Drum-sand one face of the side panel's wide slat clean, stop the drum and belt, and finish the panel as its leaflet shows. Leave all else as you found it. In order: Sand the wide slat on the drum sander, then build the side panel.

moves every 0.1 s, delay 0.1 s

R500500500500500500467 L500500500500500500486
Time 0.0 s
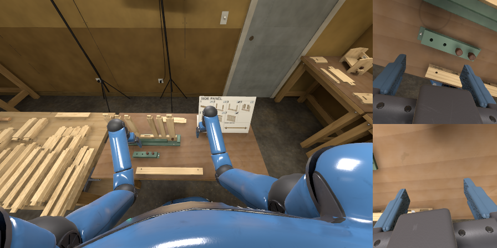C554 R532687357500600500599500515094e545651281 L414688335500600500599500515094e436653262

R500500500502500501500 L496500496501498501500
R500500501506499501500 L489499491503495502500
R500500501513500502500 L477497482506490504500
R499499501521501502500 L465494471510484507500
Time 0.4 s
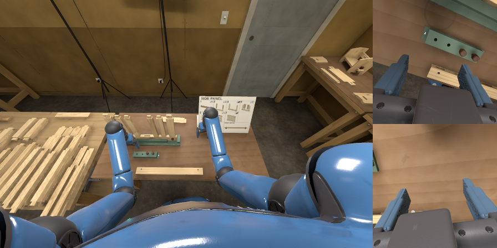C555 R532688357498599510599500515077e546653276 L408687330497600505597502523080e436654256

R500498499525501502500 L457490463511480509500
R501495496526501502500 L453485459511478510500
R502493494526502502500 L452480458511477511500
R503492493526501502500 L453477458511476511500
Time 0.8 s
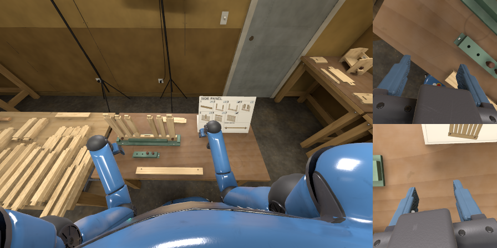C554 R532686356496588547599498512061e550658254 L388681314479596518584509554080e439658241

R504490490525500503500 L454475458510476511500
R505487488524498504500 L455474457509475511500
R507485487523497504500 L456473456508475511500
R509485486521497504500 L457472454507475511500
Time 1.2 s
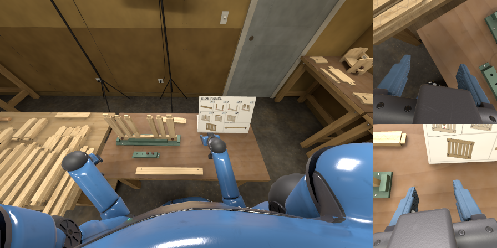C554 R534680351491566575599498514061e555657230 L369670295457588520557510582080e442658234

R509487488517498504500 L458472453507475510500
R508491492511500503500 L459472452507474510500
R506495497506500502500 L459473452506474510500
L460474451506474509500
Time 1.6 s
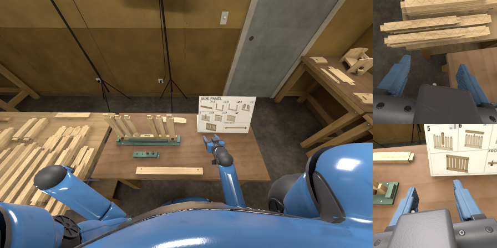C554 R538676347487550585599500515061e555654218 L351658274439579509521505598080e441658234

L460474449507473508500
R500500500 L461475448507473507500
L462477447506473507500
L462477447507474506500
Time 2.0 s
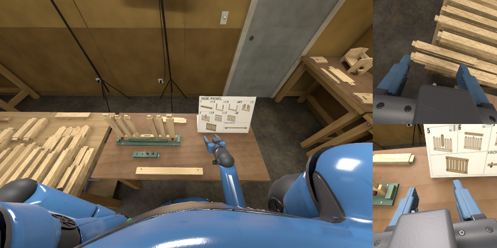C554 R538676347486550585599500516061e555653218 L334647251431572490481495598080e431657236

L463477447508474506500
L463477446508474505500
L464478446508474504500
L465477446509475504500
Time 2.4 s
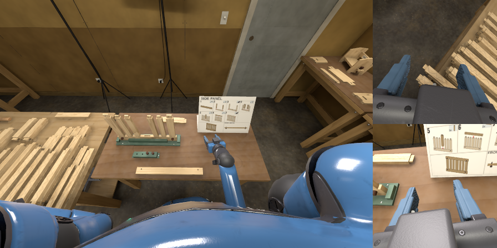C554 R538676347486550585599500516061e555653218 L318637227434569473446480582080e413653235

L466476446510475503500
L467475447511475503500
L469473448511476502500
L471470449512476501500
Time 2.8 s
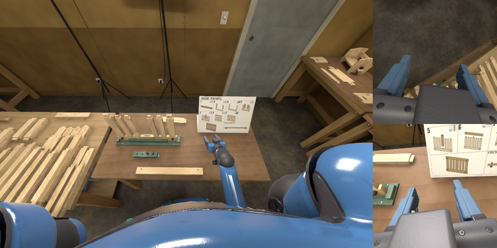C554 R538676347486550585599500516061e555653218 L304627204443573461421467552080e392642229

L474468452512477501500
L477468456512478501500
L483472466511482500500
L491480478508488500500
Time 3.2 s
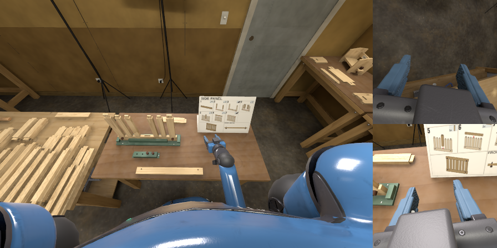C554 R538676347486550585599500516061e555653218 L294614185456580458410460518080e375624219

L496488489504494500500
L498495497501498500500
hold
hold
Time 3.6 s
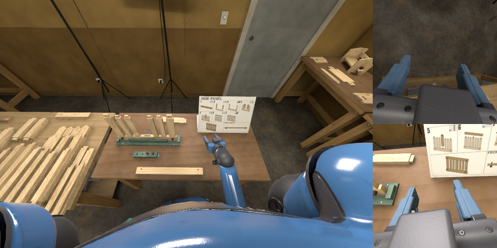C554 R538676347487550585599500516061e555653218 L293611182459581459409460511080e372620217

hold
B500500498
B500500493
B501500487
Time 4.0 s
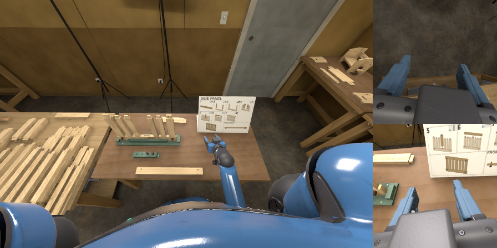C554 R538676347487550585599500516061e555653218 L293611182459581459409460511080e372620217

B502501480
B502501473
B502501466
B502501460
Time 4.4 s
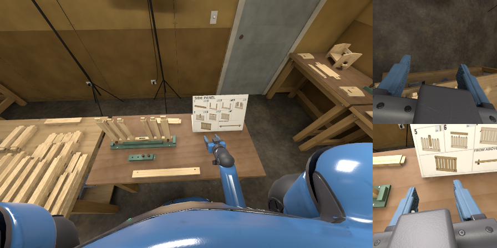C554 R538676347487550585599500516061e555653218 L293611182459581459409460512080e372620217

B503501455
B503501449
B504501444
B504501439
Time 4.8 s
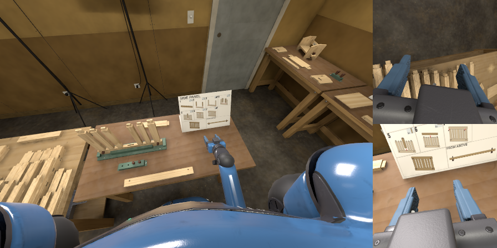C554 R538676347487550585599500516061e555653218 L293611182459581459409460511080e372620217

B504501434
B504502430
B505502427
B505502424
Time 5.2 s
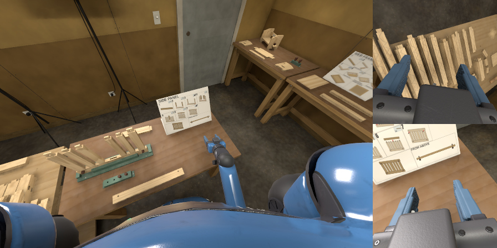C554 R538676347487550585599500516061e555653218 L293611182459581459409460511080e372620217

B505502421
B505502419
B505501418
L501499500 B505501417
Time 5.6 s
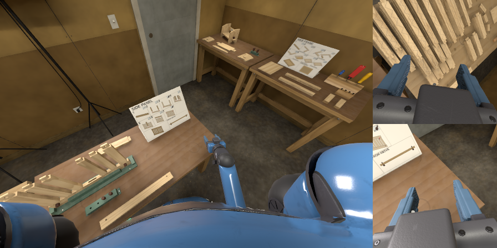C554 R538676347487550585599500516061e555653218 L293611182459581459409460511080e372620217

B505502417
B505502417
B505502418
B506502419
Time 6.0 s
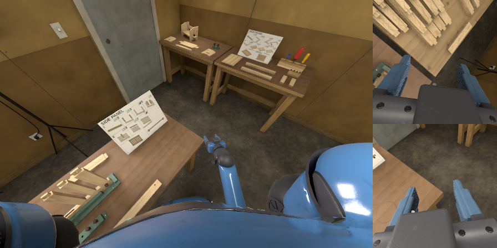C554 R538676347486550585599500516061e555653218 L293611182459581459409460511080e372620217

B505502421
B505501423
B505501426
B505502430
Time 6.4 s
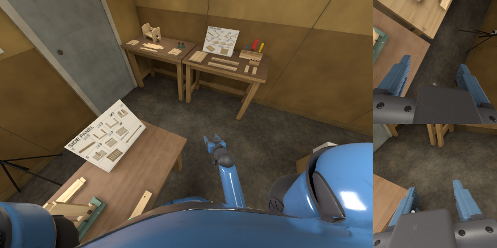C554 R538676347486550585599500516061e555653218 L293611182459581459409460511080e372620217

B504502434
B503501439
B503501444
B503501449
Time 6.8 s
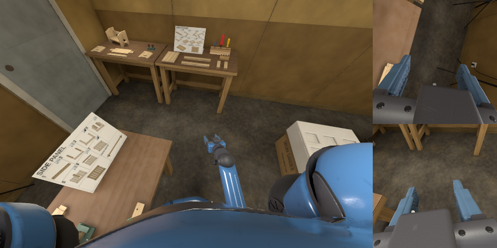C554 R538676347486550585599500516061e555653218 L293611182459581459409460511080e372620217

B503501454
B503501459
B502501466
B502501472
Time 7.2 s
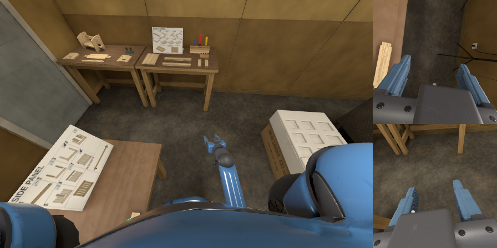C554 R538676347486550585599500516061e555653218 L293611182459581459409460512080e372620217

B501501479
B501501486
B500500493
hold
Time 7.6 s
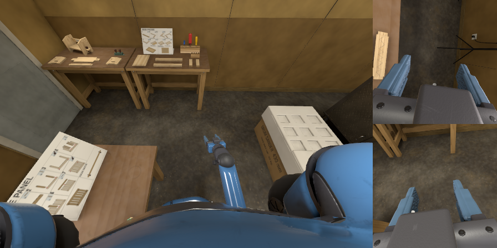C554 R538676347487550585599500516061e555653218 L293611182459581459409460511080e372620217

hold
hold
hold
hold
L501506500500500499505
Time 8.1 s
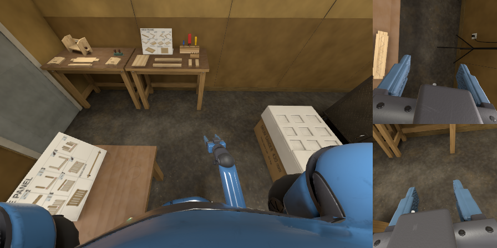C554 R538676347487550585599500516061e555653218 L293611182459581459409460511080e372620217

L504514500500500498500
L506527500501500497500
L508537500501500496500
L510544500501500495500
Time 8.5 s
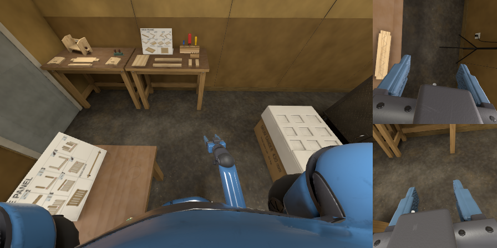C554 R538676347487550585599500516061e555653218 L294620182462583459408463511085e376626218

L511546501501500495500
L511547501501499495500
L510546500501499495500
L511546500501500494500
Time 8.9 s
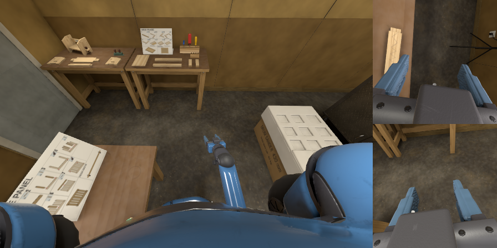C554 R538676347487550585599500516061e555653218 L299640182468586460405470510085e384634219

L511546501501500494500
L511546501501500495500
L511546501501500495500
L512546501501500494500
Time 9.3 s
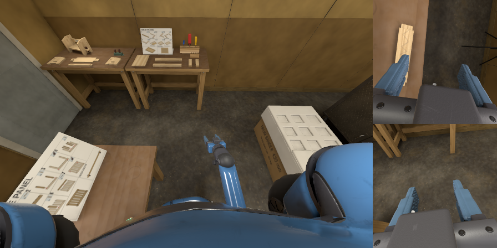C554 R538676347487550585599500516061e555653218 L304661182476589462403478510085e391640220

L514545502502500493500
L516546503502500492500
L516545503502500492500
L515545503502500492500
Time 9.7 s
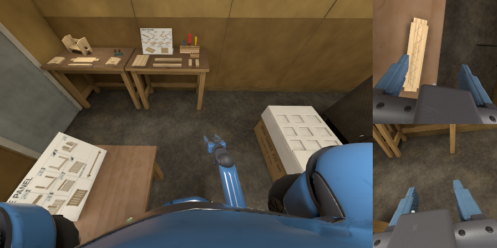C554 R538676347487550585599500516061e555653218 L310682183486592464401489509085e395643221

L514544503501500493500
L511544503501500495500
L507542502501500496500
L504532501
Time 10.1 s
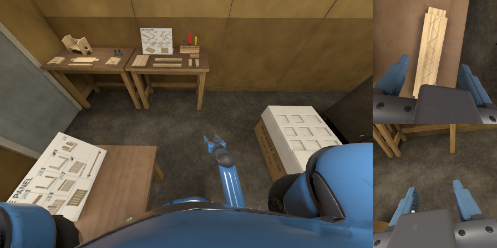C554 R538676347487550585599500516061e555653218 L316704184496594466400499509085e396643221

L502520501
L501509500
hold
hold
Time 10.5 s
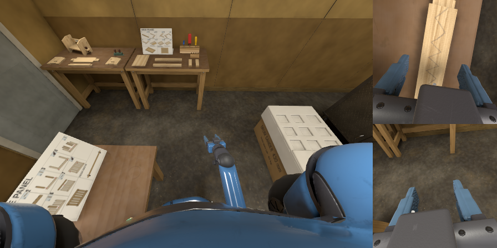C554 R538676347487550585599500516061e555653218 L316709185497594466400500509085e396643221

hold
L500506500500500499504
L500512500
L499517500
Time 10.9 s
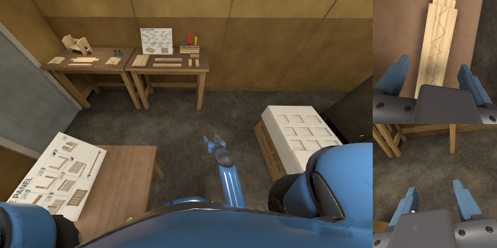C554 R538676347487550585599500516061e555653218 L316711185497594466400500509085e395643221

L499519500
L500518501
L500515501
L500511500
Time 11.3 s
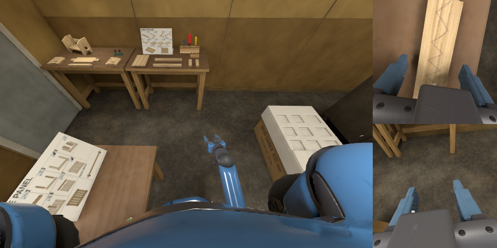C554 R538676347487550585599500516061e555653218 L316719185498594466400501509089e392641220

L500507500
hold
hold
L501500500500500501460
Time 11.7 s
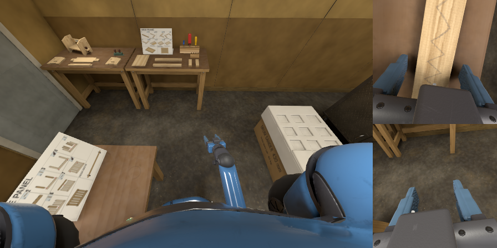C554 R538676347487550585599500516061e555653218 L316722185497594466400500509089e391640220

L501500500500500500460
L500500499500500500460
hold
L500500500500500500460
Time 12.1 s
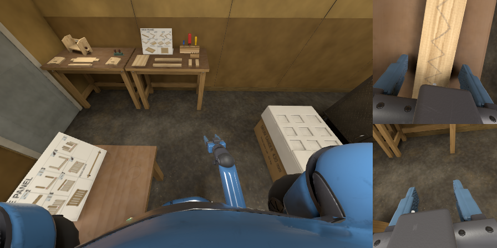C554 R538676347487550585599500516061e555653218 L316722185497594466400500509074e392640220

L500500500500500500460
L500500500500500500460
L500500500500500500490
L500500500500500500490
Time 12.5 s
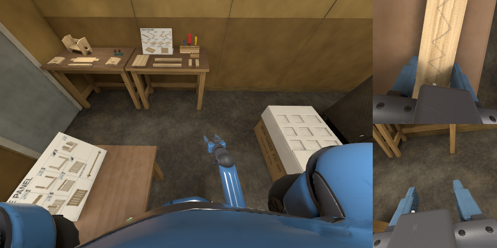C554 R538676347487550585599500516061e555653218 L316722185497594466400500509056e391640220

L500500500500500500490
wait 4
L500492500
L500483500
L498469500500500501500
L497456499
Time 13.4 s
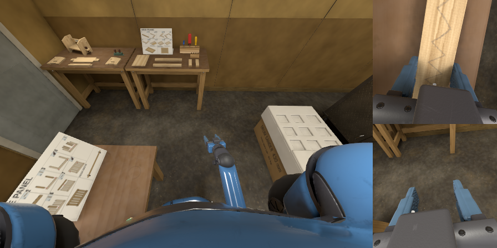C554 R538676347487550585599500515061e555653218 L316715185496594466400499509056e395642221

L497450499500500502500
L496449499499500502500
L492449498499500504500
L487449497498500506500
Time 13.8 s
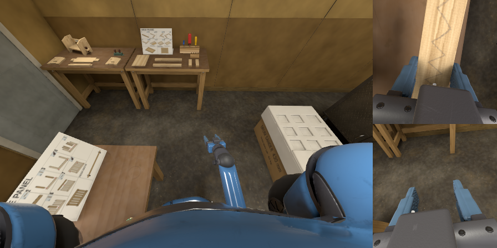C554 R538676347487550585599500515061e555653218 L313693184492593465401495509056e396644221

L485449496498500508500
L483449497498500509500
L483449496498500509500
L484449496498500509500
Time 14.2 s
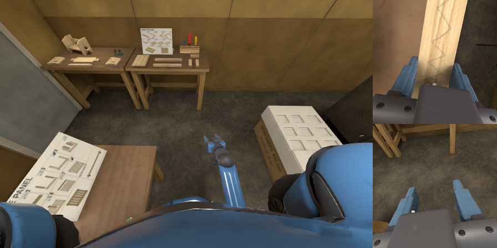C554 R538676347487550585599500516061e555653218 L306671183480591463402482510056e393641220

L484449496498500509500
L484450497498500509500
L484449497498500509500
L485450497498500509500
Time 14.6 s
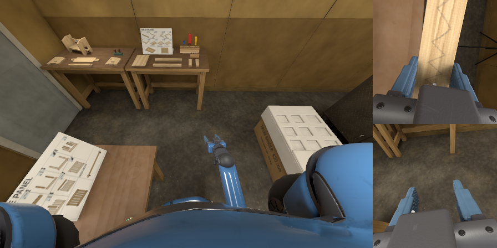C554 R538676347487550585599500516061e555653218 L299648181468586460405469510056e387636219

L488453501497501508500
L492460508497504507500
L502477527496511504500
L513494547494518501500
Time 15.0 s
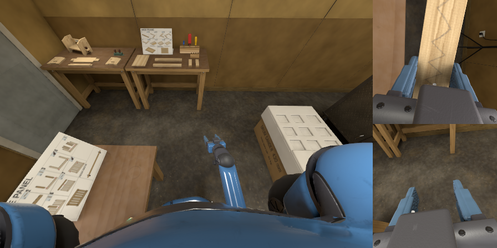C554 R538676347487550586599500515061e555653218 L297632189455580461411461523056e384634221

L520504559492522499500
L523507563492523499500
L524508563492524499500
L525507563493524499500
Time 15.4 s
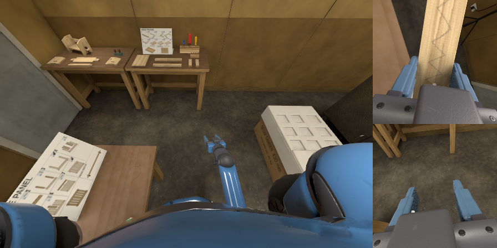C554 R538676347487550585599500515061e555653218 L306635213444576467423466554056e397645231

L526506563494525499500
L527505563494526500500
L528505563493526500500
L528504564494525501500
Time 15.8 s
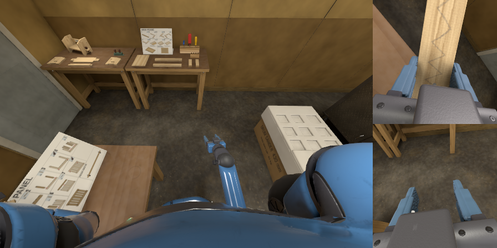C554 R538676347487550585599500515061e555653218 L318637241435574483449474582056e410651239

L529503563495526501500
L531503563495527501500
L532503562495526501500
L534502561495526501500
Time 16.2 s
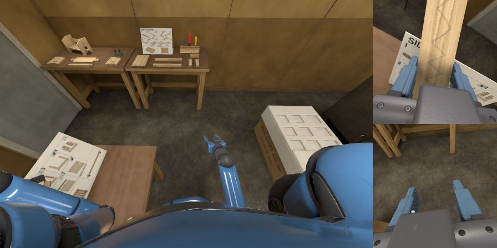C554 R538676347487550585599500515061e555653218 L331638268431572504485480597056e421654243

L535501561496527501500
L537502561496527501500
L539502560496527501500
L541501558496526501500
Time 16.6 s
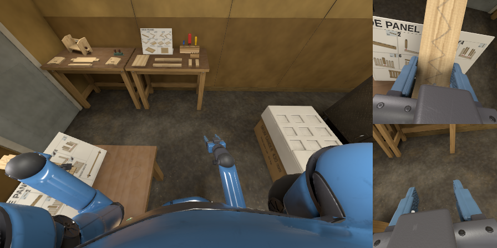C554 R538676347487550585599500515061e555653218 L347639294435572526525488596056e427655245

L543500556497526501500
L545499556497527500500
L547499554497527500500
L549498552497526500500
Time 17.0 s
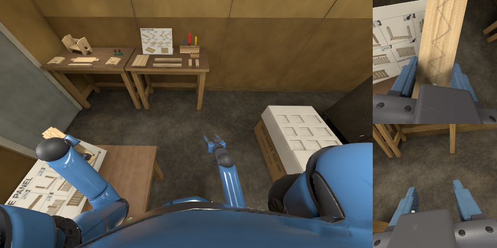C554 R538676347487550585599500515061e555653218 L367639318449573545560493580056e430655250

L552497550496526500500
L553495548496526500500
L555493546496526499500
L556491543496526499500
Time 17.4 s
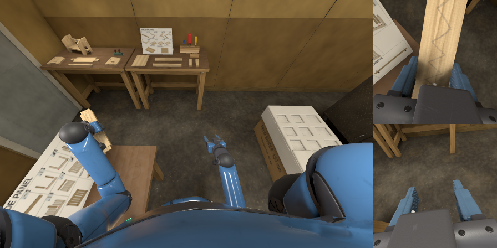C554 R538676347487550585599500515061e555653218 L390637339469576556586497551056e431653260

L556488539495526500500
L552487533495524500500
L539489523496518500500
L525492513498511500500
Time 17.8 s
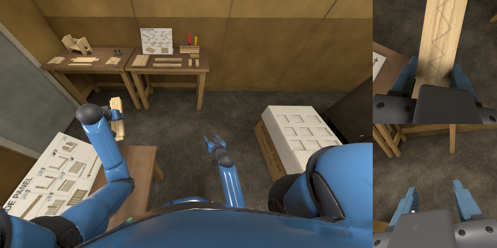C554 R538676347487550585599500515061e555653218 L411632353488580558598500520056e432648272

L512495506499505500500
L503497502500502499500
L500499500
hold
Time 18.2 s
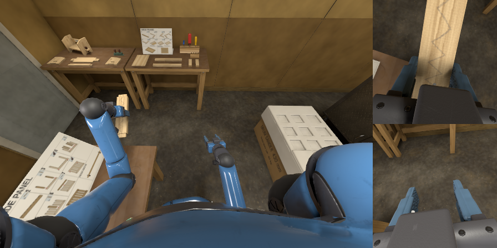C554 R538676347487550585599500516061e555653218 L414631355492581558599500515056e433647274

hold
B500499497
B501498491
B502496485
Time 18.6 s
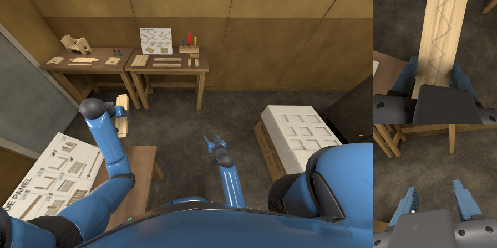C554 R538676347487550585599500515061e555653218 L414631355492581558599499515056e433647274

B503494479
B503493472
B504492467
B504490461
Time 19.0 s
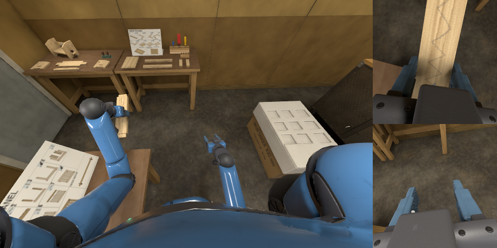C554 R538676347487550585599500516061e555653218 L414631355491581558599500515056e433647274

B505488456
B505487450
B506485445
B506484441
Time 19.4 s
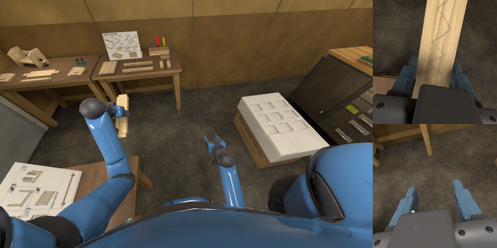C554 R538676347487550585599500516061e555653218 L414631355492581558599499515056e433647274

B506483437
B507482432
B507482429
B507481426
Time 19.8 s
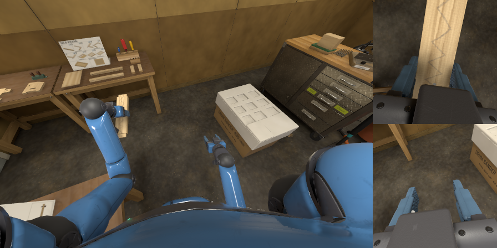C554 R538676347487550585599500516061e555653218 L414631355491581558599500515056e433647274

B508480423
B508479421
B508478419
B508478418
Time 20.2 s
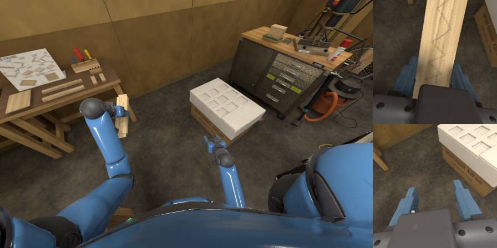C554 R538676347487550585599500516061e555653217 L414631355491581558599500515056e433647274

B508478417
B508478416
B508478416
B508478417
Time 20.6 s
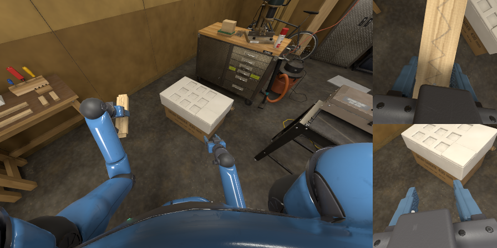C554 R538676347486550585599500516061e555653218 L414631355491581558599500515056e433647274

B508478418
B508479419
B508479422
B508480424
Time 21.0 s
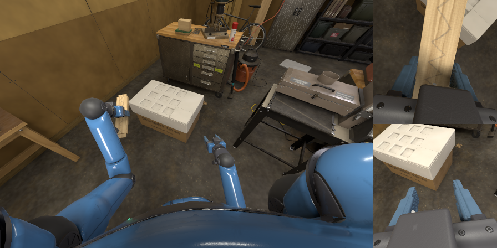C554 R538676347486550585599500516061e555653217 L414631355491581558599500515056e433647274

B508481426
B507482430
B507482434
B506483437
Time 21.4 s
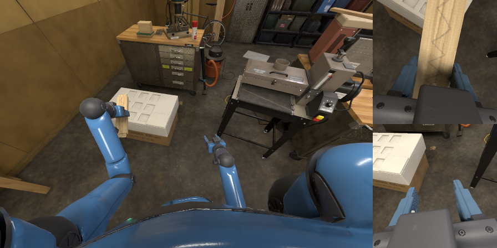C554 R538676347486550585599500516061e555653217 L414631355491581558599500515056e433647274

B506485441
B506486447
B505487452
B504489457
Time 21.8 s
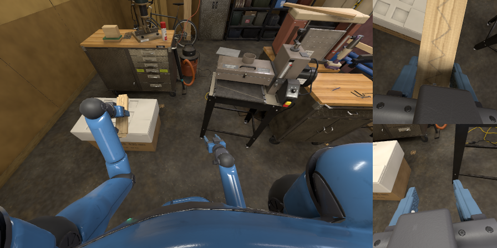C554 R538676347486550585599500516061e555653218 L414631355491581558599500515056e432647274

B504491462
B504492468
B503493474
B502495480
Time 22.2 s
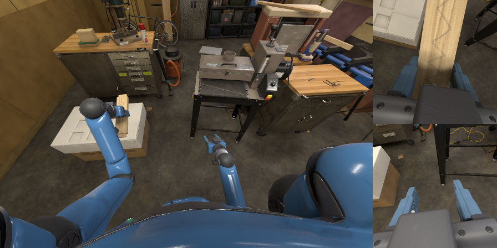C554 R538676347486550585599500516061e555653218 L414631355491581558599500515056e432647274

B502496486
B501498492
hold
hold
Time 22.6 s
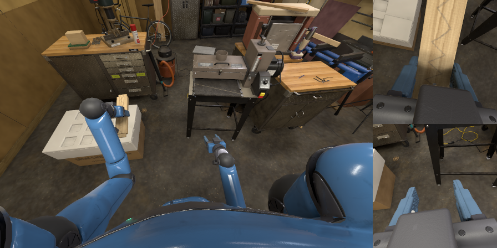C554 R538676347486550585599500516061e554653218 L414631355491581558599500515056e432647274

hold
hold
hold
hold
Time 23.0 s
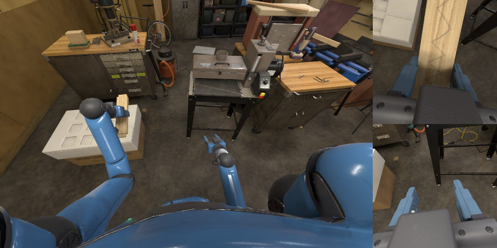C554 R538676347487550585599500516061e555653218 L414631355491581558599500515056e433647274

hold
B503498498
B507496496
B511493493
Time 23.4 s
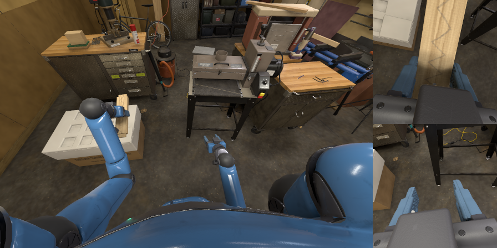C554 R538676348487550586599500516061e555654219 L414631355492581558599499515056e433647275

B514491491
B518488489
B521486487
B524484485
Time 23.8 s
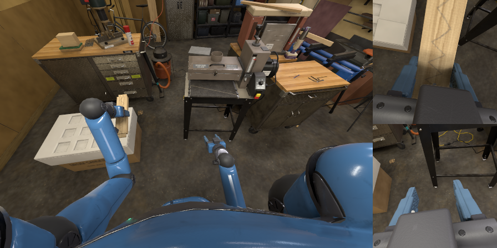C554 R538676347487550585599500516061e555653218 L414631355491581558599500515056e433647274

B526483483
B529481482
B532479480
B534477479
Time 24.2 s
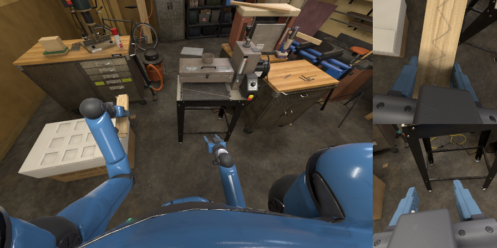C554 R538676347487550586599500516061e555653218 L414631355492581558599499515056e433647275

B536476478
B537475477
B538474475
B539474475
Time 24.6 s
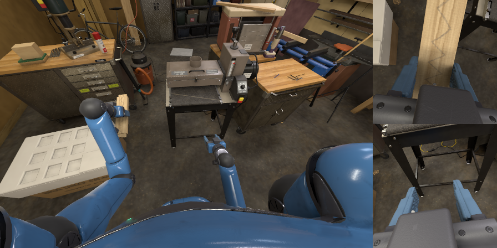C554 R538676347487550585599500516061e555653218 L414631355491581558599500515056e433647274

B540473475
B540473475
B540473475
B539474475
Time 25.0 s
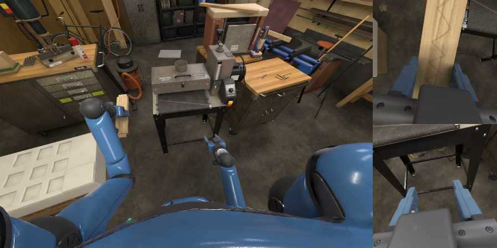C554 R538676347487550585599500516061e555653218 L414631355491581558599500515056e433647274

B538474475
B537475476
B536476478
B534477479
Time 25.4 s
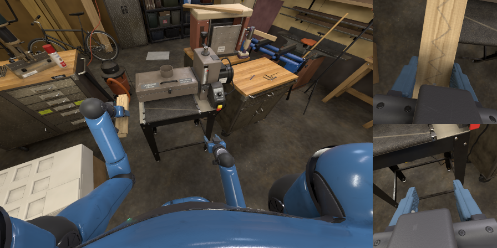C554 R538676347487550585599500516061e555653218 L414631355491581558599500515056e433647274

B532479480
B530481481
B527482483
B524484485
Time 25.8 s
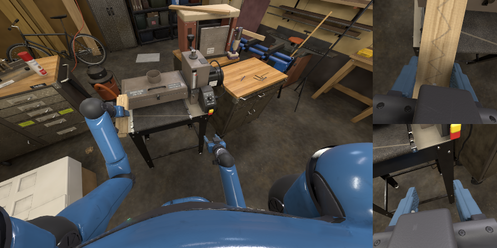C555 R538676347487550585599500516061e555653217 L414631355491581558599500515056e433647274

B521486487
B518489489
B514491491
B510493493
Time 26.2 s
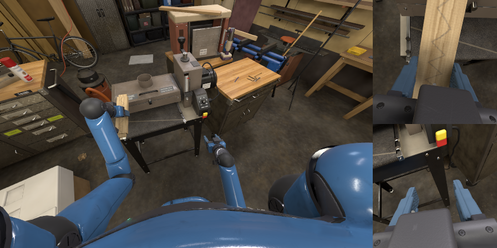C555 R538676347486550585599500516061e554653217 L414631355491581558599500515056e432647273

B507495496
B504498498
hold
hold
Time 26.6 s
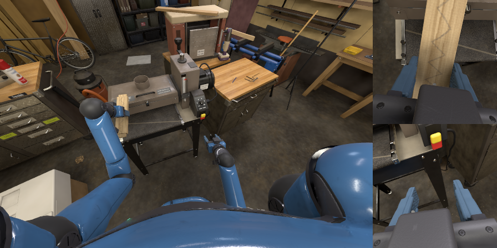C554 R538676347487550585599500516061e555653218 L414631355491581558599500515056e432647274

hold
hold
hold
R500502505 L499506501499499500500
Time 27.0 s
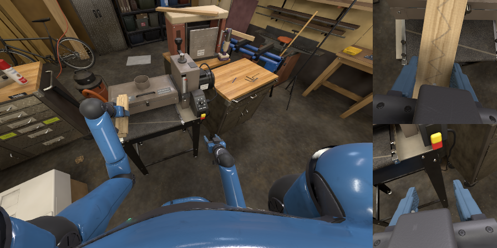C554 R538676347487550585599500516061e555653218 L414631355491581558599500515056e433647274

R500503511500499500500 L497514501498498500500
R500506519500497500500 L494526502496497499500
R500509526500497500500 L491536503495496498500
R499511532500497500500 L489542504494496498500
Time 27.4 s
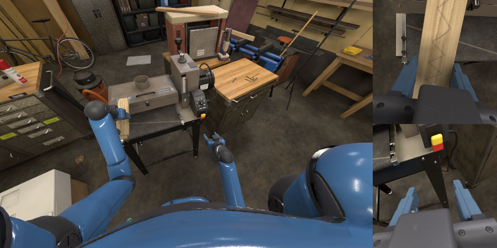C554 R538679355484550585598500519061e553656226 L411642356490584553598499520056e433649271

R499511534500496500500 L489544504494495499500
R500511534500496500500 L489545503494495499500
R500511533500496500500 L490545503493495498500
R499511533500496500500 L489545503493495498500
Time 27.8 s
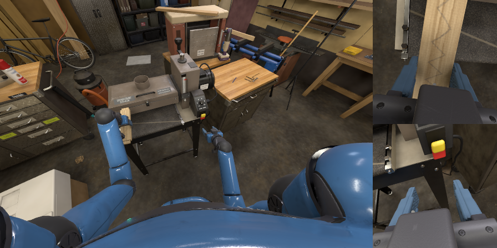C554 R538684371479550584597500525061e552658241 L407663358489590543596499527056e434650267

R499511533500496500500 L489544504494495499500
R499511533500496500500 L489541506495495499500
R500511533500496500500 L490537510495496499500
R500511532500496500500 L490531515
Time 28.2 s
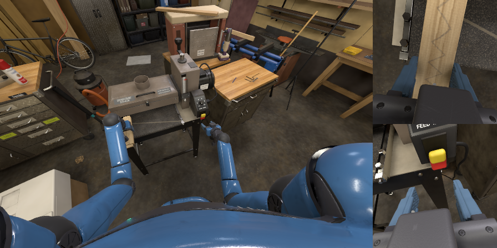C554 R537689386473550583595500531061e552658257 L402682361488593534594500534056e433649268

R500510529500497500500 L490525520499499500500
R500507521500498500500 L491521523
R500504513500498500500 L491517524500499500500
R500501505 L492513520
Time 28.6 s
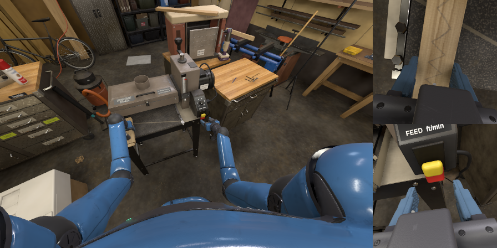C554 R537693395470550581594500535061e552656268 L398693371488594532594500535056e430645276

L494509515
L497505509
L499501504
L500500501
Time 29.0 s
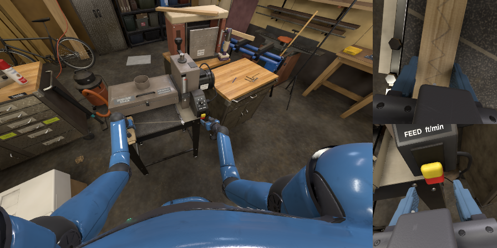C554 R537693396470550581594500535061e552656268 L396696375488594532594500535056e428642280

hold
R500500500
hold
L500500501500500500520
R499501502
R498502504
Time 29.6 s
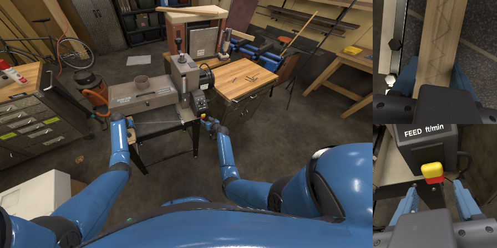C554 R537693396470550581594500535061e552656269 L396696376488594532594500535056e428642281

R497504508
R496507511
R495508513
R495508513 L500499499
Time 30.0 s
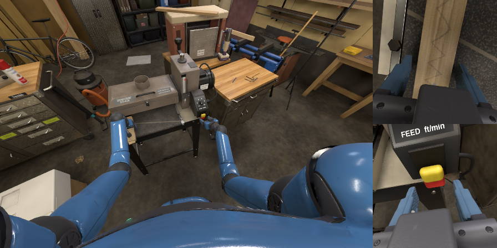C554 R535696401470550581594500535061e552654274 L396696376488594532594500535076e428642281

R495508512 L500496498
R495507511 L501492497
R496505509 L502484494
R498503505500500500496 L503478492
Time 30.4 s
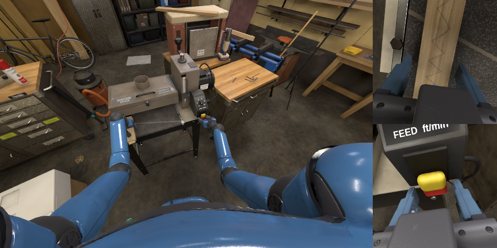C554 R533699406470550581594500535061e551652280 L396692374488594532594500535076e429643279

L503473491
L504471490
L504473490
R500500500500500500496 L503476491
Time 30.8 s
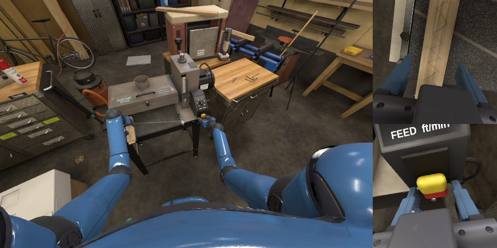C554 R533699406470550581594500535057e551652281 L398680370488594533594500535076e429644277

L502482494
R500499500500500500496 L501490497
L501496499
R500500500500500500496 L500498500
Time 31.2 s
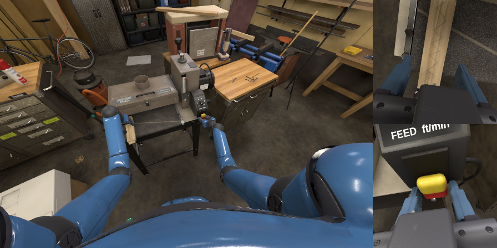C554 R533699406470550581594500535049e551652281 L399675368488594532594500535076e430644277

hold
R500500500500500500496
hold
R500499499500500500496
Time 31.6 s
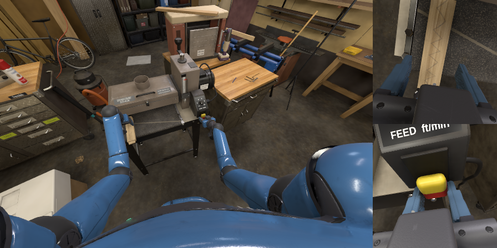C554 R533699406470550581594500535041e551652281 L399675368488594532594500535076e430644277

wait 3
R500499500500500500496
L500499499
hold
hold
R500498498 L498495501500503502504
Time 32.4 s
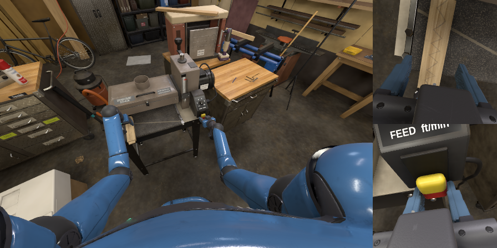C554 R533699406470550581594500535040e551652281 L399675368488594532594500535076e430644277

R501498495 L496490504499507505500
R502496492 L493481509498513510500
R503494489 L490473513498518514500
R503492488 L489467515498521516500
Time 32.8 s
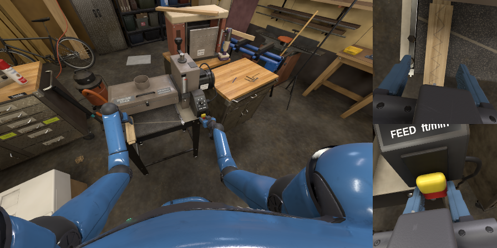C555 R534699404470551581594500535040e552653277 L396669371482593532597511521080e429641281

R503491489 L489465516498522518500
R502492491 L488465516498522518500
R502493494501500500517 L488465517498523518500
R501495496 L488465518498523518500
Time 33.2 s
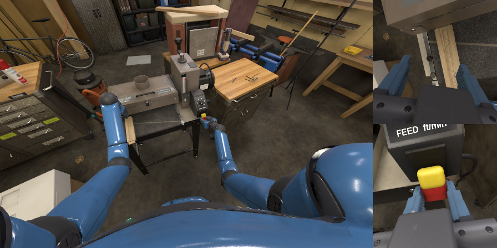C554 R535697401470551581594500535040e552654275 L391654379470588538592537487080e428636288

L489464518498522518500
L490464518498522518500
L490464518498522518500
L490465518498521518500
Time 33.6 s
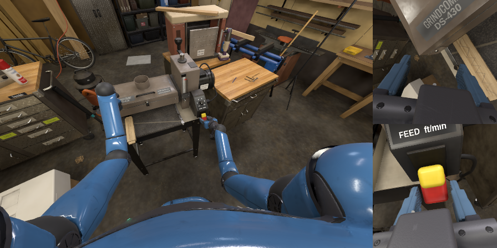C554 R535696401470550581594500535057e552654274 L386639388462580547569558457080e427631294

R500499500 L490465519498521519500
R500496499 L491466520498521519500
R501490497 L491466520498521519500
R502481493 L491465519497521519500
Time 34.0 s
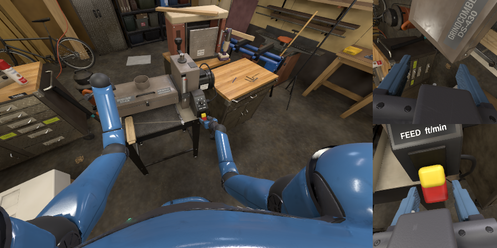C554 R535694400470550581594500535057e552655273 L382623396457570558533571438080e425625298

R503474490500499500497 L492465519497521518500
R503472492501496496500 L493466519498521518500
R501474497502492490500 L493467519498521519500
R498479503502487484500 L493467520498521519500
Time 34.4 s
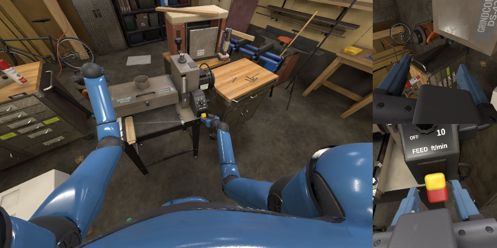C554 R536684397469551580592495539056e552655271 L379608405459560569490572431080e422618303

R497483507502482480500 L493467521498521518500
R496484509503480478500 L493468519498520518500
R496485509503480477500 L494471516498518516500
R496485508503479476500 L497478511499513511500
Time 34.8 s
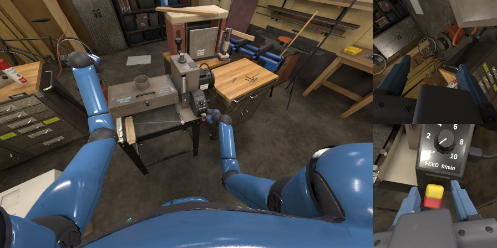C554 R535676400465558574572467561054e553652279 L375594414466553578451561438080e417609307

R496484508503479476500 L498486506500508507500
R496485509503479476500 L499494503
R497485509503479476500 L500497501501501501500
R497485509503480477500 L500499500
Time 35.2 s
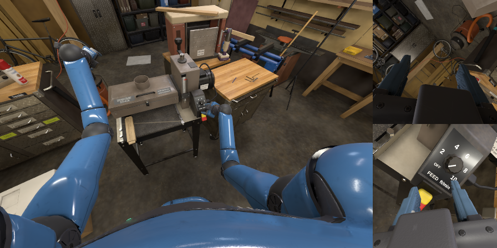C554 R533669404466568565533444576054e552648290 L375589417470550581439556443080e416606308

R497485509503480477500 L500500499500500500500
R498484509503479477500
R498485509503480477500
R497490510503483479500 L500500500
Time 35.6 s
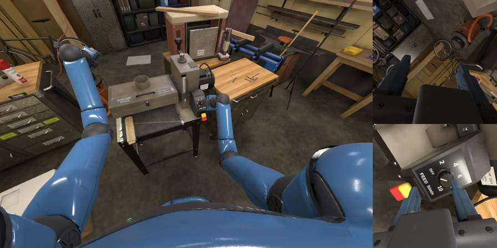C554 R532663408472576559487436576054e550642299 L375589416470550581439556443080e416607308

R497495511503486483500
R497502511502490489500
R496509512501494493500
R496514513
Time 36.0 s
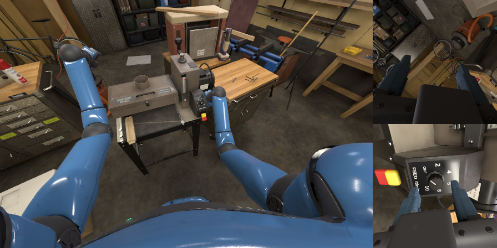C554 R531662413479580556458440569054e548638304 L375589417470550581439556443080e416607308

R496516512
R497512508500500500500
R498507505500500500496
R499503502
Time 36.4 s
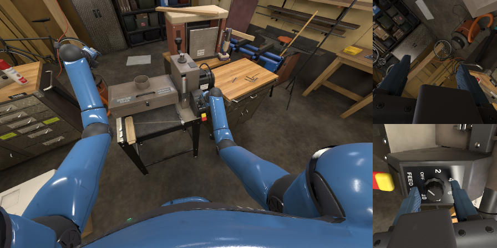C554 R529668418479580556456441568054e547636307 L375589417470550581439556443080e416606308

hold
hold
R500499500
R500499500500500500496
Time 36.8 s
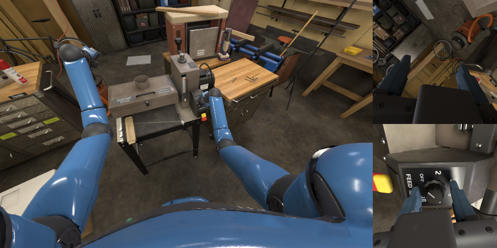C554 R529669418479580556457441568050e547636307 L375589417470550581439556443080e416607308

hold
R500500500500500500496
hold
R500499500500500500496
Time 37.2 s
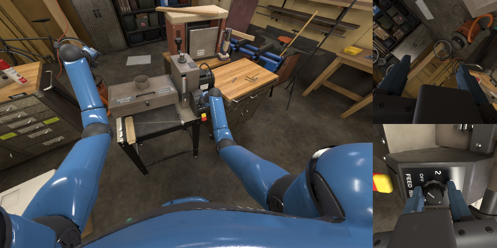C554 R529669418479580556457441568042e547636307 L375589417470550581439556443080e416606308

hold
R499498501501500500496
hold
hold
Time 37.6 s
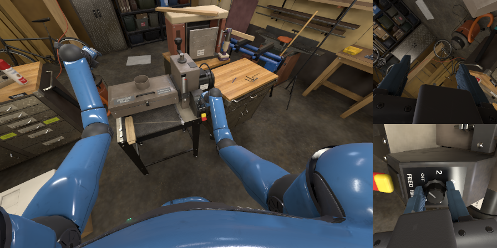C554 R529669418480580556456441568038e547636307 L375589417470550581439556443080e415606308

hold
hold
hold
hold
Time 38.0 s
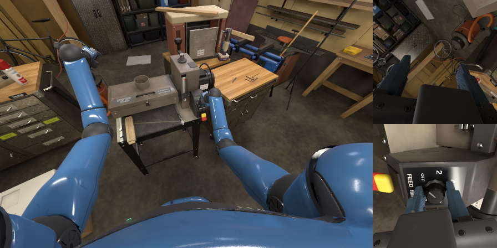C554 R529669418480580556456441568038e547636307 L375589417470550581439556443080e415606308

hold
hold
hold
hold
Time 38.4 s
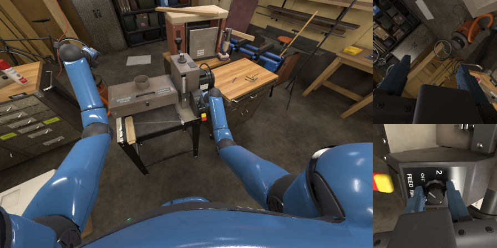C554 R529669418480580556456441568038e547636307 L375589417470550581439556443080e415607308

hold
hold
hold
L499500501
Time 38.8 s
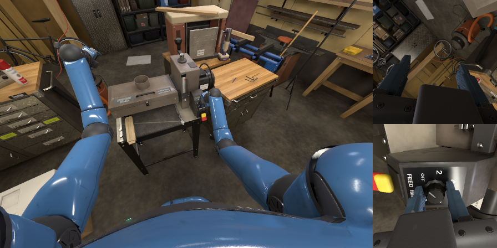C554 R529669418480580556456441568038e547636307 L375589417470550581439556443080e415607308

hold
L500500500
hold
hold
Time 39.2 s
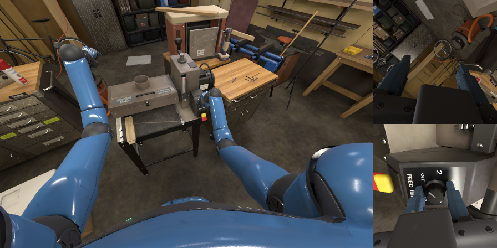C554 R529669418480580556456441568038e547636307 L375589417470550581439556443080e415606308

R499498501496518513490
R499498501491536526500
R499498501489542531500
R499498501489543531500
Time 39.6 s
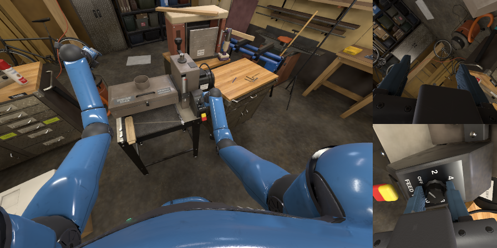C554 R529669418479580556497442582038e547636307 L375589417470550581439556443080e415606308

R499498501489543530500
R499498501489543530500
R499498501489544531500
R499498501489544531500
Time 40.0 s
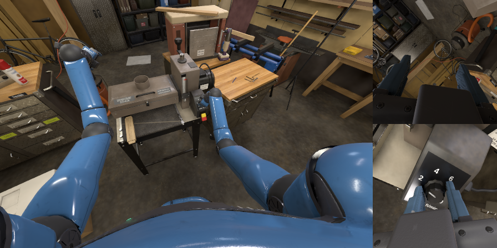C554 R529669418479580556569472566038e547636307 L375589417470550581439556443080e415606308

R499498501490544530500
R499498501490543530500
R499498501489543530500
R499498501489543531500
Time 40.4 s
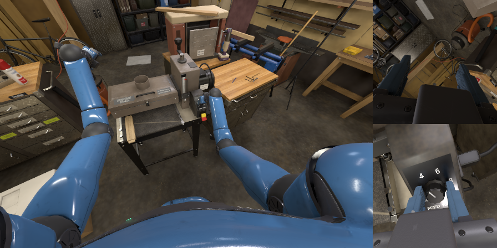C554 R529669418479580556598519509038e547636307 L375589417470550581439556443080e415606308

R499498501489544531500
R499498501489544530500
R499498501489543530500
R499498501489544530500
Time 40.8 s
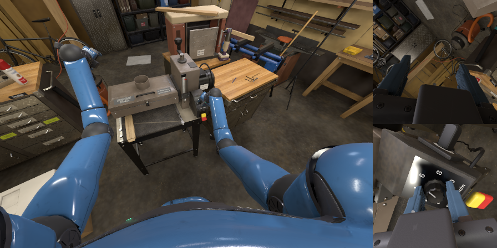C554 R529669418479580556564554446038e547636307 L375589417470550581439556443080e415606308

R499498501489544530500
R499499501490540529500
R499499501494525518500
hold
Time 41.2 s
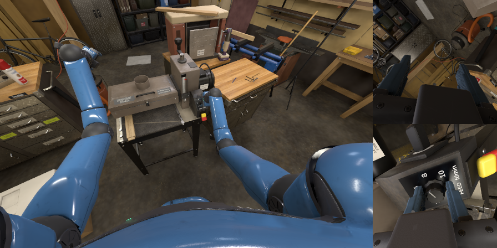C554 R529669418479580556497556417038e547636307 L375589417470550581439556443080e415606308

R499499501500502501500
hold
hold
hold
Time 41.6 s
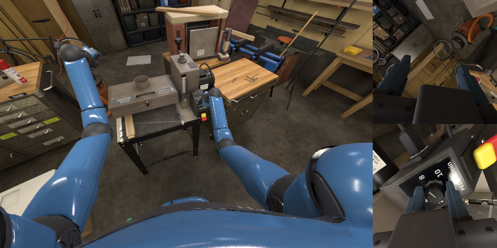C554 R529669418479580556492555417038e547636307 L375589417470550581439556443080e415606308

hold
hold
hold
hold
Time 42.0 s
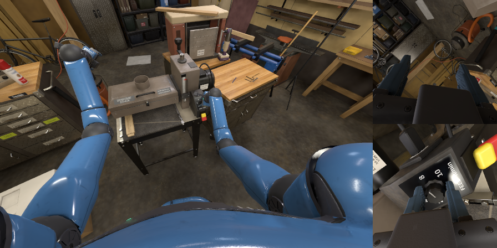C554 R529669418480580556492555417038e547636307 L375589417470550581439556443080e415606308

hold
hold
hold
hold
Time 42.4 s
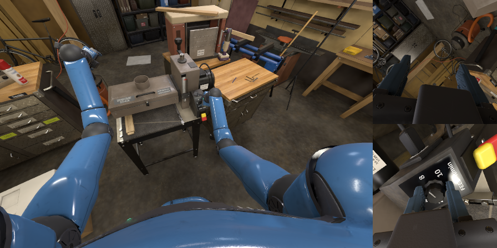C554 R529669418480580556492555417038e547636307 L375589417470550581439556443080e415606308

hold
hold
hold
hold
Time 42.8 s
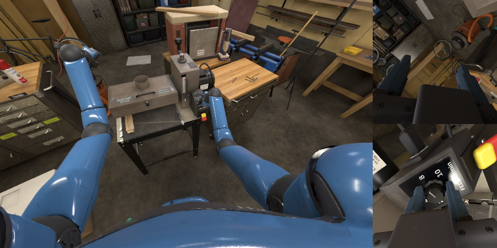C554 R529669418480580556492555417038e547636307 L375589417470550581439556443080e415606308

hold
hold
hold
hold
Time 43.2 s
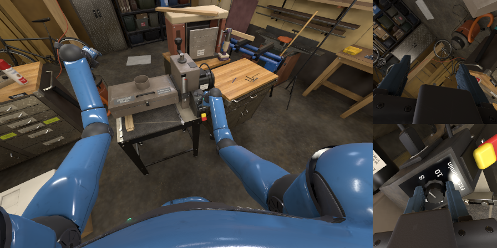C554 R529669418480580556492555417038e547636307 L375589417470550581439556443080e415606308

hold
hold
hold
hold
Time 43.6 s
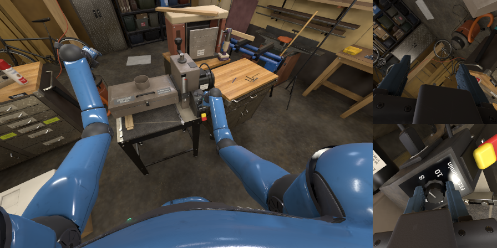C554 R529669418480580556492555417038e547636307 L375589417470550581439556443080e415606308

hold
hold
hold
hold
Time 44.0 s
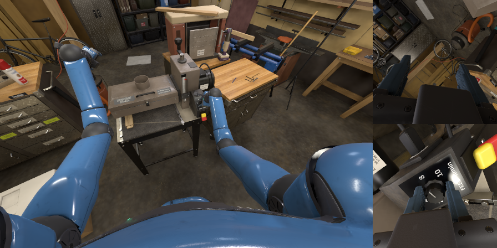C554 R529669418480580556492555417038e547636307 L375589417470550581439556443080e415606308

hold
hold
hold
hold
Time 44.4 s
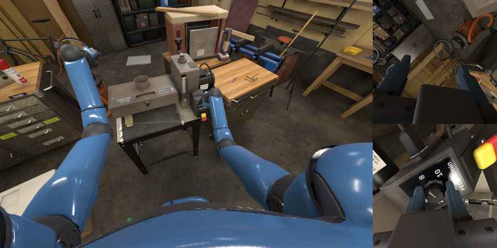C554 R529669418480580556492555417038e547636307 L375589417470550581439556443080e415606308

hold
hold
hold
hold
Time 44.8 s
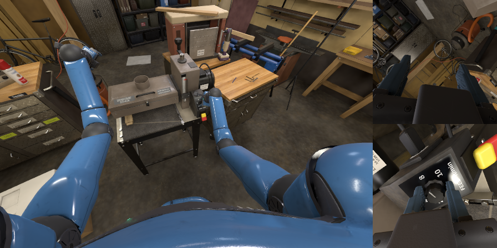C554 R529669418480580556492555417038e547636307 L375589417470550581439556443080e415606308

hold
hold
hold
hold
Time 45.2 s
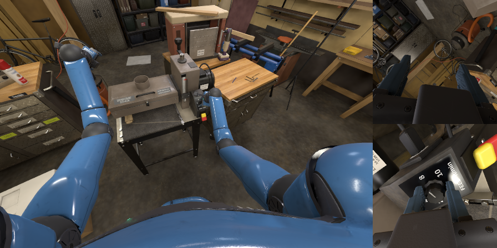C554 R529669418480580556492555417038e547636307 L375589417470550581439556443080e415606308

hold
hold
hold
hold
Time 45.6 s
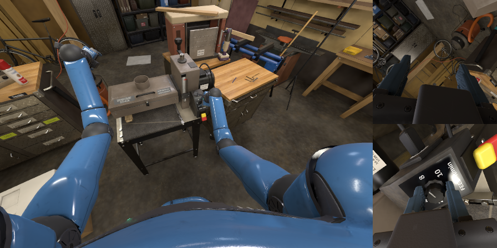C554 R529669418480580556492555417038e547636307 L375589417470550581439556443080e415606308

hold
hold
hold
hold
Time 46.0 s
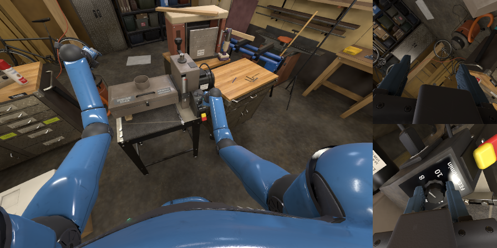C554 R529669418480580556492555417038e547636307 L375589417470550581439556443080e415606308

hold
hold
hold
hold
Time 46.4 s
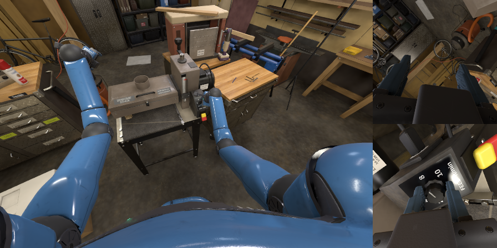C554 R529669418480580556492555417038e547636307 L375589417470550581439556443080e415606308

hold
hold
hold
hold
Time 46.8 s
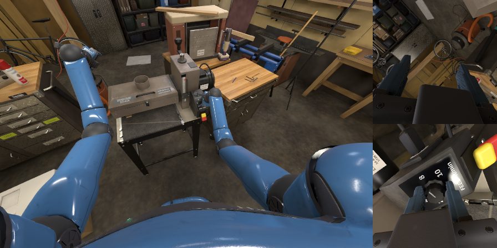C554 R529669418480580556492555417038e547636307 L375589417470550581439556443080e415606308

hold
hold
hold
hold
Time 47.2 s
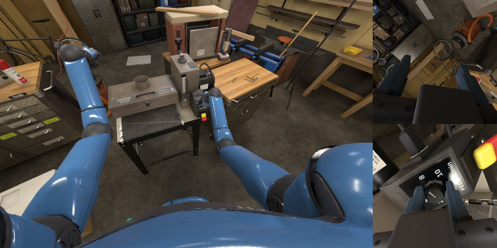C554 R529669418480580556492555417038e547636307 L375589417470550581439556443080e415606308

hold
hold
hold
hold
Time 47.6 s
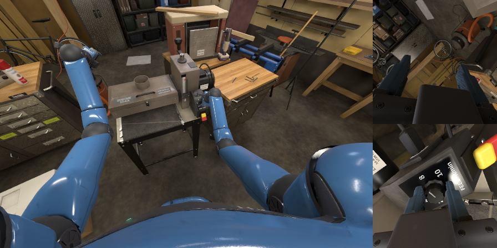C554 R529669418480581556492555417038e547636307 L375589417470550581439556443080e415606308

hold
hold
hold
hold
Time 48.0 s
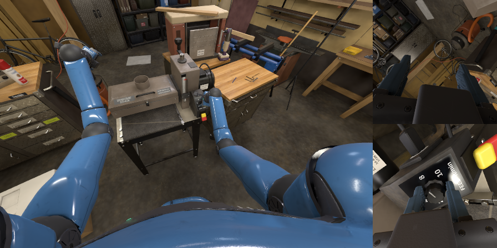C554 R529669418480581556492555417038e547636307 L375589417470550581439556443080e415606308

hold
hold
hold
hold
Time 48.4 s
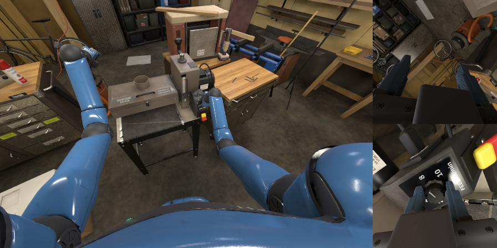C554 R529669418480581556492555417038e547636307 L375589417470550581439556443080e415606308

hold
hold
hold
hold
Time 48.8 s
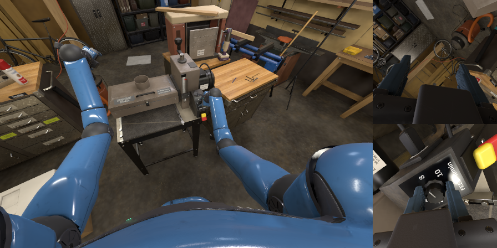C554 R529669418480581556492555417038e547636307 L375589417470550581439556443080e415606308

hold
hold
hold
hold
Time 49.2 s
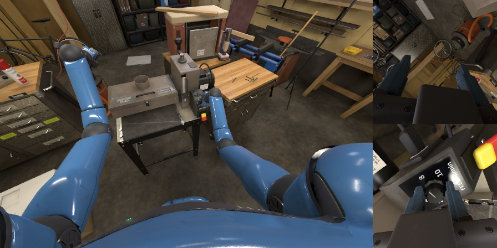C554 R529669418480581556492555417038e547636307 L375589417470550581439556443080e415606308

hold
hold
hold
hold
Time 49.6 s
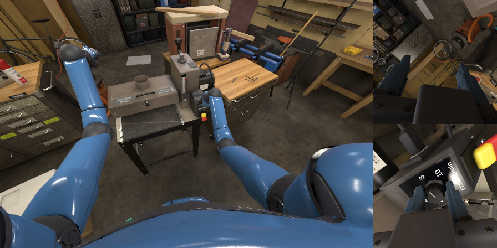C554 R529669418480581556492555417038e547636307 L375589417470550581439556443080e415606308

hold
hold
hold
hold
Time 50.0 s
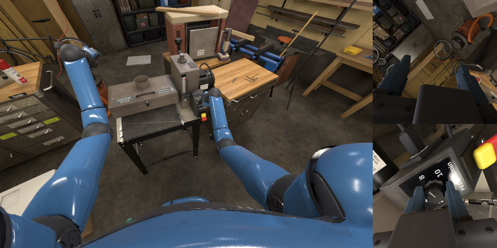C554 R529669418480581556492555417038e547636307 L375589417470550581439556443080e415606308

hold
hold
hold
hold
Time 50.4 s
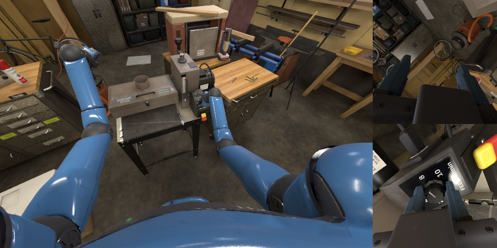C554 R529669418480581556492555417038e547636307 L375589417470550581439556443080e415606308

hold
hold
hold
hold
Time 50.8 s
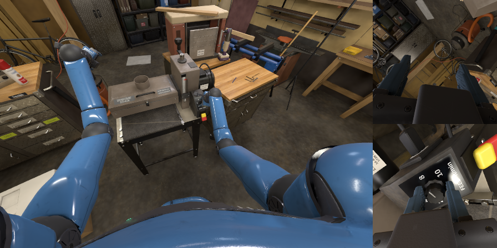C554 R529669418480581556492555417038e547636307 L375589417470550581439556443080e415606308

hold
R499499501505483489500
R499499501510467477500
R499499501511461473500
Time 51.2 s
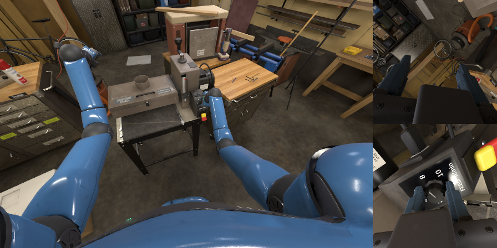C554 R529669418480580556522559423038e547636307 L375589417470550581439556443080e415606308

R499499501511460473500
R499499501511460473500
R499499501511461473500
R499499501511461473500
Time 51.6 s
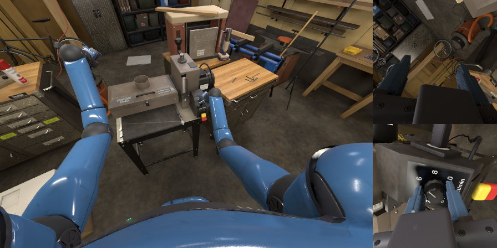C554 R529669418479580556575550456038e547636307 L375589417470550581439556443080e415606308

R499499501511460472500
R499499501511460472500
R499499501511460473500
R499499501511461473500
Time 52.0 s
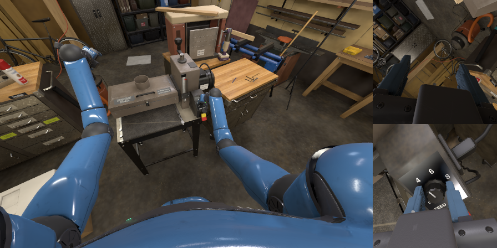C554 R529669418479580556598514516038e547636307 L375589417470550581439556443080e415606308

R499499501511460473500
R499499501511460472500
R499499501510460473500
R499499501510461473500
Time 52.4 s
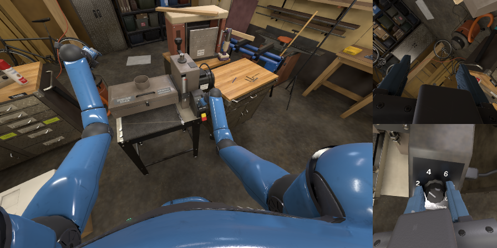C554 R529669418479580556569471567038e547636307 L375589417470550581439556443080e415606308

R499499501511461473500
R499499501511460472500
R499499501511460472500
R499499501511460473500
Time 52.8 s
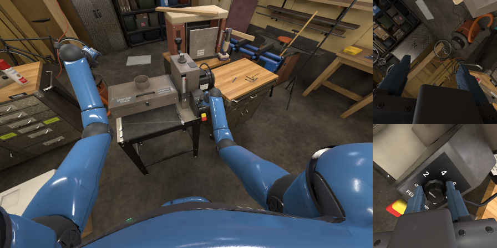C554 R529669418479580556504443582038e547636307 L375589417470550581439556443080e415606308

R499499501510463475500
R499499501506477484500
hold
R499499501501498499500
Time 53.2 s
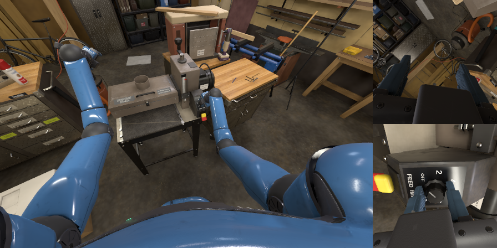C554 R529669418479580556454441567038e547636307 L375589417470550581439556443080e415606308

hold
hold
R499499501500499499517
hold
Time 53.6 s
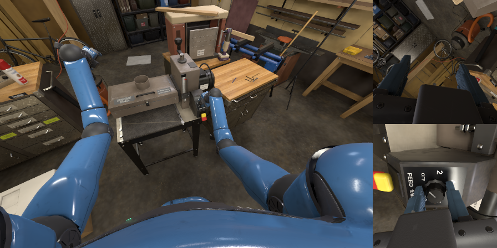C554 R529669418479580556454441567038e547636307 L375589417470550581439556443080e415606308

hold
R499499501501500500500
hold
hold
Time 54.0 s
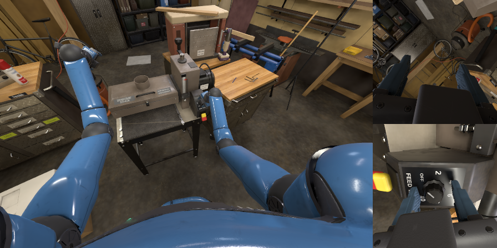C554 R529669418479580556454441566055e547636306 L375590417470550581439556443080e416606308

hold
hold
hold
R501497498
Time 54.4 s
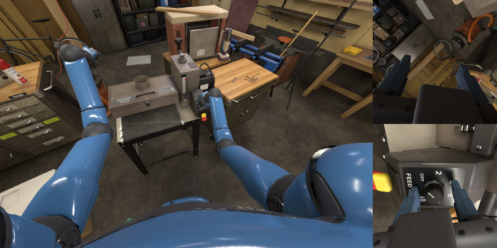C554 R529669418479580556454441566055e547636307 L375589417470550581439556443080e416606308

R502493495
R504486490
R505481486500500501460
R506485484499505505460
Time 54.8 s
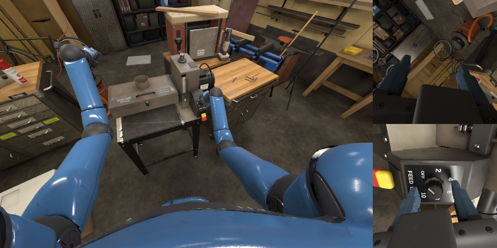C554 R530664415479580557454441566055e548638304 L375590417470550581439556443080e416606308

R506495484497511510460
R505507485496516515500
R504516486496521519460
R504521487495523522500
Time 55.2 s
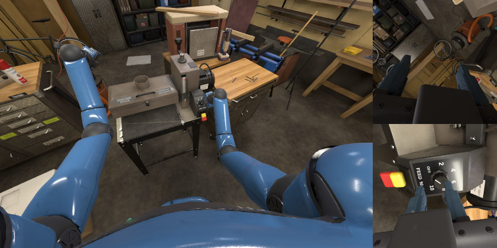C554 R532664408476578558478438575019e550643297 L375589417470550581439556443080e416606308

R504521487495523523500
R504520487495524522500
R504520487495524522500
R505520487495524522500
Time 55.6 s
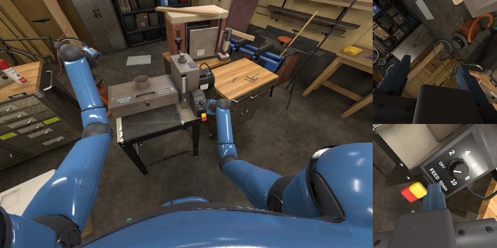C554 R534674403472574561528445579000e551649287 L375589417470550581439556443080e416606308

R505521487495523522500
R505521487495523522500
R505521487495524522500
R505521487495524522500
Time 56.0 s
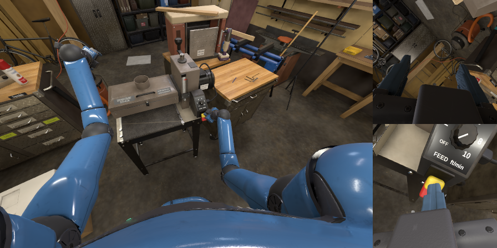C554 R536683397471569566569467564000e552653277 L375590417470550581439556443080e416606308

R505521487495523522500
R503520492496519518500
R501519499497515513500
R498517508498509508500
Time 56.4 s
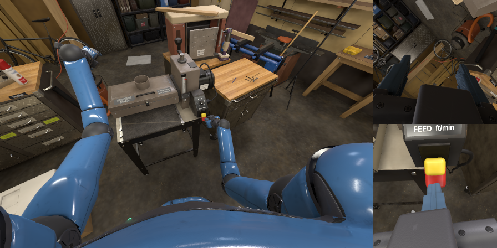C554 R538692393473565571592495539000e552655271 L375589417470550581439556443080e416606308

R495516514
R494513515
R495511512
R496507509
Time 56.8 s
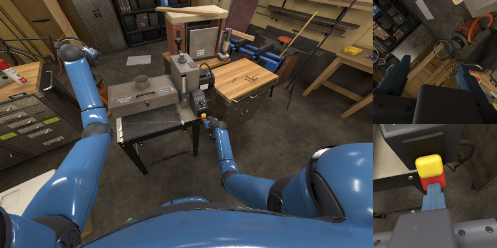C554 R536699398473564572594500535000e551653277 L375590417470550581439556443080e416606308

R498504505
R499502502
hold
R502497497
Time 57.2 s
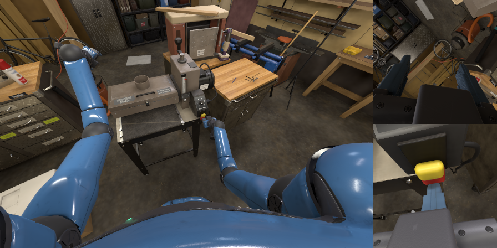C554 R535701401473564572594500535000e551652279 L375590417470550581439556443080e416606308

R503493492
R505487484
R507480477500500500540
R506477468500498500540
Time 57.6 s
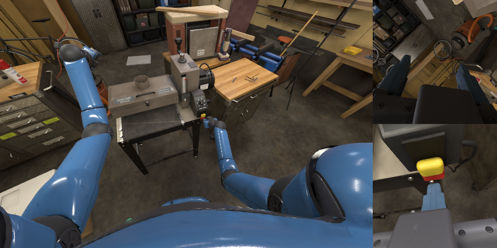C554 R537696395474565572594500535000e552655272 L375590417470550581439556443080e416606308

R501478461499495499540
R496480456499493499540
R493481453498492499540
R492481450498492499540
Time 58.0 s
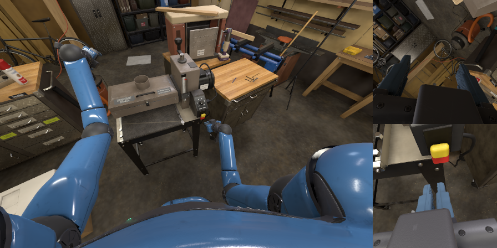C554 R537687378469566569591499541025e552658256 L375589417470550581439556443080e416606308

R492481450498492499540
R491482450498491499540
R491482450498491499533
R492482451498491499500
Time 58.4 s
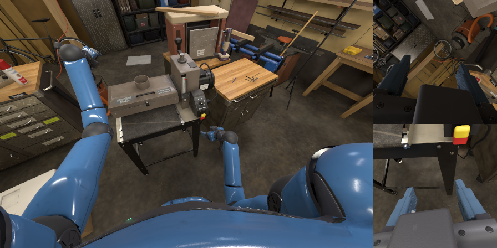C554 R533678353462569562584499554089e551658240 L375589417470550581439556443080e416606308

R492483454498492499500
R493487465498494500500
R495492477498495500500
R498496488
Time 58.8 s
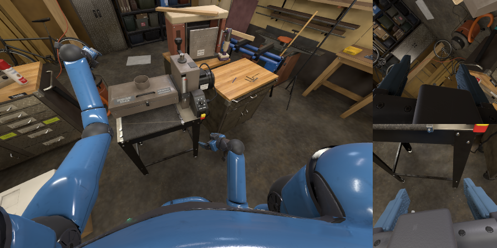C554 R530672339457570557580500561094e550657230 L375589417470550581439556443080e416606308

hold
hold
hold
hold
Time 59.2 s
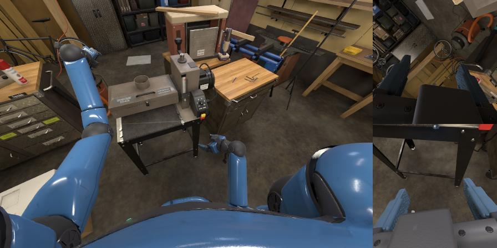C554 R530671337456571555579500562094e550656229 L375590417470550581439556443080e416606308

B500501499
B500504497
B500509494
B501515490
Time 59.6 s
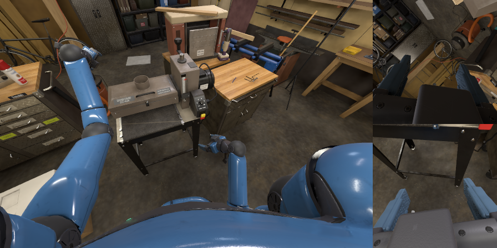C554 R529671337456571555579500562094e549656229 L375589417470550581439556443080e415606308

B502520486
B502525483
B502530480
B502535477
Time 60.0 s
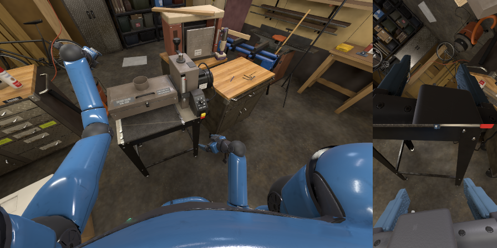C554 R530671337456571555579500562094e548656228 L375589417470550581439556443080e414606309

B502538474
B503542471
B504546468
B504550465
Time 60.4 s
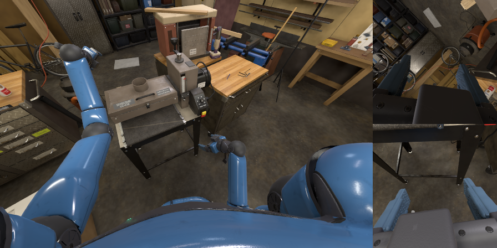C554 R530671337456571555579500562094e547657228 L375589417470550581439556443080e413606309

B504553464
B505556462
B505558460
B505560458
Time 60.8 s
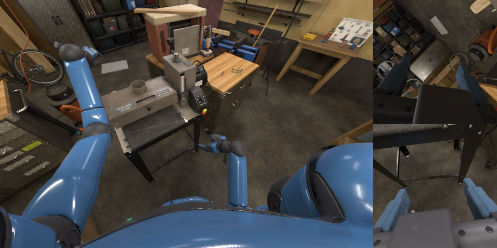C554 R530671337456571555579500562094e547657228 L375589417470550581439556443080e414606309

B506562458
B506563457
B506564456
B506564456
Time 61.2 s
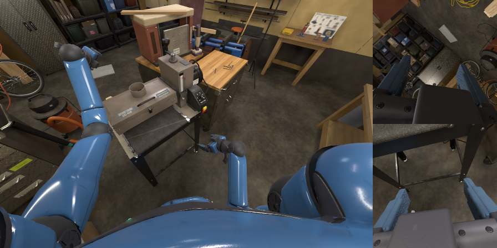C554 R530671337456571555579500562094e547657228 L375589417470550581439556443080e413606309

B506564456
B505564456
B505563457
B505561458
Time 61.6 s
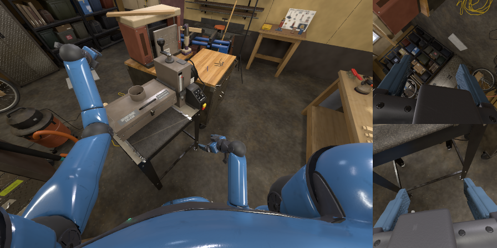C554 R530671337456571555579500562094e547657228 L375589417470550581439556443080e414606309

B505559459
B505557461
B505555463
B504552464
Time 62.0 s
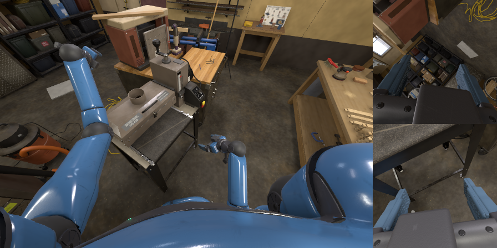C554 R530671337456571555579500562094e548657228 L375589417470550581439556443080e414606309

B504548466
B504544469
B503541472
B502537475
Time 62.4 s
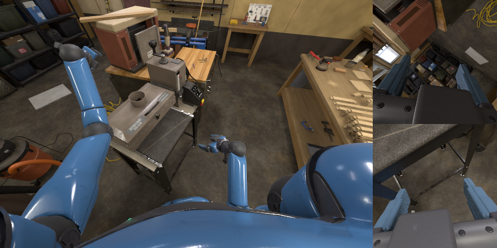C554 R530671337456571555579500562094e549657228 L375590417470550581439556443080e415606309

B502532478
B502527481
B501523485
B501518488
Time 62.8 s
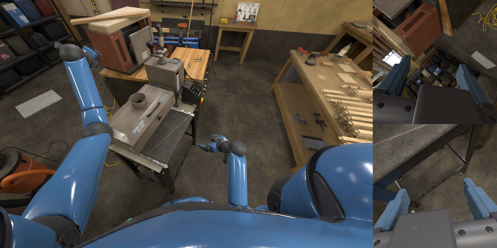C554 R530671337456571555579500562094e550657229 L375590417470550581439556443080e415606308

B501512491
B501507495
hold
hold
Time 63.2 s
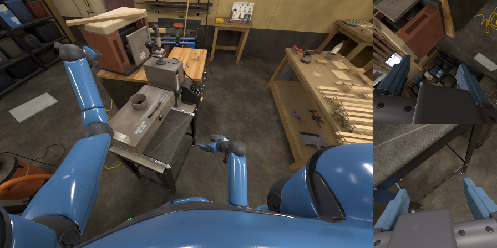C554 R530671337456571555579500562094e551656229 L375590417470550581439556443080e416606308

hold
hold
hold
hold
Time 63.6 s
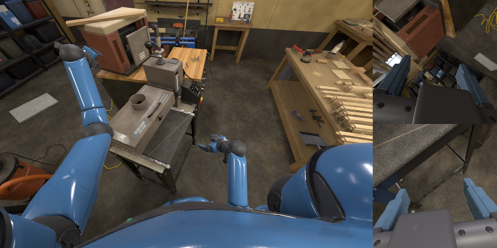C554 R530671337456571555579500562094e550657229 L375589417470550581439556443080e415606308

R500503500 L500503500
R500509500e500509500 L501509500e500509500
R500517500e500518500 L501516500e500517500
R500523500e500521499 L500523500e500522500
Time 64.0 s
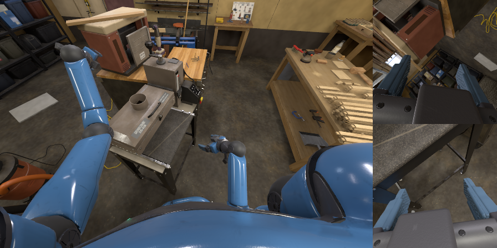C554 R530672337456571555579500562094e550658229 L375590417470550581439556443080e416608308

R500524500e500520498 L499524500e500522499
R500522499e500520499 L499523500e500522499
R500520499e500520500 L500520499e500521500
R500519500e500520500 L501519499e500520500
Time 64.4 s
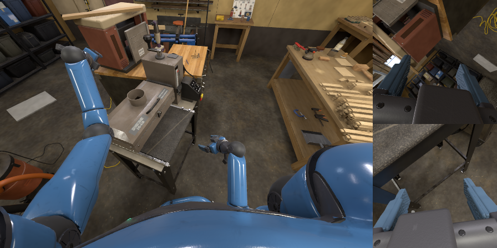C554 R530673337456571555578500562094e550657228 L375591417470550581439556443080e416609307

R500520500e500520500 L501519500e500520500
R500518500e500521501 L500518500e500519501
R500513500e500521503 L500513500e499516502
hold
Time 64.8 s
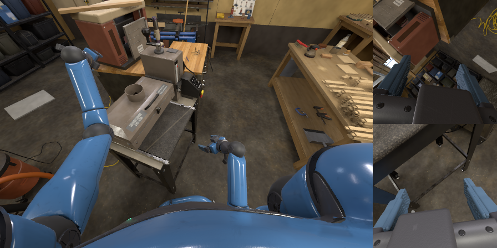C554 R530672337456571555579500562094e550658229 L375591417470550581439556443080e416608308

L500500500
hold
R501501499
hold
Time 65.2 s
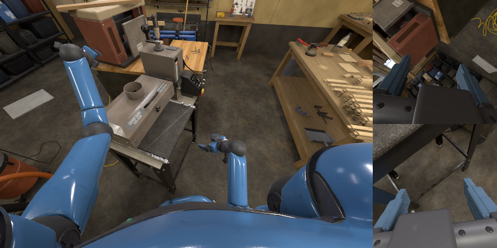C554 R530671337456571555579500562094e550656229 L375589417470550581439556443080e416606308

L499501499500500500505
L497506496498499500500
L494513492496498501500
L488523485493497501500
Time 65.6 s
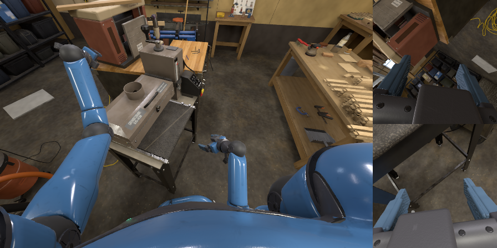C554 R530672337456571555579500562094e550656229 L374591416469551580440554442080e415608307

L482532478489496501500
L478537475486495500500
L476539474484495499500
L475539472483495498500
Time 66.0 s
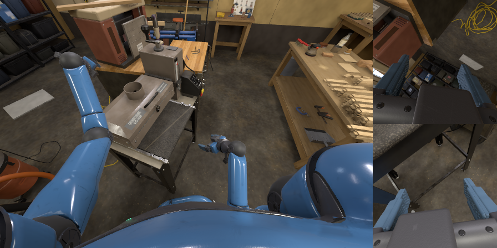C554 R530671337456571555579500562094e550656229 L364608405464566565444540428085e413611304

L475538472483495497500
L475538471484495497500
L476539471485494498500
L477540471485493500500
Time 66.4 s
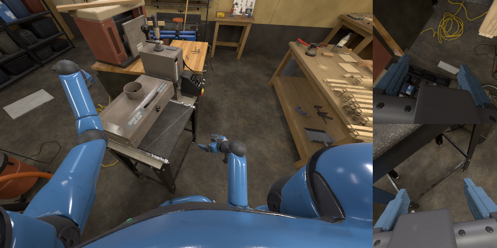C554 R530672337456571555579500562094e550656229 L354623394462580547451525417085e408612302

L480540473486493502500
R500500500 L482539474488493504500
L485536477491494506500
L490526483494495506500
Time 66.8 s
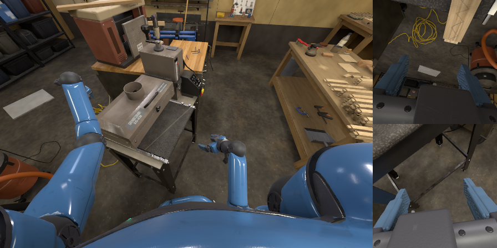C554 R530672337456571555579500562094e550656229 L346641382455585526459507409085e408616299

L495516490496497505500
L498507496
hold
hold
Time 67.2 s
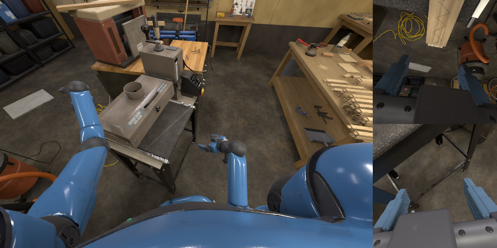C554 R530672337456571555579500562094e550656229 L343647378450584520462500407085e409618298

hold
hold
hold
L501499500
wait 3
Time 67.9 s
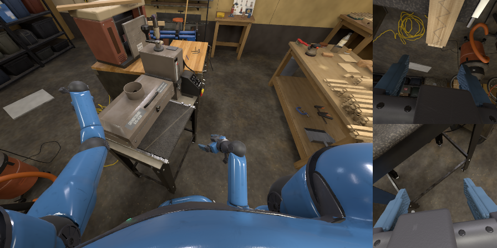C554 R530672337456571555579500562094e550656229 L344647379450584520462500407085e409618298

L502504499499500498496
L504509498498500495500
L507516496497500491500
L510523495495500487500
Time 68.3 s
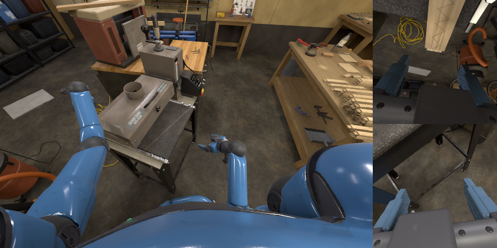C554 R530672337456571555579500562094e550656229 L345651378456588518462500407081e408617298

L512526494494500485500
L512524494494500485500
L509518495496500489500
L506510497498500493500
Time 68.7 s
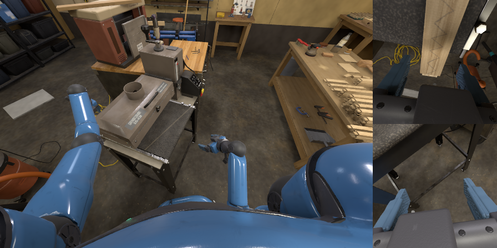C554 R530672337456571555579500562094e550656229 L350661375475596510462500407081e405611300

L503504499
hold
hold
L501505499499500500497
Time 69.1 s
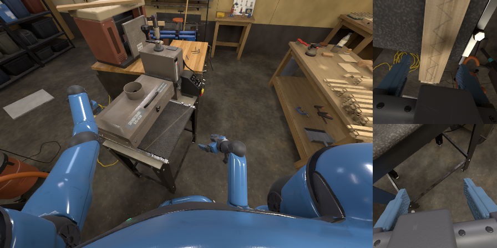C554 R530672337456571555579500562094e550656229 L351662375477597510462500407081e404610300

L502510499
L503515499
L503518499
L503518499
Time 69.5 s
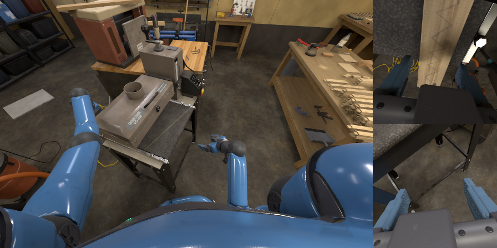C554 R530672337456571555579500562094e550656229 L352669375478597508462499407078e405611300

L502515499
L501511499
L501506499
hold
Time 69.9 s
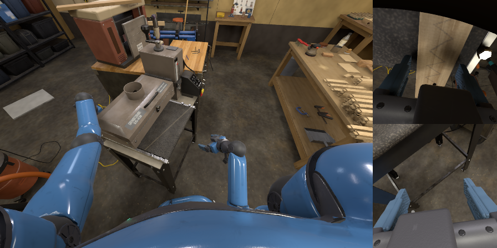C554 R530672337456571555579500562094e550656229 L353674374477597509462499407078e406612300

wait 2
L500500500500500500460
L500500500500500500460
L500500500501500500460
hold
L500500500500500500460
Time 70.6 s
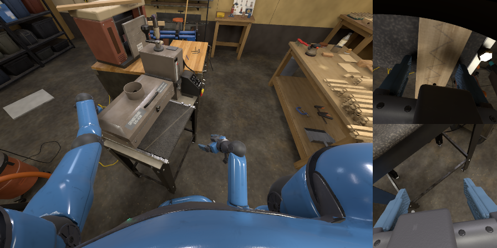C554 R530672337456571555579500562094e550656229 L353674374477597509462500407064e406613299

L500499500500500500460
L500499500500500500490
L500499500500500500490
L500499500500500500490
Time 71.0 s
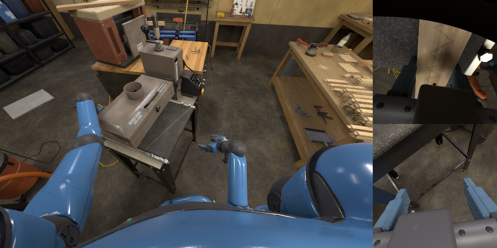C554 R530672337456571555579500562094e550656229 L353674374477597509462500407056e406613299

hold
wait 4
L496494501501500502500
L492488503502500504500
L485482505503500508500
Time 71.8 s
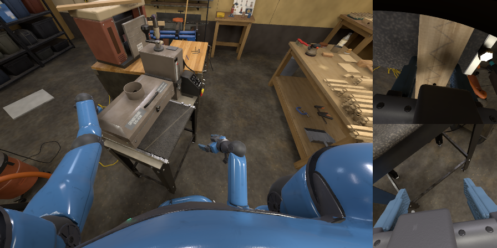C554 R530672337456571555579500562094e550656229 L352673375476596510462500407056e406613299

L480478508504500511500
L479474509505500512500
L480470508505499511500
L486464505504499507500
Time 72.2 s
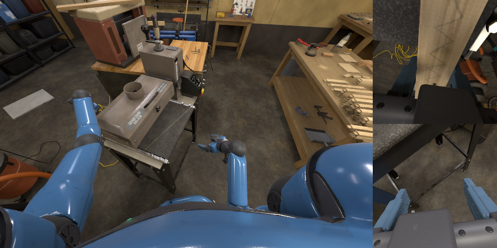C554 R530672337456571555579500562094e550656229 L343663378461591516462500407056e406613299

L490457503504498502500
L490457501508493497500
L488460500513487494500
L490464500517484490500
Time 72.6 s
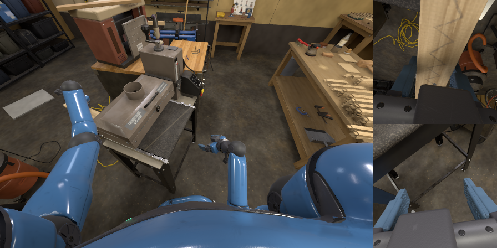C554 R530672337456571555579500562094e550656229 L338645379459588522470510405056e402610299

L496467500520482486500
L504469501520482484500
L510470501519484483500
L516470500519485482500
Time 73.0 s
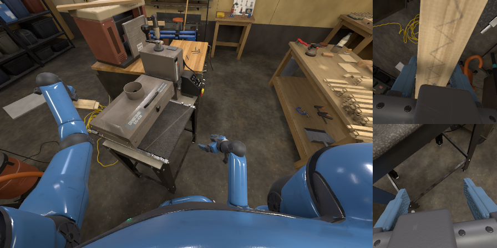C554 R530672337456571555579500562094e550656229 L338631380470587538501540409056e398610296

L522471498518485480500
L527471497516486479500
L529471495516488479500
L533472493515489479500
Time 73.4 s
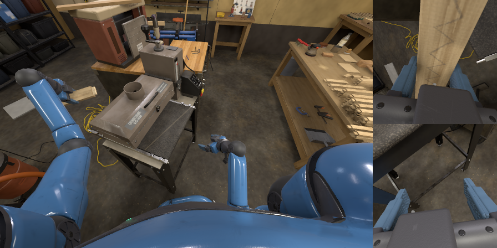C554 R530672337456571555579500562094e550656229 L347618379485582556536557426056e397615292

L536472491514490478500
L537472489513490478500
L538473486512491478500
L539473484511491478500
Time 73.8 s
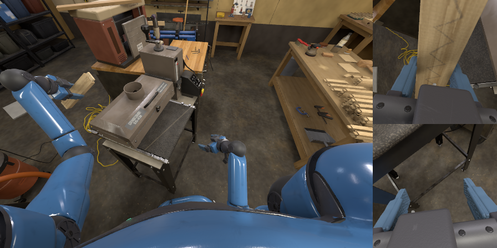C554 R530672337456571555579500562094e550656229 L363606374500570571565554447056e399622288

L539474483511491478500
L538474482512492478500
L536474481512492478500
L533473481512491478500
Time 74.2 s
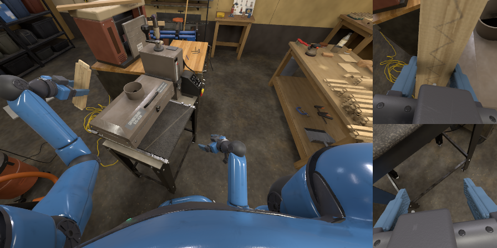C554 R530672337456571555579500562094e550656229 L379595367510555583586536465056e402629283

L530472481512491479500
L526471482513491479500
L521471484514492480500
L514477489511494485500
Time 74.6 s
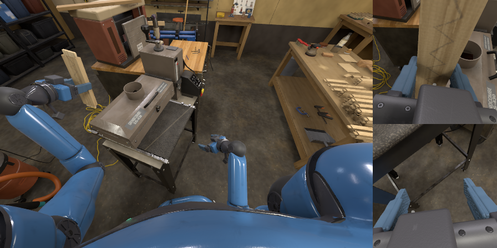C554 R530672337456571555579500562094e550657229 L391582358512535593598511483056e406635278

L508485493507496491500
L503492497504498496500
hold
hold
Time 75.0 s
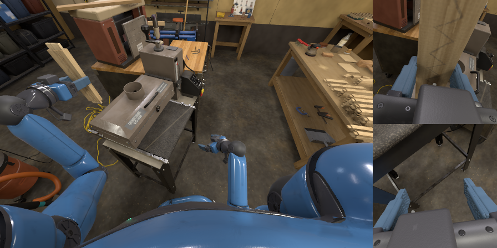C554 R530672337456571555579500562094e550656229 L394577356511525596599500489056e407637277

hold
hold
L501499499 B500494497
B501484492
B501473487
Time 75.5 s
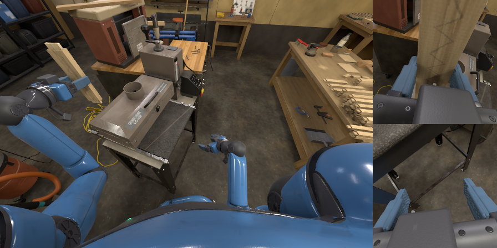C554 R531671337457571555579500562094e553657229 L395577356511525596599500489056e410637278

B501463483
B501454479
B501447476
B501443473
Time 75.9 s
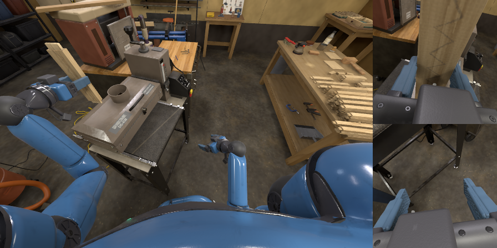C554 R530672337456571555579500562094e554656229 L395577356511525596599500489056e411637278

B501440472
B501440472
B501442473
B501447474
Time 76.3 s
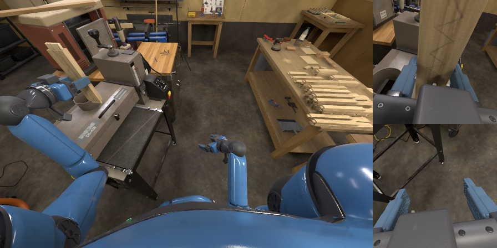C554 R530672337456571555579500562094e553656229 L395577356511525596599501489056e411637278

B501453477
B501460481
B501470486
B501481491
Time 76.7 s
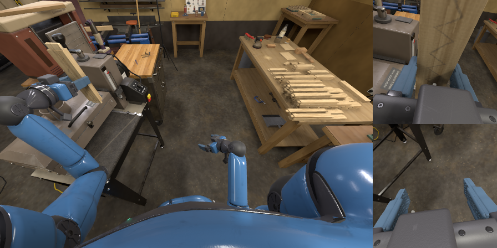C554 R529672337456571555578500562094e550656229 L394577356511525596599501489056e408637277

B501492496
B501498497
B503498494
B507495490
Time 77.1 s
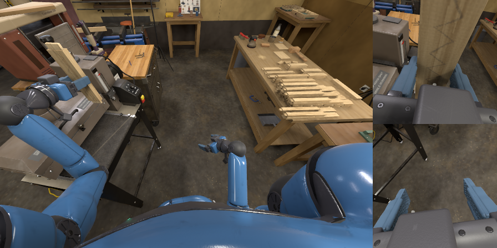C554 R530671337456571555579500562094e551657229 L395577356511525596599501489056e408637277

B510492485
B513489480
B515487475
B518486471
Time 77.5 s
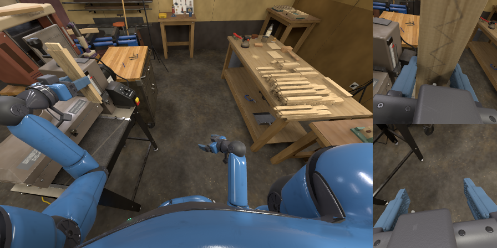C554 R530672337456571555579500562094e551656229 L395577356511525596599501489056e408637279

B520484467
B523482464
B525480460
B527477455
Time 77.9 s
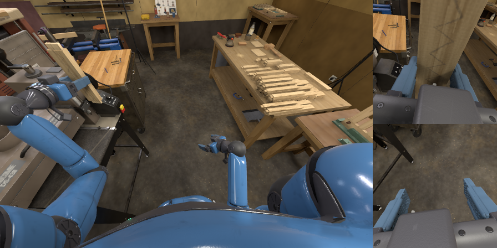C554 R530671337456571556579500562094e552657230 L395577356511524596599500489056e410637280

B529475452
B531474449
L501499500 B533473446
B534471443
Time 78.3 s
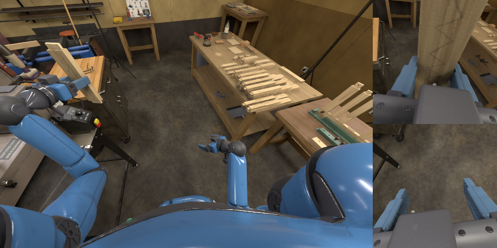C554 R530672337456571555579500562094e552656230 L395577356511525596599501489056e410637281

B535470441
B536469439
B538468437
B539467436
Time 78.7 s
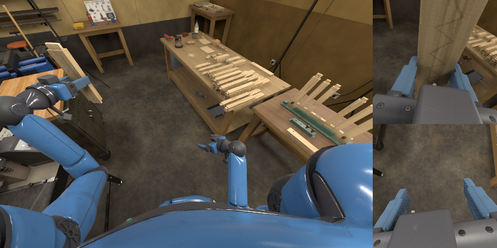C554 R530672337456571555579500562094e552656230 L395577356511525596599500489056e410637281

B540466435
B540465434
B540465433
B540466433
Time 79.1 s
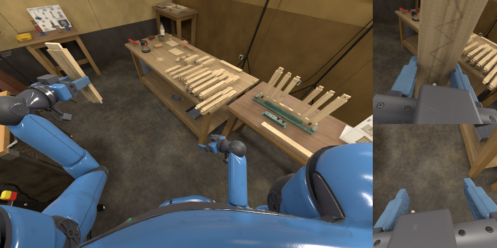C554 R530672336456571555579500562094e552656230 L395577356511525596599500489056e411637281

B539466433
B539466434
B539466435
B539467436
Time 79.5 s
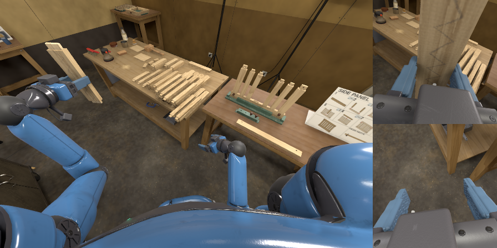C554 R530672337456571555579500562094e552656230 L395577356511525596599500489056e410637281

B538468437
B537469438
B535470441
B534471444
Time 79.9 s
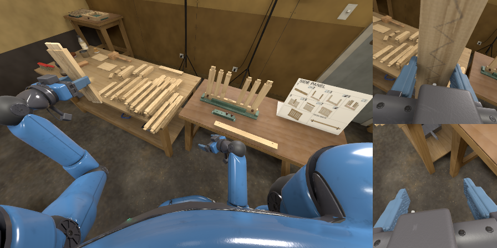C555 R530672336456571555579500562094e552656229 L395577356511525596599501489056e410637280

B533472446
B531474449
B529476452
B527478456
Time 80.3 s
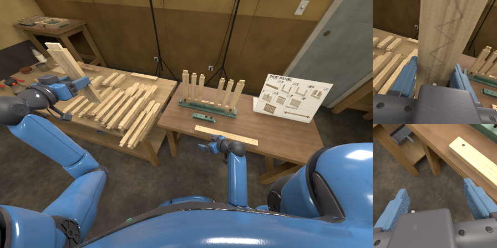C555 R530672336456571555579500562094e551656229 L394577356511525596599501489056e409637279

B525480459
B522482463
B520483467
B518485472
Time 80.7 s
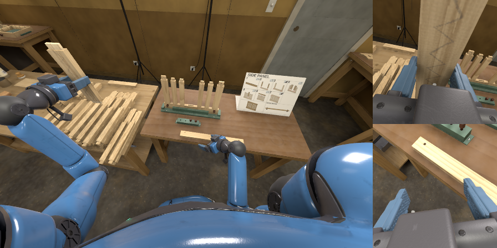C554 R530672336456571555579500562094e551656229 L395577356511525596599501489056e408637278

B515488476
B512491480
B510493484
B507495489
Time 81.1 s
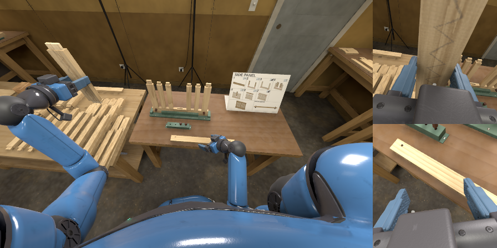C555 R530672336456571555579500562094e550656229 L394577356511525596599501489056e407637277

B503497494
hold
hold
hold
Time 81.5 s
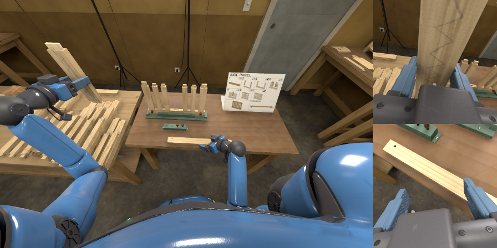C554 R530672337456571555579500562094e550656229 L394577356511525596599501489056e407637276

hold
hold
hold
hold
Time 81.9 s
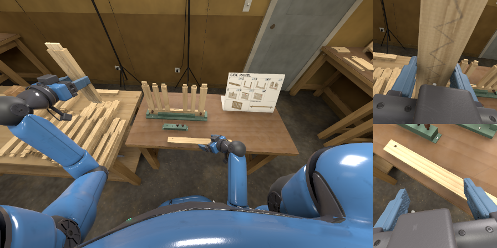C554 R530672337456571555579500562094e550656229 L395577356511525596599501489056e407637276

hold
L506504502
L514511507501499499500
L526521514502498499500
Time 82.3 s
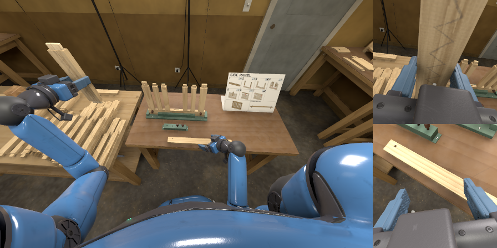C554 R530672337456571555579500562094e550656229 L396578357511524596599500489056e411639276

L536529520502498498500
L543533522502499498500
L545534522501499498500
L545535522500498498500
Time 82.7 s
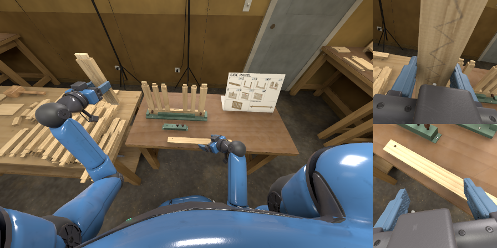C554 R530672337456571555579500562094e550656229 L412592366509522597600498491056e427648270

L545536522500498498500
L545536522
L545536522499500499500
L545537522
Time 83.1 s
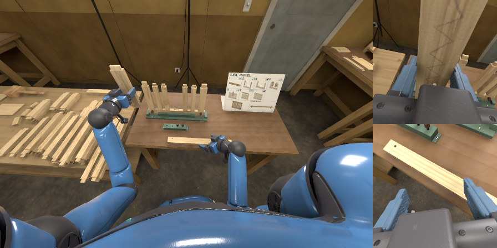C554 R530672337456571555579500562094e550656229 L432608376507522597600496494056e440652263

L545537522499499499500
L545537522499499500500
L546537522499500501500
L546537521499501501500
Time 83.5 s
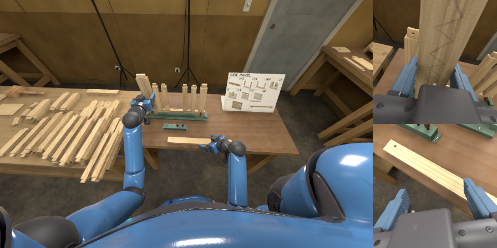C554 R530672337456571555579500562094e550656229 L452624386506524597600495495056e447653261

L546535521500501502500
L543532521500500502500
L538529521500500502500
L528523523500501502500
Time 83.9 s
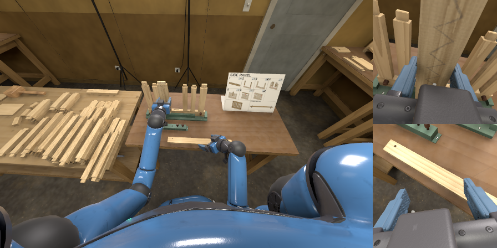C554 R530672337456571555579500562094e550656229 L472640395506524597600498495056e453652265

L519517524
L510511526
L504508527500500500500
L502507526
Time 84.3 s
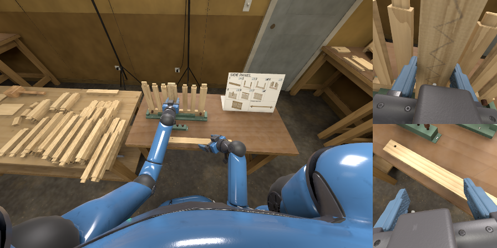C554 R530672337456571555579500562094e550656229 L480648406506524597600500493056e456647274

L502506524
L501503518
L499501511
L498500505
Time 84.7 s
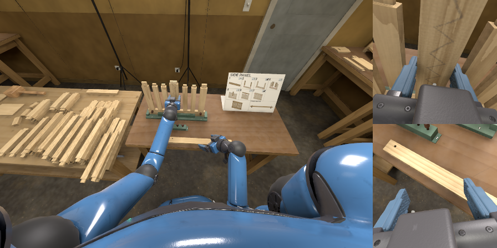C554 R530672337456571555579500562094e550656229 L481651415506525597600500493056e457643280

hold
hold
L500498500
hold
L500499500
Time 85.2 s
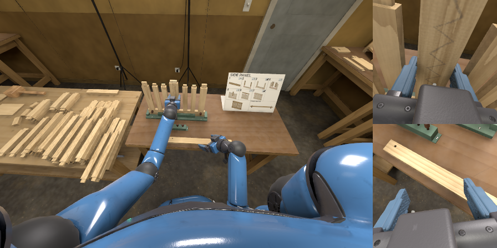C554 R530672337456571555579500562094e550656229 L481650415506525597600500494056e457642281

L500500500
L500502500
L501505500
L501507499
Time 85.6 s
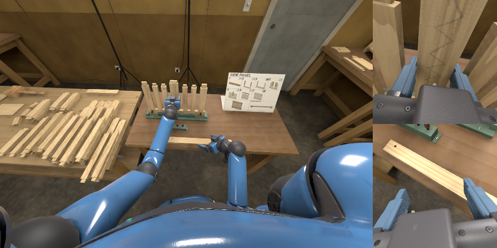C554 R530672337456571555579500562094e550656229 L481652416506524597600500494056e458642281

L501508499
L501509499
L501508500
L500508500
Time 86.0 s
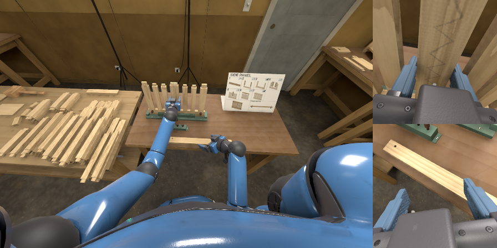C554 R530672337456571555579500562094e550656229 L481656415506525597600500494056e458642281

L500506500
L500504499
L500502499
hold
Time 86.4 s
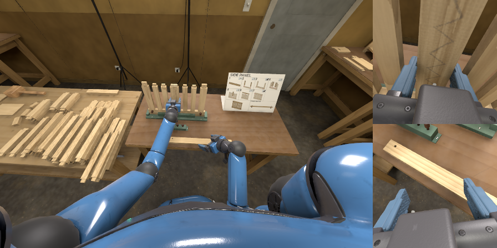C554 R530672337456571555579500562094e550656229 L481658415506524597600500494056e458642281

L500501500
L500501500500500500500
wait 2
R497500503497501501481 L500501500500500500512
R494501506494503503500
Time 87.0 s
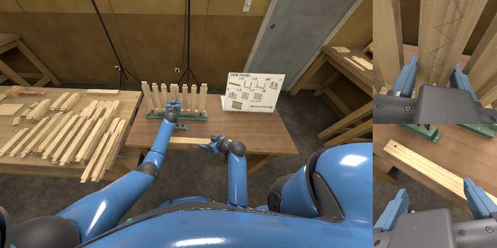C554 R530672337456571555579501562094e550657230 L481658416506524597600500494056e458642281

R490502511489507505500
R486502514484510507500
R484500515481512508500
R484499514481513508500
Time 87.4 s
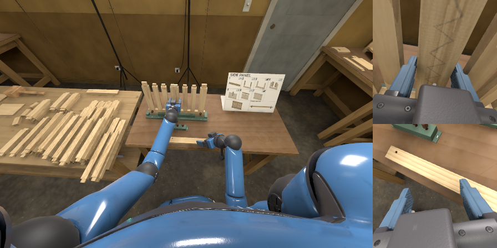C554 R524672342456577546585519550075e551658243 L481658415506524597600500494068e458642281

R484498512481515508500 L500498495
R485497510482516509500 L499496488
R487497508482517509500 L498494479
R488497506482518508500 L498492471
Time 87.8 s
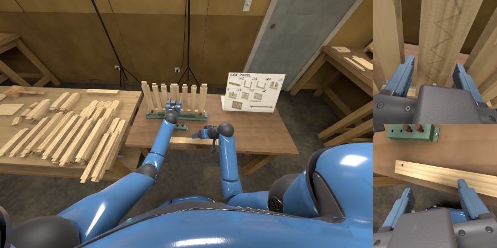C554 R518672347455582534589541521075e551658257 L481657412506524597600500494068e457646276

R489497505483518509500 L496491467
R490498504483518509500 L490490467499500500527
R491499503483519509500 L476489472496501501500
R491499503483519509500 L462488477495503501500
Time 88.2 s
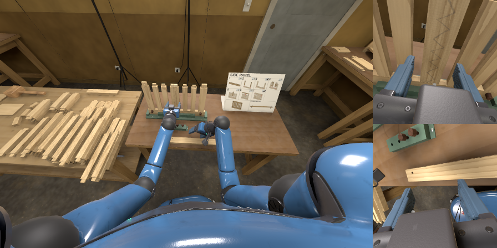C554 R513671349452584524583553483075e549657264 L477654398506526596600500493068e453652264

R492500502483519509500 L453488480495506500500
R493499502483519509500 L449488482495509501500
R494499501482519509500 L448486482497511502500
R494500501482519510500 L448486482499512501500
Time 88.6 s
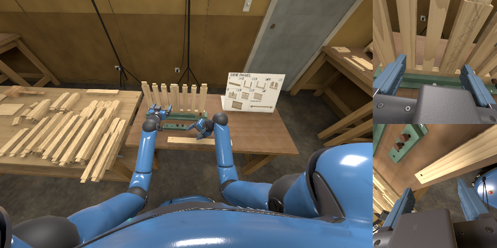C554 R510671350446582517565554447075e549656269 L457648389516533593598501483094e445654258

R494499501483519510500 L448486482501514501500
R494499501482519509500 L448487482503515500500
R494499501481519508500 L448486482505516499500
R493499501481518508500 L448486482507516497500
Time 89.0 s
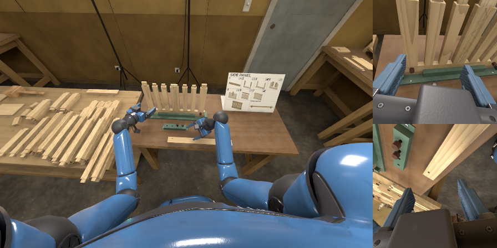C554 R507670351439578512538542418075e549655271 L434643381536531588592502462094e435654259

R492497502481518508500 L450487482508516495500
R492496502481518508500 L453488483508515493500
R491496502482517507500 L464489487506512494500
R491496502483514505500 L478492491504507495500
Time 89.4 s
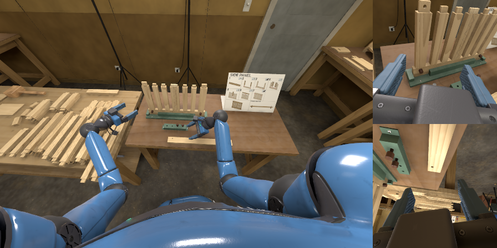C554 R504669352432573507509518402075e549655273 L414637373557517580581501442094e422649263

R494496502486510504500 L490496496502503497500
R496497502491507502500
hold
hold
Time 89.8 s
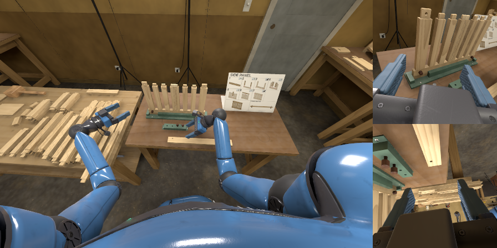C554 R501668353430571504494500400075e549654275 L410636371562513578578500438094e420648264

R500500499500500501500
hold
R500500500500500500500
R501501500
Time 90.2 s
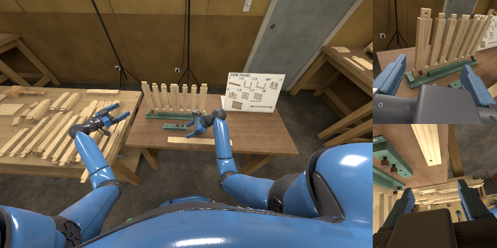C554 R501668352429571504494500400075e549654275 L410636371562513578578500438094e420649264

R503505500
R506511500
R511522499
R515531499
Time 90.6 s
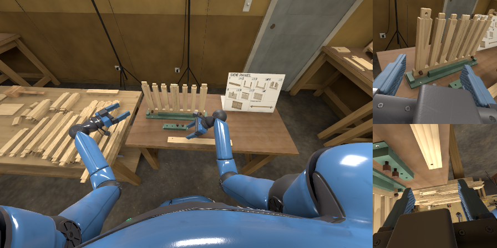C554 R504674352429571504494500400075e550654273 L410636371562513578578500438094e420649264

R517535499500501500500
R517534499
R513525499
R508516499
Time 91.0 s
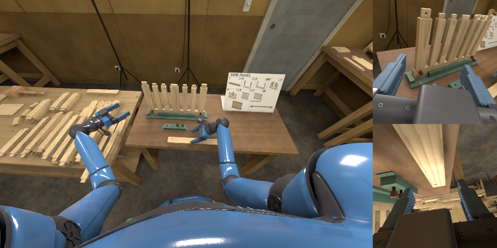C554 R510687352429570504494500400075e551655270 L410636371562513578578500438094e420649264

hold
R501502500
R500500500
hold
hold
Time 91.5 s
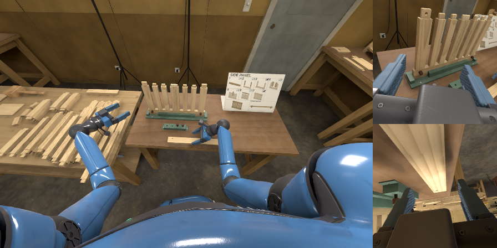C554 R511690352429571505494500400075e552655270 L410636371562513578578500438094e420649264

hold
R500501500
R500504500
R500508500
R500511499
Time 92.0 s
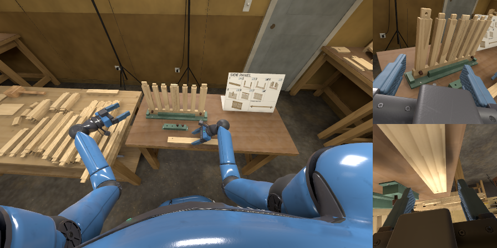C554 R511691352429571504494500400075e552656270 L410636371562513578578500438094e420649264

R500512499
R500511500
R500508500
R500505500
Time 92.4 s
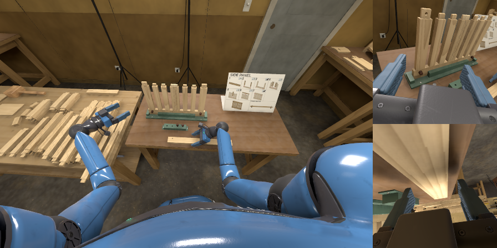C554 R511696352429571505494500400075e552656269 L410636371562513578578500438094e420649264

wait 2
R500500500500500500460
R500500500500500500460
R500499500500500500460
hold
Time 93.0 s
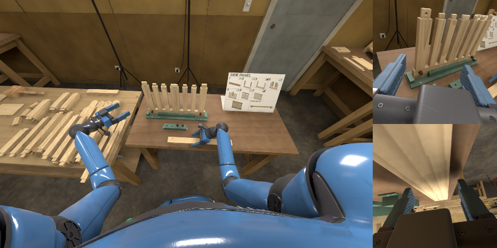C554 R511697352429571504494500400069e552656269 L410636371562513578578500438094e420649264

R500500500500500500460
R500500500500500500460
R500500500500500500490
R500500500500500500490
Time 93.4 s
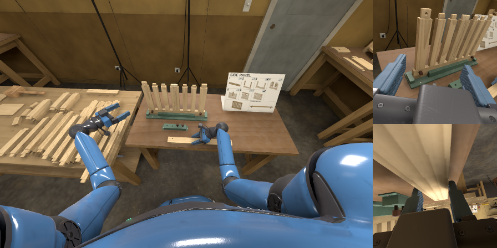C554 R511697352429571504494500400044e552656269 L410636371562513578578500438094e420649264

R500500500500500500490
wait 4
R500496500
R500491500
R500482500
R500475500501499499500
R498471500505497497500
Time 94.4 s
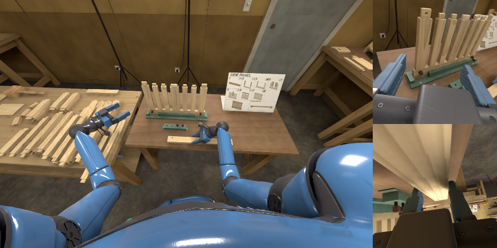C554 R511692352429571505494500400044e552655269 L410636371562513578578500438094e420648264

R496471501509495495500
R495473502513492491500
R493474502517489488500
R492475503520487487500
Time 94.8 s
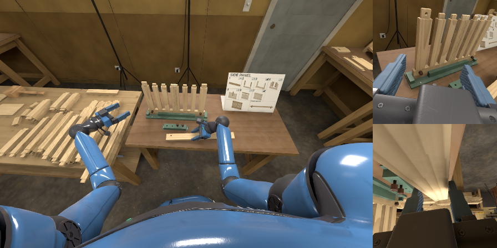C554 R509680353437577510504516401045e550655270 L410636371562513578578500438094e420648264

R492476503521487486500
R493476504521487485500
R494476504520486484500
R495476505519486483500
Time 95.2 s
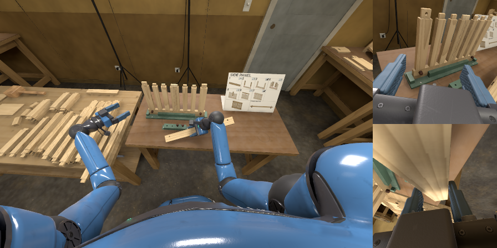C554 R506669354452584524531542415045e547655270 L410636371562513578578500438094e420649264

R495476506519487483500
R495476507518487482500
R496475508517486481500
R496475508517487481500
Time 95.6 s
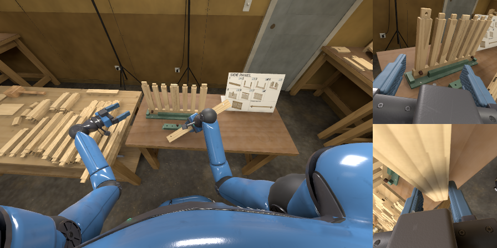C554 R504659357470586540560550438045e542654272 L410636371562513578578500438094e420648264

R497475508516488480500
R497475508515488479500
R497475509513488478500
R497475509512489477500
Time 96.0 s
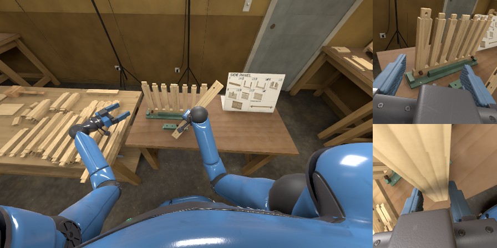C554 R503648361488582556584538463044e536652275 L410636371562513578578500438094e420648264

R497475509511490476500
R497475509510491476500
R497474509509491475500
R497474509508492474500
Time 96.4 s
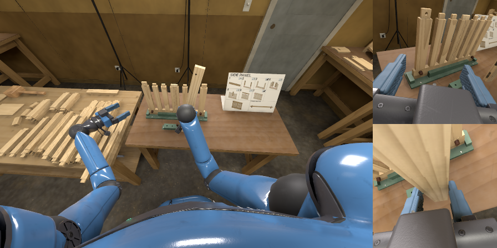C554 R501637365508573568598508481044e529650279 L410636371562513578578500438094e420648264

R496473509507493474500
R496473510505493474500
R496473510504494473500
R496473510504495472500
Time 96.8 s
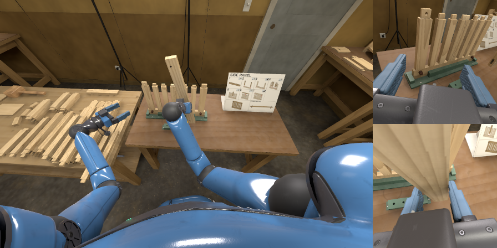C554 R500626370527559576594468491044e521646282 L410636371562513578578500438094e420649264

R495472510503496472500
R494472510502497473500
R494472511501497473500
R494473513500498472500
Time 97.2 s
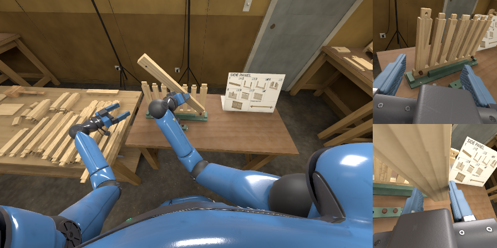C554 R498614375545541579572431494044e513641285 L410636371562513578578500438094e420649264

R493473514500498472500
R492473516500498472500
R492474517499499472500
R491476518498499473500
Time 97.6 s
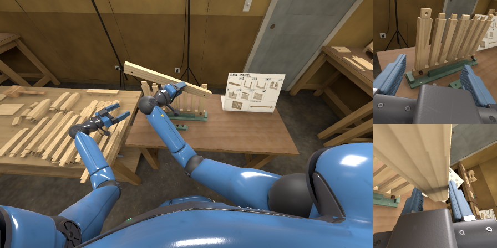C554 R494602382557519580535406497044e508635289 L410636371562513578578500438094e420648264

R492479518498499475500
R494485515499499482500
R496491510499500489500
R499495504500500495500
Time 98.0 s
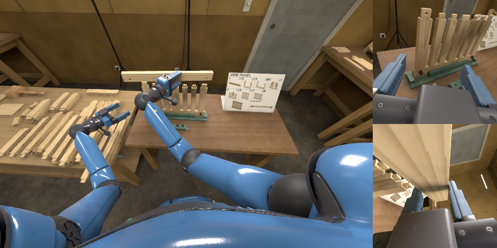C554 R491595389560501580502400500044e506632292 L410636371562513578578500438094e420648264

hold
hold
hold
hold
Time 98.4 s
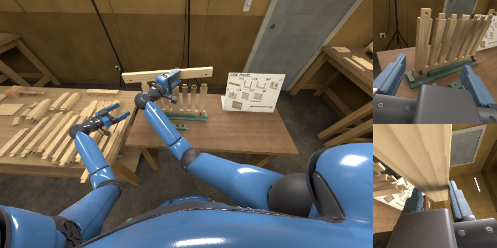C554 R491594389560500580500400500044e506632292 L410636371562513578578500438094e420648264

hold
B501504495
B505516483
B511530467
B516542454
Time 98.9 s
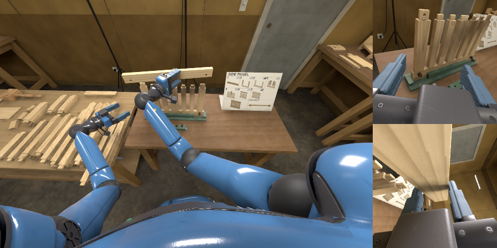C554 R490594390560500580500400500044e504632293 L409635372561514578578501438094e418649265

B518547448
B516544451
B513534461
B507520476
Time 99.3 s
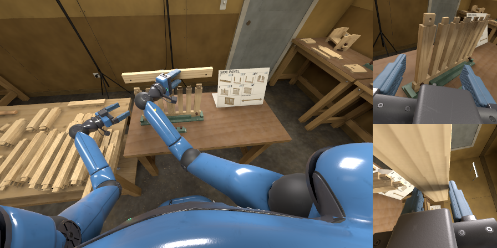C555 R492595389560500580499400500044e508632292 L411636371562513578578499438094e423648263

hold
hold
hold
hold
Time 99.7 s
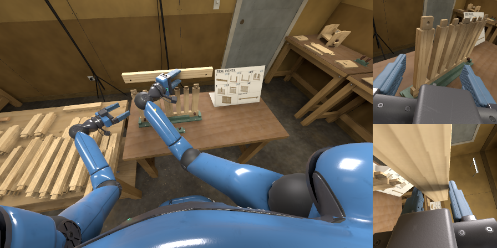C554 R491594390560500580500400500044e505632293 L409635372562513578578500438094e419649264

hold
hold
hold
hold
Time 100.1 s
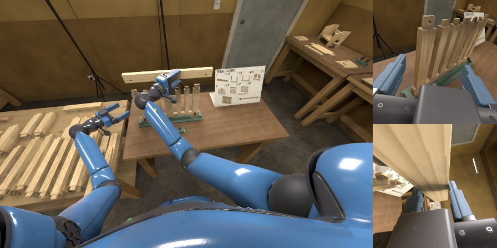C554 R491594389560500580500400500044e506632292 L410636371562513578578500438094e421648264

R500501501
R496506506
R491512512
R488518517
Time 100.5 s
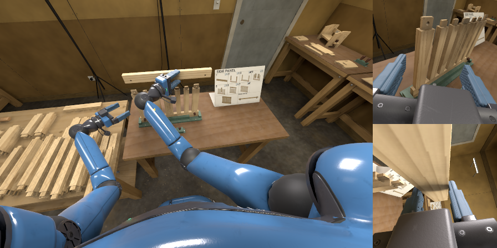C554 R489597392560500580500400500044e505630294 L410636371562513578578500438094e420649264

R486521520
R486523521
R489522517
R492520511500499501500
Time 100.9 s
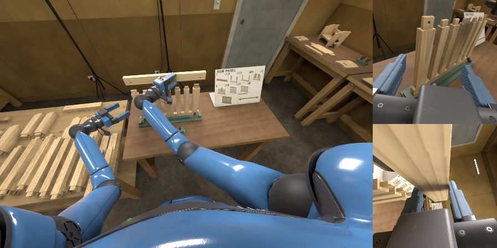C554 R483607401560500580500400500044e502625298 L410636371561513578578500438094e420648264

R495518506
R498515503
R500510501
R501505500
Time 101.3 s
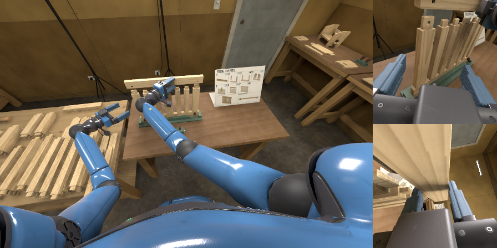C554 R482614403560500580500400500044e502624298 L410636371562513578578500438094e420648264

R501502500
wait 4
R500498499
hold
R500498499
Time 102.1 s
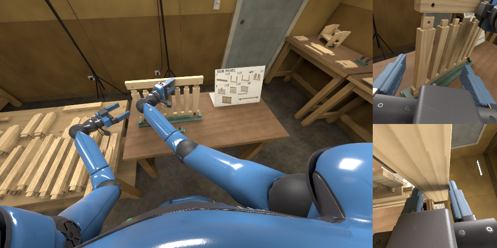C554 R482615403560500580500400500044e502624298 L410636371562513578578500438094e420648264

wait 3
R499500499
R499502500
R499503500500499500500
R499503500
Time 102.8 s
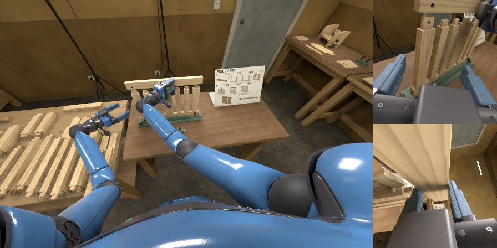C554 R482616403559500580500400500044e502624298 L410636371562513578578500438094e420648264

R499501500500499500500
hold
hold
R501501499
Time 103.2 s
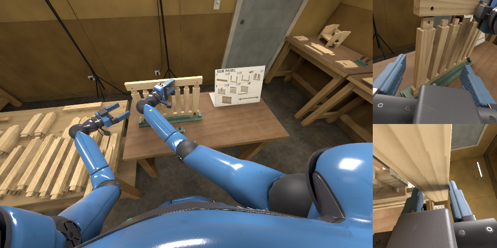C554 R481617403558500581500400500044e502624298 L410636371562513578578500438094e420648264

R501503499
R500504499
R500503499
R500502499
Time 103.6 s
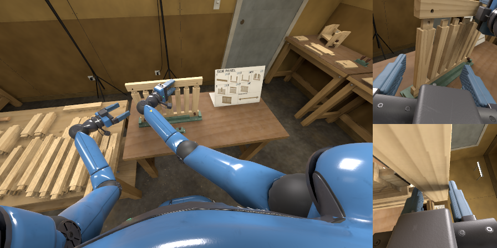C554 R481618403558500581500400500044e502625298 L410636371562513578578500438094e420648264

R500501500
hold
hold
hold
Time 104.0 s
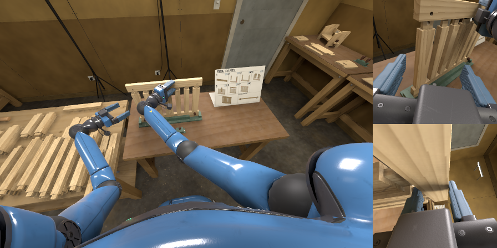C554 R481619403558500581500400500044e502624298 L410636371562513578578500438094e420648264

R500500499
R500502499
R500504499
R501505499
R501504499
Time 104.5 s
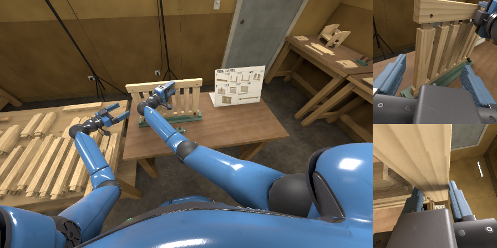C554 R482621403558500581500400500044e503625298 L410636371562513578578500438094e420649264

R500502500
hold
R500499499
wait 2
R500500499
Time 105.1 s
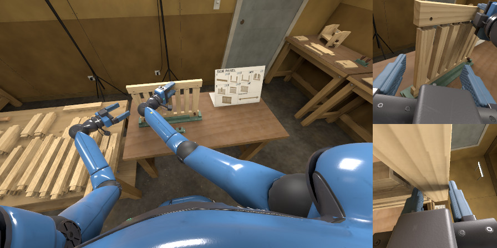C554 R482622403558500581500400500044e503625298 L410636371562513578578500438094e420648264

R500502499
R500504500
R500506500
R500505499
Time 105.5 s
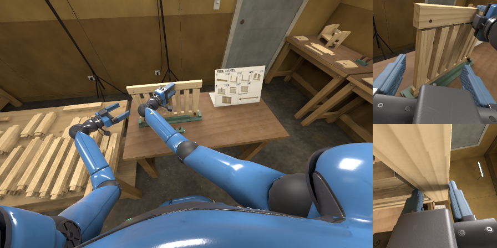C554 R482624403558500581500400500044e503625298 L410636371562513578578500438094e420648264

R500503499
hold
hold
hold
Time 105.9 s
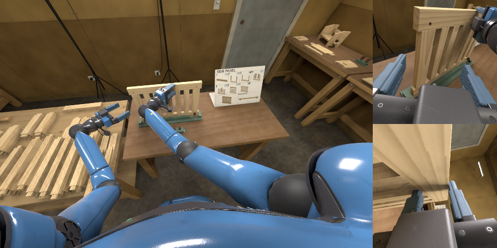C554 R481624403558500581500400500044e502625298 L410636371562513578578500438094e420649264

R500501500499499500512
hold
hold
hold
hold
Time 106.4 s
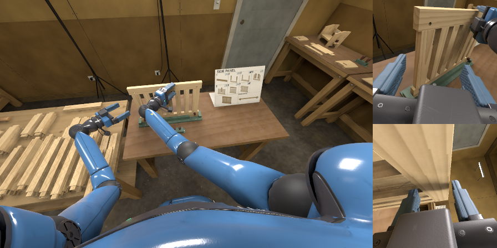C554 R481625403558500582500400501056e503625298 L410636371562513578578500438094e420648264

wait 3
R500500499
R500500496
R499499491
R497499484
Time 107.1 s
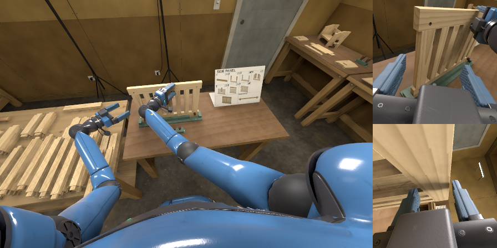C554 R482625402558500582500400501056e503627296 L410636371562513578578500438094e420648264

R496501478500501501486
R501508474497504506500
R506515473494507512500
R509526476491510519500
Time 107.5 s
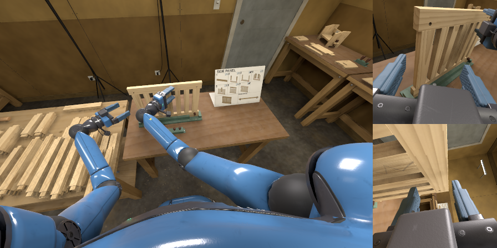C554 R481627392560507579506400504050e504631291 L410636371562513578578500438094e420648264

R510536479488511524500
R509541483487510525500
R508543488486509526500
R506543492486508526500
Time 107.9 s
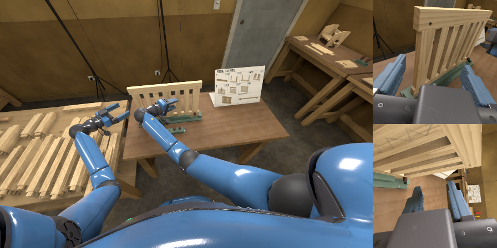C554 R485643384562542566542411517042e506633291 L410636371562513578578500438094e420649264

R504542495487508526500
R503541497487508525500
R502539498486509525500
R502535498484510524500
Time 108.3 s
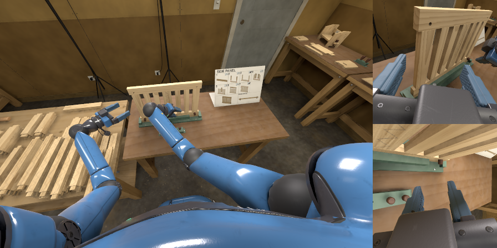C554 R486662382546575547574438525042e511633296 L410636371562513578578500438094e420649264

R502530498483510523500
R502524496481511522500
R502518494480511520500
R502510491479510518500
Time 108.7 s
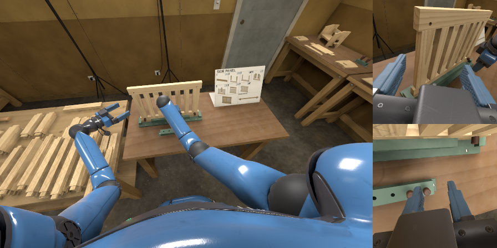C554 R487674380523596518594474522042e517629304 L410636371562513578578500438094e420649264

R502502490479508515500
R502497492483506511500
R502496494489503507500
R501498496495501503500
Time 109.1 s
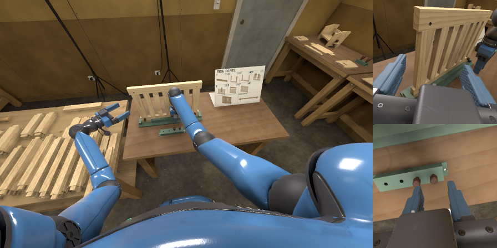C554 R488676377503599489599498515042e521624311 L410636371562513578578500438094e420649264

hold
hold
hold
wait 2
R500500501
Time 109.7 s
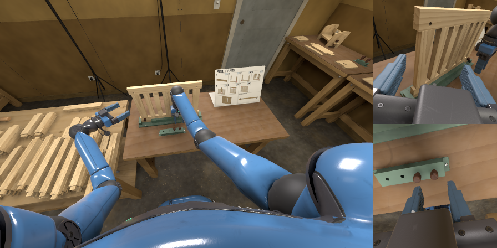C554 R488675376502599487599500515042e521624312 L410636371562513578578500438094e420649264

hold
hold
hold
R501503499500500500491
R500508499
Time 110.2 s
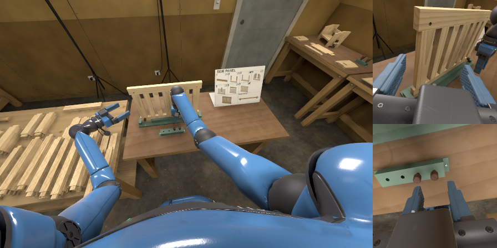C554 R488676376502599487599500515042e521624312 L410636371562513578578500438094e420649264

R500514498
R500519497499500500500
R500522497
R499522497
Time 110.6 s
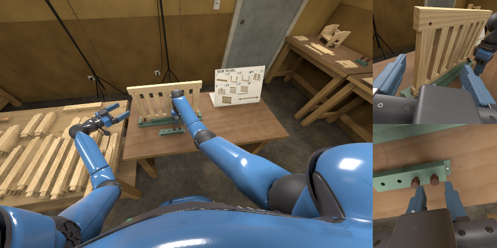C554 R488684376502599486599500515033e521624312 L410636371562513578578500438094e420649264

R499519497
R500514497
R501509498
R501505499
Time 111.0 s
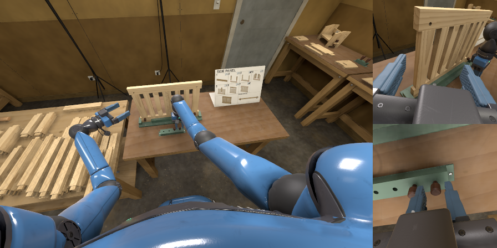C554 R488691374502599486599500515033e521625311 L410636371562513578578500438094e420649264

R500502500
hold
R500500500
R500500500500501500466
hold
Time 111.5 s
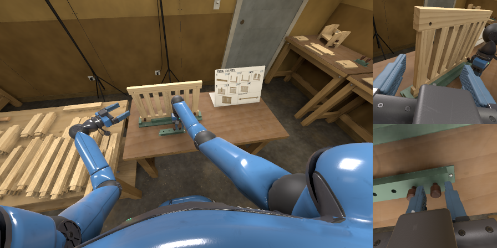C554 R488691374502599486599500514033e521625311 L410636371562513578578500438094e420649264

R500499500500500500500
hold
hold
hold
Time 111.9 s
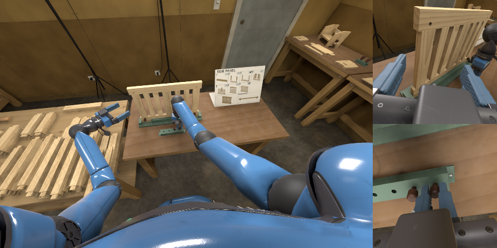C554 R488691375502599486599500514016e521625311 L410636371562513578578500438094e420649264

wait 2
R500495499 L506504500496500501460
R500489499 L513509500491499502460
R500481500501500500500 L524518502483498503460
R500474503503500500500 L534525504476497504460
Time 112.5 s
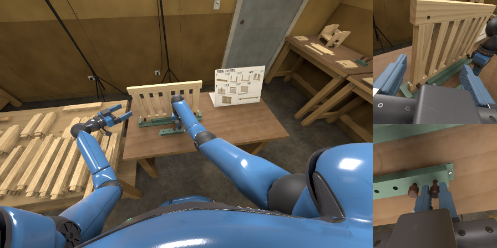C554 R488687374502599487599500514016e522626310 L416640372560526576579493440077e423649264

R500471512512500501500 L539531505473495505465
R501471521522500502500 L541534506472493506500
R505471522528500503500 L541535506472492506500
R510470518531501505500 L541534506472492507500
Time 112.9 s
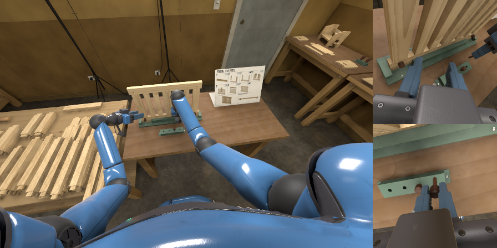C554 R489674382499599515599499514016e524634303 L433655375550560563586477454042e431649268

R517470510532501506500 L542533506472491508500
R523468505533500505500 L543531506473489509500
R529465500533500505500 L544529505474488510500
R533462496532500506500 L545526503474488510500
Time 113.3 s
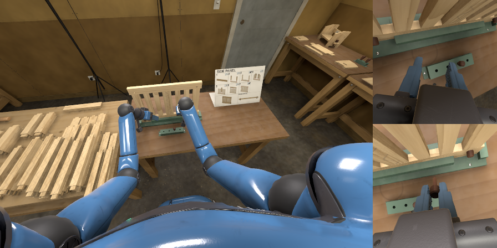C554 R498659384491580560599501513016e534648285 L452669377532587538594475479042e440644279

R535459496532500505500 L546521501474488511500
R534455498533499504500 L545515499475488512500
R531452504532499504500 L541508496477488512500
R528452510531500504500 L535502493479488512500
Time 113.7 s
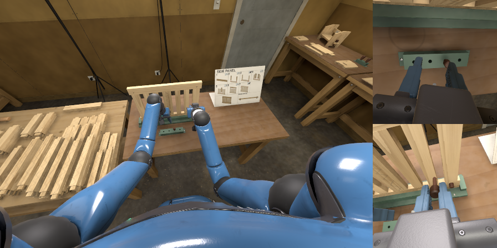C554 R513640384486543589599501515016e544656267 L471676377511599506599489504042e454632295

R522458518526500503500 L524497493484491509500
R515468524520500503500 L513496494490495505500
R506482522511501502500 L505498497
R500494515 L501499499499500500500
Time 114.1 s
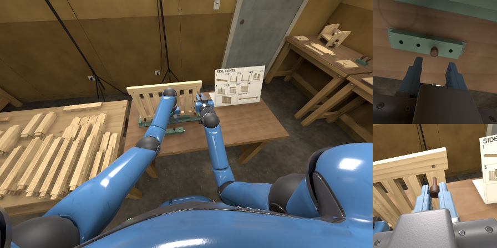C554 R520626393485515598599501515016e546656267 L479675374501600490599500514042e461622302

R498499507
hold
hold
hold
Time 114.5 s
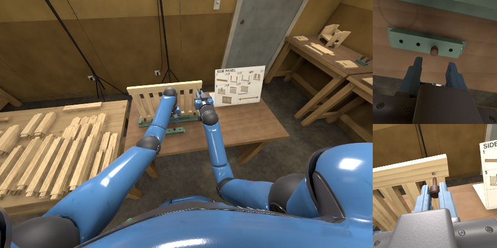C554 R519626394485515598599501515016e546655269 L479675374501599490599500514042e461622302

R500500501 L500503500500500500492
R499500503 L500508500
R499500506501499500500 L500514499
R498501508 L500519498500499500500
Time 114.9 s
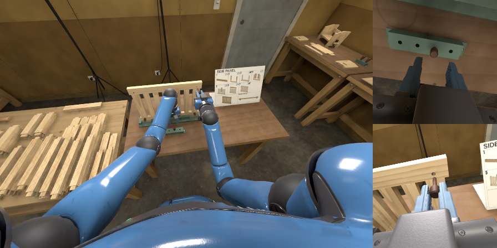C554 R519626396485514598599501515016e546655270 L479679374501599490599500514034e461622302

R498500509 L500522498
R498500510 L500523498
R498500510 L500519499500500499500
R499500510 L500514499
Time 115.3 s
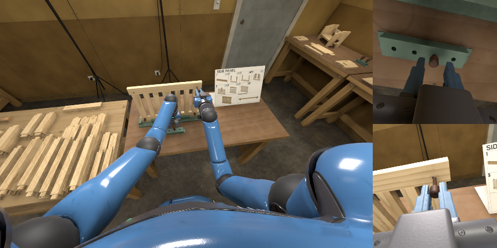C554 R518627400485514598599501516016e545654273 L479688373502599489599500515034e461622302

R499499509 L500508499500500500500
R499499509 L500505499500500500466
R499500506 L500502500
R499500504
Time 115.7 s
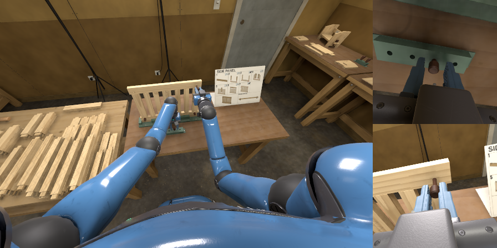C554 R518626404484514598599501516016e544653277 L479691373502599489599500515034e460622302

hold
hold
hold
hold
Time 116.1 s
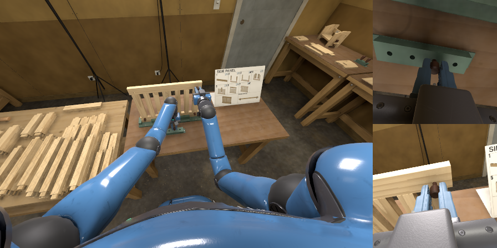C554 R518626405485514598599501516016e544653277 L479691373502599490599500515017e460622302

hold
L500500500
L500499500
R500499501 L500496500
R500499503 L500491500
R499499506 L500483499
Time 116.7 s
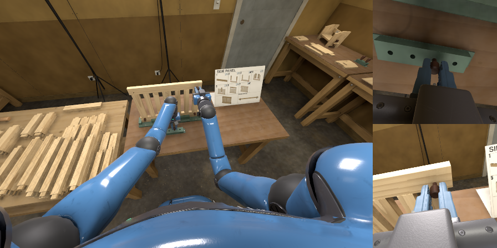C554 R517626405484514598599501516016e544653278 L479689373502599490599500515017e460623302

R499500508 L499476501501500501500
R499500510 L492471508508500504500
R498499510 L484469514516500506500
R498499510 L476472514522499507500
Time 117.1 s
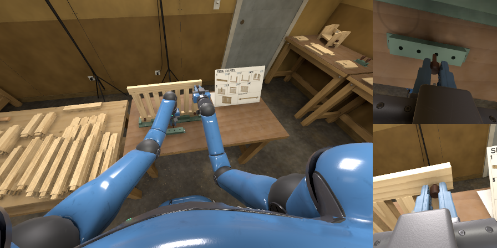C554 R517626409485514598599501516016e543651281 L475677377497600502599502515017e460628298

R498500510 L471475512526499507500
R499500508 L467477507528499505500
R499500504 L464476502529499504500
R499500503500500499500 L463474498530500503500
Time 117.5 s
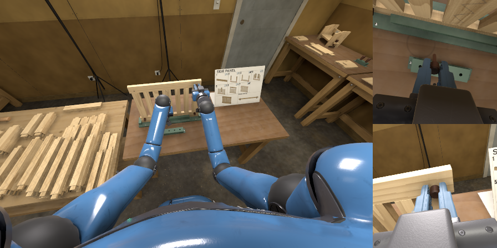C554 R516626412485514598599501516016e543650284 L462666380490590542598503518017e454642282

L463471495530501503500
R500500502 L463467491530501504500
R500500501 L463463489530501504500
R500500498 L465459489530502504500
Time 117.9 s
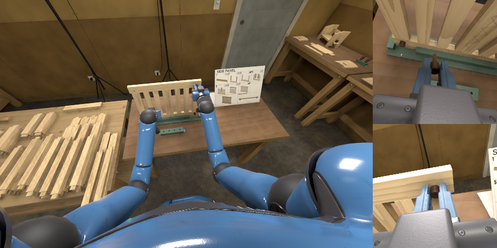C554 R517626412485514598599500516016e543650284 L446652376487563577599499517017e447653261

R501500496 L467456490529502505500
R501500494 L467454494529502505500
R501500493 L467455499528501505500
R501500495 L469465508522500504500
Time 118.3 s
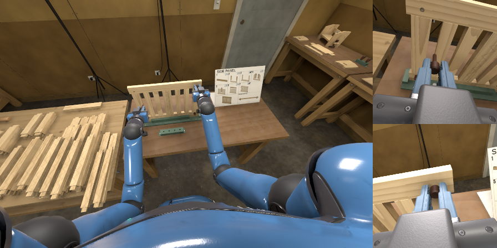C554 R517626409485514598599500516016e543651281 L431632373487525596599499514017e444657247

R500500497 L475476516515499503500
L485488518508499501500
L494497514
hold
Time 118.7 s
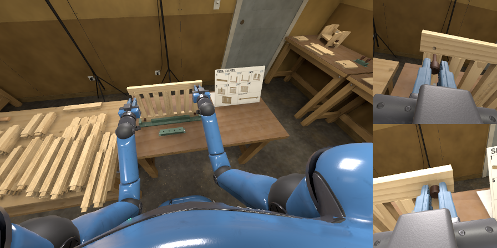C554 R517626408485514598599500516016e543652280 L424626380486511598599499514017e442656251

L500499501
hold
hold
hold
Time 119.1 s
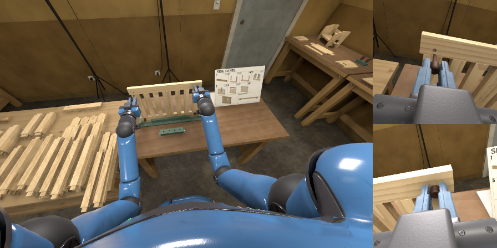C554 R517626409485514598599500516016e543652281 L424626380486511598599500514017e442656252

hold
hold
L499501500
hold
L500500500
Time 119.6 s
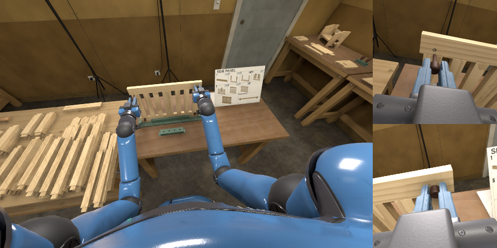C554 R517626409485514598599500516016e543652281 L424626380486511598599499514017e442656252

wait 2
L500499501
L499499503
L499500506
L498500509
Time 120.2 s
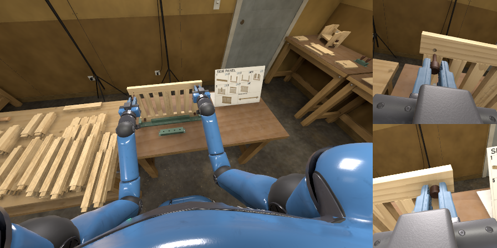C554 R517626409485514598599500516016e543652281 L424626381486511598599500514017e442656253

L498499510
L499499510
L499500510
L499500510
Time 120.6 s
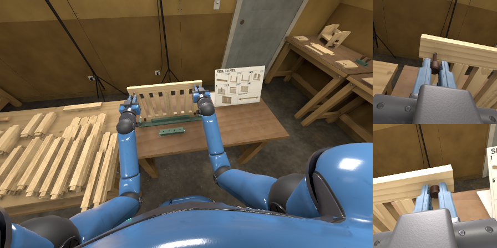C554 R517626409485514598599500516016e543652281 L423626386486511598599500514017e441655257

L498499509
L498499509
L499499507
L500500504
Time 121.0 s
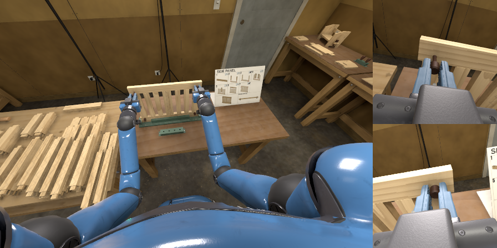C554 R517626409485514598599500516016e543652281 L423626390486511598599499514017e441653260

hold
hold
hold
hold
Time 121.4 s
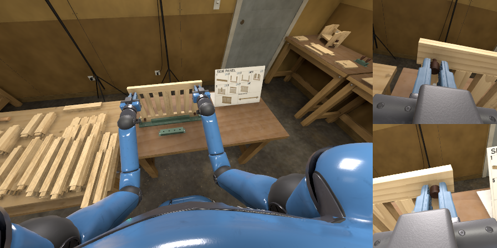C554 R517626409485514598599500516016e543652281 L423626390486511598599500514017e441653261

L500500502
L500500503
L499499506
L499499509
R500500503 L499500510
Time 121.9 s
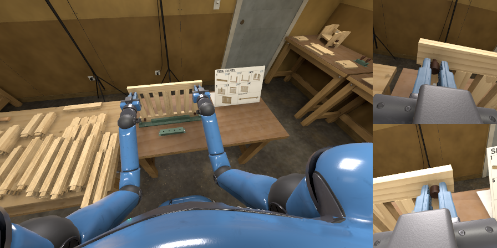C554 R517626409485514598599500516016e543652281 L422626392486511598599500514017e440653263

R499500505 L499500511
R499500507 L499500511
R499500508 L499499509
R499500507 L499500507
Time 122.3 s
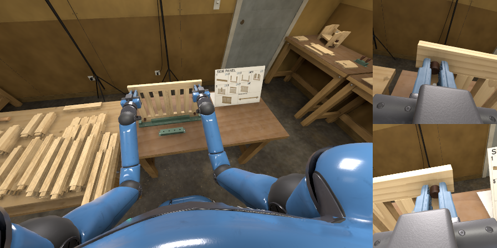C554 R517626412485514598599500516016e543651283 L422626397486511598599500514017e440651267

R499500504 L500499505
hold
R500500503
R500500502 L500500502
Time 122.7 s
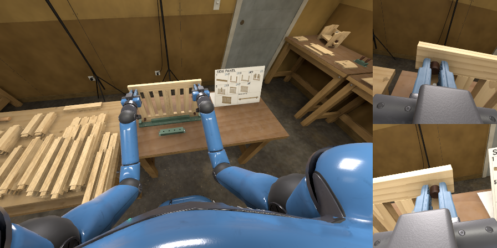C554 R516626412485514598599500515016e543650284 L421626398486511598599500514017e440651268

R500500501 L500500501
R500500498 L500500498
R501500496 L501500496
R501500494 L501500494
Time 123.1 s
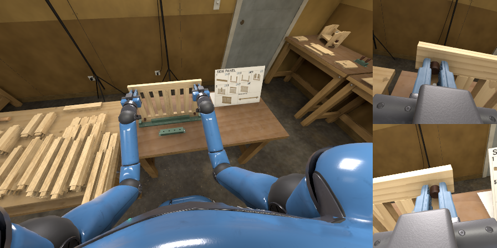C554 R517626411485514598599500516016e543651283 L422626397486511598599499514017e440651266

R501500493 L501500493
R501500494 L501500494
R501500496 L501500497
hold
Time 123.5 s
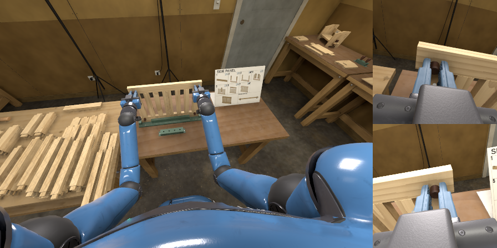C554 R517626409485514598599500516016e543652281 L422626395486510598599500514017e440652264

hold
L500500500
hold
hold
hold
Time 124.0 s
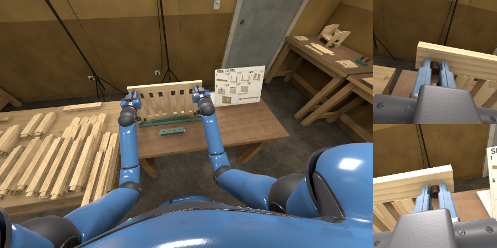C554 R517626409484514598599500516016e543652281 L422626394486510598599500514017e440652264

R500500500500500500540 L500500500500500500540
hold
hold
hold
hold
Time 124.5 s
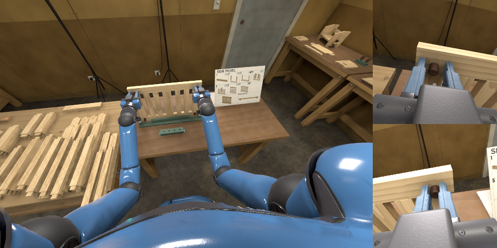C554 R517626408484514598599500516029e543652280 L422626394486510598599500514046e440652264

hold
hold
hold
hold
hold
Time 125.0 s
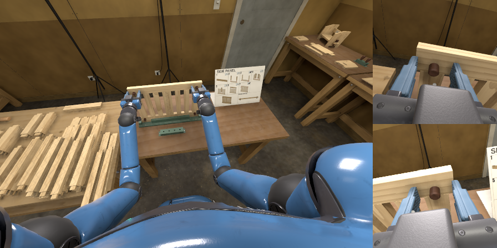C554 R517626408484514598599500516056e543652280 L422626394486510598599500514057e440652264

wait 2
R501499498500500500519 L501499497500500500519
R501498493 L501499493
R502498485 L502498486
R504496477 L504497477
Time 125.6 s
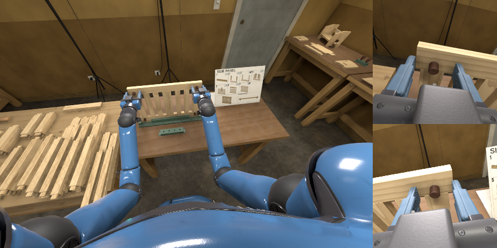C554 R518626405484514598599500516063e544653278 L422626391486511598599500514076e441653261

R505494470 L505496470
R506494467 L505496466
R506495467 L505496467
R505495469 L505497469
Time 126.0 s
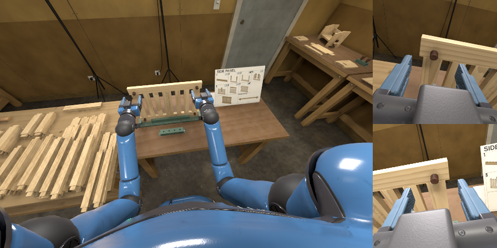C554 R520624391484514598599500516075e546656267 L425624377486511598599500514076e442656250

R504495475 L505497475
R503497484 L503498483
R502498492 L501499491
hold
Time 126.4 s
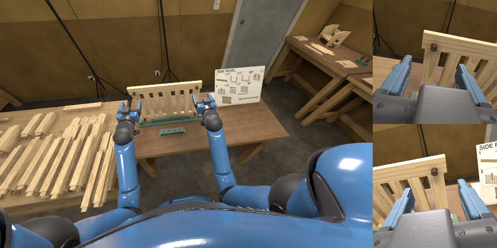C554 R521622383484514598599500516075e548657261 L426623369486510598599500514076e443658243

hold
R500500500
hold
hold
hold
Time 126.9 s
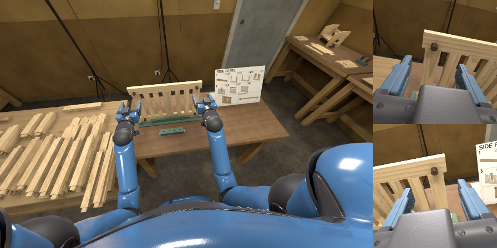C554 R521622383484514598599500516075e548657261 L426623369486511598599500514076e443658243

hold
L500499500
hold
hold
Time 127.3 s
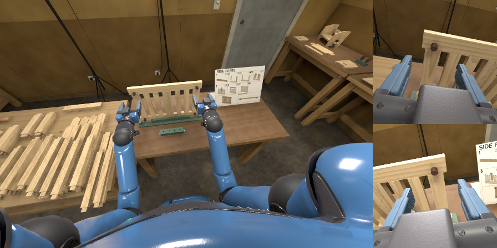C554 R521622383484514598599500516075e548657261 L426623369486510598599500514076e443658243

hold
hold
hold
hold
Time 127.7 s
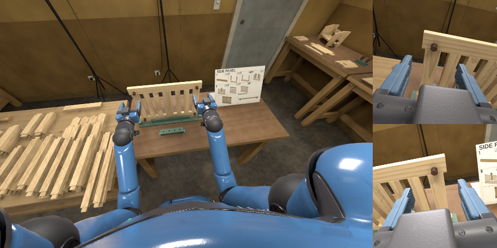C554 R521622383484514598599500516075e548657261 L426623369486510598599500514076e443658243

done
